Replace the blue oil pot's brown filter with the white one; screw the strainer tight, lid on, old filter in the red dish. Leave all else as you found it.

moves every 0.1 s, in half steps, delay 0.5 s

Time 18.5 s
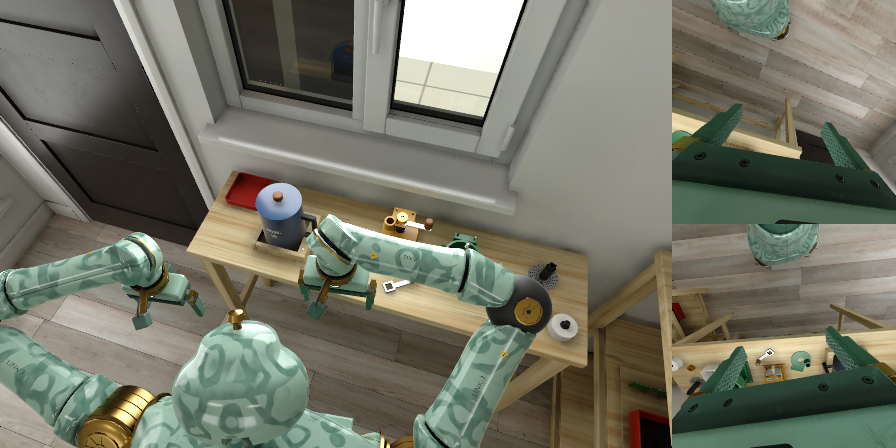C557 R499703338501600500401501516110e568657315 L412721342500600500401500515110e345674315

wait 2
B502501501
B505502502
R500500500 L500500500 B507502503
B509503505
B511504506
R498498500 B512505506
B514506507
B516506508
B518507509
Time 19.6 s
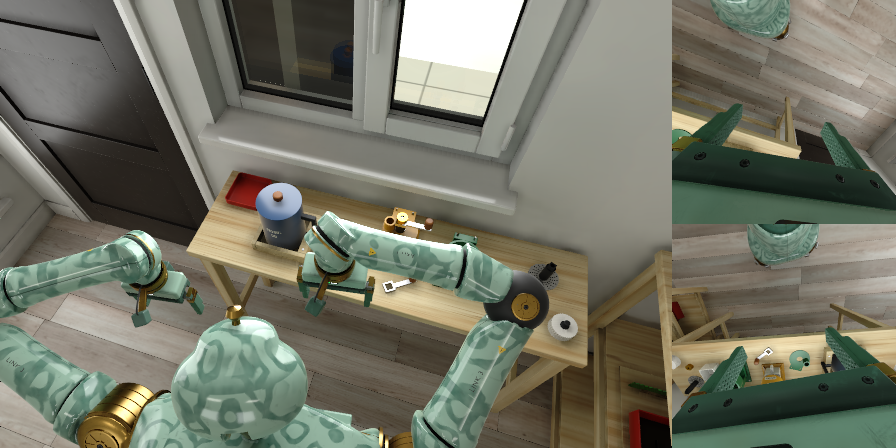C557 R498703340501600500401501515110e567657319 L411722344500600499401500515110e343674317

B520507510
B521508510
B522508511
B523509512
B523509512
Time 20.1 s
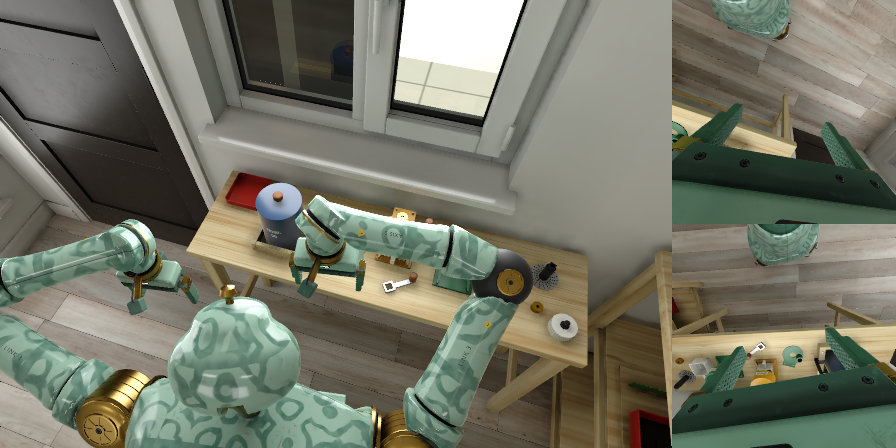C557 R494703349501600500401501512110e562657331 L406721350500600500401500512110e339674322

B524510512
B525510512
B526510513
B525509513
B525509513
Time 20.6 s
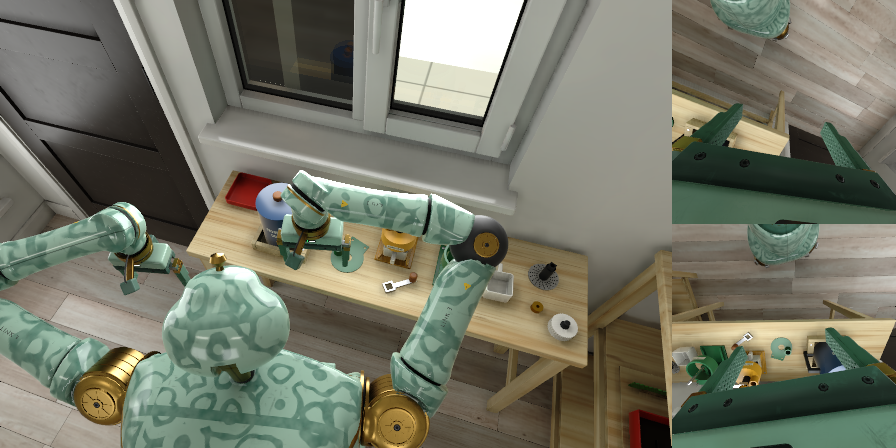C557 R486703363501600500400501508110e555657348 L399721361500600500400500508110e333674330

B525510513
B525510512
B524509512
B524509512
L500498498 B523509511
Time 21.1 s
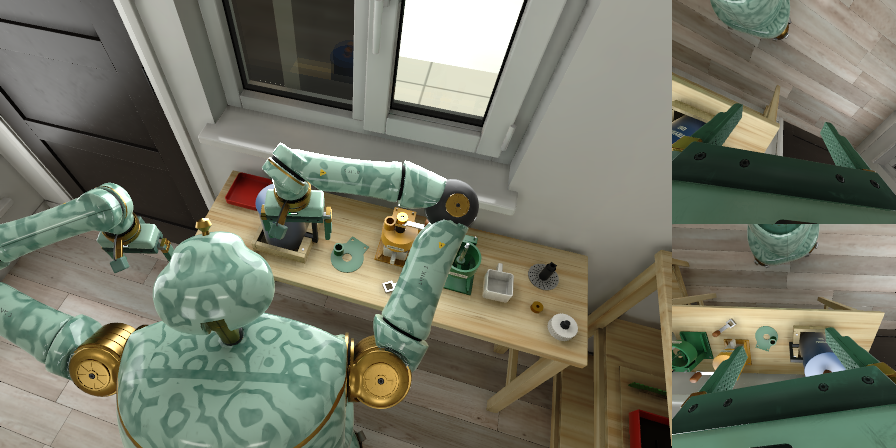C557 R477703379501600499400501503110e547657367 L390722372500600499400500503110e326674338

B521508510
B520508510
B519507510
B517506509
B515506508
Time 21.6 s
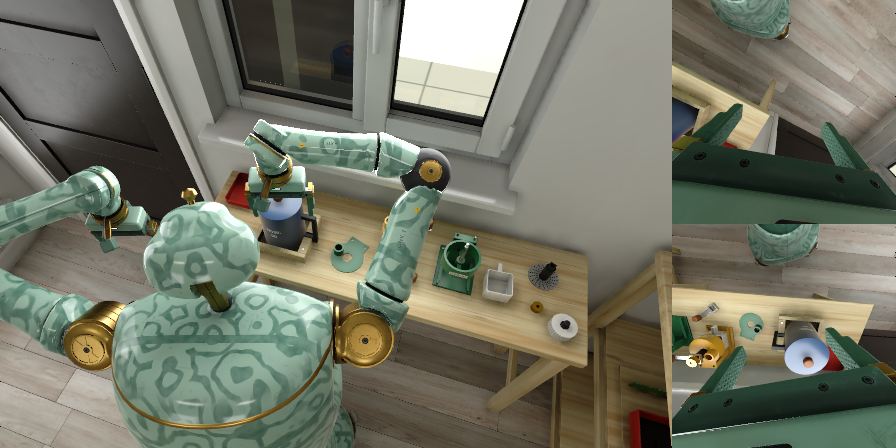C557 R467703393501600500400501499110e538657385 L381721382500600500400500498110e318674345

B514505507
B512504506
B510504505
B507503503
B505502502
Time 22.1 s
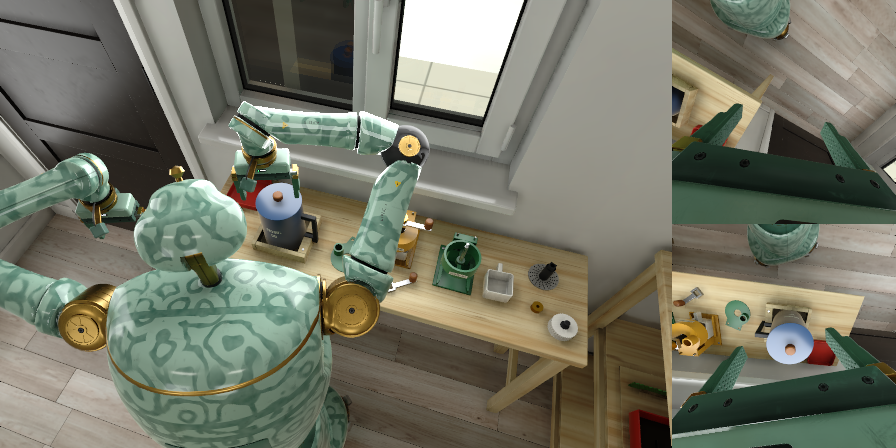C557 R459703404501600500400501495110e530657398 L373722390500600499400500494110e312674350

B504501502
hold
hold
hold
R525498495500502500500 L522498505500500500460
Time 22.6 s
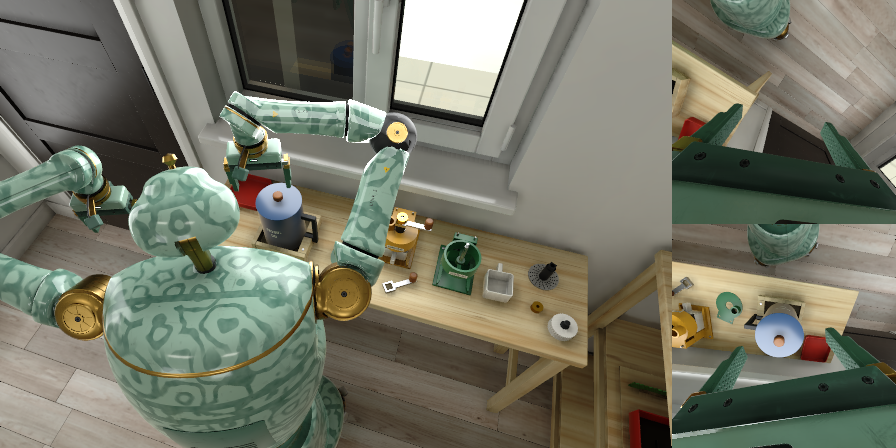C557 R455703410501600500400501493110e526657404 L369722394500600499400500492110e309674353

R554500496500506500500 L546498512500500500460
R583500494500516500500 L574496519500500500460
R599500491500524500500 L589494523500500500475
R607500491500528500500 L597494526
R609500492500530500500 L598494528
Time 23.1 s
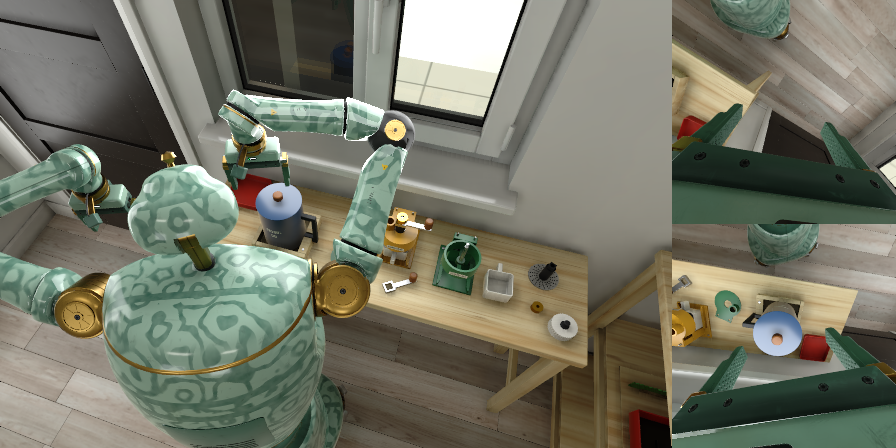C557 R455703410501600500400501493110e528657404 L369721395500600500400500492110e310672355

R610500490500530500500 L601494527
R610500490500530500500 L599494526
R610500490499530497500 L599494526
R607504491499530497500 L601494527
R605516493501530498500 L600494529
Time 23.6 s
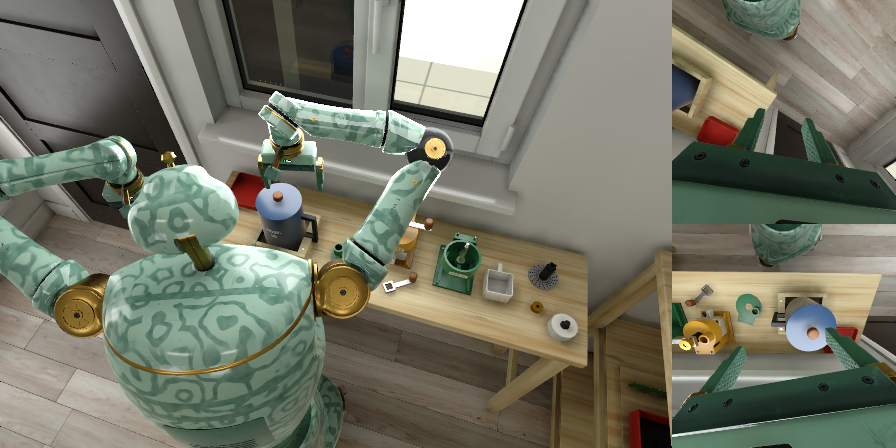C557 R480703409500600500401500512110e552663391 L391721401499600499400499492052e327659375

R599528491500528500500 L598494528
R580540493500522500500 L599496526
R556548496501518498500 L601494527
R530542497 L598494528
R511530497499504497500 L594494527
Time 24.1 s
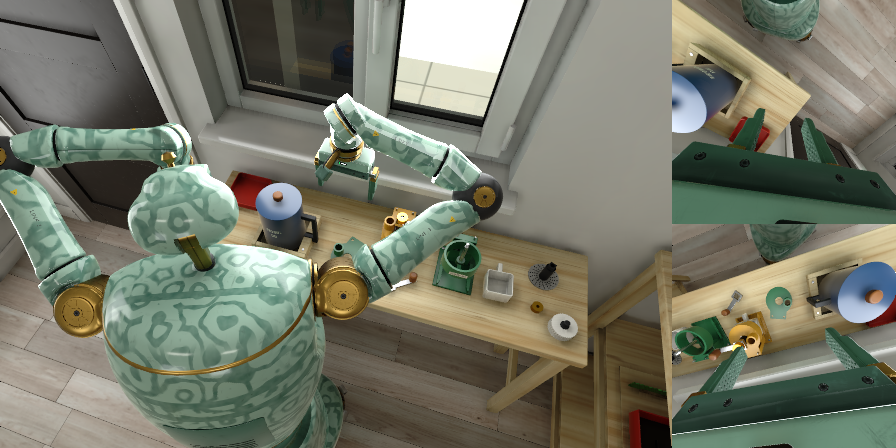C557 R510704407500600500408500540110e571675371 L418719409499600499400499492052e352652391

R503516499 L581496523
R500504500 L567496519
L548496515
L531496509
L513498504
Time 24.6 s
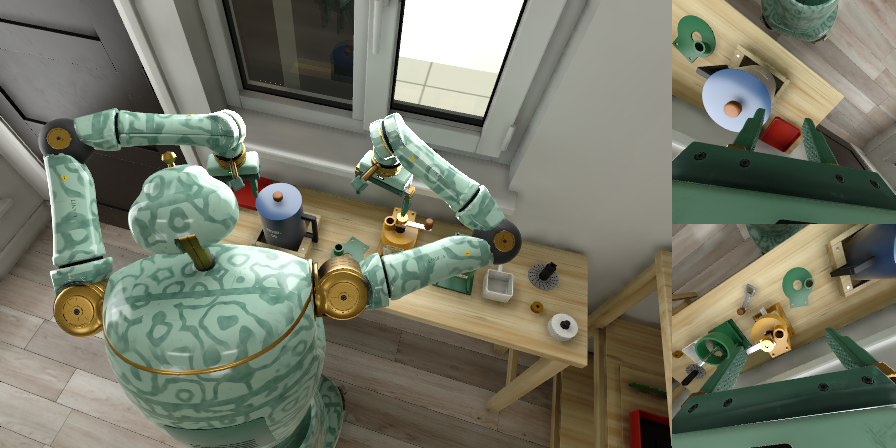C557 R526715405500600500416500554110e577687360 L446718416499600499400499492052e379652398

hold
hold
hold
hold
hold
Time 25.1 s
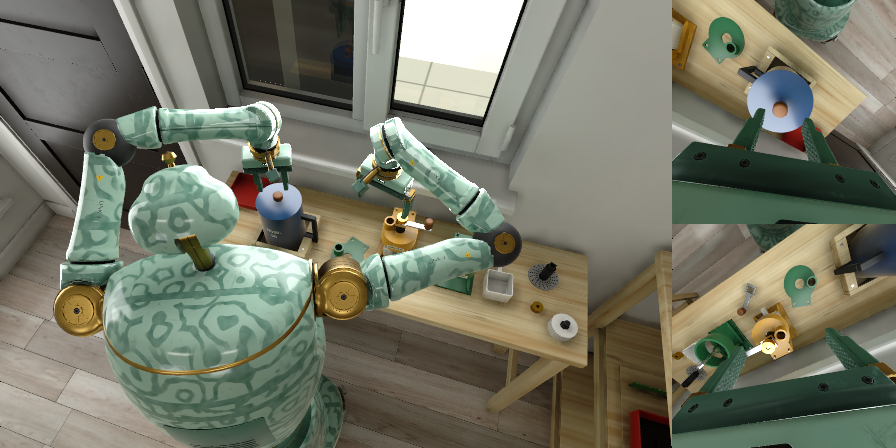C557 R526716405500600500416500555110e577687360 L460718421500600500400500492052e391655398

hold
hold
L498498499
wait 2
L501498498
L501502498
L502518501
L501534504
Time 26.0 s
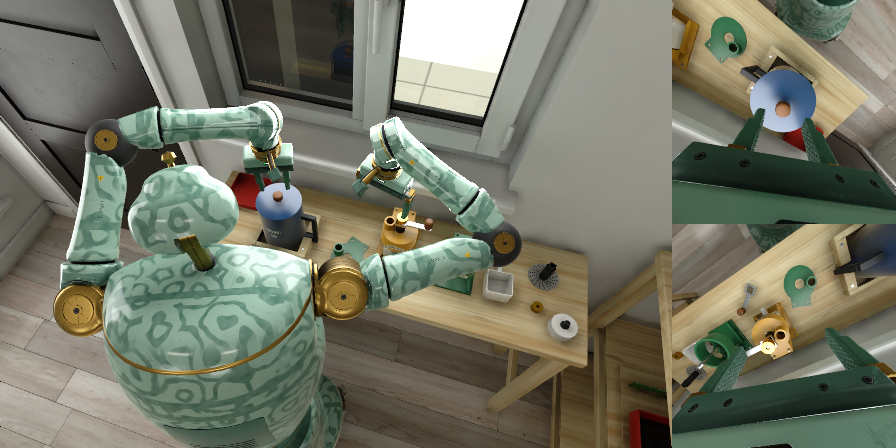C557 R526716405500600500416500554110e577687360 L460718421500600500400500492052e391655398

L501544504
L500548500
L501538498
L498524499
L498510499
L500502500
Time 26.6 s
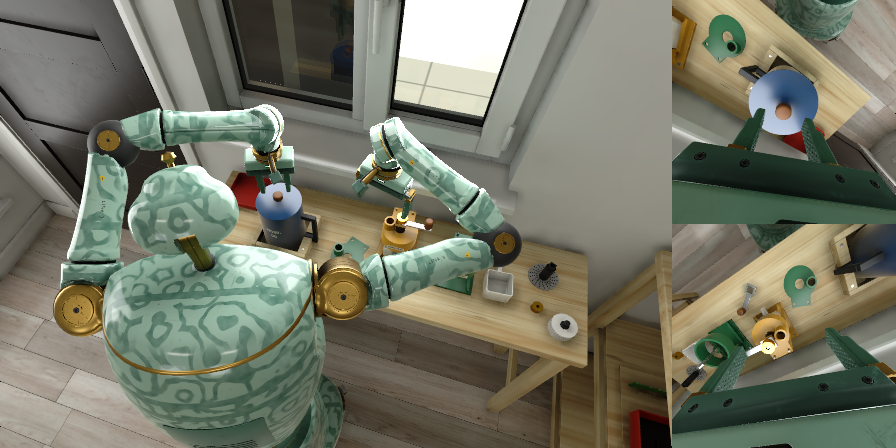C557 R526716405500600500416500554110e577687360 L460723421500600500400500492052e391658400

hold
hold
L499498497498500499460
L499498498498500499460
L500500500500500500460
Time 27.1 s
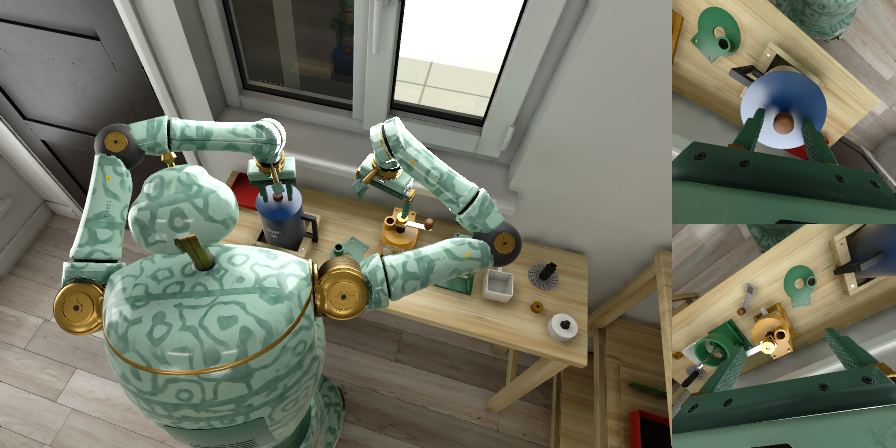C557 R526716405500600500416500554110e577687360 L460731421500600500400500492052e391661402

L500500500502500501490
L500500500500500500490
L500500500500500500490
hold
hold
hold
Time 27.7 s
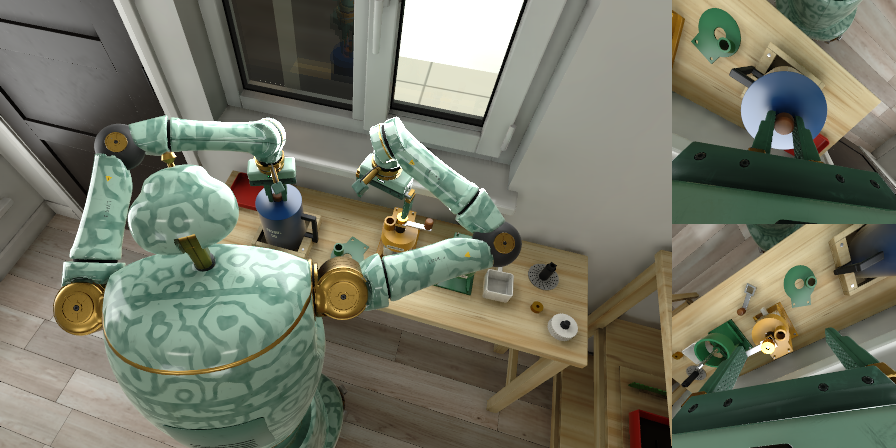C557 R526716405500600500416500554110e577687360 L460731421500600500400500492024e391661402

hold
L499478497
L492454498
L470438497
L442436497
L417452497
L403476497
L399500496
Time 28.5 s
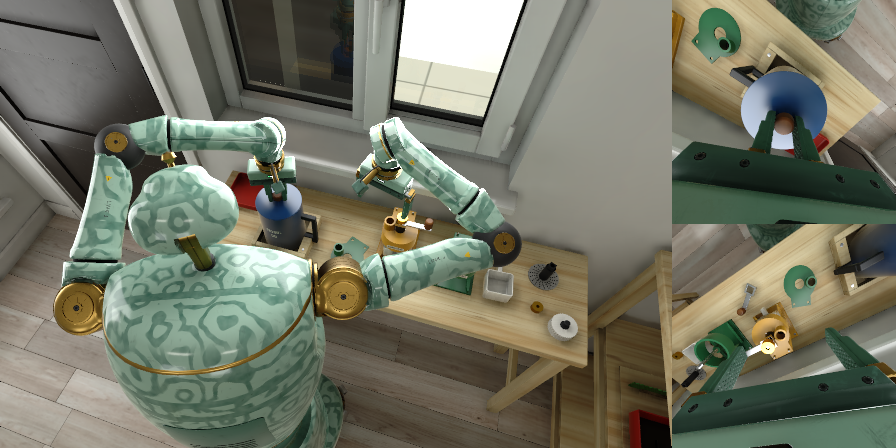C557 R526716405500600500416500554110e577687360 L460727421500600500400500492024e390659401

L403518497
L415546497
L430570497
L449586497
L465594498
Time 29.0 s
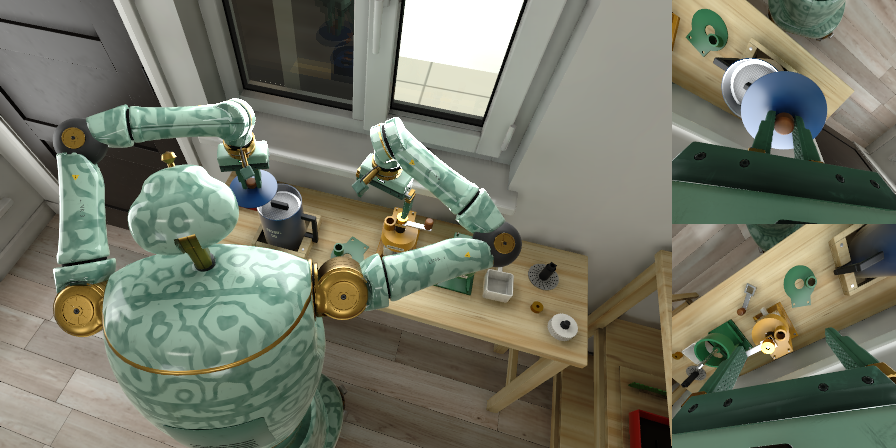C557 R526716405500600500416500554110e577687360 L440716421501600500400501492024e369653397

L477596499
L484598499502498501500
L490598499
L496594501
L498582499
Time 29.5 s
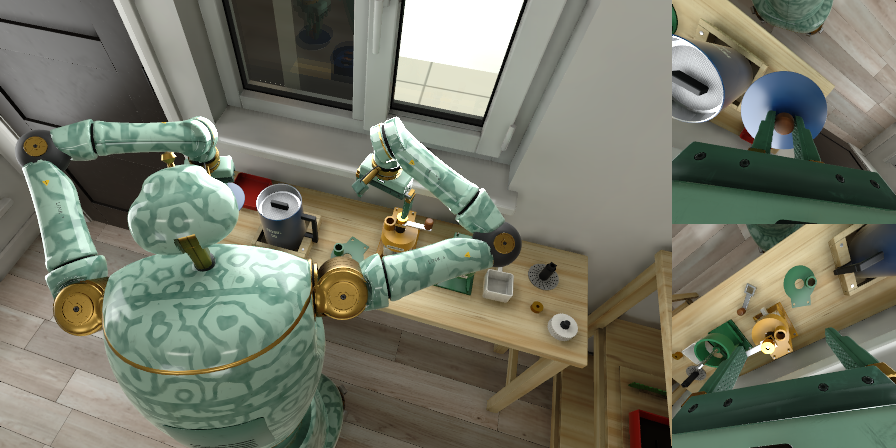C557 R526716405500600500416500554110e577687360 L421734420500600499400500492024e353664399

L500568500
L500548500
L501530498
L501512498
hold
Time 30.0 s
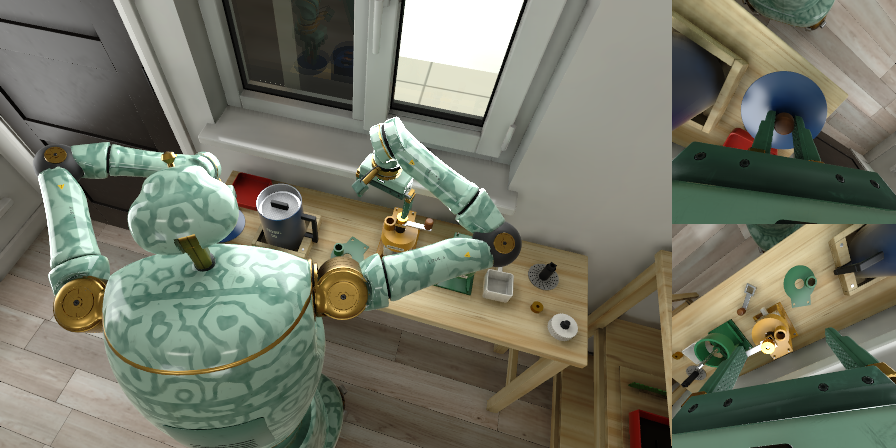C557 R526716405500600500416500554110e577687360 L418761420500600500400500492024e353680404

hold
L501498498500500500524
hold
hold
hold
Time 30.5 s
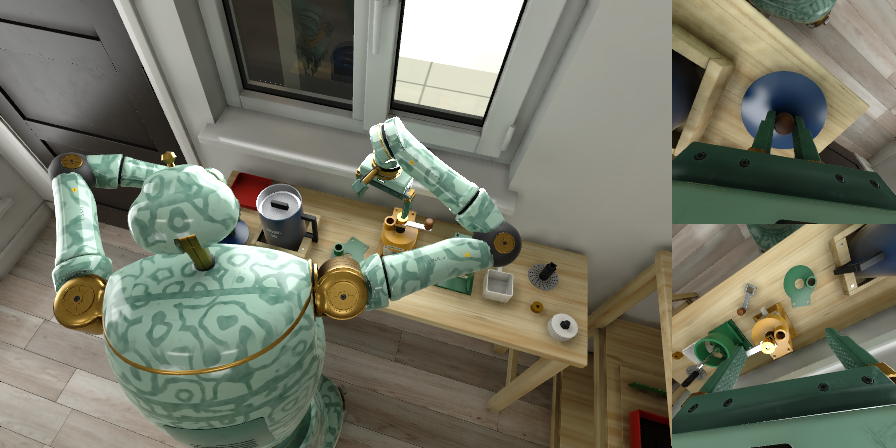C557 R526716405500600500416500554110e577687360 L418771420500600500400500492024e353685406

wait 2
L498476499500500500486
L498448499
L500422500500502500500
L501408498500510500500
L501416498500544500500
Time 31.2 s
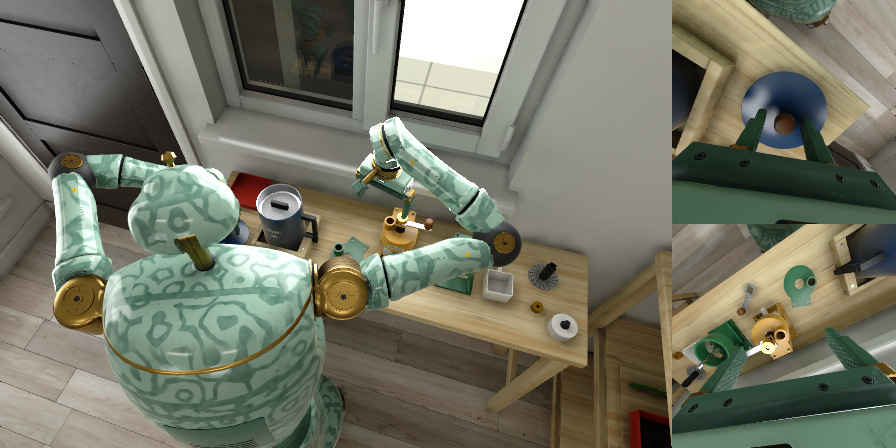C557 R526716405500600500416500554110e577687360 L418771420500600500400500492048e354685406

L502434499500582500500
L504448499500600500500e494512500
L506458500499604502500
L508464500499604502500
L511464499500604500500
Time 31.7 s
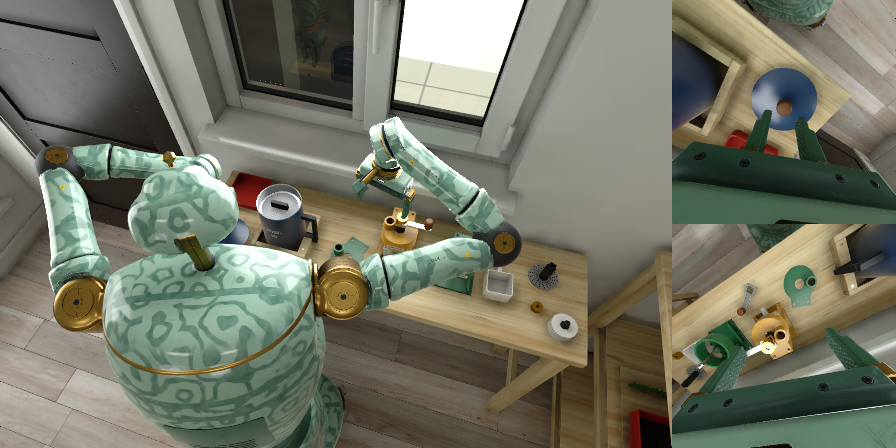C557 R526716405500600500416500554110e577687360 L418753420500600500400500500034e351673402

L513464500500606500500
L516466501500606500500
L521468500500604500500
L523470499502604501500
L527474500502604501500e528528517
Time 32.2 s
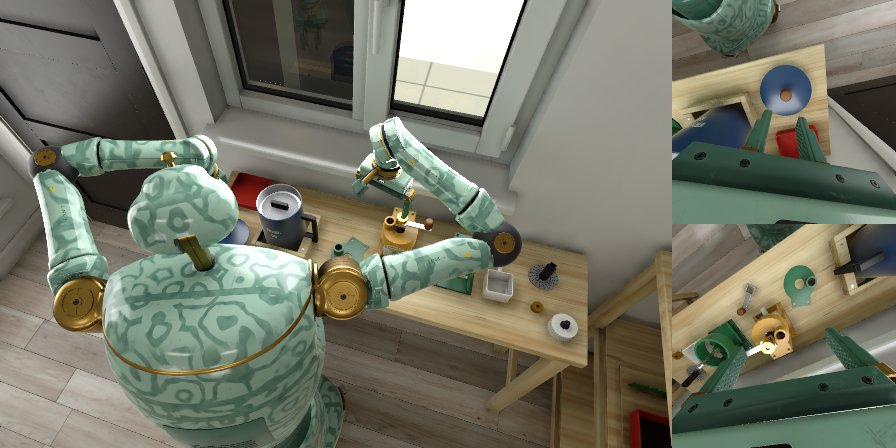C557 R526716405500600500416500554110e577687360 L420740420500600500442500581034e350677402

L531478501500604500500
L533482502500604500500
L535484500502604501500
L535488500502604501500
L537494501500604500500
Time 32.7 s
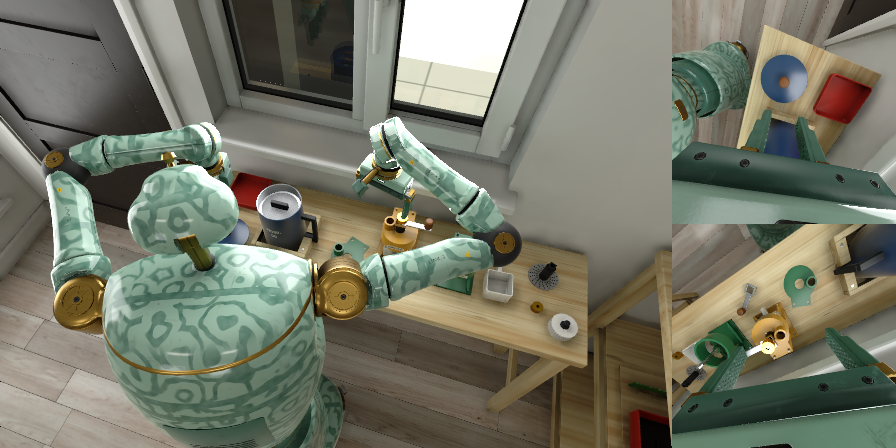C557 R526716405500600500416500554110e577687360 L425731420500600500538500592034e356682406

L539498502500606500500e545526510
L540498500500606500500e542514507
L538498499503604499500e538508505
L538500499501604498500e534504504
L537500501500604500500e537500503
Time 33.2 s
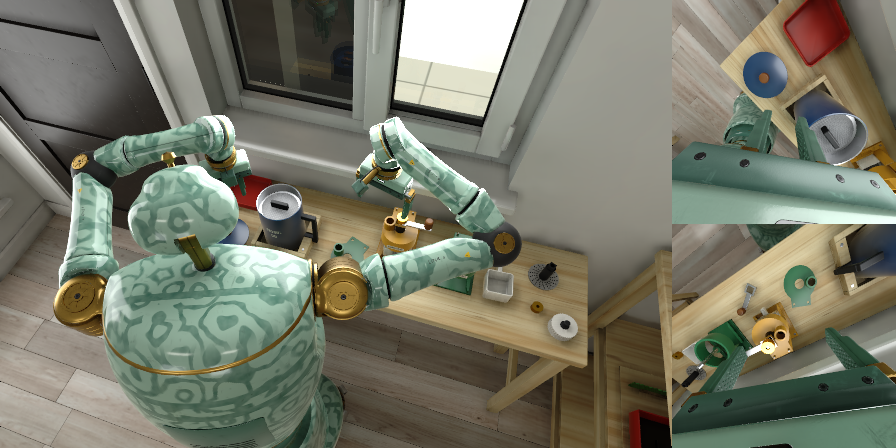C557 R526716405500600500416500554110e577687360 L435726421500600500598500518034e367690410

L537498501502604501500e537500501
L538498499503604499500e540504500
L538500499501600498500e538504499
L540502500500590500500e540508498
L539504502500572500500e540518498
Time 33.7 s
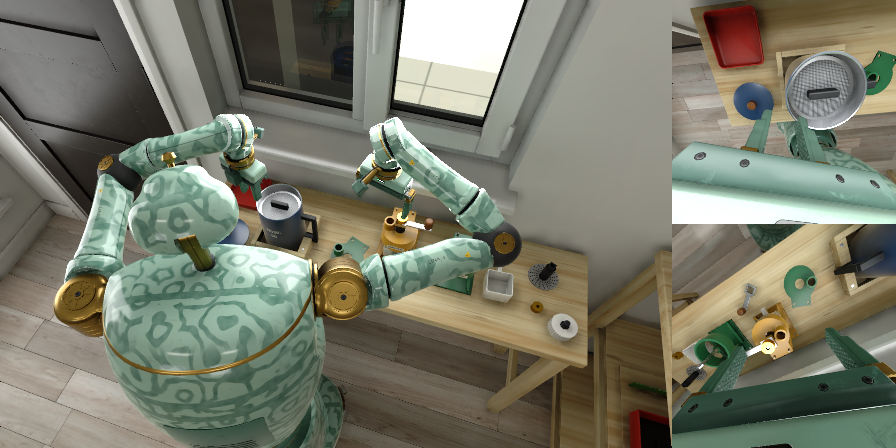C557 R526716405500600500416500554110e577687360 L446726421500600500567500426034e378692412

L529510501501544498500
L515516498501520498500
L504512499
hold
hold
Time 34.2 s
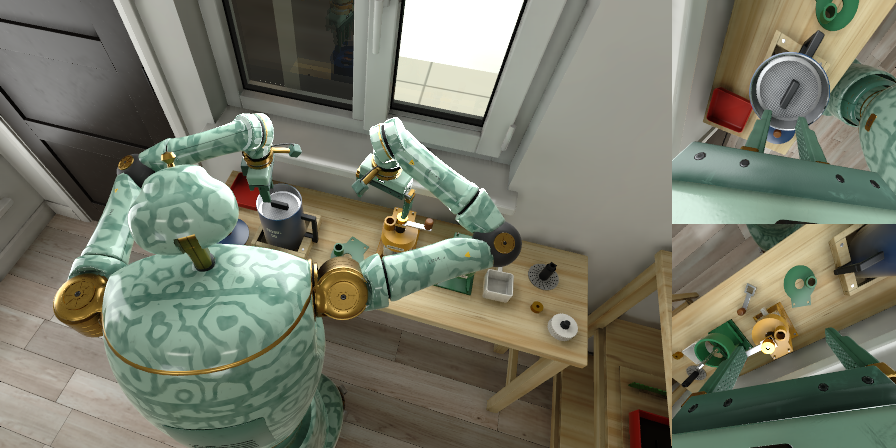C557 R526716405500600500416500554110e577687360 L457727421500600500482500402034e390694411

L501498498
hold
hold
L501512496500496500500
L502526492500494500500
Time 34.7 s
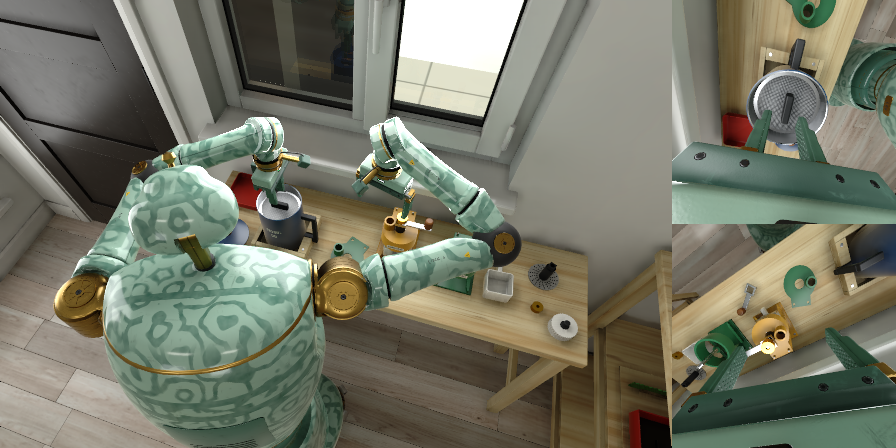C557 R526716405500600500416500554110e577687360 L460729421501600500468500405034e392698411

L502536492500494500500
L501538496
L501528498
L501518498
hold
L498502499
hold
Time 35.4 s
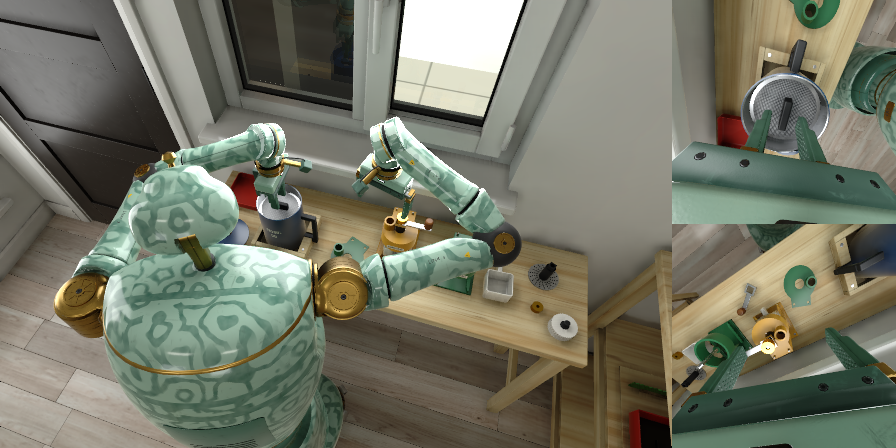C557 R526716405500600500416500554110e577687360 L461736420501600500472500404034e392703411

hold
L501498498500498500466
hold
hold
hold
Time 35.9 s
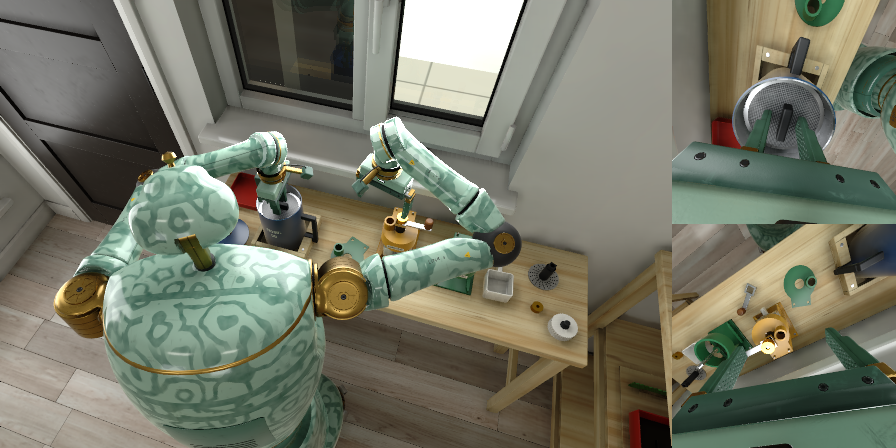C557 R526716405500600500416500554110e577687360 L461739420501600500472500404034e392706411

hold
hold
L500498500502486501500
L500498500502470501500
L500498500500452500500
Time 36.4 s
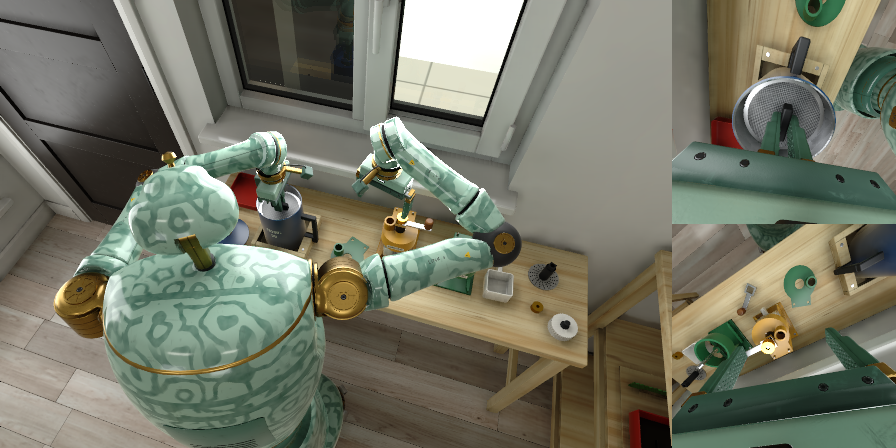C557 R526716405500600500416500554110e577687360 L461739420501600500472500404011e392705411

L500498500499434502500
L500498500499414502500
L500498500499400502500e496464501
L501498498499396502500
L499498497499396502500
L501498498497394501500
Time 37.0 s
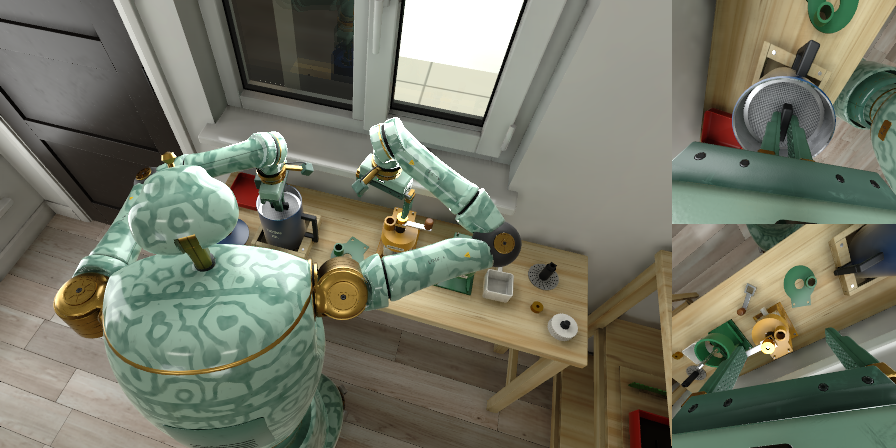C557 R526716405500600500416500554110e577687360 L461739420501600500498500400011e390701411

L501498496497394501500
L501498496497394501500
L501498496497394501500
L501498496498394499500
L501498496498394499500
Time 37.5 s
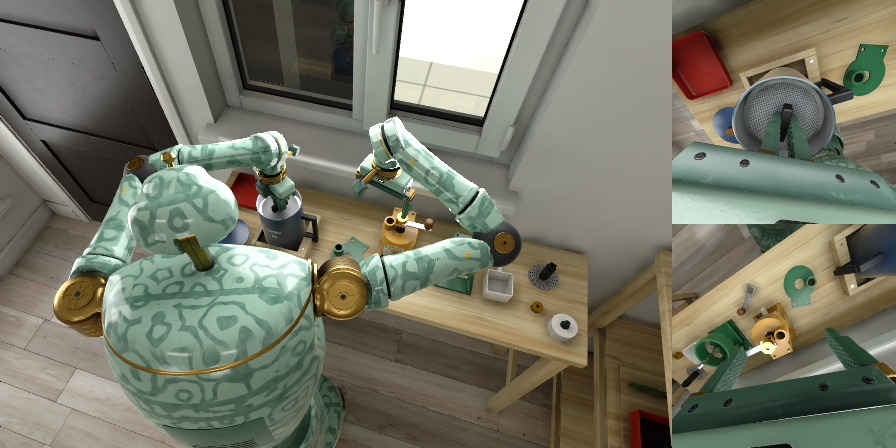C557 R526716405500600500416500554110e577687360 L461739420500600501581500441011e389690411

L502498494498396499500
L502498494498396499500
L502500494498394499500
L502500494498394499500
L502500494498394499500
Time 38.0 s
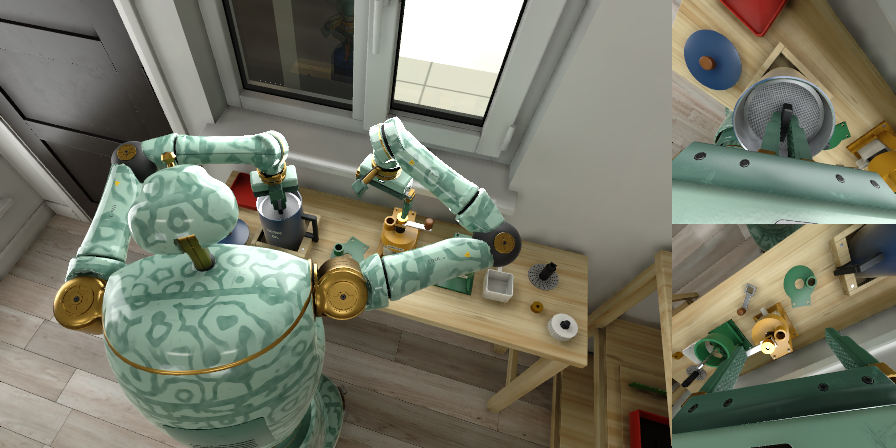C557 R526716405500600500416500554110e577687360 L460739421500600501592500539011e389677409

L504500495498396499500
L504500495498396499500
L502500494498394499500e507482490
L501500496498394499500e497502501
L501500496498396499500e496508505
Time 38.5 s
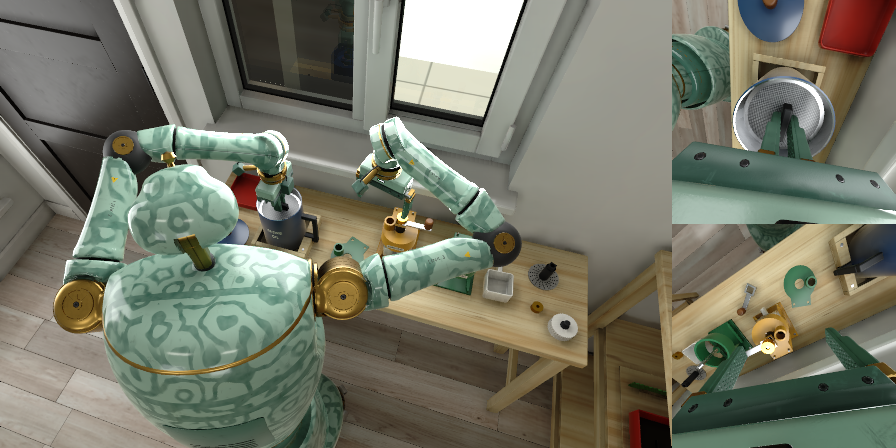C557 R526716405500600500416500554110e577687360 L460739421499600501516499599011e392665404

L501500496500396500500e498502501
L501500496500394500500e500500500
L501500496500394500500e501504502
L501500496500394500500e500500500
L501500496500396500500e502498499
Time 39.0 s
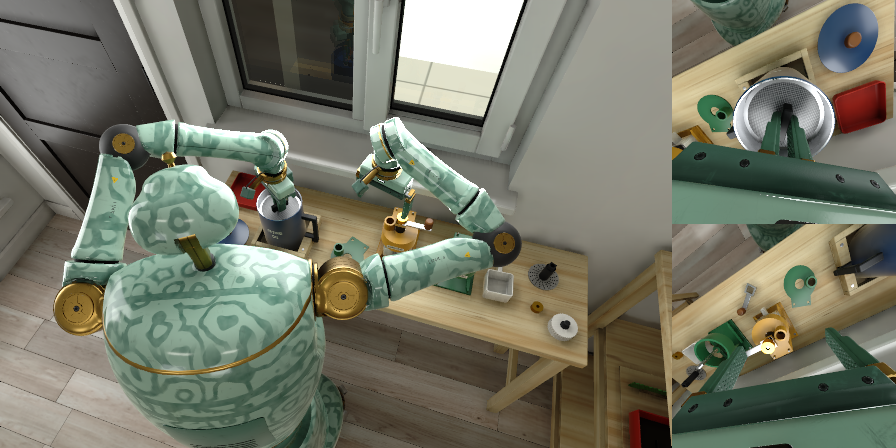C557 R526716405500600500416500554110e577687360 L460738421500600500424499565011e394661402

L501500496500396500500
L502500494499394502500
L502500494499398502500
L502502494499416502500
L502502494497438501500
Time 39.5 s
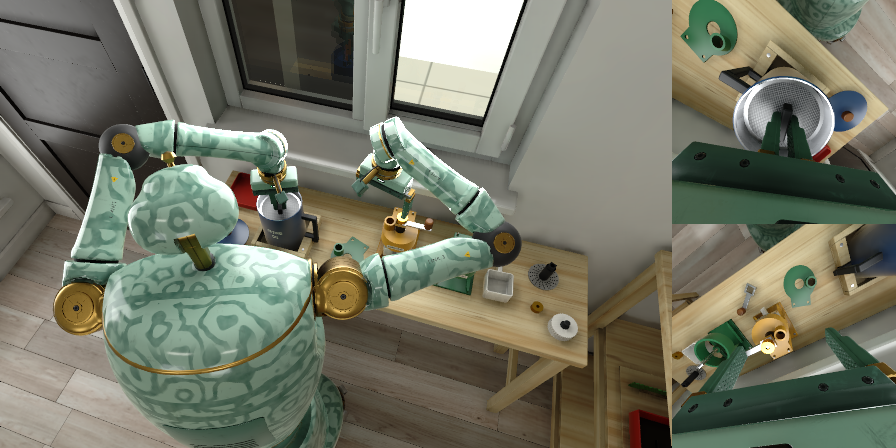C557 R526716405500600500416500554110e577687360 L460738421500600500405500470011e394661402

L502502494497466501500
hold
hold
L502500494499502502540
L500498494499502502540
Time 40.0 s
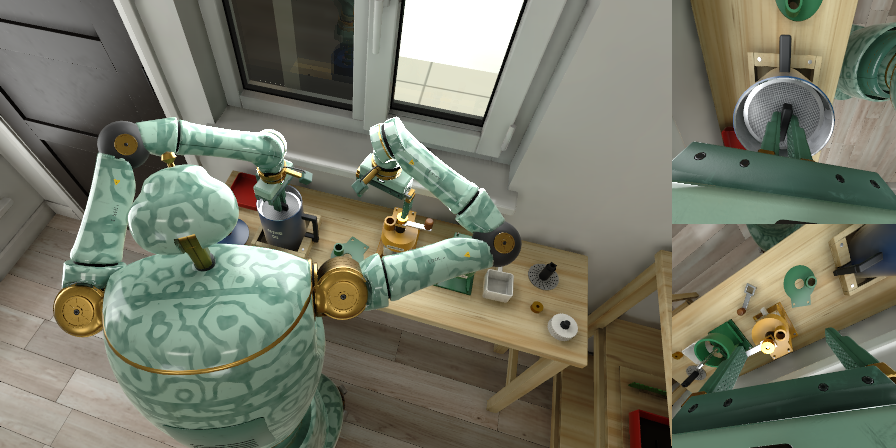C557 R526716405500600500416500554110e577687360 L460738421500600501465501406011e399653395

L499496496498502499539
L498496499498506499500
L500498500500532500500
L500498500500560500500
L498498499500580500500
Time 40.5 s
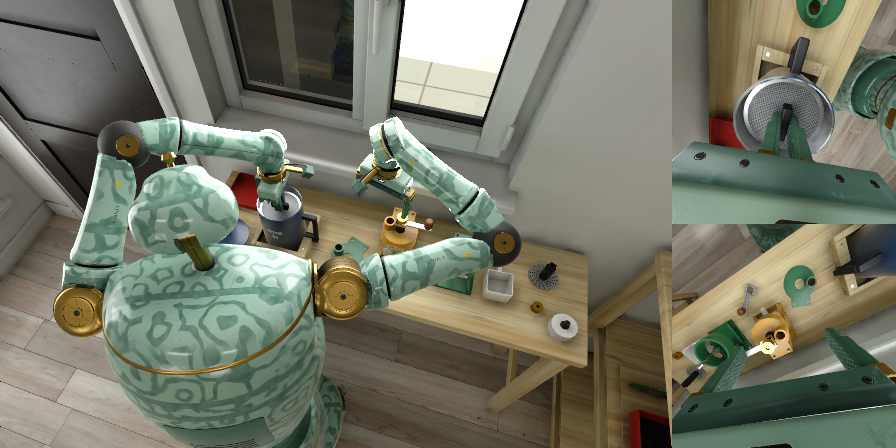C557 R526716405500600500416500554110e577687360 L461738421500600501474501403034e400652395

L498498499501594498500
L500498500501598498500
L500500500500596500500
L500500500500596500500
L498500499500596500500
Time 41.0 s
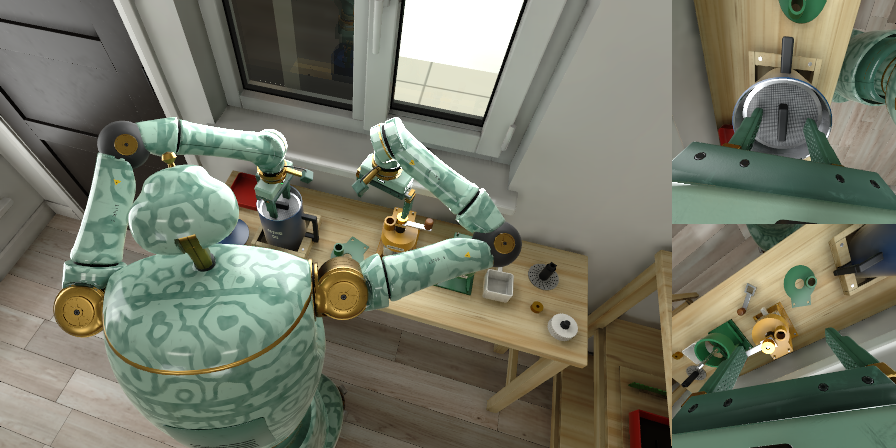C557 R526716405500600500416500554110e577687360 L461738420500600500445500416058e396656399

L498498499501596498500
L500498500501596498500
L500500500502596501500
L500500500502596501500
L500500500500596500500
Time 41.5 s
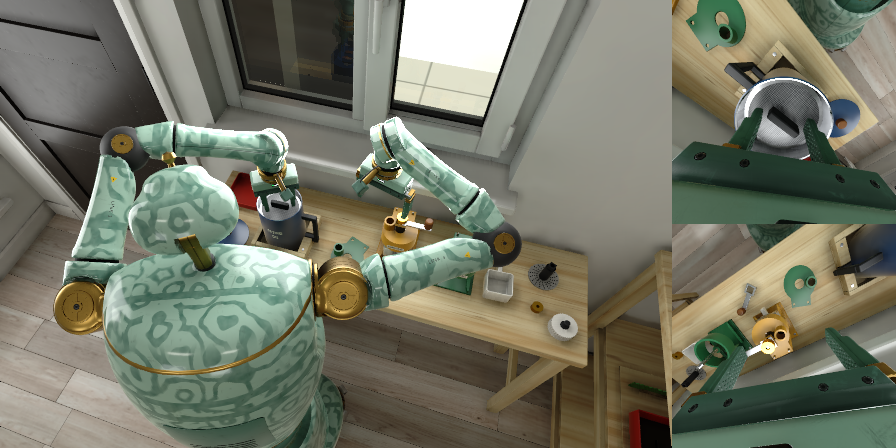C557 R526716405500600500416500554110e577687360 L461738420500600499400500494058e391668405

L498500499500596500500
L498500499500598500500
L500498500500596500500
L500498500503582499500
L498500499503566499500
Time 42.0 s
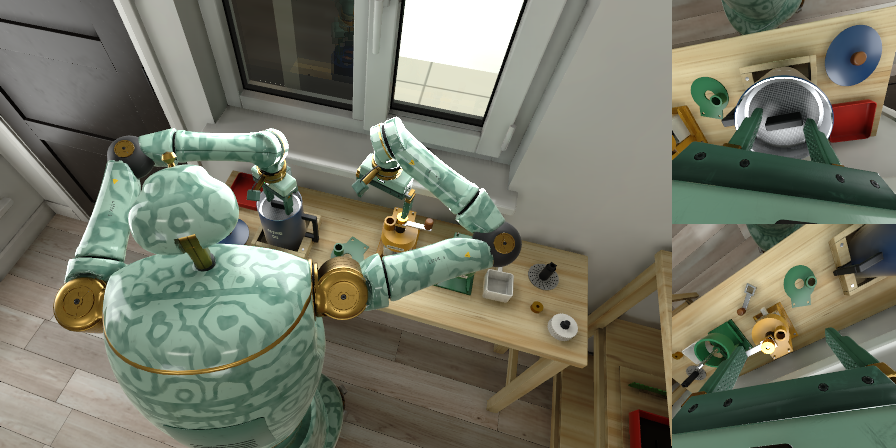C557 R526716405500600500416500554110e577687360 L461738420500600500436500577058e389679409

L498500499500538500500
hold
hold
L501500498
hold
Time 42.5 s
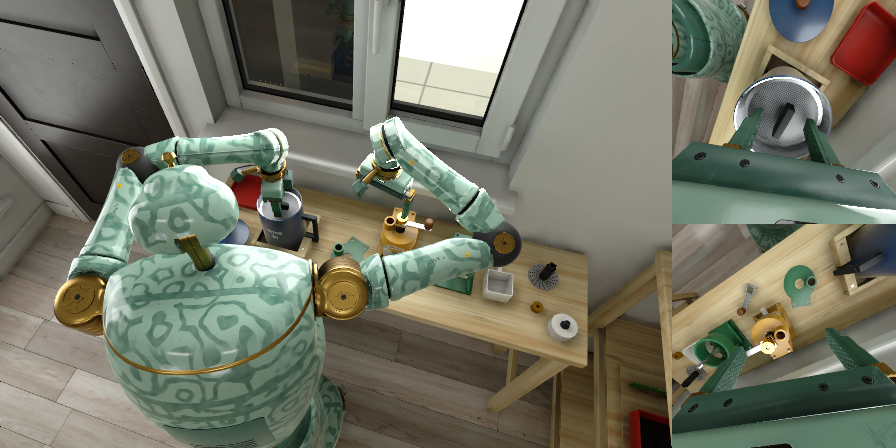C557 R526716405500600500416500554110e577687360 L461737420500600500516500599058e388688411

hold
L501498498500500500460
L501498498500500500460
L498500499500500500460
L498500499
hold
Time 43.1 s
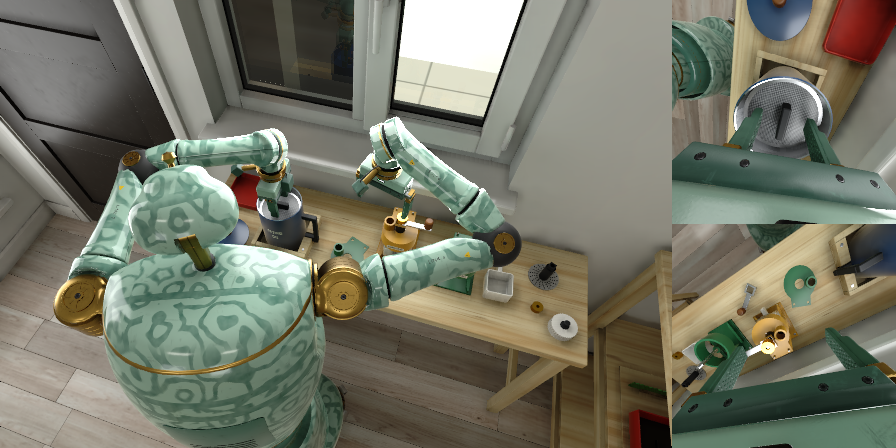C557 R526716405500600500416500554110e577687360 L461738420500600500526500596058e389689411

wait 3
L500500500500488500500
L500500500500466500500
L500500500499440502500
L500500500499414502500
L501500498499398502500
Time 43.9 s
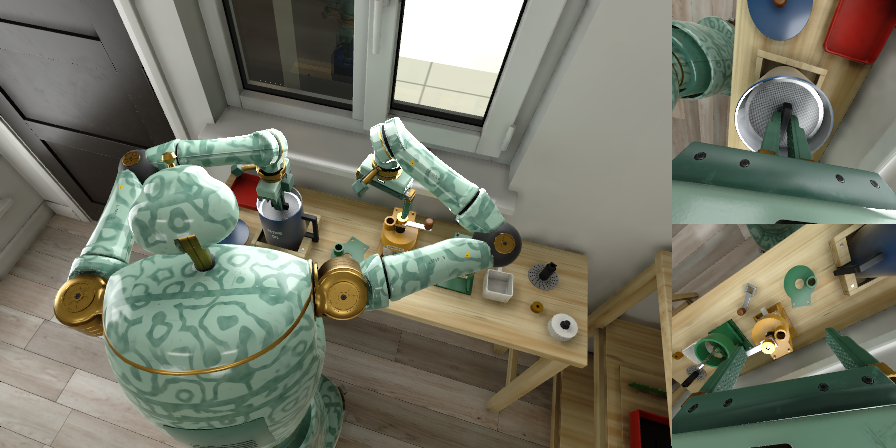C557 R526716405500600500416500554110e577687360 L461738420500600500526500596011e389689411

L501500498499392502500e501458490
L501500498499392502500
L501500498497394501500
L501500498497394501500
L501500498497394501500
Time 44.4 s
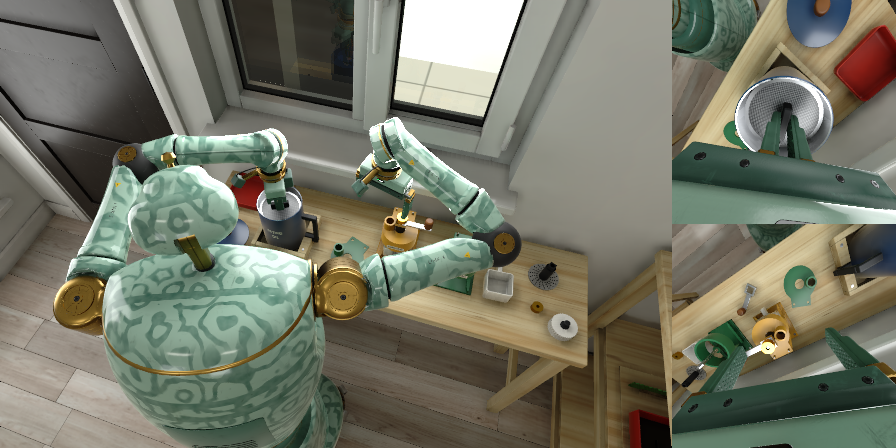C557 R526716405500600500416500554110e577687360 L461737420500600500463500593011e389680409

L501500498497394501500
L501500496498394501500
L499500496498394501500
L499500496498394501500
L499500496498394501500
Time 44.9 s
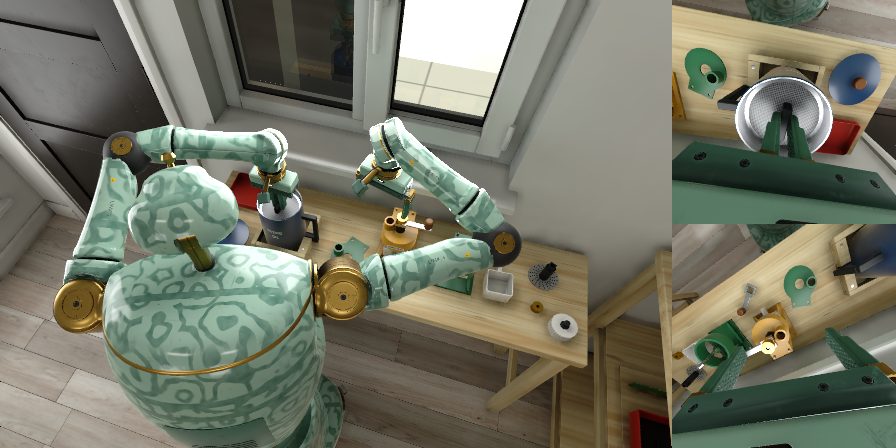C557 R526716405500600500416500554110e577687360 L461737421500600501401500516011e390668405

L499500496498394499500
L500500494498404499500
L500502494498424501500
L500500494498452499500e517480480
L499496496498480499500
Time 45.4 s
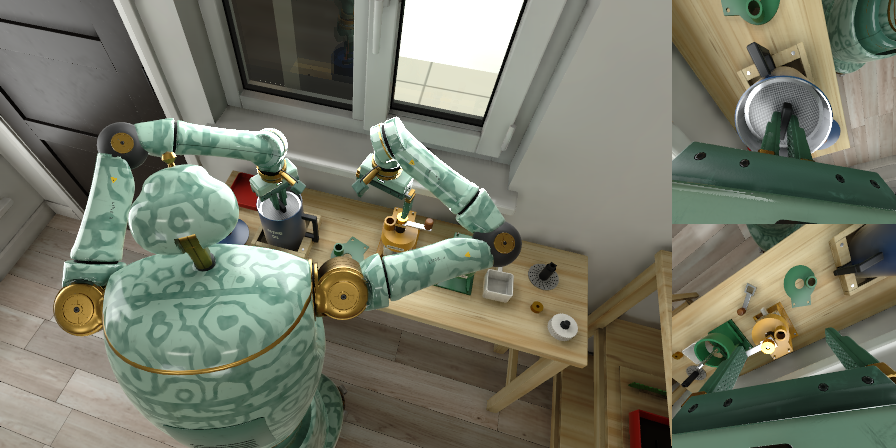C557 R526716405500600500416500554110e577687360 L461737421500600501435501424011e396656399

L499494496
hold
hold
hold
R501498498502500501460 L500478494500506500500
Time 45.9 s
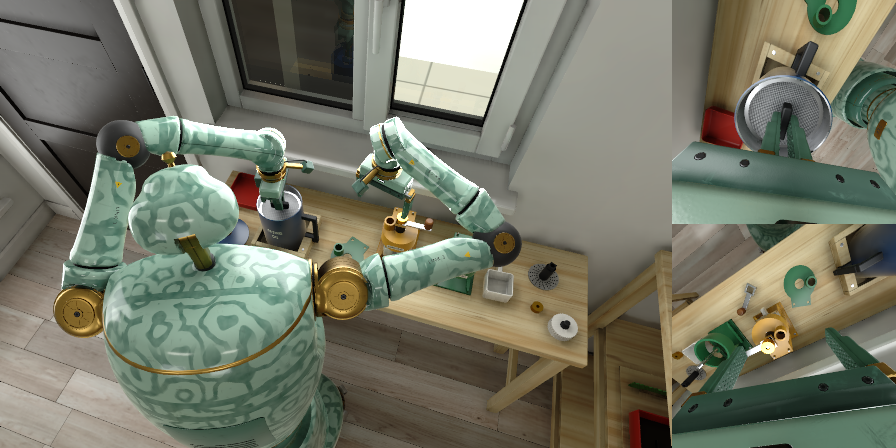C557 R526716405500600500416500554110e577687360 L460737421500600501490501401011e401650393

R499498497502500501460 L499456496500510500500
R499498498500500500460 L499446496500514500500e484492499
R496500499500500500465 L494446498499518502500e479496502
R477500506 L465450506500524500500
R455498511 L436458510500530500500
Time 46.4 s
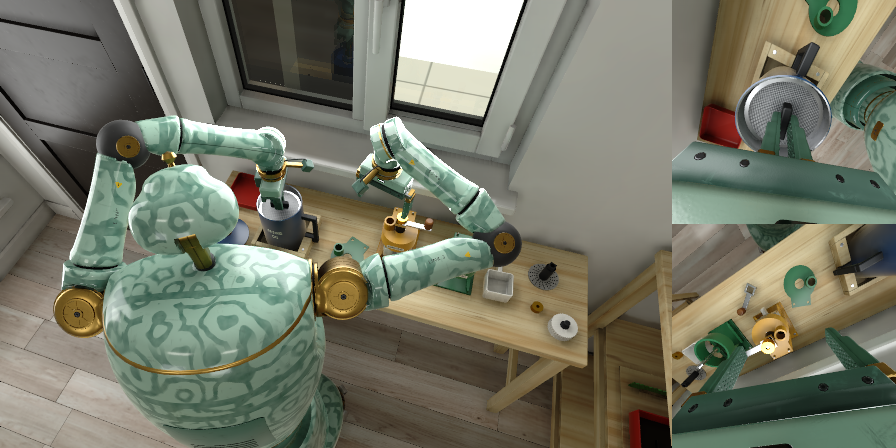C557 R526716405500600500416500554102e577687360 L460735421500600500489500401011e400649392

R426498517 L410474512500532500500
R408498520 L399490515500534500500
R399498521 L395498516499536502500
R397498523 L395500516499536502500
R397498523 L395500514499536502500
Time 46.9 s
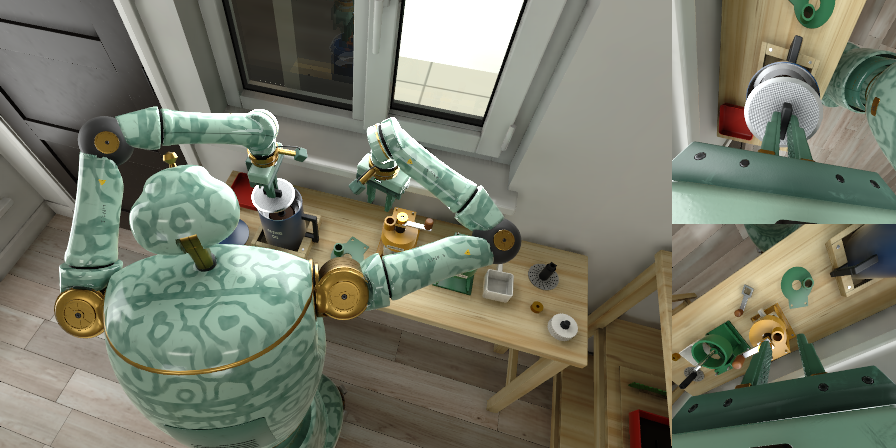C557 R521716407500600500416500554036e576684364 L453721421500600501469501405011e389646392

R397500523 L395500514499534502500
R399502523 L395500516499522502500
R399504523 L395500516499512502500
R401514524 L397500516
R408526522 L397500514
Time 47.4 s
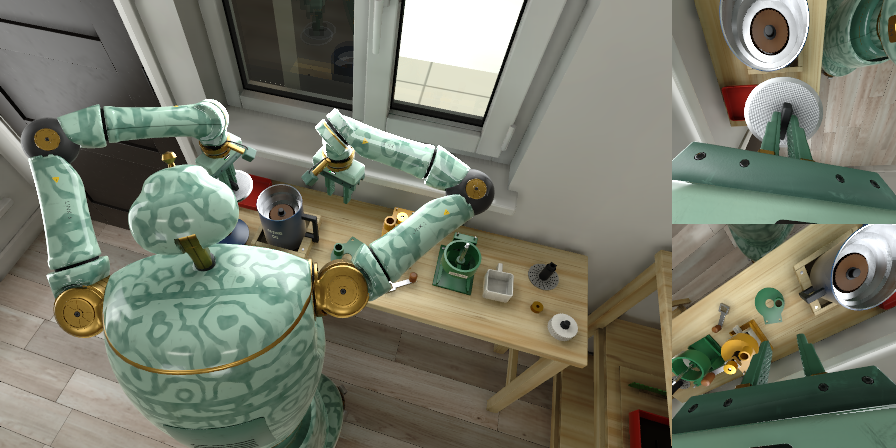C557 R494716413501600500416500554036e561673387 L425720426500600500440500420011e362649392

R428538517 L395500514500500500500
R453546511 L397498514
R477542506 L399498515
R493530502 L401498516
R498514499500500500500 L412500513
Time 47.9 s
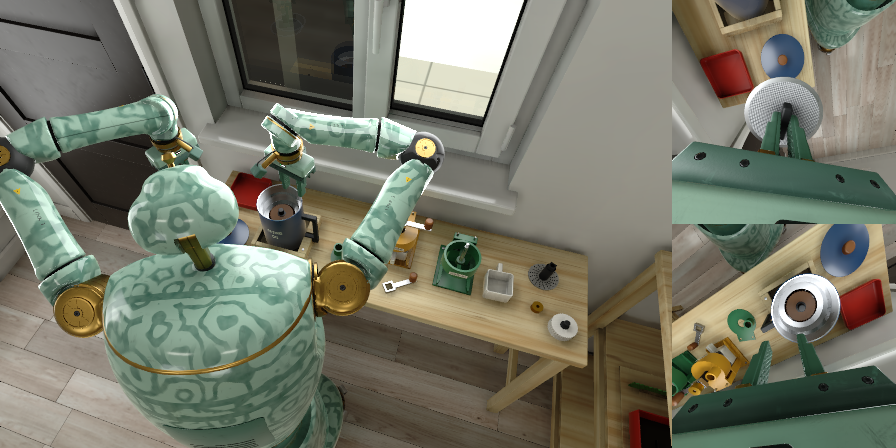C557 R467720419500600500416500554036e538670406 L396720430500600500431500428011e340656385

R500504500 L428502509
L450504507
L469506505
L487502502
R501498498
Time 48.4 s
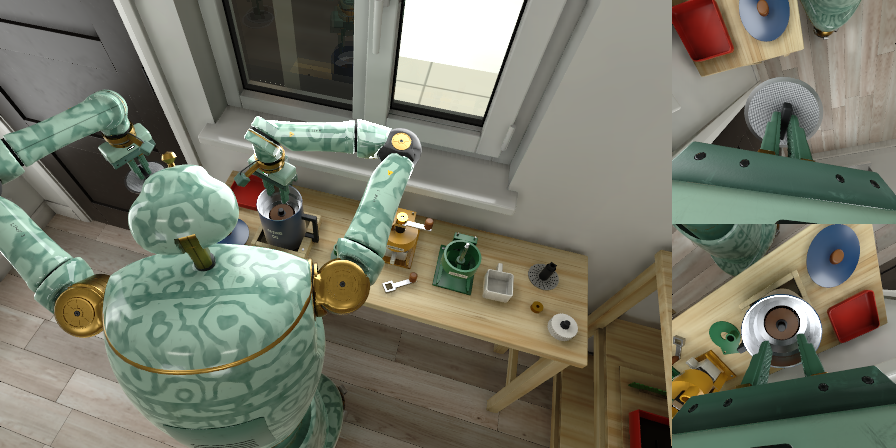C557 R460729421500600500416500554036e532675411 L369720434500600500431500428011e325663376

L501498498
hold
hold
hold
L503498499
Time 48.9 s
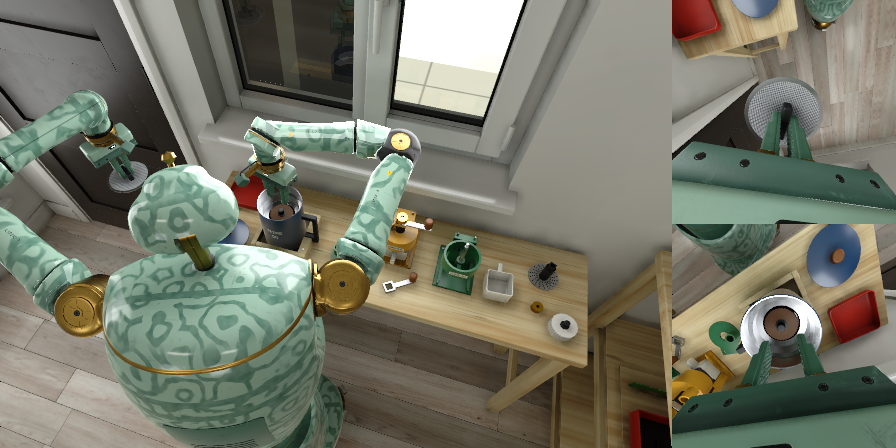C557 R460729421500600500416500554036e532675411 L361721435499600500431499428011e322665374

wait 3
R502520494 L501498498
R501542490
R500554492
R501556498
R501544498
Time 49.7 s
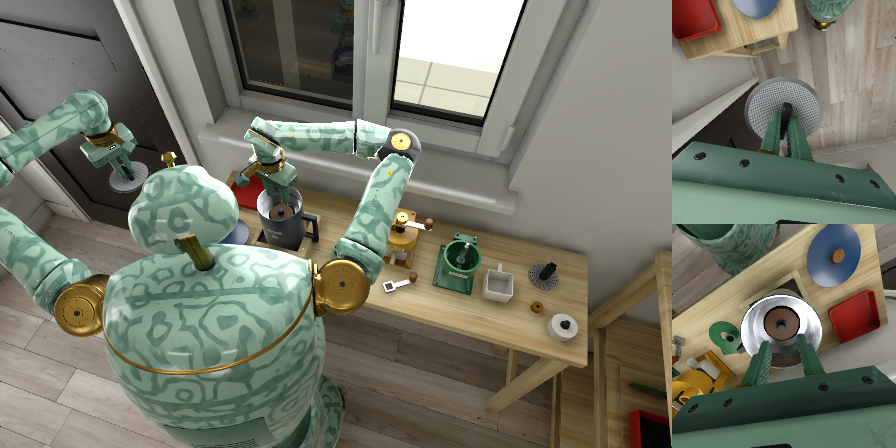C557 R460729421500600500416500554036e532675411 L361721435499600500431499428011e322665374

R501528498
R501514498
hold
hold
hold
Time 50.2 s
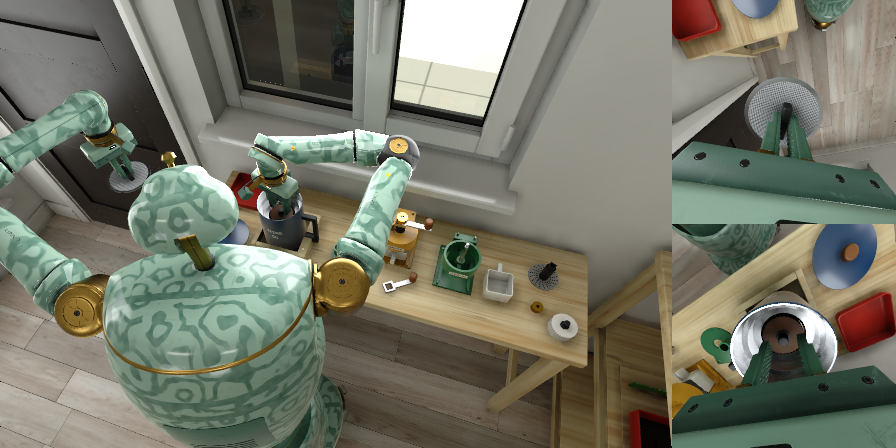C557 R460743420500600500416500554036e533682412 L361721435499600500431499428011e322665374

hold
hold
R500498500
hold
R501498498
R501498498
hold
R500498500500502500464
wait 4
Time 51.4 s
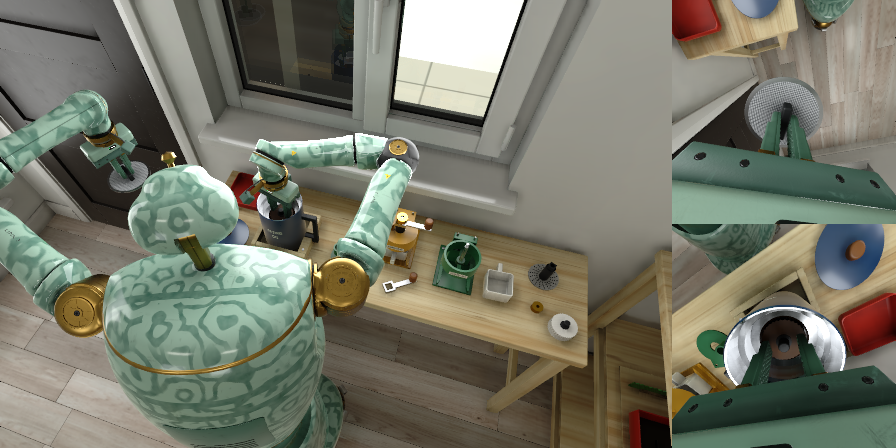C557 R460744419500600500416500554036e533683413 L361721435499600500431499428011e322665374

hold
R501476498
R501450498
R501426498
R498410499500498500500
R489408509
R476420524500498500500
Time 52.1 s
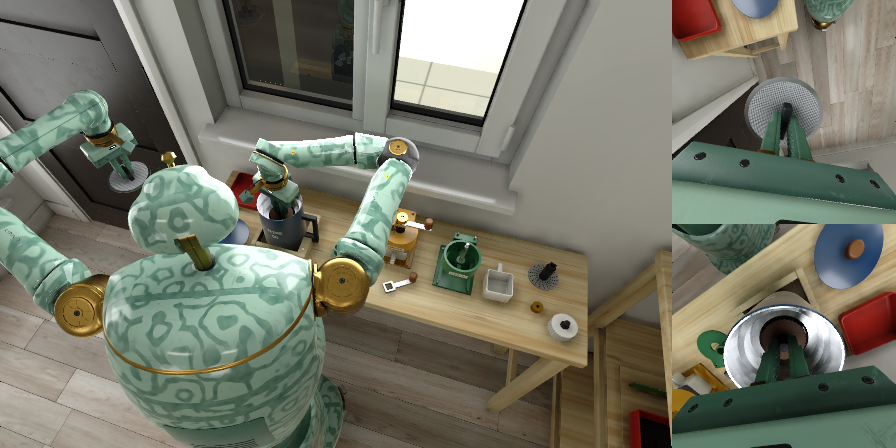C557 R460744420500600500416500555013e533682412 L361721435499600500431499428011e322665374

R456450547500492500500
R440480567500488500500
R432498577502488501500
R432506577502488501500
R435522574502486501500
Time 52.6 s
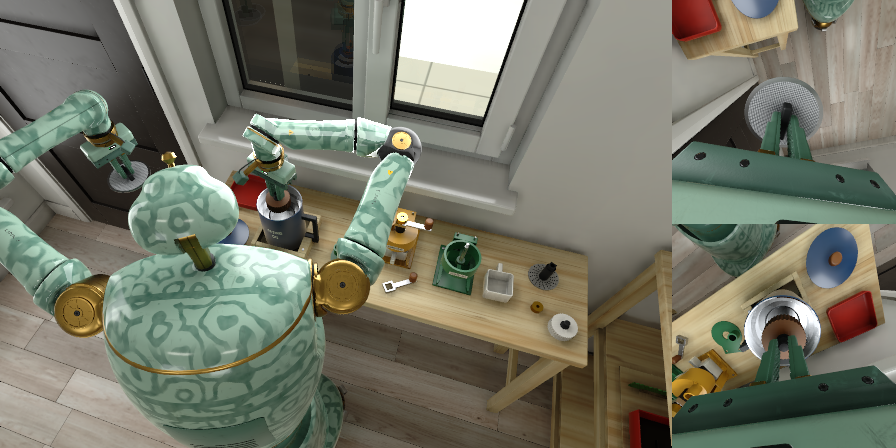C557 R459722421500600500416500554013e529669410 L361721435499600500431499428011e322665374

R438540571502486501500
R446560561502488501500
R457576550504488501500
R470590535504486501500
R481594521502488501500
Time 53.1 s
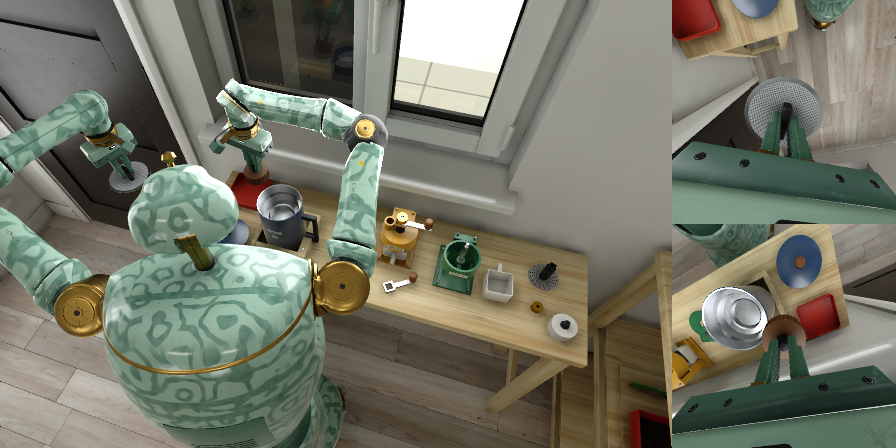C557 R442719440500600499411501545013e507668415 L361721435499600500431499428011e322665374

R490586512502492501500
R496572505500494500500
R499552502
R500532500
R501514498
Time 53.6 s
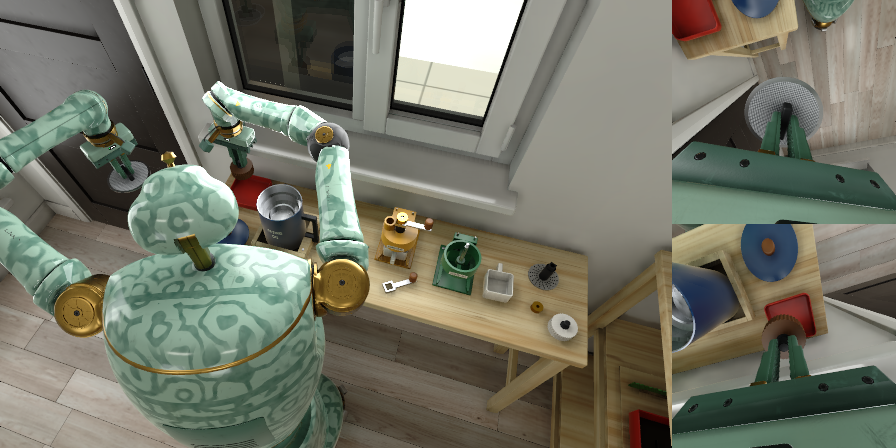C557 R430738454500600500406500533013e493681418 L361721435499600500431499428011e322665374

R501508496
R499506496499500502500
hold
hold
hold
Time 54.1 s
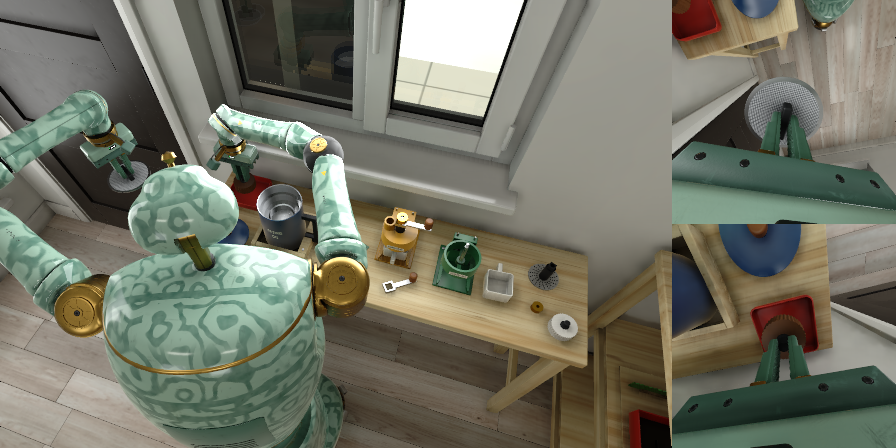C557 R429752455500600501405500530013e491688419 L361721435499600500431499428011e322665374

R499524496
R497542497
R495562494
R495580490
R497502503498500501500
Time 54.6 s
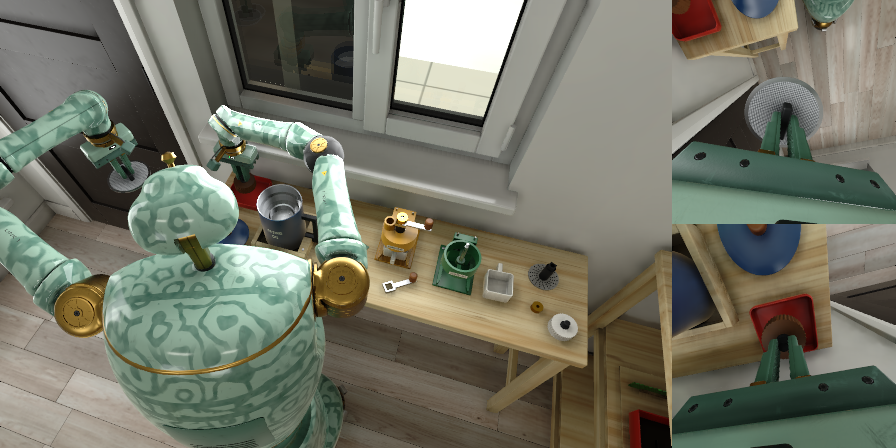C557 R429752455500600501404500530013e492688419 L361721435499600500431499428011e322665374

hold
hold
hold
R501504498
R499504497
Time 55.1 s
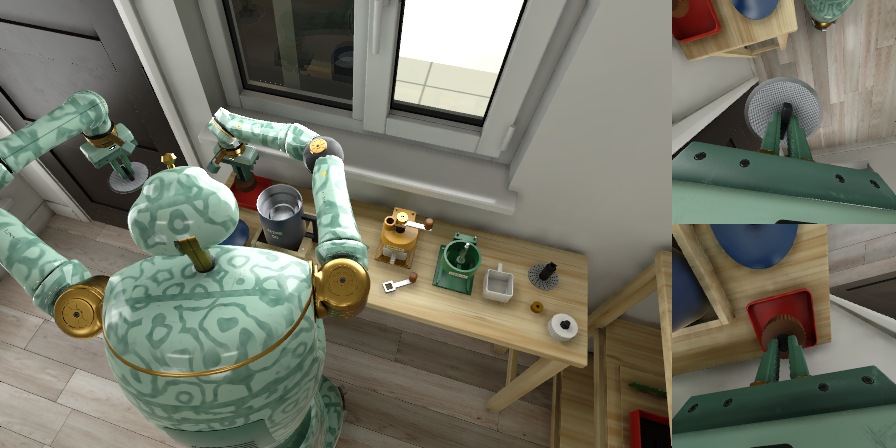C557 R429753457502600506405500530013e491688419 L361721435499600500431499428011e322665374

R497502489500500500500
R496502478502500501500
R496508478
R498516487503500499500
R499528496503502499500
R499540497503500499500
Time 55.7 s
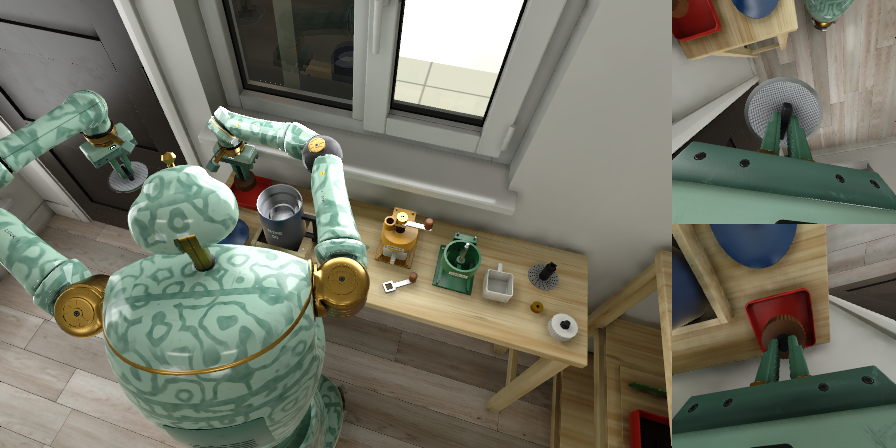C557 R428753457502600506405500530013e491687419 L361721435499600500431499428011e322665374

R501540498
R500532500
R500522500
R501514498
hold
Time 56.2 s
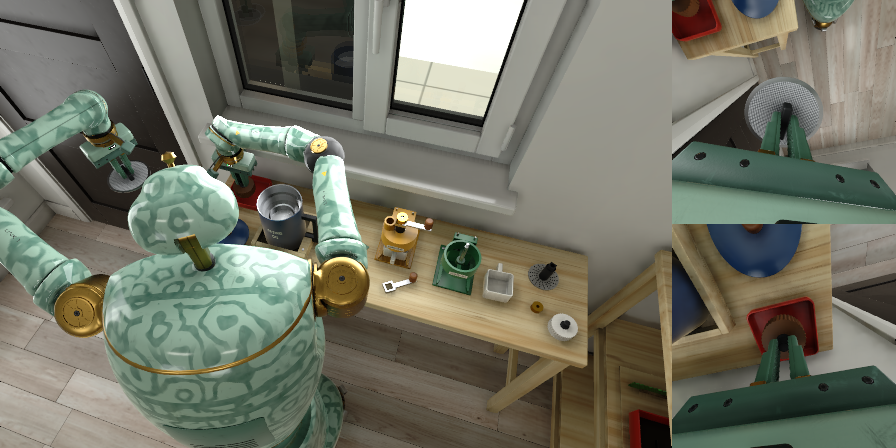C557 R428758454502600508405500530013e492691420 L361721435499600500431499428011e322665374

hold
R501504498
hold
R501498498
hold
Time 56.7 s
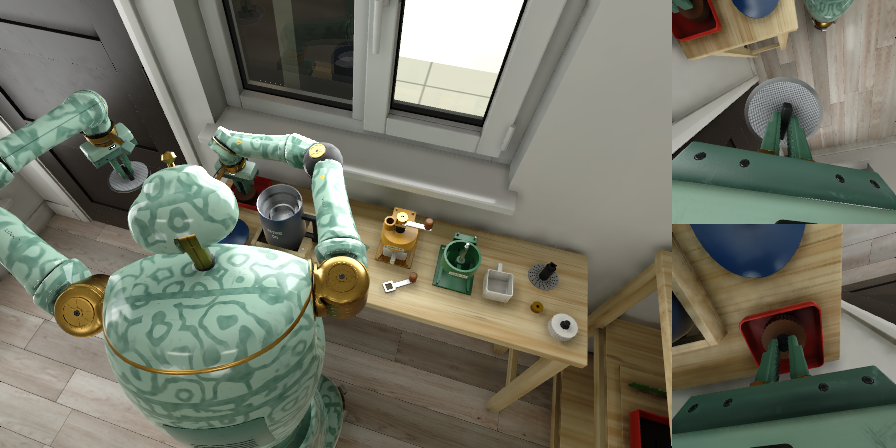C557 R427765454502600508405500530013e491694420 L361721435499600500431499428011e322665374

hold
hold
R500498500500500500523
hold
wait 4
R501478498500500500504
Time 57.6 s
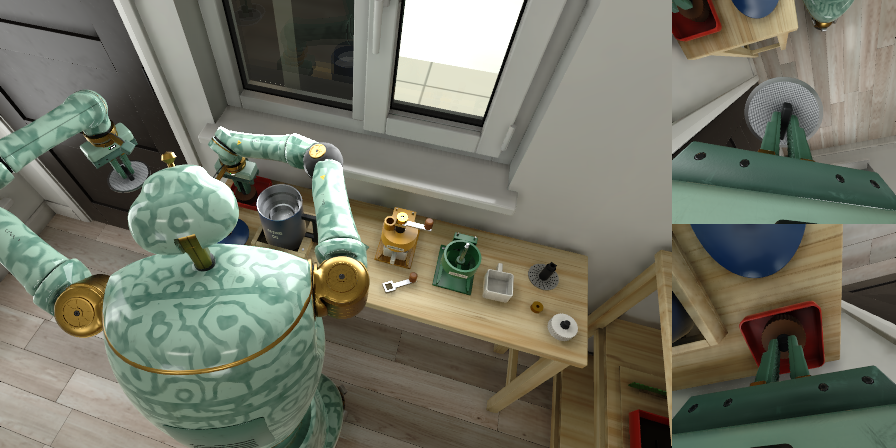C557 R427765454502600508405500530028e491694420 L361721435499600500431499428011e322665374

R503454497500502500500
R506424495
R506404494500504500500
R516396490500508500500
R527400485500512500500
R543408478500518500500
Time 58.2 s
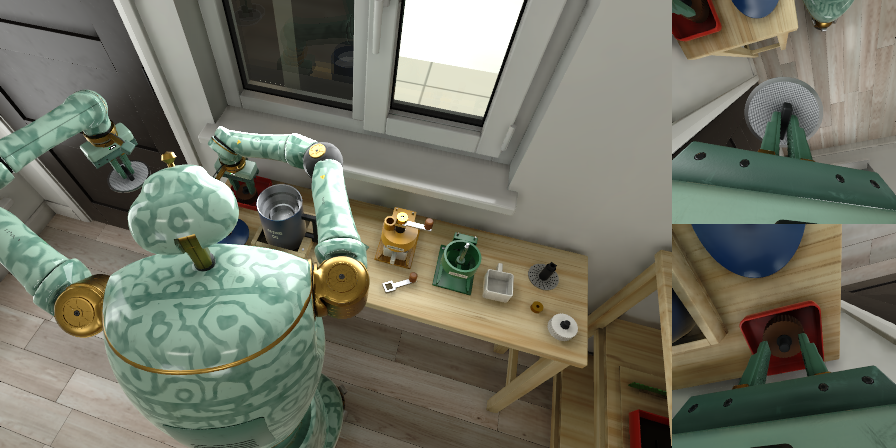C557 R428761454503600508405500530040e492691420 L361721435499600500431499428011e322665374

R558418470497522501500
R574438462498524501500
R587460456498526499500
R592478451498528499500
R595492450498528499500
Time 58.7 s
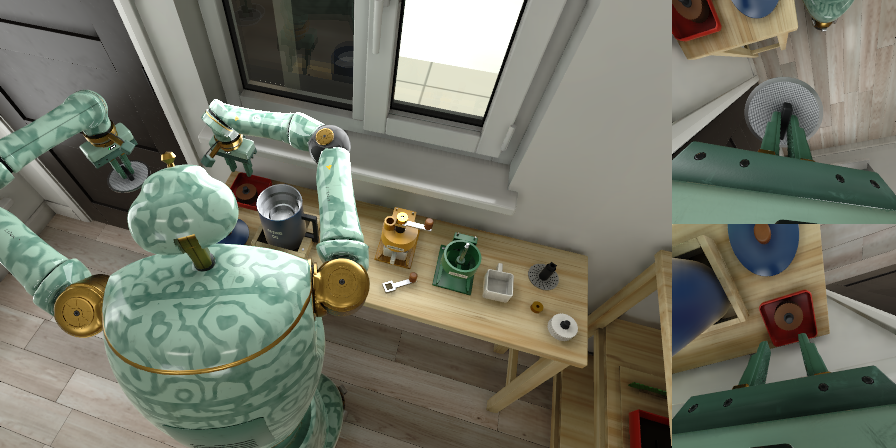C557 R432736451503600508407499538040e499674417 L361721435499600500431499428011e322665374

R597500450498528499500
R599502451496528499500
R599502451496528499500e596518459
R597500450497526501500e593520451
R597502450498526499500
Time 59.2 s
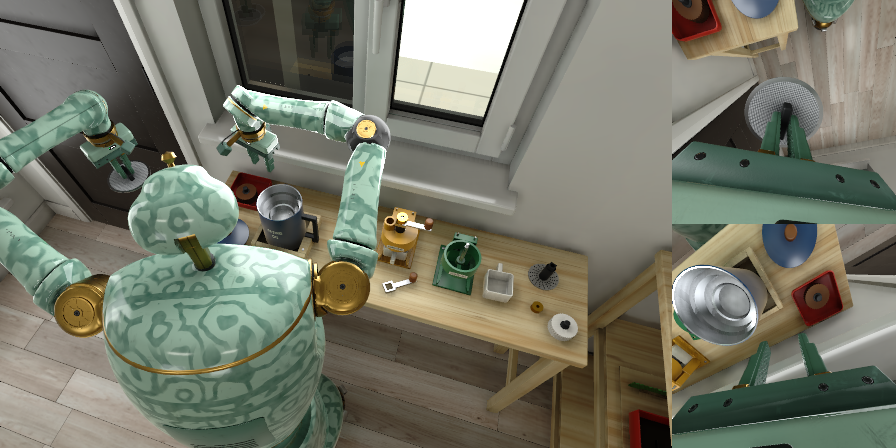C557 R454723440504600507419499559040e524667411 L361721435500600500431499428011e322665374

R598502448498528499500
R597502448498528499500
R597502450498528499500
R597502450498528499500
R597502450498528499500
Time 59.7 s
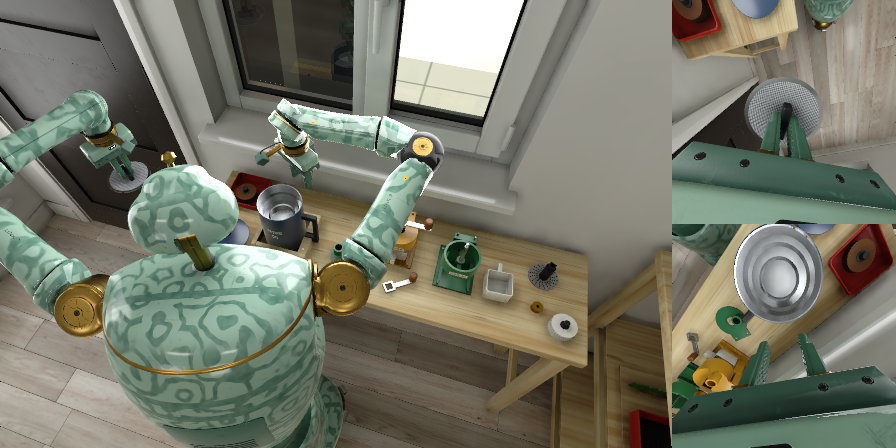C557 R481723427504600505436499577040e550671398 L361721435499600500431499428011e322665374

R597500450498526499500
R597500450498526499500
R596502452498528499500
R596502452498528499500
R595502450498528499500
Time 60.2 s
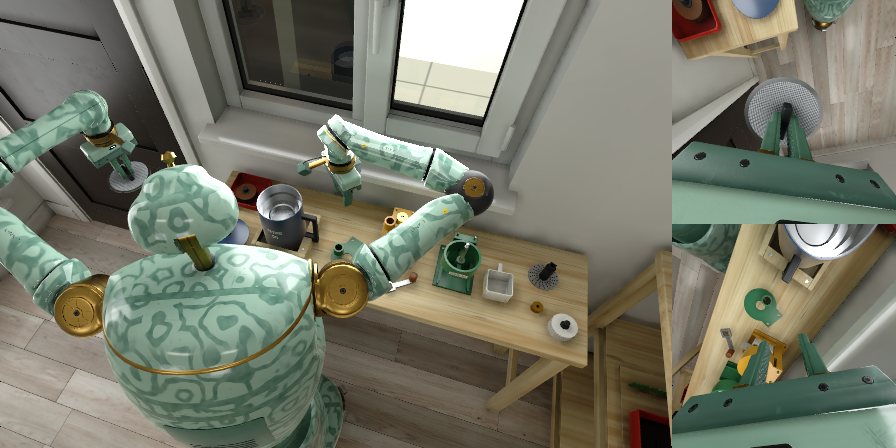C557 R508723414504600503459499591040e570679375 L361721435499600500431499428011e322665374

R595502450498528499500e507556410 Le502500501
R597502450498528499500e502532406
R597500450498528499500e493508400 Le501496498
R598500448498528499500e487490400
R599500449499528497500e481478404
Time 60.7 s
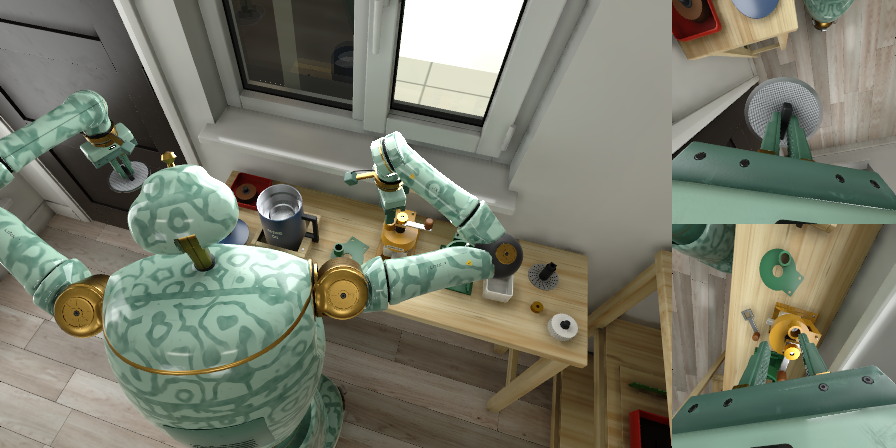C557 R534723401504600502483499599040e580698349 L361721435499600500431499428011e322665374

R599498451499526497500e478468416
R597498450499526497500e475464423
R599500451499528497500e474462434
R599500451500528500500e474454448
R598498453500528500500e478458462
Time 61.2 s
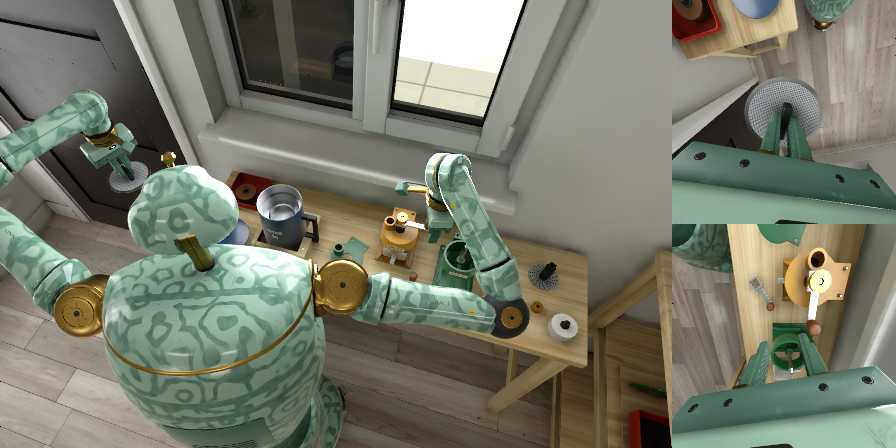C557 R560723387502600500510500600040e577700322 L361721435499600500431499428011e322665374

R599498451501528498500e485476474
R599500451501528498500e491486487
R599500451501526498500e497488497
R599500451498526499500e501488504
R599502449498528499500e506490514
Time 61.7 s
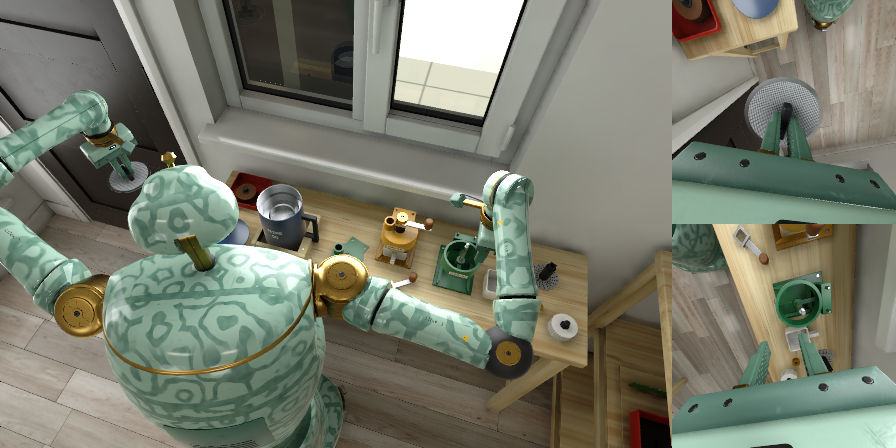C557 R587723374501600499535500594040e571690306 L361721435499600500431499428011e322665374

R597512450501528498500e511496520
R594524452501528498500e513504525
R587544456499524498500e518518531
R576564463499522498500
R559582472498518499500
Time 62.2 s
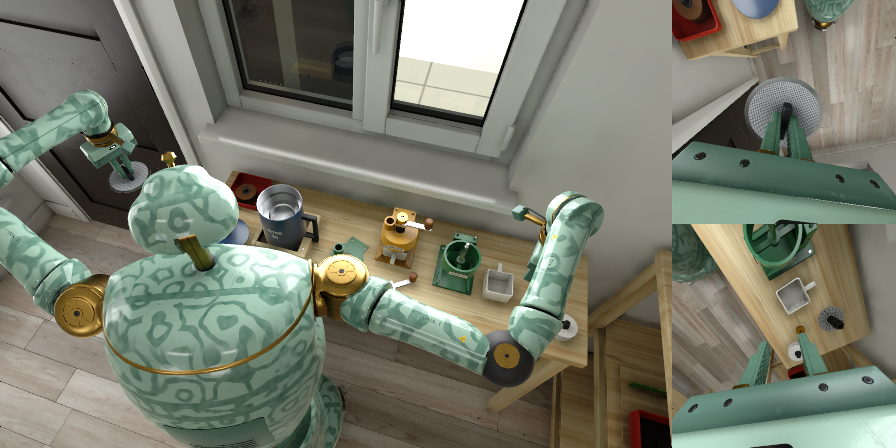C557 R613723362500600500557500582040e570687306 L361721435499600500431499428011e322665374

R540592479498512499500
R523588486499508498500
R511574493e498546499
R503554497501502498500
R502534499
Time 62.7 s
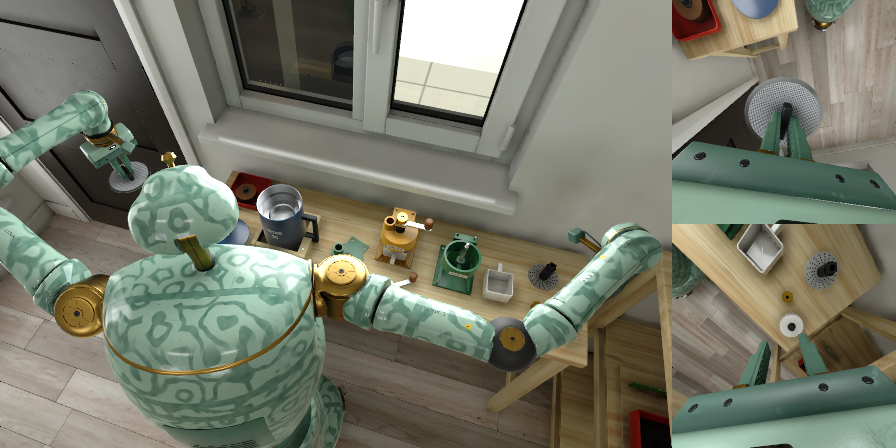C557 R635735350499600500575500566040e574692314 L361721435499600500431499428011e322665374

R501516498
hold
hold
hold
hold
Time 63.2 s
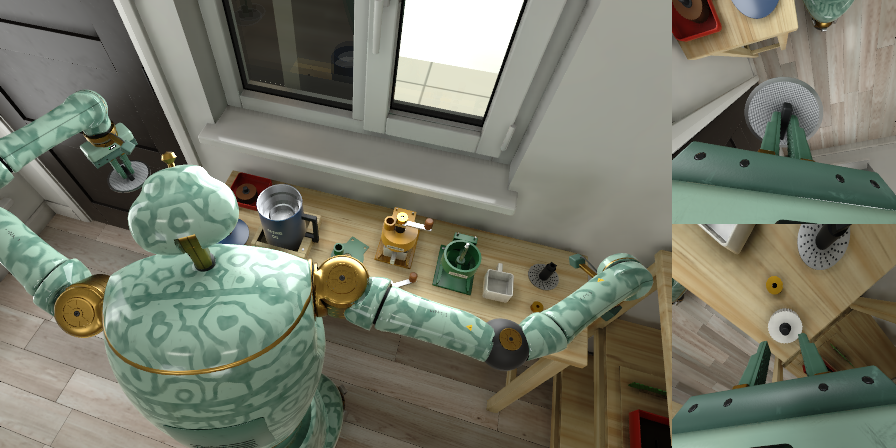C557 R640755348500600500578500563040e575702315 L361721435499600500431499428011e322665374

R502514501
R501530503
R501540502
R500540500
R500530500
R501520498
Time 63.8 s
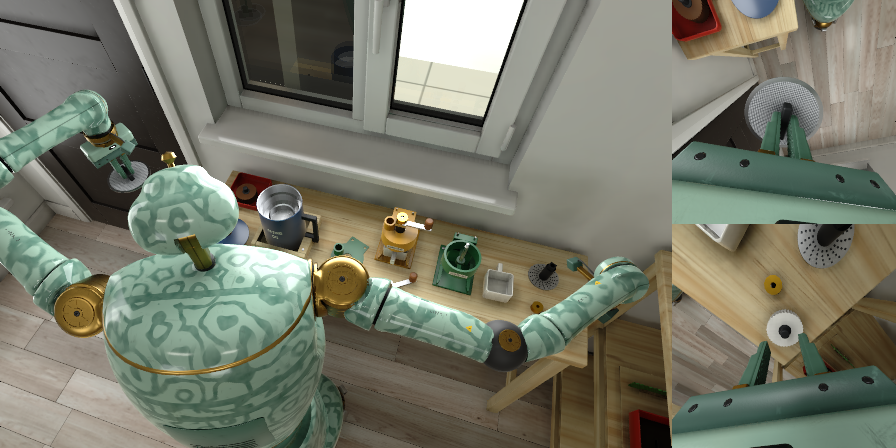C557 R640756348500600500578500563040e575703315 L361721435499600500431499428011e322665374

R500510500
hold
hold
R498498499500500500460
hold
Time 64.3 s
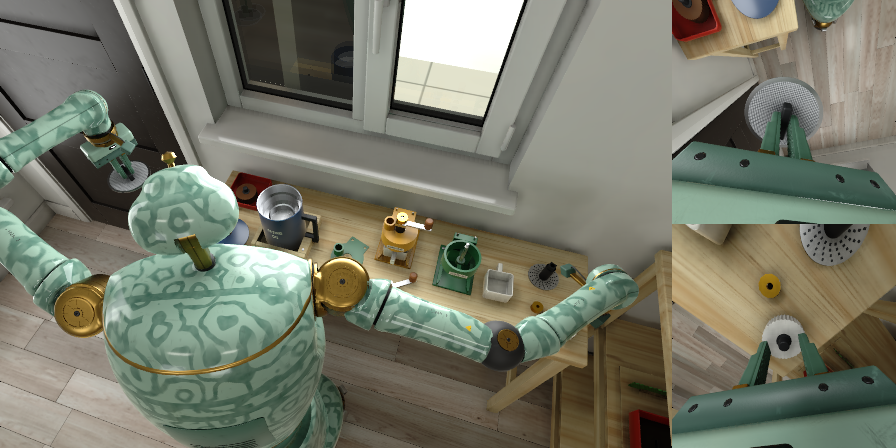C557 R640766349500600500578500563040e575707316 L361721435499600500431499428011e322665374

R501498498
hold
hold
hold
R501478498
R501448498e501482496
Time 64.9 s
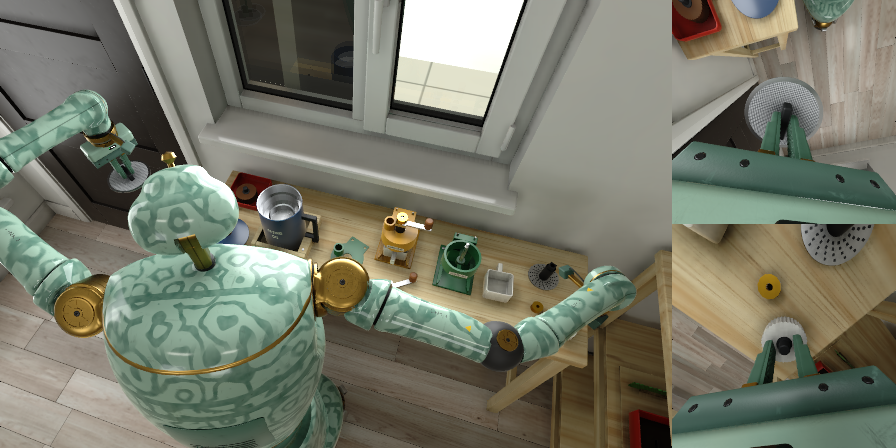C557 R640766349500600500578500563013e575707316 L361721435499600500431499428011e322665374

R498420499e503468497
R496400501e501452496
R491392503e499446496
R484392505e497446495
R470396510e493448488
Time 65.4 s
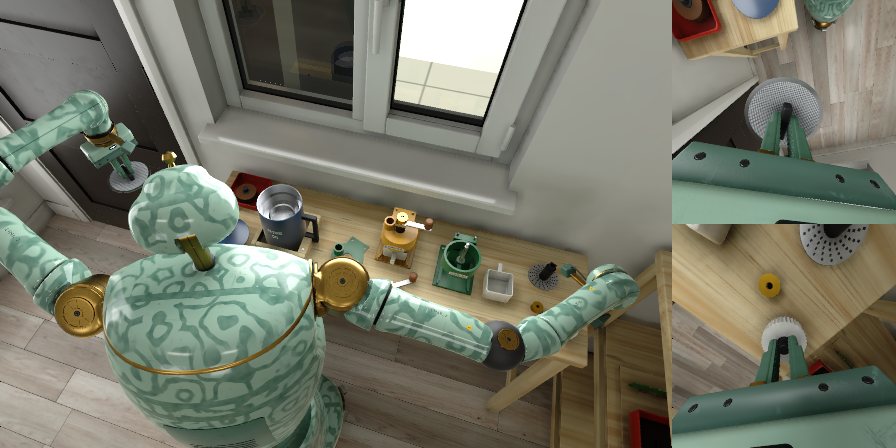C557 R640761349500600500578500563013e575705316 L361721435499600500431499428011e322665374

R455404517e489452482
R438418525e483462474
R422434530e482472469
R410458535e483488467
R403478537499500502500e482496469
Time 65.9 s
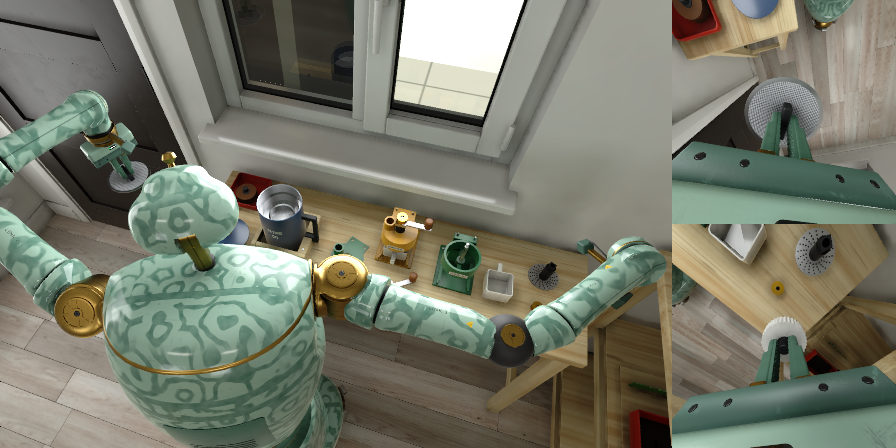C557 R636733350500600500578500562013e574691313 L361721435499600500431499428011e322665374

R398492538e485500474
R398498540
R398498540
R396500539e504522501
R396502539e511532512
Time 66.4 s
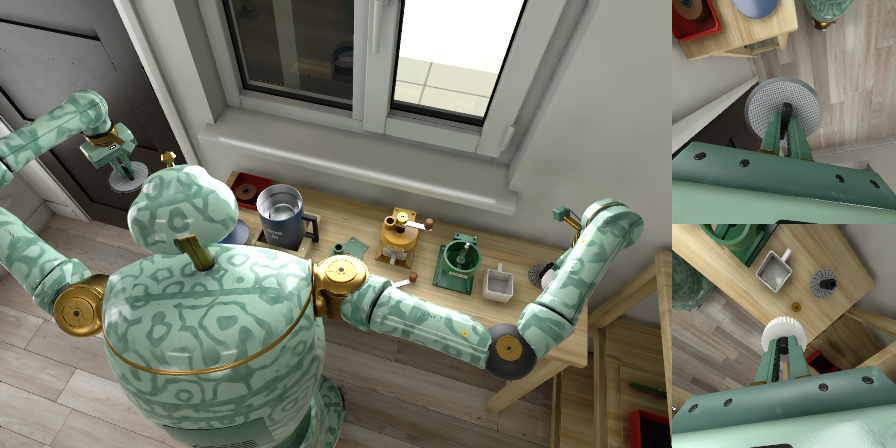C557 R615718359501600500578499562013e570685305 L361721435499600500431499428011e322665374

R398500540e516528522
R398500540e520522531
R398500540e524520545
R397500542e527520561
R397500542e528518571
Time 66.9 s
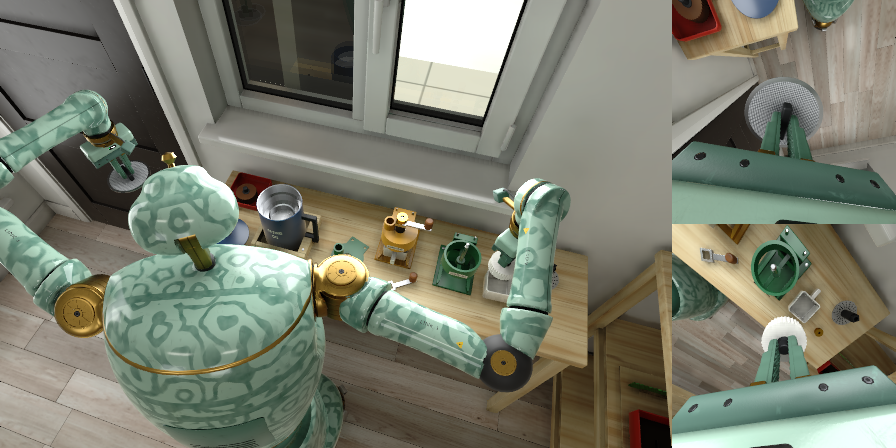C557 R587718370501600500578499562013e569689304 L361721435499600500431499428011e322665374

R398500540e527518588
R398498540
R398498540
R396500539
R398498540
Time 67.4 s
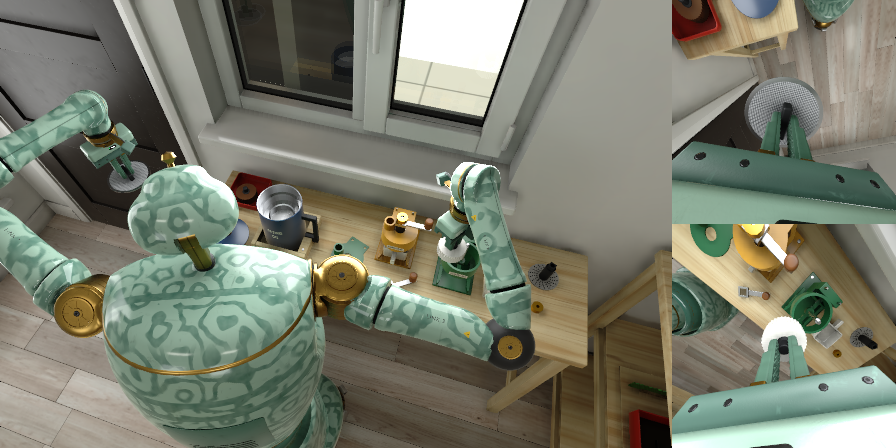C557 R559718381501600500578499562013e576694317 L361721435499600500431499428011e322665374

R398498540
R398498540
R398498540
R397498542
R398498540e438482619
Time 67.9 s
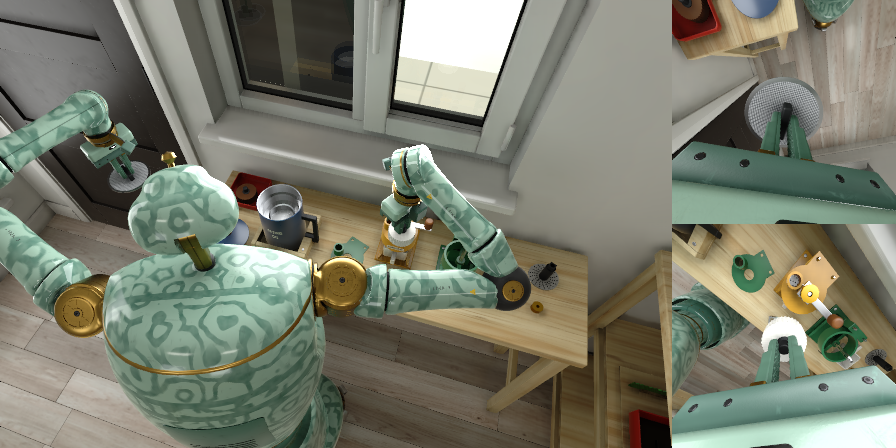C557 R531718392501600500578499562013e580694348 L361721435499600500431499428011e322665374

R398498540e431484609
R398498540
R396498539499500502500
R395500541
R397500542
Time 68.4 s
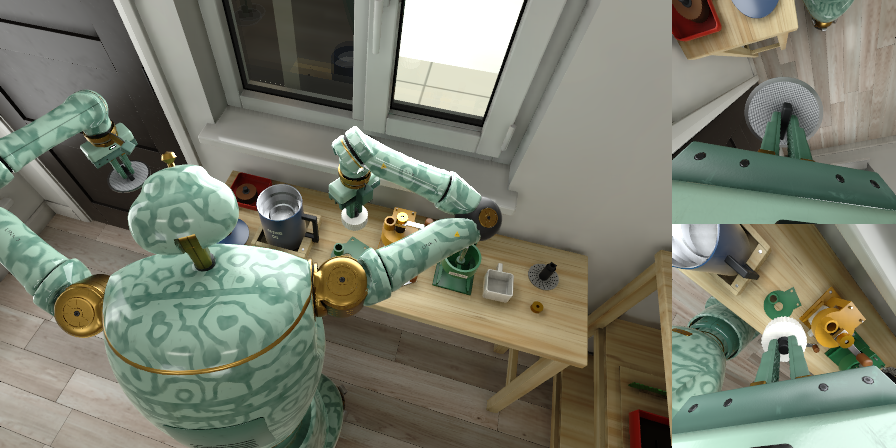C557 R503718403501600500578499562013e568688383 L361721435499600500431499428011e322665374

R400506538
R412528534
R431552527
R462566515
R486568504
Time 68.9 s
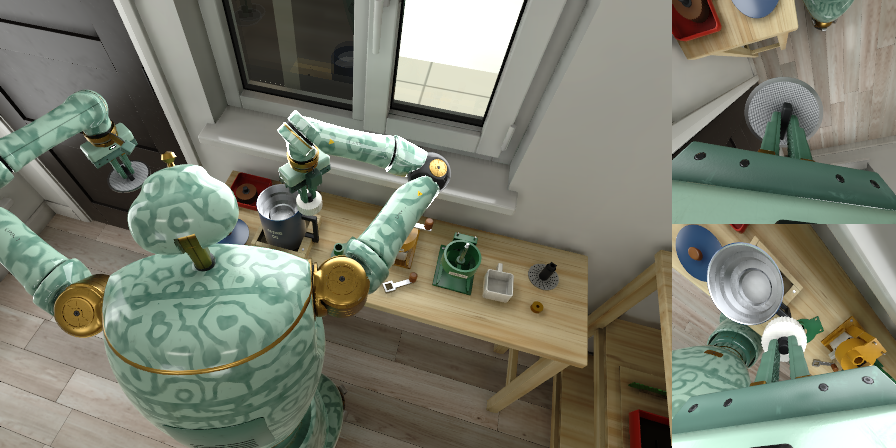C557 R475718414501600499578500562013e544685407 L361721435499600500431499428011e322665374

R498554499
R500534500
R500516500
hold
hold
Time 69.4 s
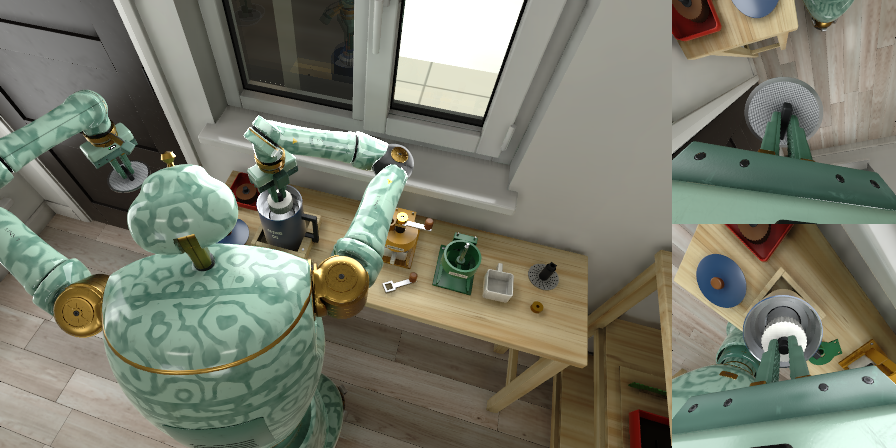C557 R460732420500600500578500562013e531693414 L361721435499600500431499428011e322665374

R501498498
hold
hold
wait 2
R498502499
R497506501
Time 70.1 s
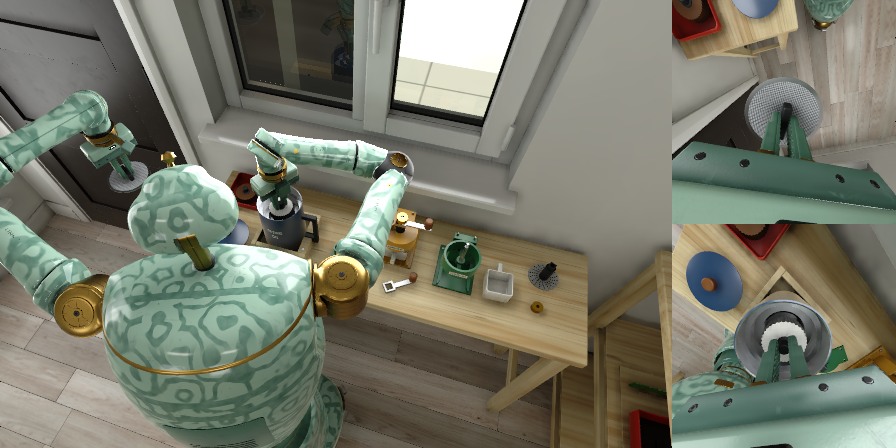C557 R460737420500600500578500563013e532696414 L361721435499600500431499428011e322665374

R498510499
R501510498
R501510498
R501510498
R500510500
R500510500
R501510498
R501508498
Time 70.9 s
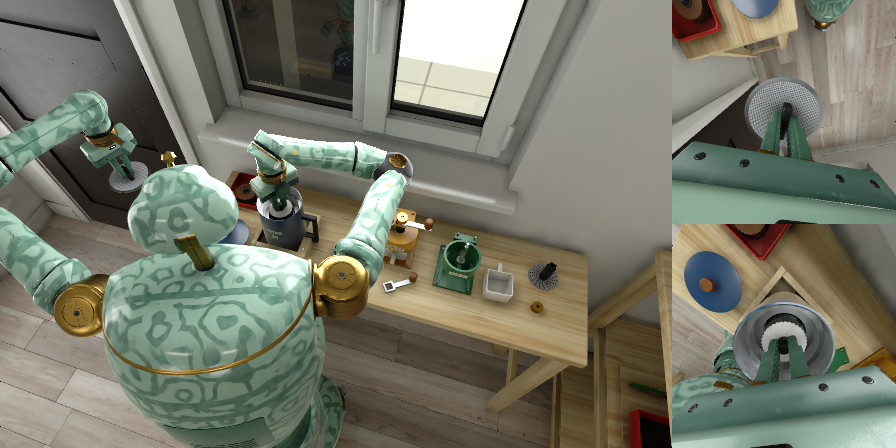C557 R460739420500600500578500562013e531697414 L361721435499600500431499428011e322665374

R501508498
R500510500
R500510500
R501510498
R501510498
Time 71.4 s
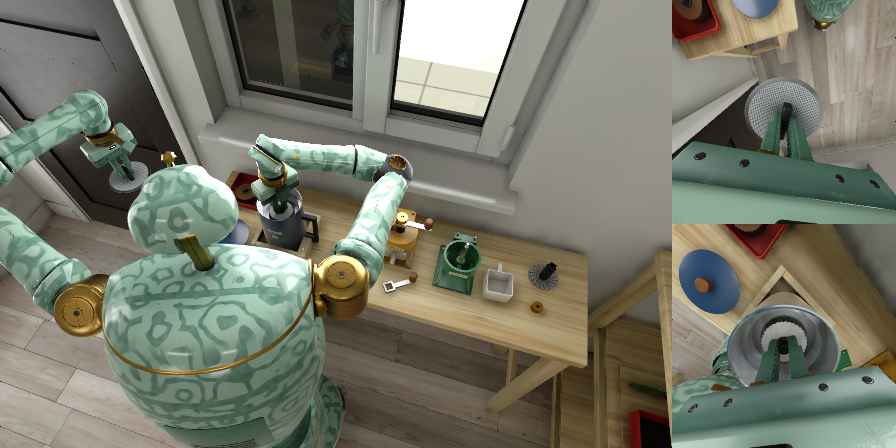C557 R460743420500600500578500563013e532699414 L361721435499600500431499428011e322665374

R501498498
hold
hold
hold
hold
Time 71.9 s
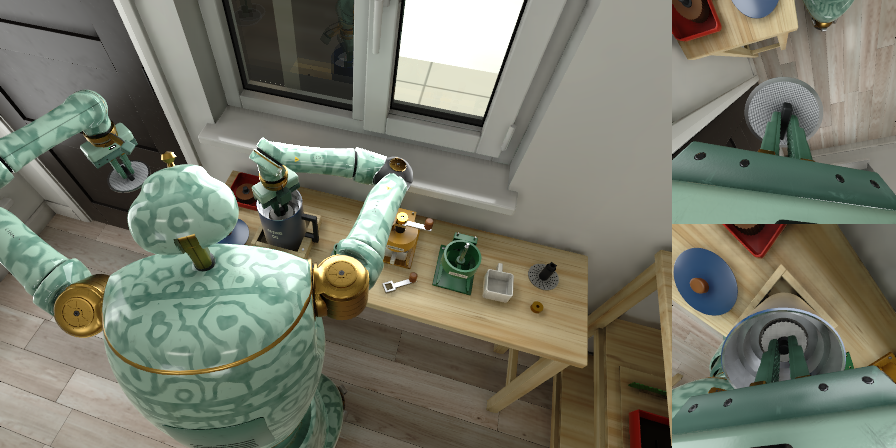C557 R460745420500600501578500563013e532701414 L361721435499600500431499428011e322665374

hold
R500500500500500500523
hold
hold
R501498498
hold
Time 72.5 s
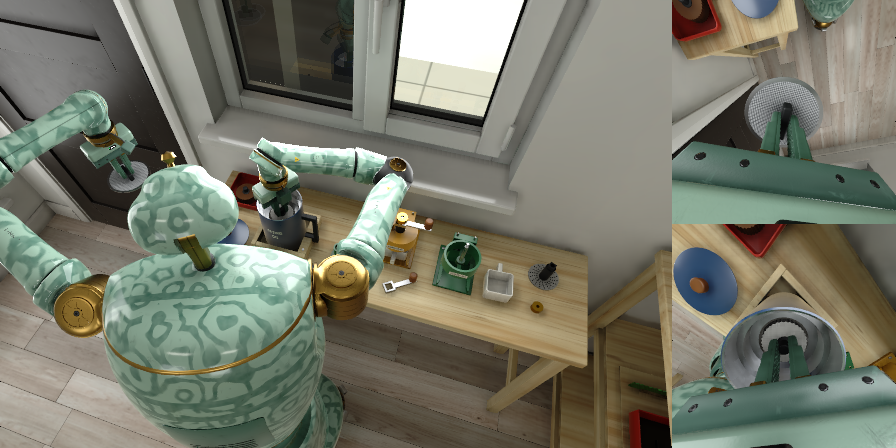C557 R460745420500600500578500563013e532700414 L361721435499600500431499428011e322665374

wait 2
R499480497 L523498494500498500500
R499458497 L549498492500496500500
R501448498 L573498487500490500500
R502444499 L591498484500484500500
R509434499 L600498483500482500500
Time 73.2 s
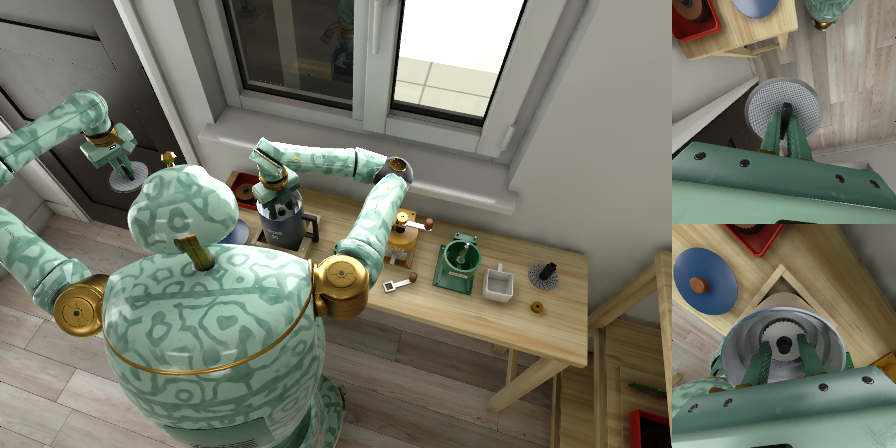C557 R460745420500600500578500563036e532700414 L361721435499600500431499428011e322665374

R519426493 L602498481500480500500
R544430486 L602498481501478498500
R570440482 L602498481501478498500
R589458477 L603498484500478500500
R598476474 L603498484500478500500
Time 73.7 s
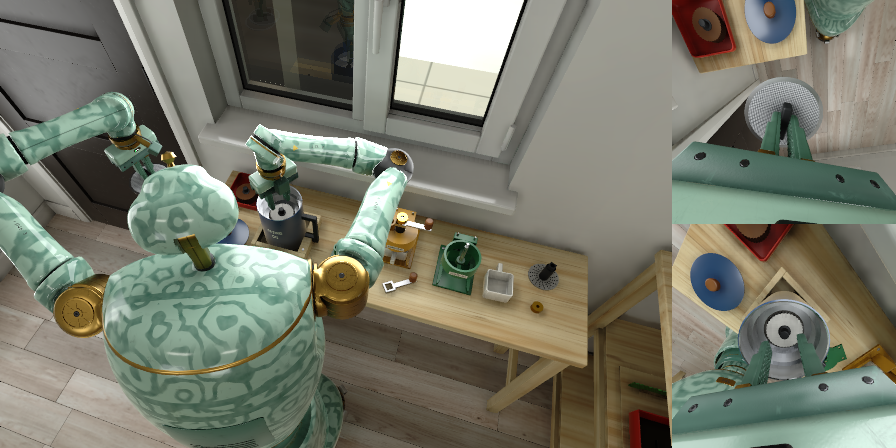C557 R461731420500600500578500562036e532691414 L382721432499600499439499421011e332658380

R602488475 L601498483501478498500
R602496473 L601498483501478498500
R602500473 L602498481501478498500
R602500473 L602498481500478500500
R600500474 L601500483500478500500
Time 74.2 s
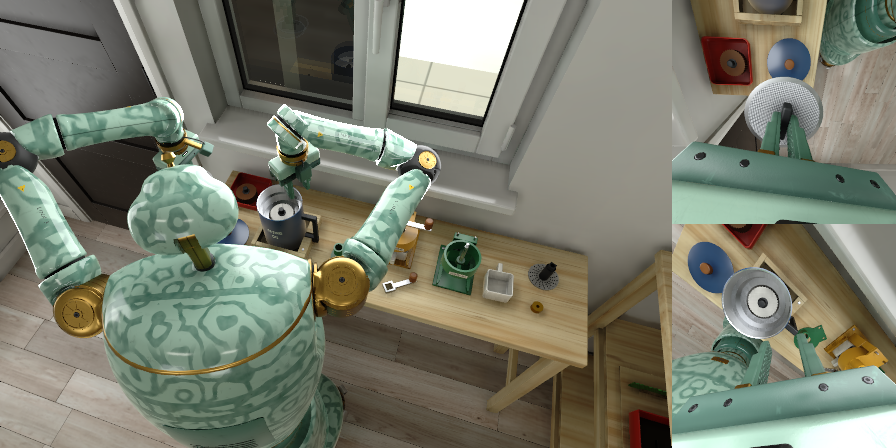C557 R480717415500600500578500562036e549683403 L410721428499600499457499410011e352649388

R597502476 L597504484501480498500
R587502476 L579514487501486498500
R571500480501500498500 L560522489501490498500
R550500486 L535526494
R532500491 L515522498500498500500
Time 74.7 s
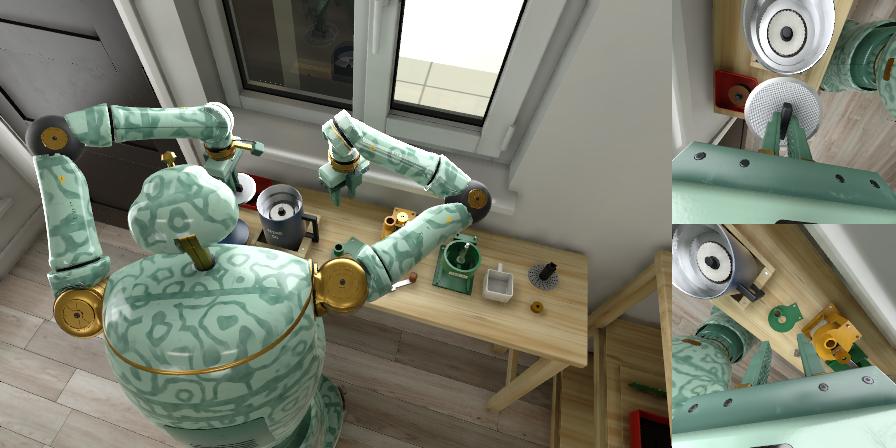C557 R508716409500600500578500562036e570685379 L438721423499600499477499403011e377645392

R514500496 L503512499
R504500499500500500500
hold
L500498500
hold
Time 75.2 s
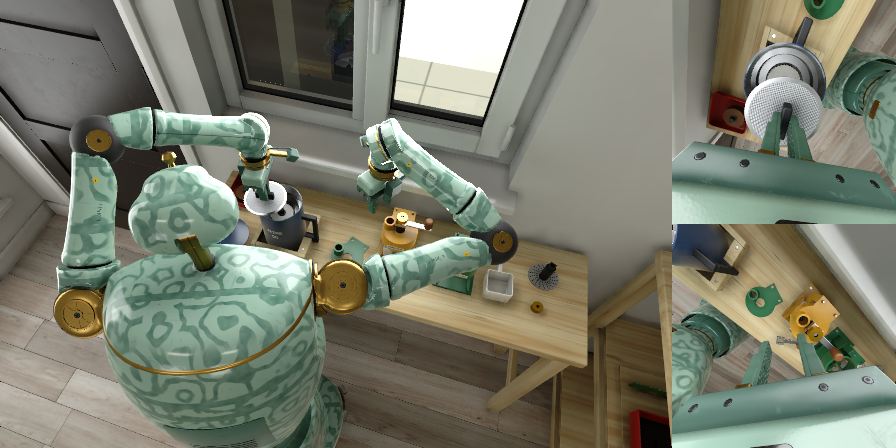C557 R525716404500600500578500562036e577690362 L453727421499600499485499401011e391647393

hold
hold
L513500498501504502500
L526500498500508506500
L532498497501508509500
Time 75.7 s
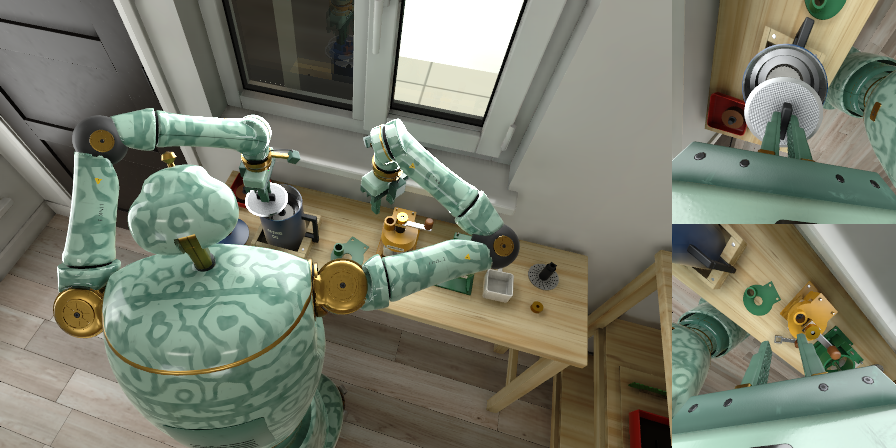C557 R526716404500600500578500562036e577690361 L453728421499600499485499401011e391647393

L532496499501506509500
L521500500500504506500
L508506500501502502500
L502508499
L501506498
L504504499
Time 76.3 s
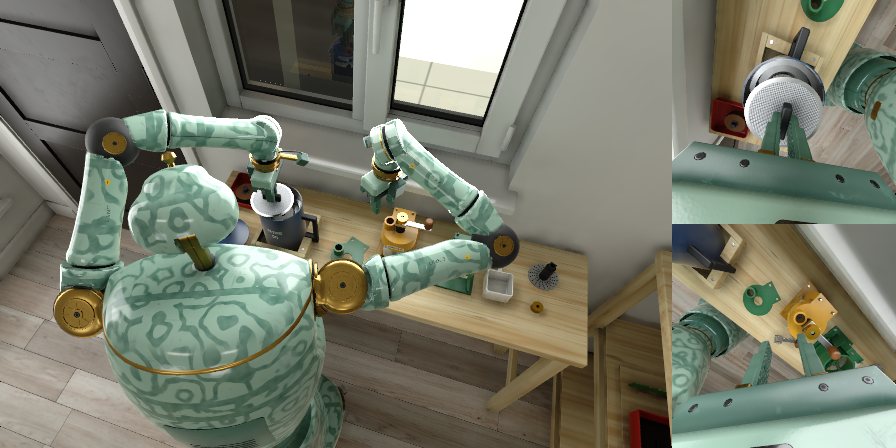C557 R526716404500600500578500562036e577690361 L458728421494600500481499402011e400649392

L509502499
L505502497499500496500e501498498
L503504497499500489500
L501504498499500489500
L501506498499500491500
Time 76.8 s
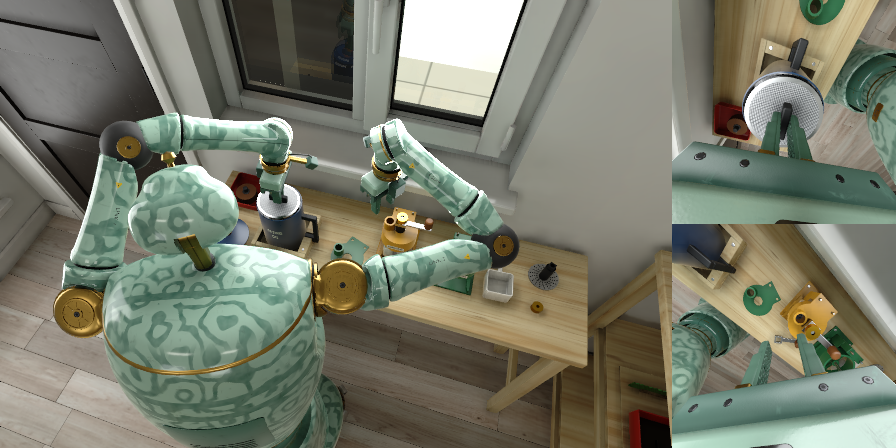C557 R526716404500600500578500562036e577690361 L461729421492600500479499402011e402650393

L501508498
L501510498
hold
hold
hold
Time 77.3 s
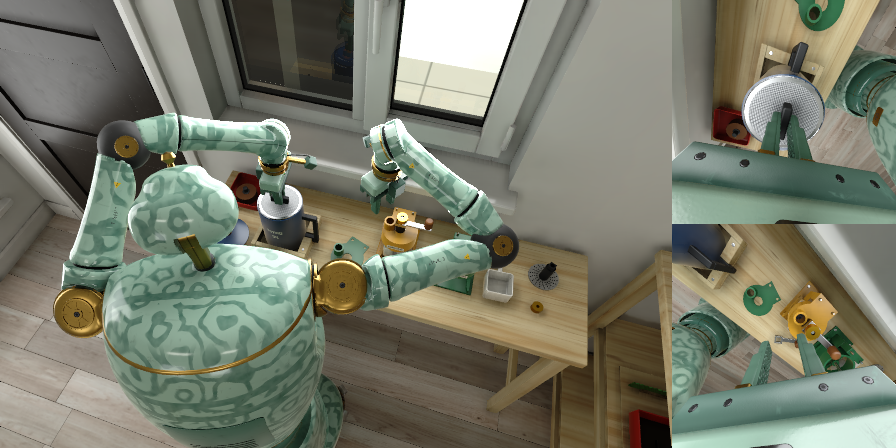C557 R526716404500600500578500562036e577690361 L461730421498600500479500402011e399650394

L501508498
L501516498
L501518498
L501516498
L502510499
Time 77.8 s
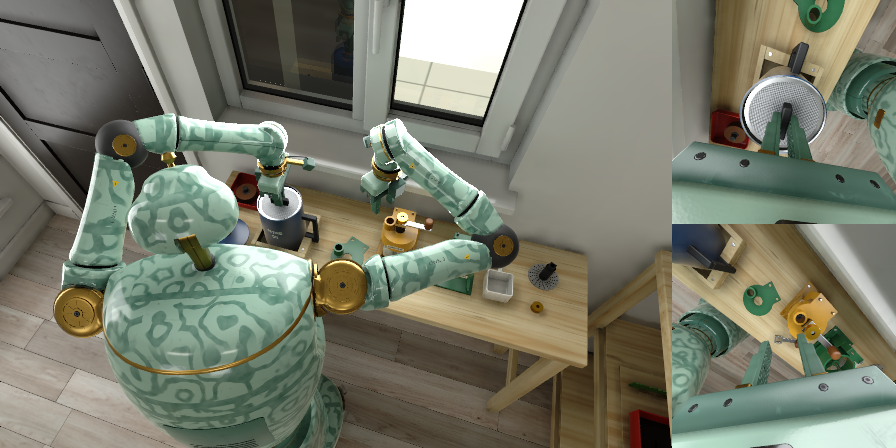C557 R526716404500600500578500562036e577690361 L461732421499600500479500402011e399651394

L502504499500502500500
L501502498501524498500
L501502498501550498500
L501500498498576499500
L500500500499596502500
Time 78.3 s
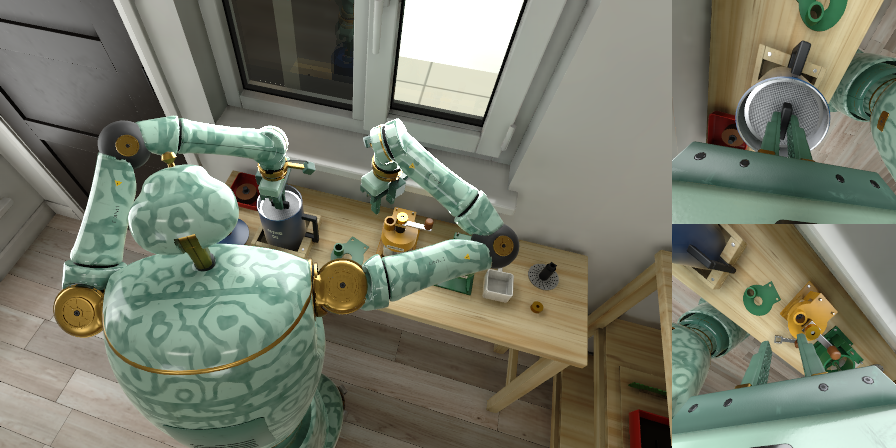C557 R526716404500600500578500562036e577690361 L461736421499600500479500402012e400653395

L500500500500606500500
L498500499500606500500
L500500500500606500500
L500498500501606498500
L500498500502606499500
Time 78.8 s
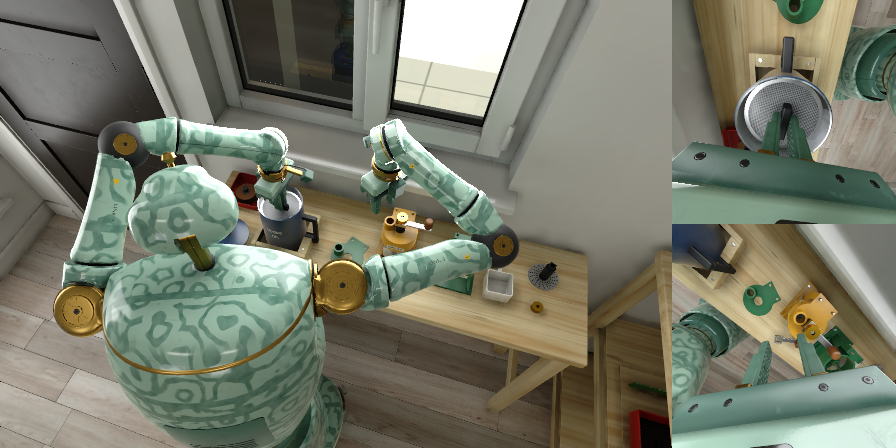C557 R526716404500600500578500562036e577690361 L461737421500600500439500421011e396659400

L502498501503606499500
L502498501503606499500
L502498501501606498500
L502498501501606496500
L502498501501606496500
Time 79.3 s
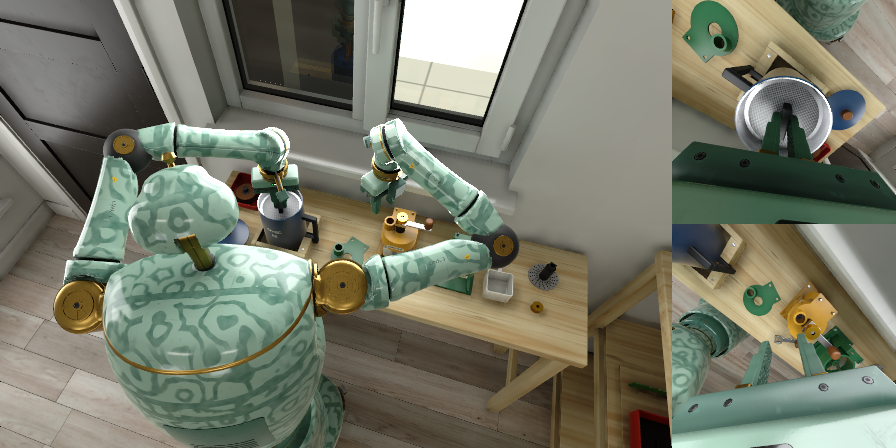C557 R526716404500600500578500562036e577690361 L461737421499600500400499510011e391671406

L502498501501606496500
L502498501501606496500
L504498501501606496500
L504498501501606496500
L502498501501604496500
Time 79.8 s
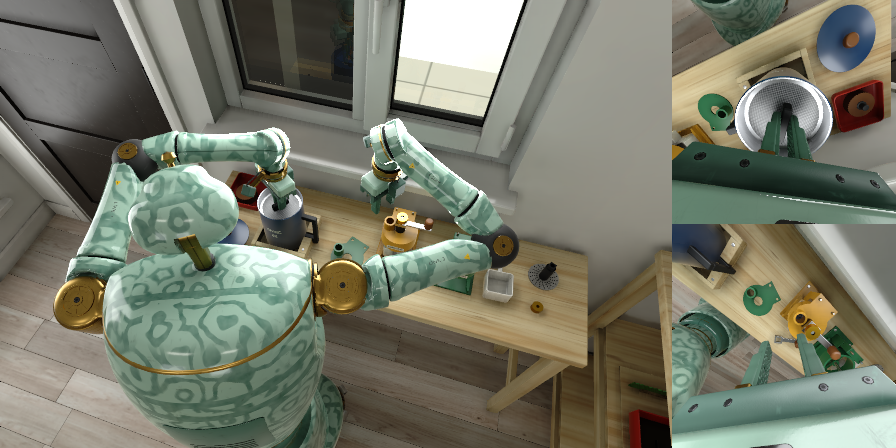C557 R526716404500600500578500562036e577690361 L461737421499600500455500589011e390682410

L502498501499604496500
L502498501499606496500e504550499
L502498501499606496500
L502498501499606498500
L502498501499606498500e504518499
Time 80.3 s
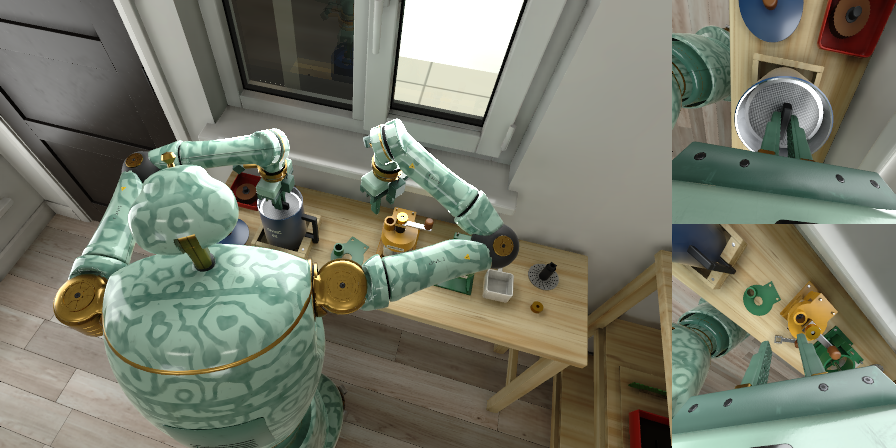C557 R526716404500600500578500562036e577690361 L461738421499600501552500585011e390693411

L500498500499606498500e500508500
L500498500499606498500e500504500
L500498500500606500500e500500500
L500498500500604500500e500498500
L498498499500604500500e500498500
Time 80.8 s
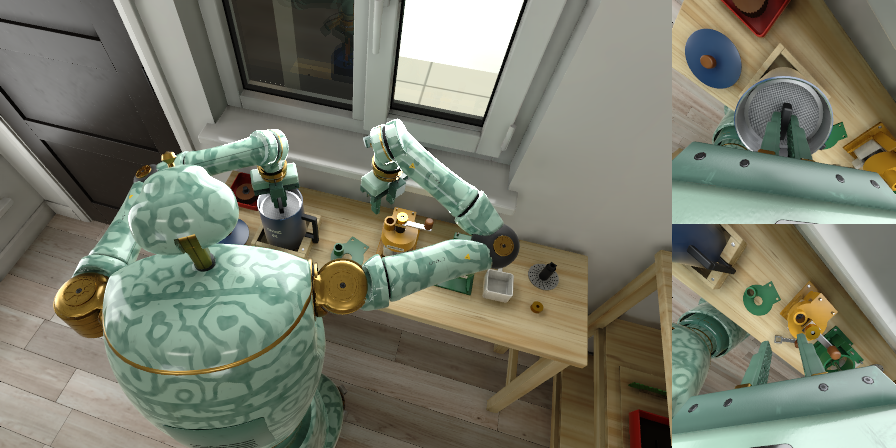C557 R526716404500600500578500562036e577690361 L461738421500600500600500501011e392703411

L498498499500606500500e500500500
L498498501500606500500e502498501
L498498501500606500500
L498498501502606501500
L499498504502602501500
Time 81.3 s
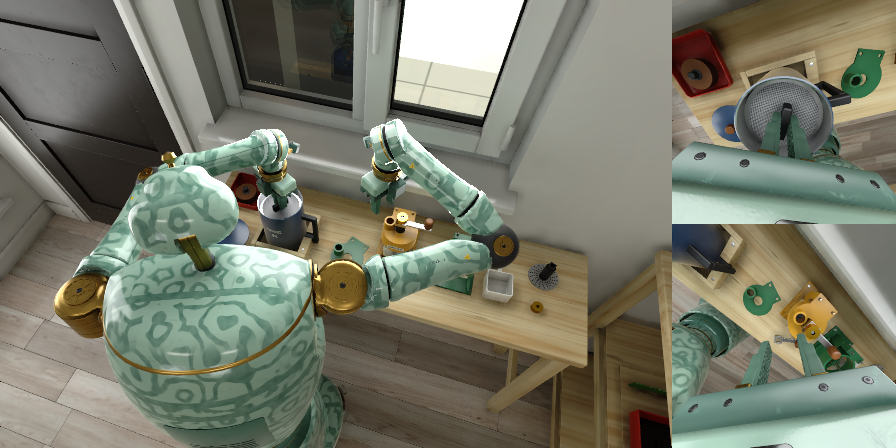C557 R526716404500600500578500562036e577690361 L461738421500600500554499416011e392703411

L499498504502584501500
L499498504502562501500
L499498504502534501500
hold
hold
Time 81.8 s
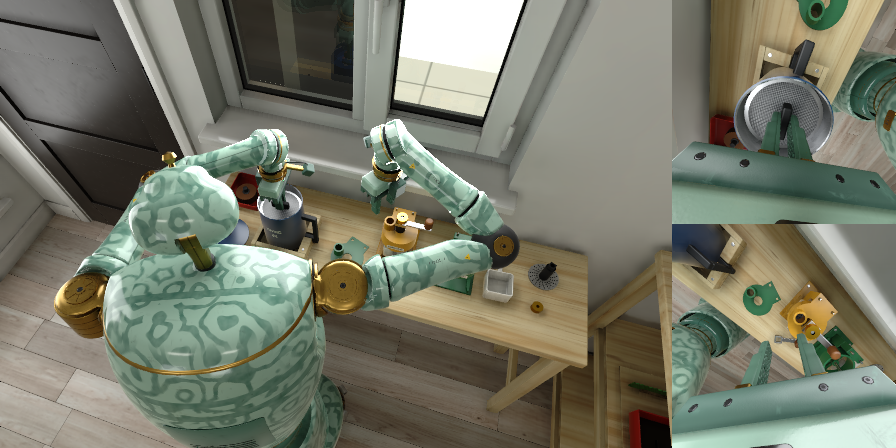C557 R526716404500600500578500562036e577690361 L461738420500600499457499410011e394708410

L499498504502500501540
L497496503502500501540
L497496501502498501540
L501496498502494501514
L501498498502468501500
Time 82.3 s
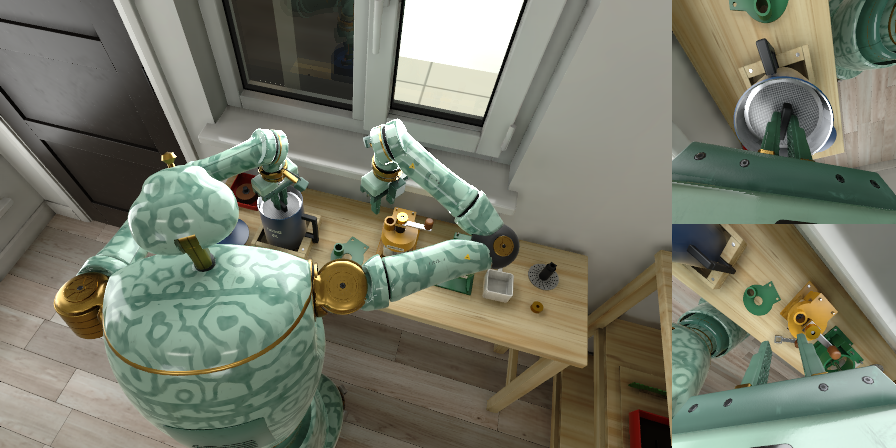C557 R526716404500600500578500562036e577690361 L461738420499600499426499432011e395710409

L499498497500440500500
L498498499500420500500
L501498498500408500500e491474503
L501498498500404500500
L501500498501402498500
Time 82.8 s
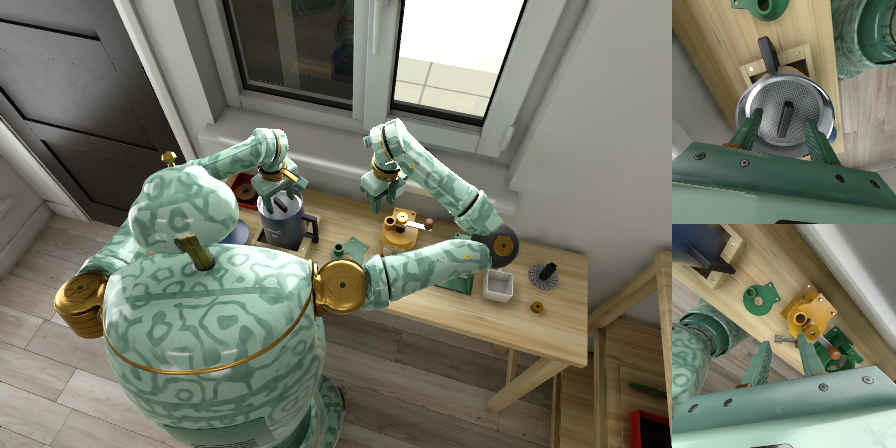C557 R526716404500600500578500562036e577690361 L461737420499600500430499429057e395709410

L498500499501402498500
L499498498498404499500
L501498498498404499500
L501498498500404500500
L501498498500404500500e494466498
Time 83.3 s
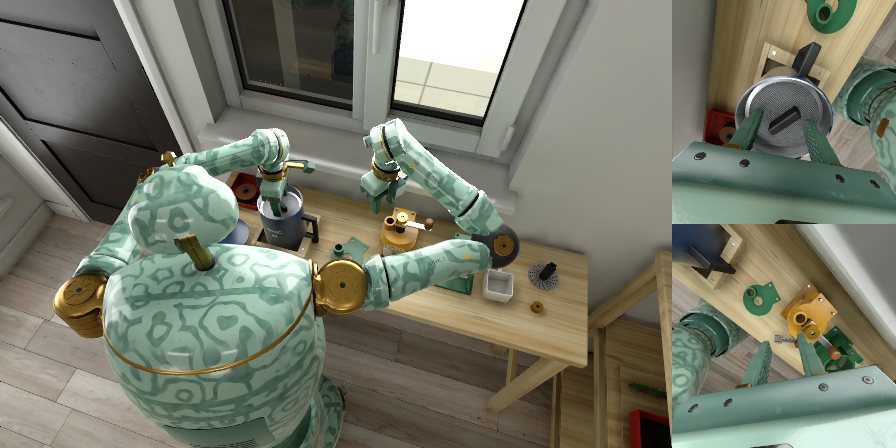C557 R526716404500600500578500562036e577690361 L461737420499600500504500400057e392700411

L501498498500404500500
L499498498500404500500
L499498498498402499500
L501500498498402499500
L501500498500406500500
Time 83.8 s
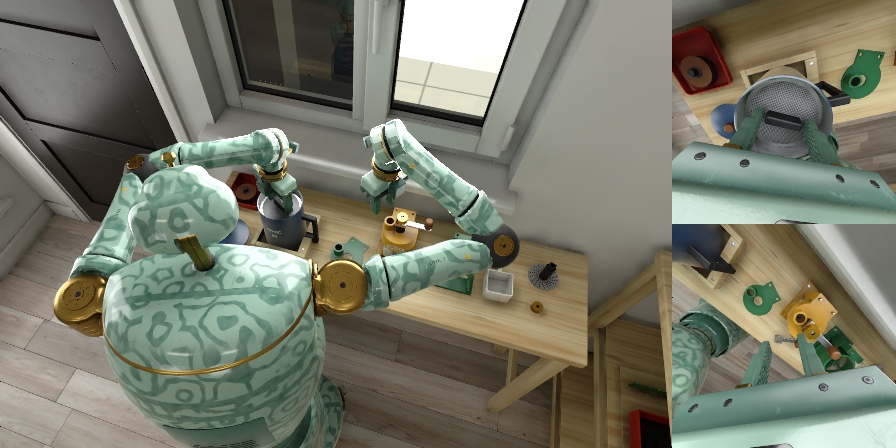C557 R526716404500600500578500562036e577690361 L461737421500600500583500444057e389690411

L501498498500418500500
L501498498500434500500
L499498497499462502500
hold
hold
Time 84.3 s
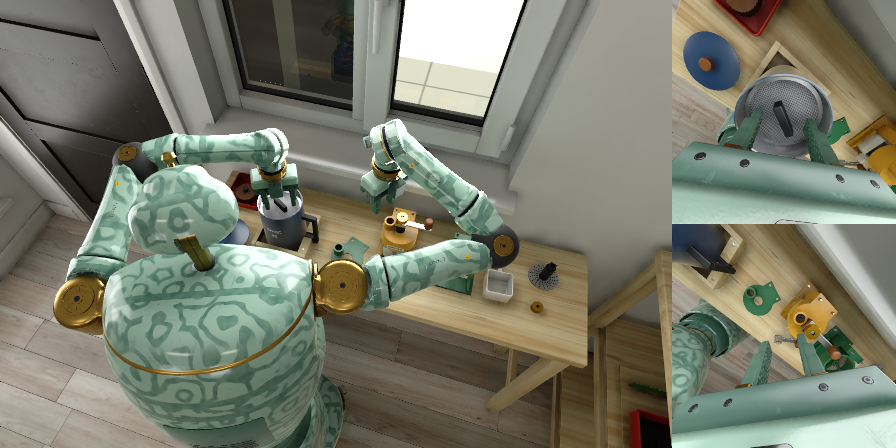C557 R526716404500600500578500562036e577690361 L461738421501600500594499534057e389679409

L500500500
L500500500501500498460
L501498498500500500460
L501498498500500500460
hold
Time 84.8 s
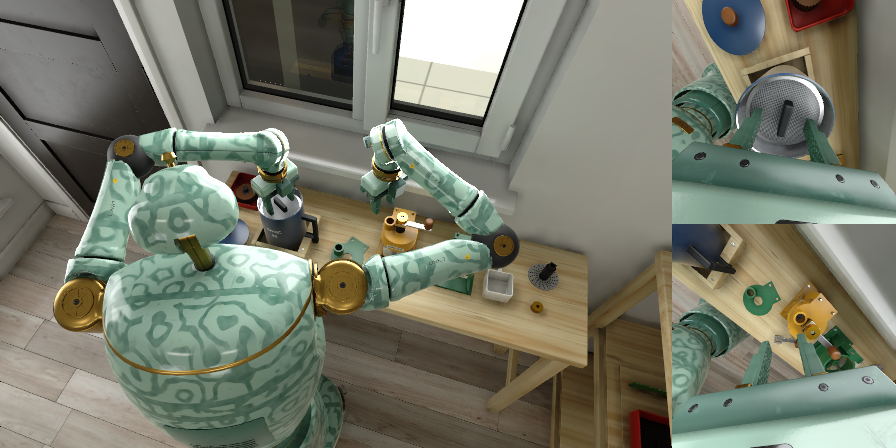C557 R526716404500600500578500562036e577690361 L461737420500600500573500568057e390675408

hold
hold
hold
hold
L498500499500504500500
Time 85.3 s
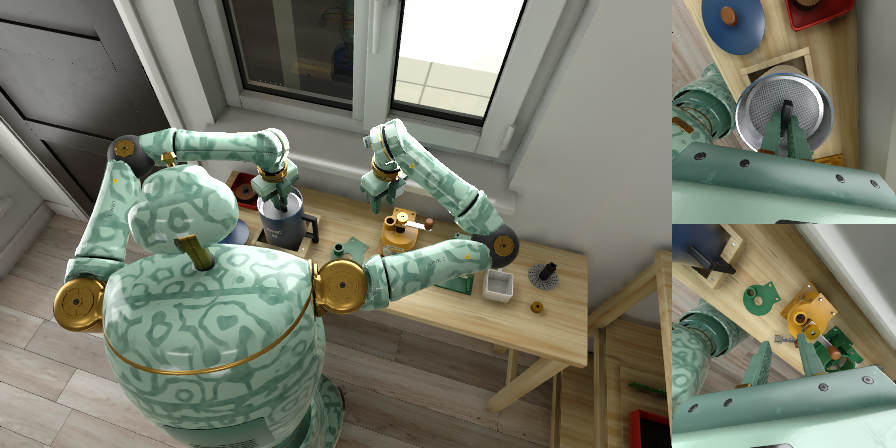C557 R526716404500600500578500562036e577690361 L461737421500600500573499568011e390675408

L498500499500522500500
L500500500500546500500
L500500500501574498500
L500500500501594498500
L500500500501602498500
L499500502501604498500
L501500503501604498500
L501500503501604498500
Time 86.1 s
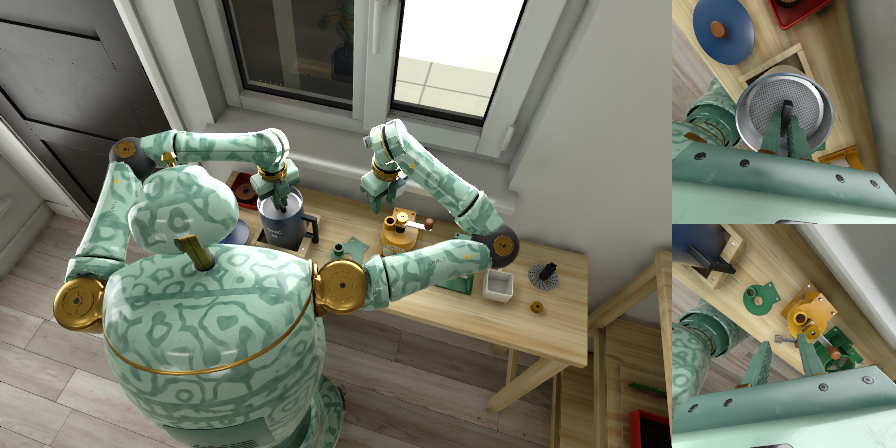C557 R526716404500600500578500562036e577690361 L461737420500600500592500539011e389679409

L501500503501604498500
L501500503501602498500
L504500501501602498500
L504500501501602498500
L504500501501588498500
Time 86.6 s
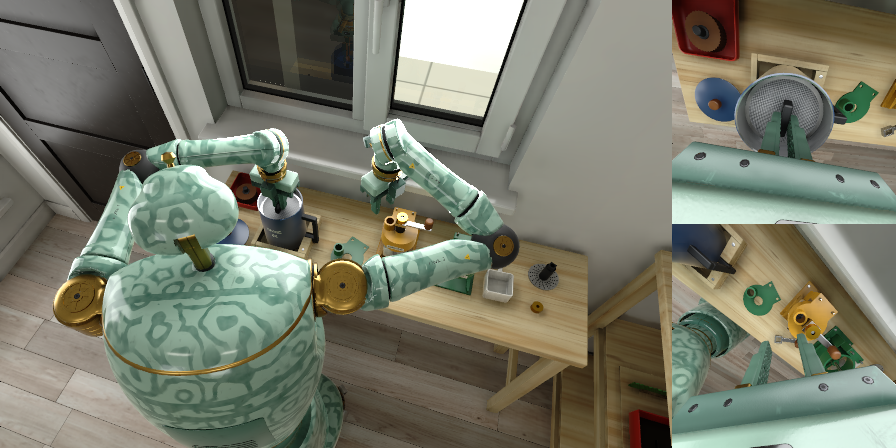C557 R526716404500600500578500562036e577690361 L461737420500600499584500445011e390691411

L502500501501570498500
L502500501501552498500
L504500499501538498500
L504500499501532498500
L503500499499528497500
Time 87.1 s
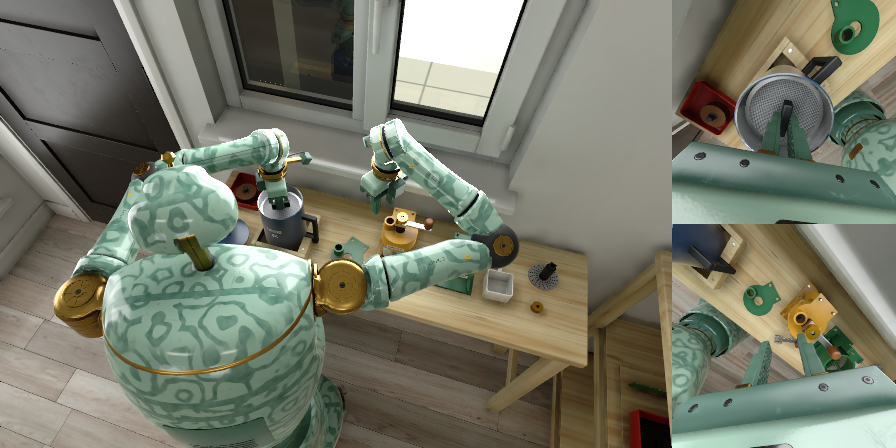C557 R526716404500600500578500562036e577690361 L461737420499600499506499400011e392701411

L503500499499522497500
L503500499501516498500
L504500499501512498500
L504500499501512498500
L503500499501514498500
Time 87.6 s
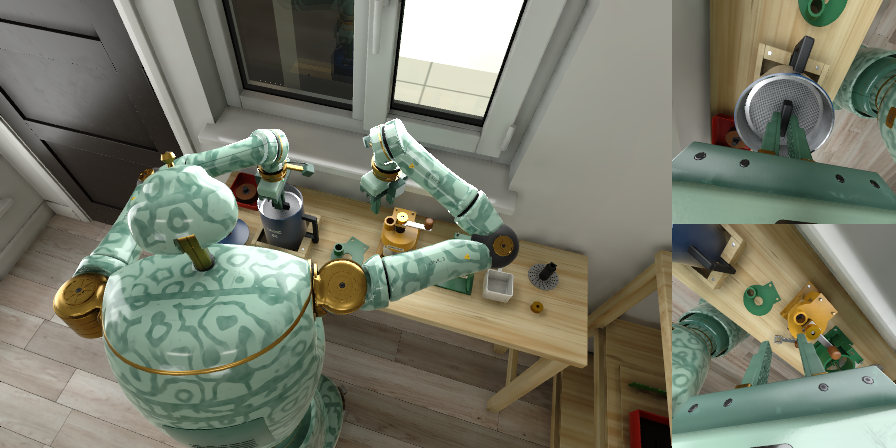C557 R526716404500600500578500562036e577690361 L461738420499600500470499405011e393704410

L500500500500498500500
hold
hold
hold
hold
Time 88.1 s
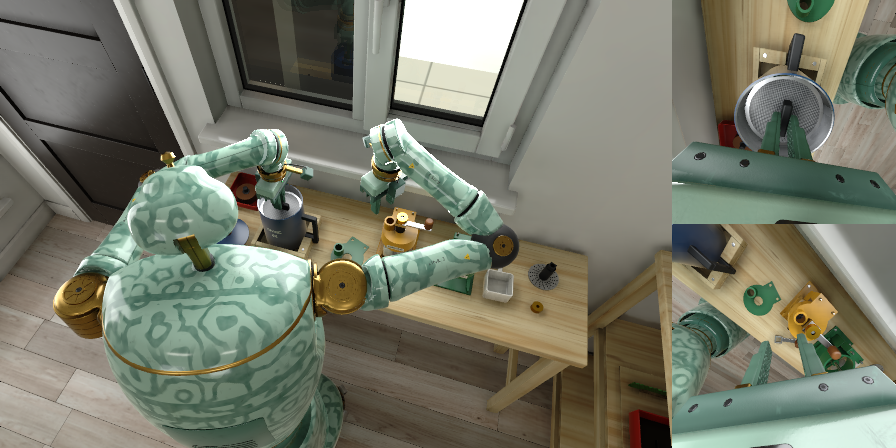C557 R526716404500600500578500562036e577690361 L461738420499600500462499408011e393705410

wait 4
L500500500500500500540
L500500500500500500540
L500500500500500500527
hold
L499498498
hold
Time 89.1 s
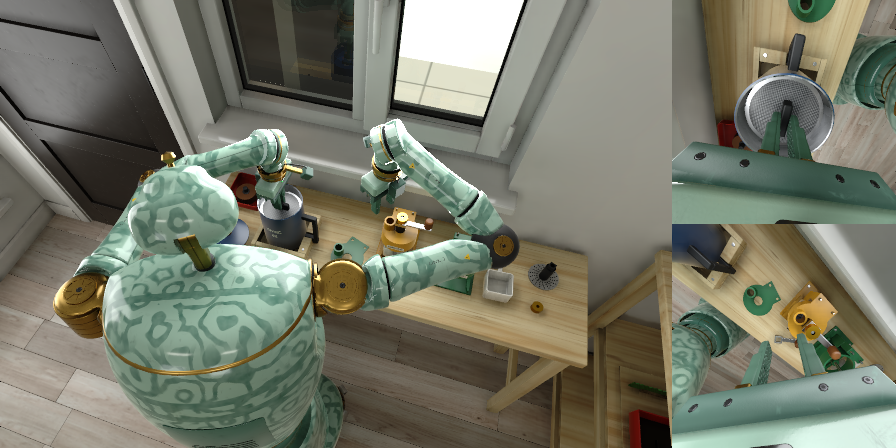C557 R526716404500600500578500562036e577690361 L461738420499600500464499407025e393705410

hold
L501474498
L496450499
L478440497500494500500
L453444498500482500500
L423466499500458500500
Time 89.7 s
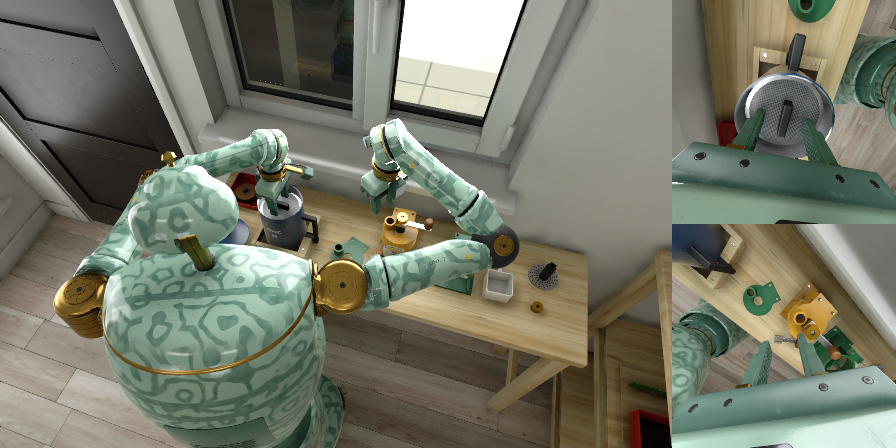C557 R526716404500600500578500562036e577690361 L461738420499600500464499407052e393705410

L400490499500436500500
L392508496500428500500
L396524497498426499500
L406546498498426499500e404518479
L419566498500426500500e417536477
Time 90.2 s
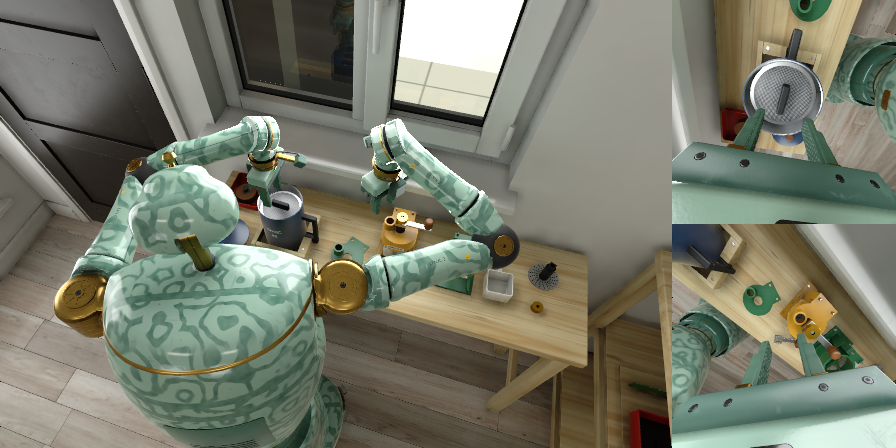C557 R526716404500600500578500562036e577690361 L453725420499600500474500403052e382692411

L437584500499426502500e436546478
L456592499499430502500
L477586499500444500500
L490574499500462500500
L496554499500482500500
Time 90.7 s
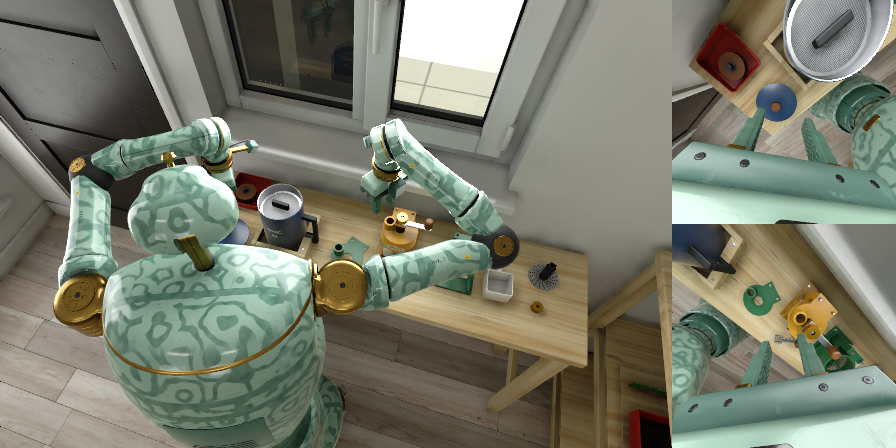C557 R526716404500600500578500562036e577690361 L426732420500600500541500409052e354693407

L498534499
L500516500
L501504498500500500500
hold
hold
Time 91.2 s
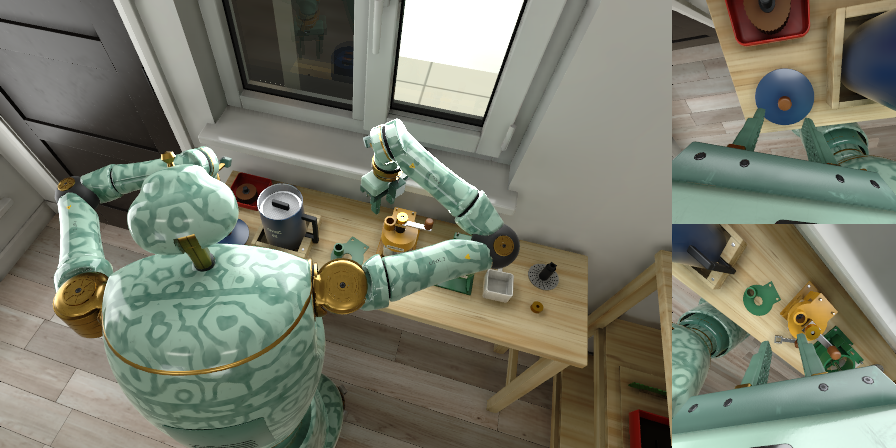C557 R526716404500600500578500562036e577690361 L418755420500600499581500441052e347706403

hold
L503516497
L504536495
L501548496
L501548498
L501538498
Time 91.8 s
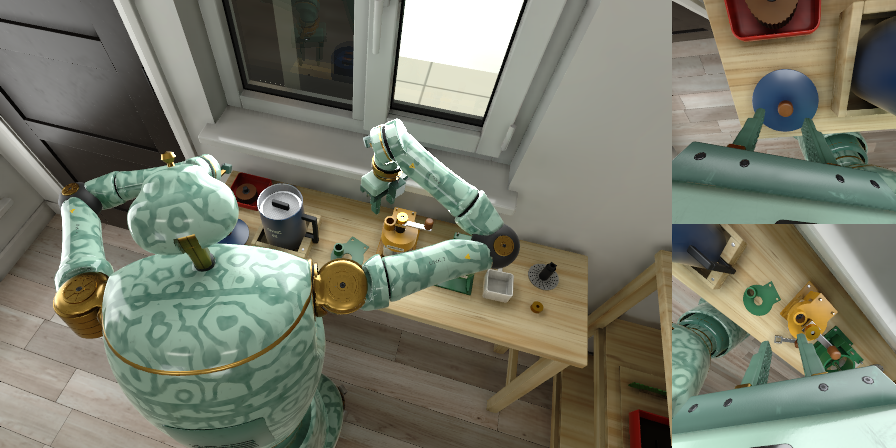C557 R526716404500600500578500562036e577690361 L418758420500600500581500442052e347708403

L500526500
L500512500
hold
hold
L498500499502500501460
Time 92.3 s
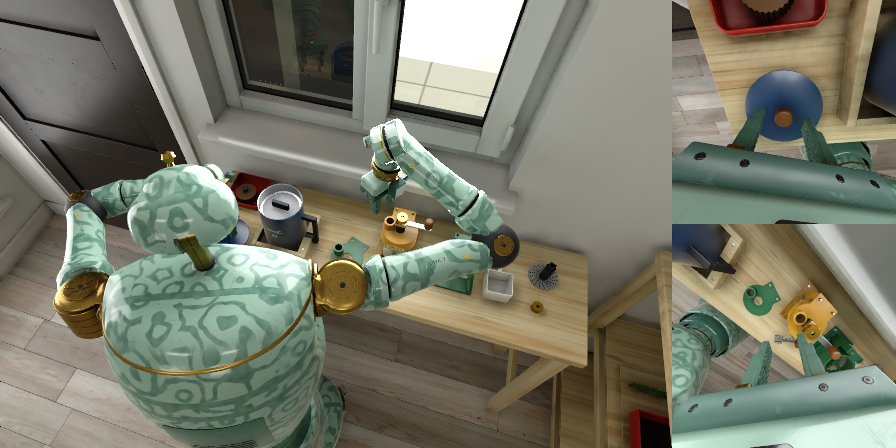C557 R526716404500600500578500562036e577690361 L418769419500600499581500441052e348716401

L498500499502500501460
L501500498500500500460
L501498498500500500490
L501498498500500500490
L500498500500500500490
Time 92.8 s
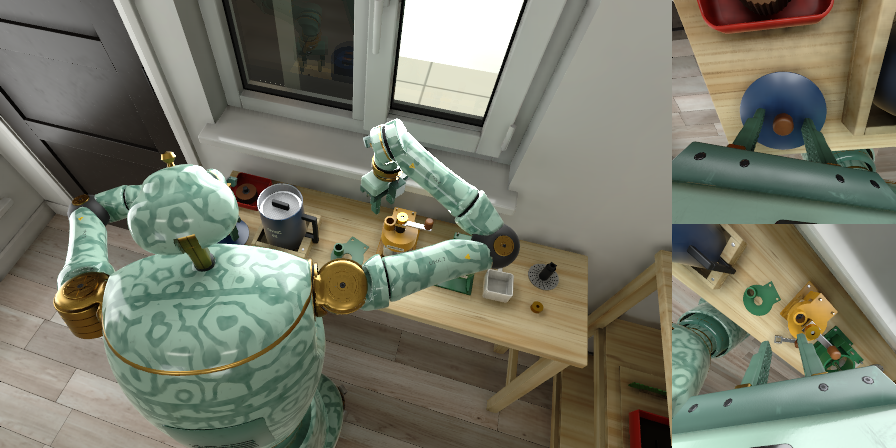C557 R526716404500600500578500562036e577690361 L418771419500600500581500441047e348717401

hold
hold
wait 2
L499476498
L499448498
L501422498
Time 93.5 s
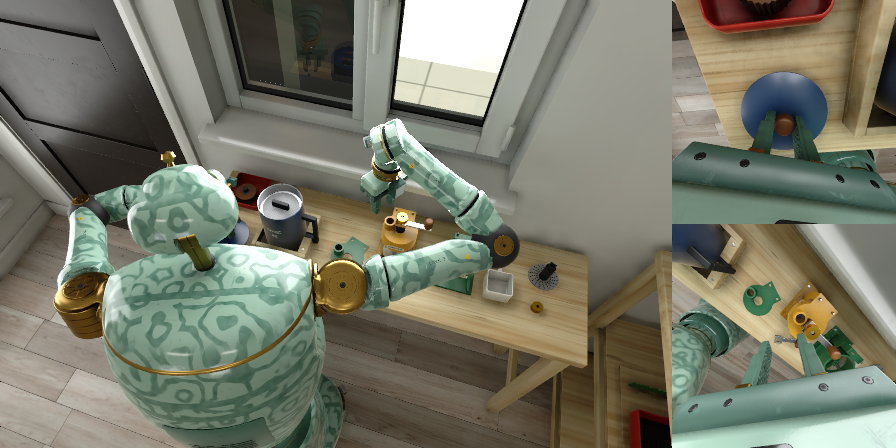C557 R526716404500600500578500562036e577690361 L418771419500600500581500442024e348717401

L501402498
L501394498
L502394499
L511394499e513426506
L525398499e525430508
L548412500e551428511
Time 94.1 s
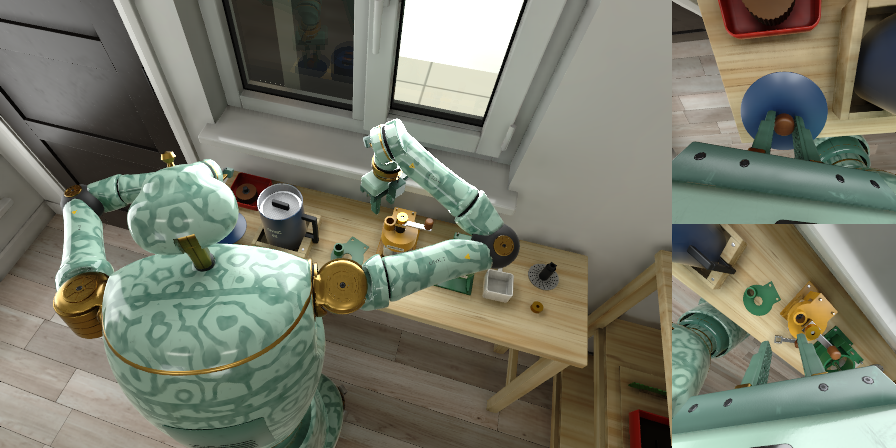C557 R526716404500600500578500562036e577690361 L418755419500600501581501442024e348705403

L571430501
L589458502
L597484503501500498500
L589498504
L573504501
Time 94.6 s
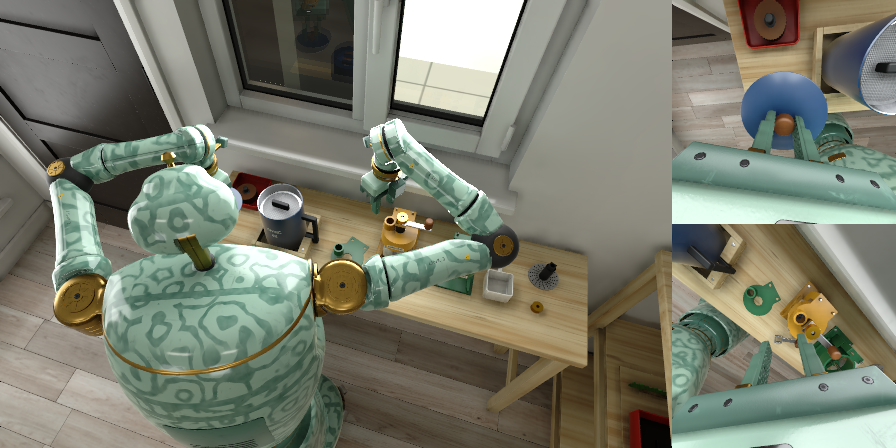C557 R526716404500600500578500562036e577690361 L424728420500600500581500442024e354684406

L548512500
L525516501
L510512501
hold
hold
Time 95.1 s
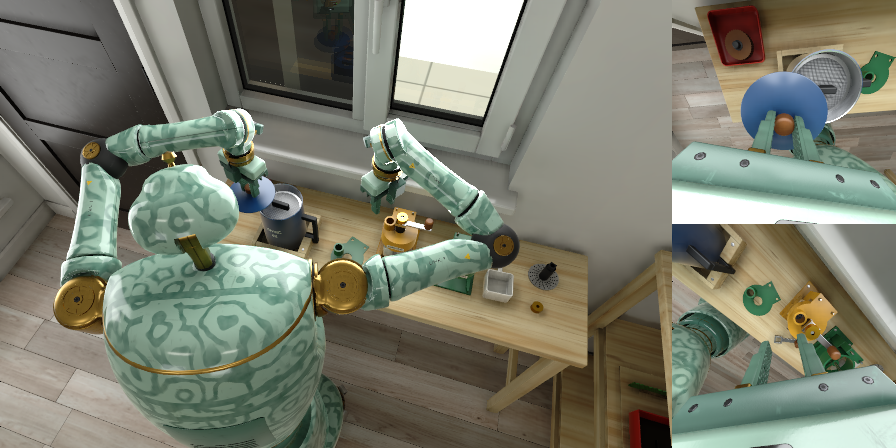C557 R526716404500600500578500562036e577690361 L448723421499600500581501442024e377678409

hold
hold
hold
hold
L516500496496500501500
L532500497493500504500
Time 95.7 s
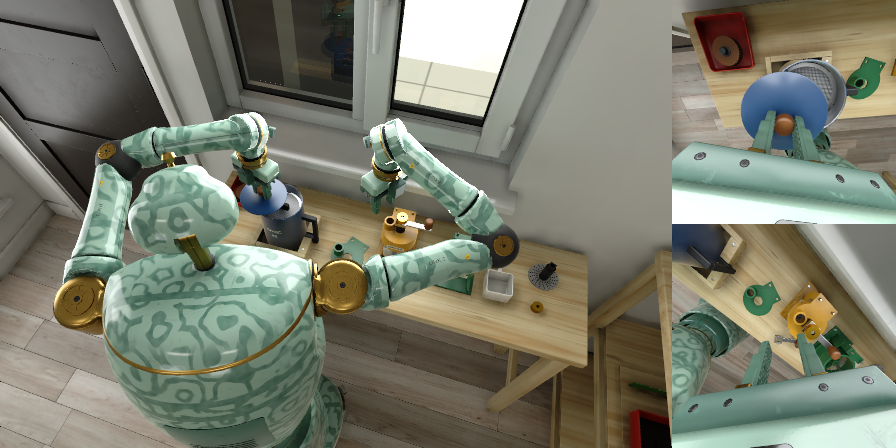C557 R526716404500600500578500562036e577690361 L451725421500600500581500442024e380680410

L540504498494500506500
L539508495494500505500
L526508498495500503500
L511506499
L502506499
L501506498500500500500
L503504503
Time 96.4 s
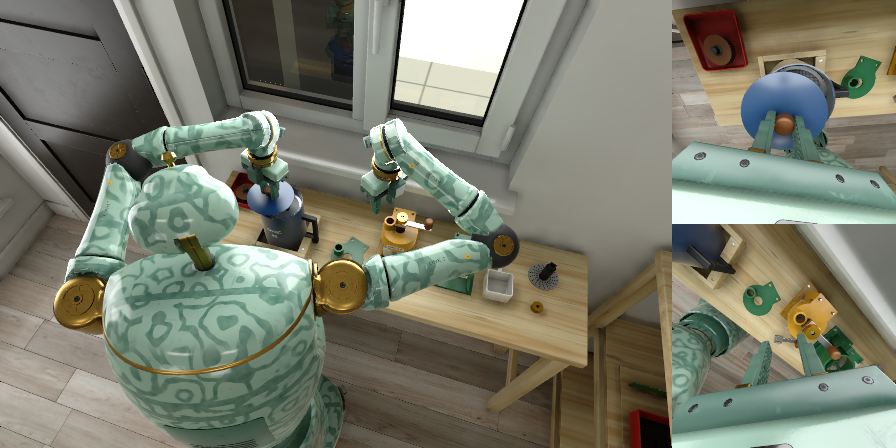C557 R526716404500600500578500562036e577690361 L458727421496600496581500442024e390680409

L505502506
L503502503505500497500
L500504500508500494500
L499504497509500492500
L499504497508500494500
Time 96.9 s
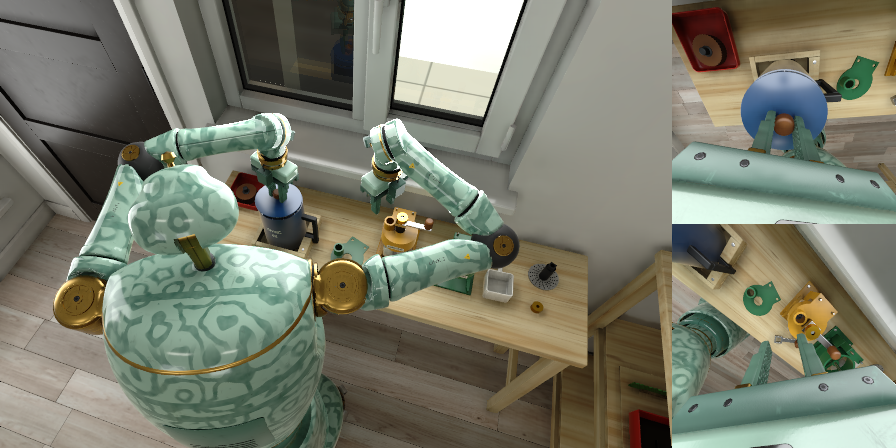C557 R526716404500600500578500562036e577690361 L461729421496600494581500442024e393681409

L499504497
L499506498
L499506498
L499504498
hold
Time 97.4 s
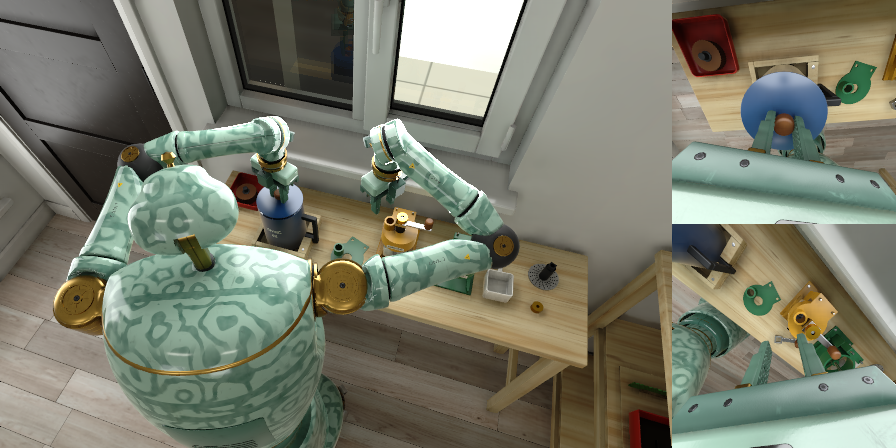C557 R526716404500600500578500562036e577690361 L461730421500600499581500442024e390683410

hold
L500498500
hold
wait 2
L499500497500500500526
hold
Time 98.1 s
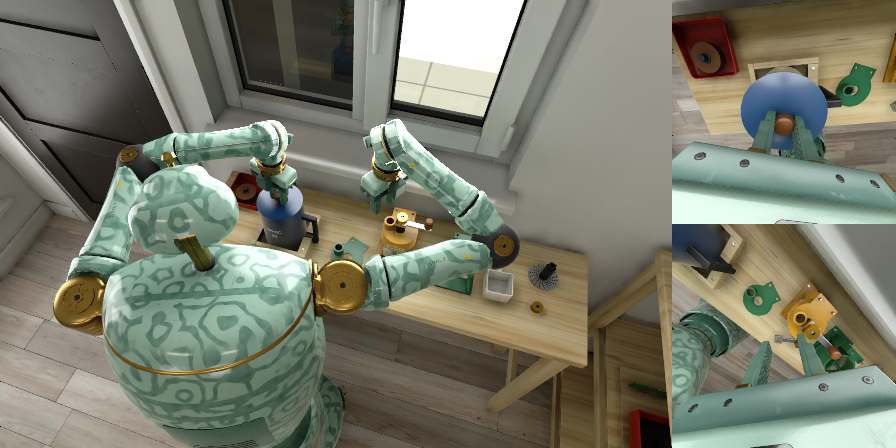C557 R526716404500600500578500562036e577690361 L461731421500600500581500442024e390684410

hold
hold
hold
hold
L501478498
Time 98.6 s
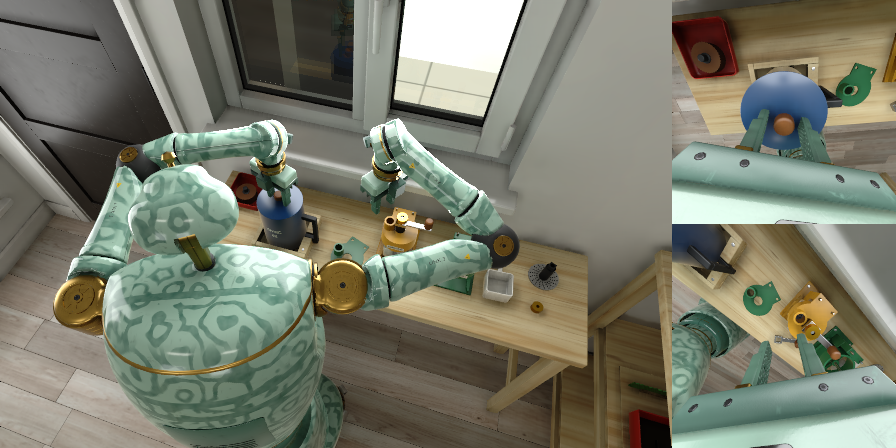C557 R526716404500600500578500562036e577690361 L461731421500600500581500442050e390684410

L497456495
L486440479
L471434458
L456448438
L448472425
L448490430
L456496440
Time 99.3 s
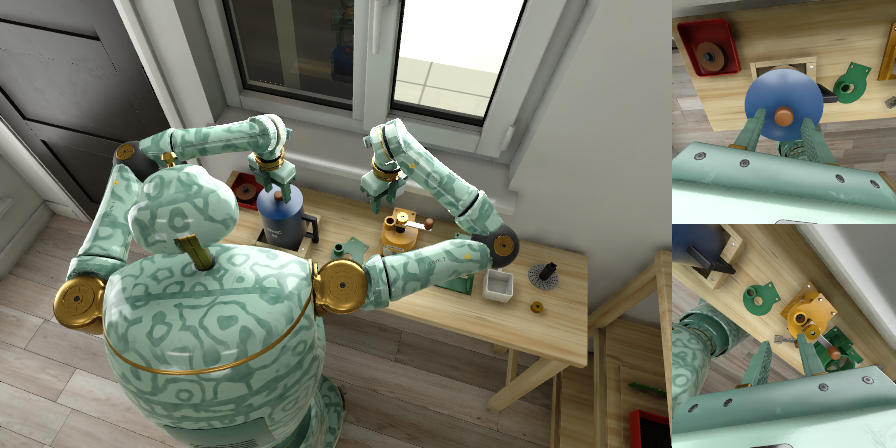C557 R526716404500600500578500562036e577690361 L460723419500600500581500442050e388678409

L468498455
L480500471
L490500484
hold
hold
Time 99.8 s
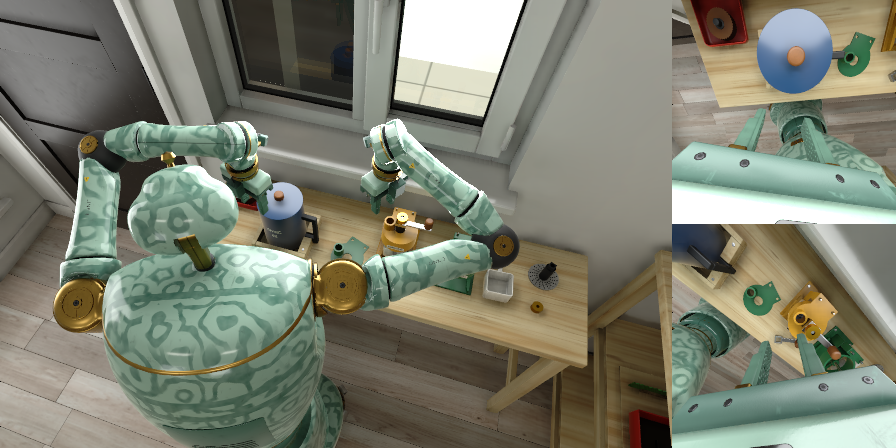C557 R526716404500600500578500562036e577690361 L448715402501600501581500442050e375669406

L500500500
hold
hold
hold
hold
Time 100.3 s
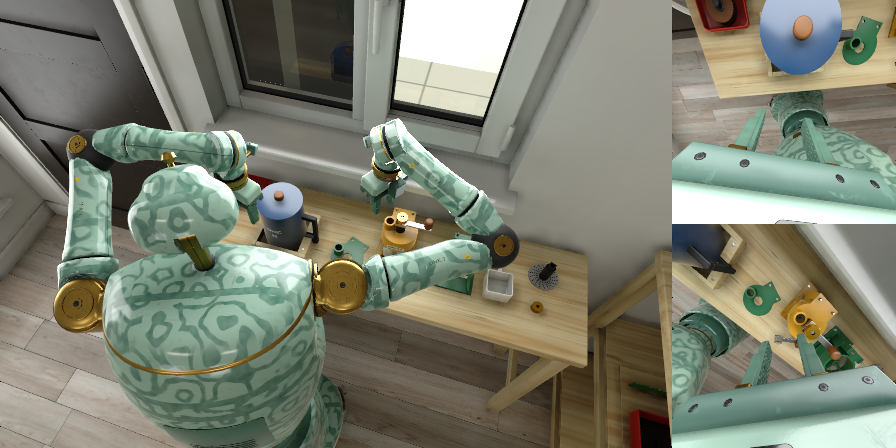C557 R526716404500600500578500562036e577690361 L445715398500600500581500442050e373668406

hold
hold
hold
hold
hold
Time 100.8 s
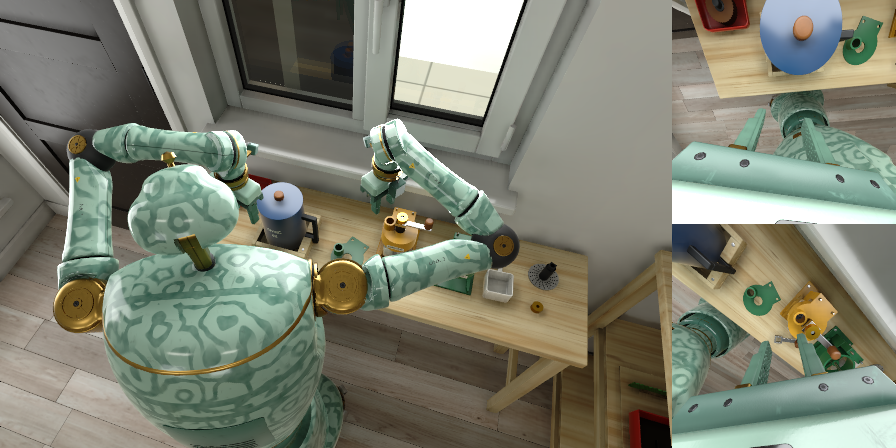C557 R526716404500600500578500562036e577690361 L445715398500600500581500442050e373668406

hold
hold
hold
hold
hold
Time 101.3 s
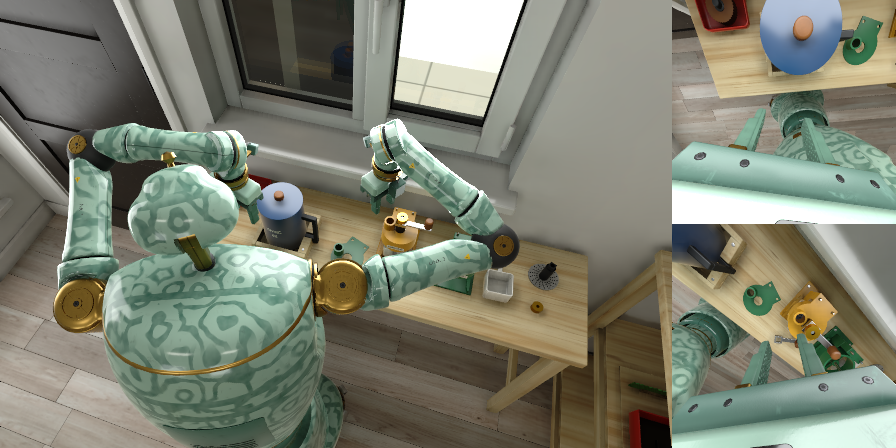C557 R526716404500600500578500562036e577690361 L445715398500600500581500442050e373668406

done
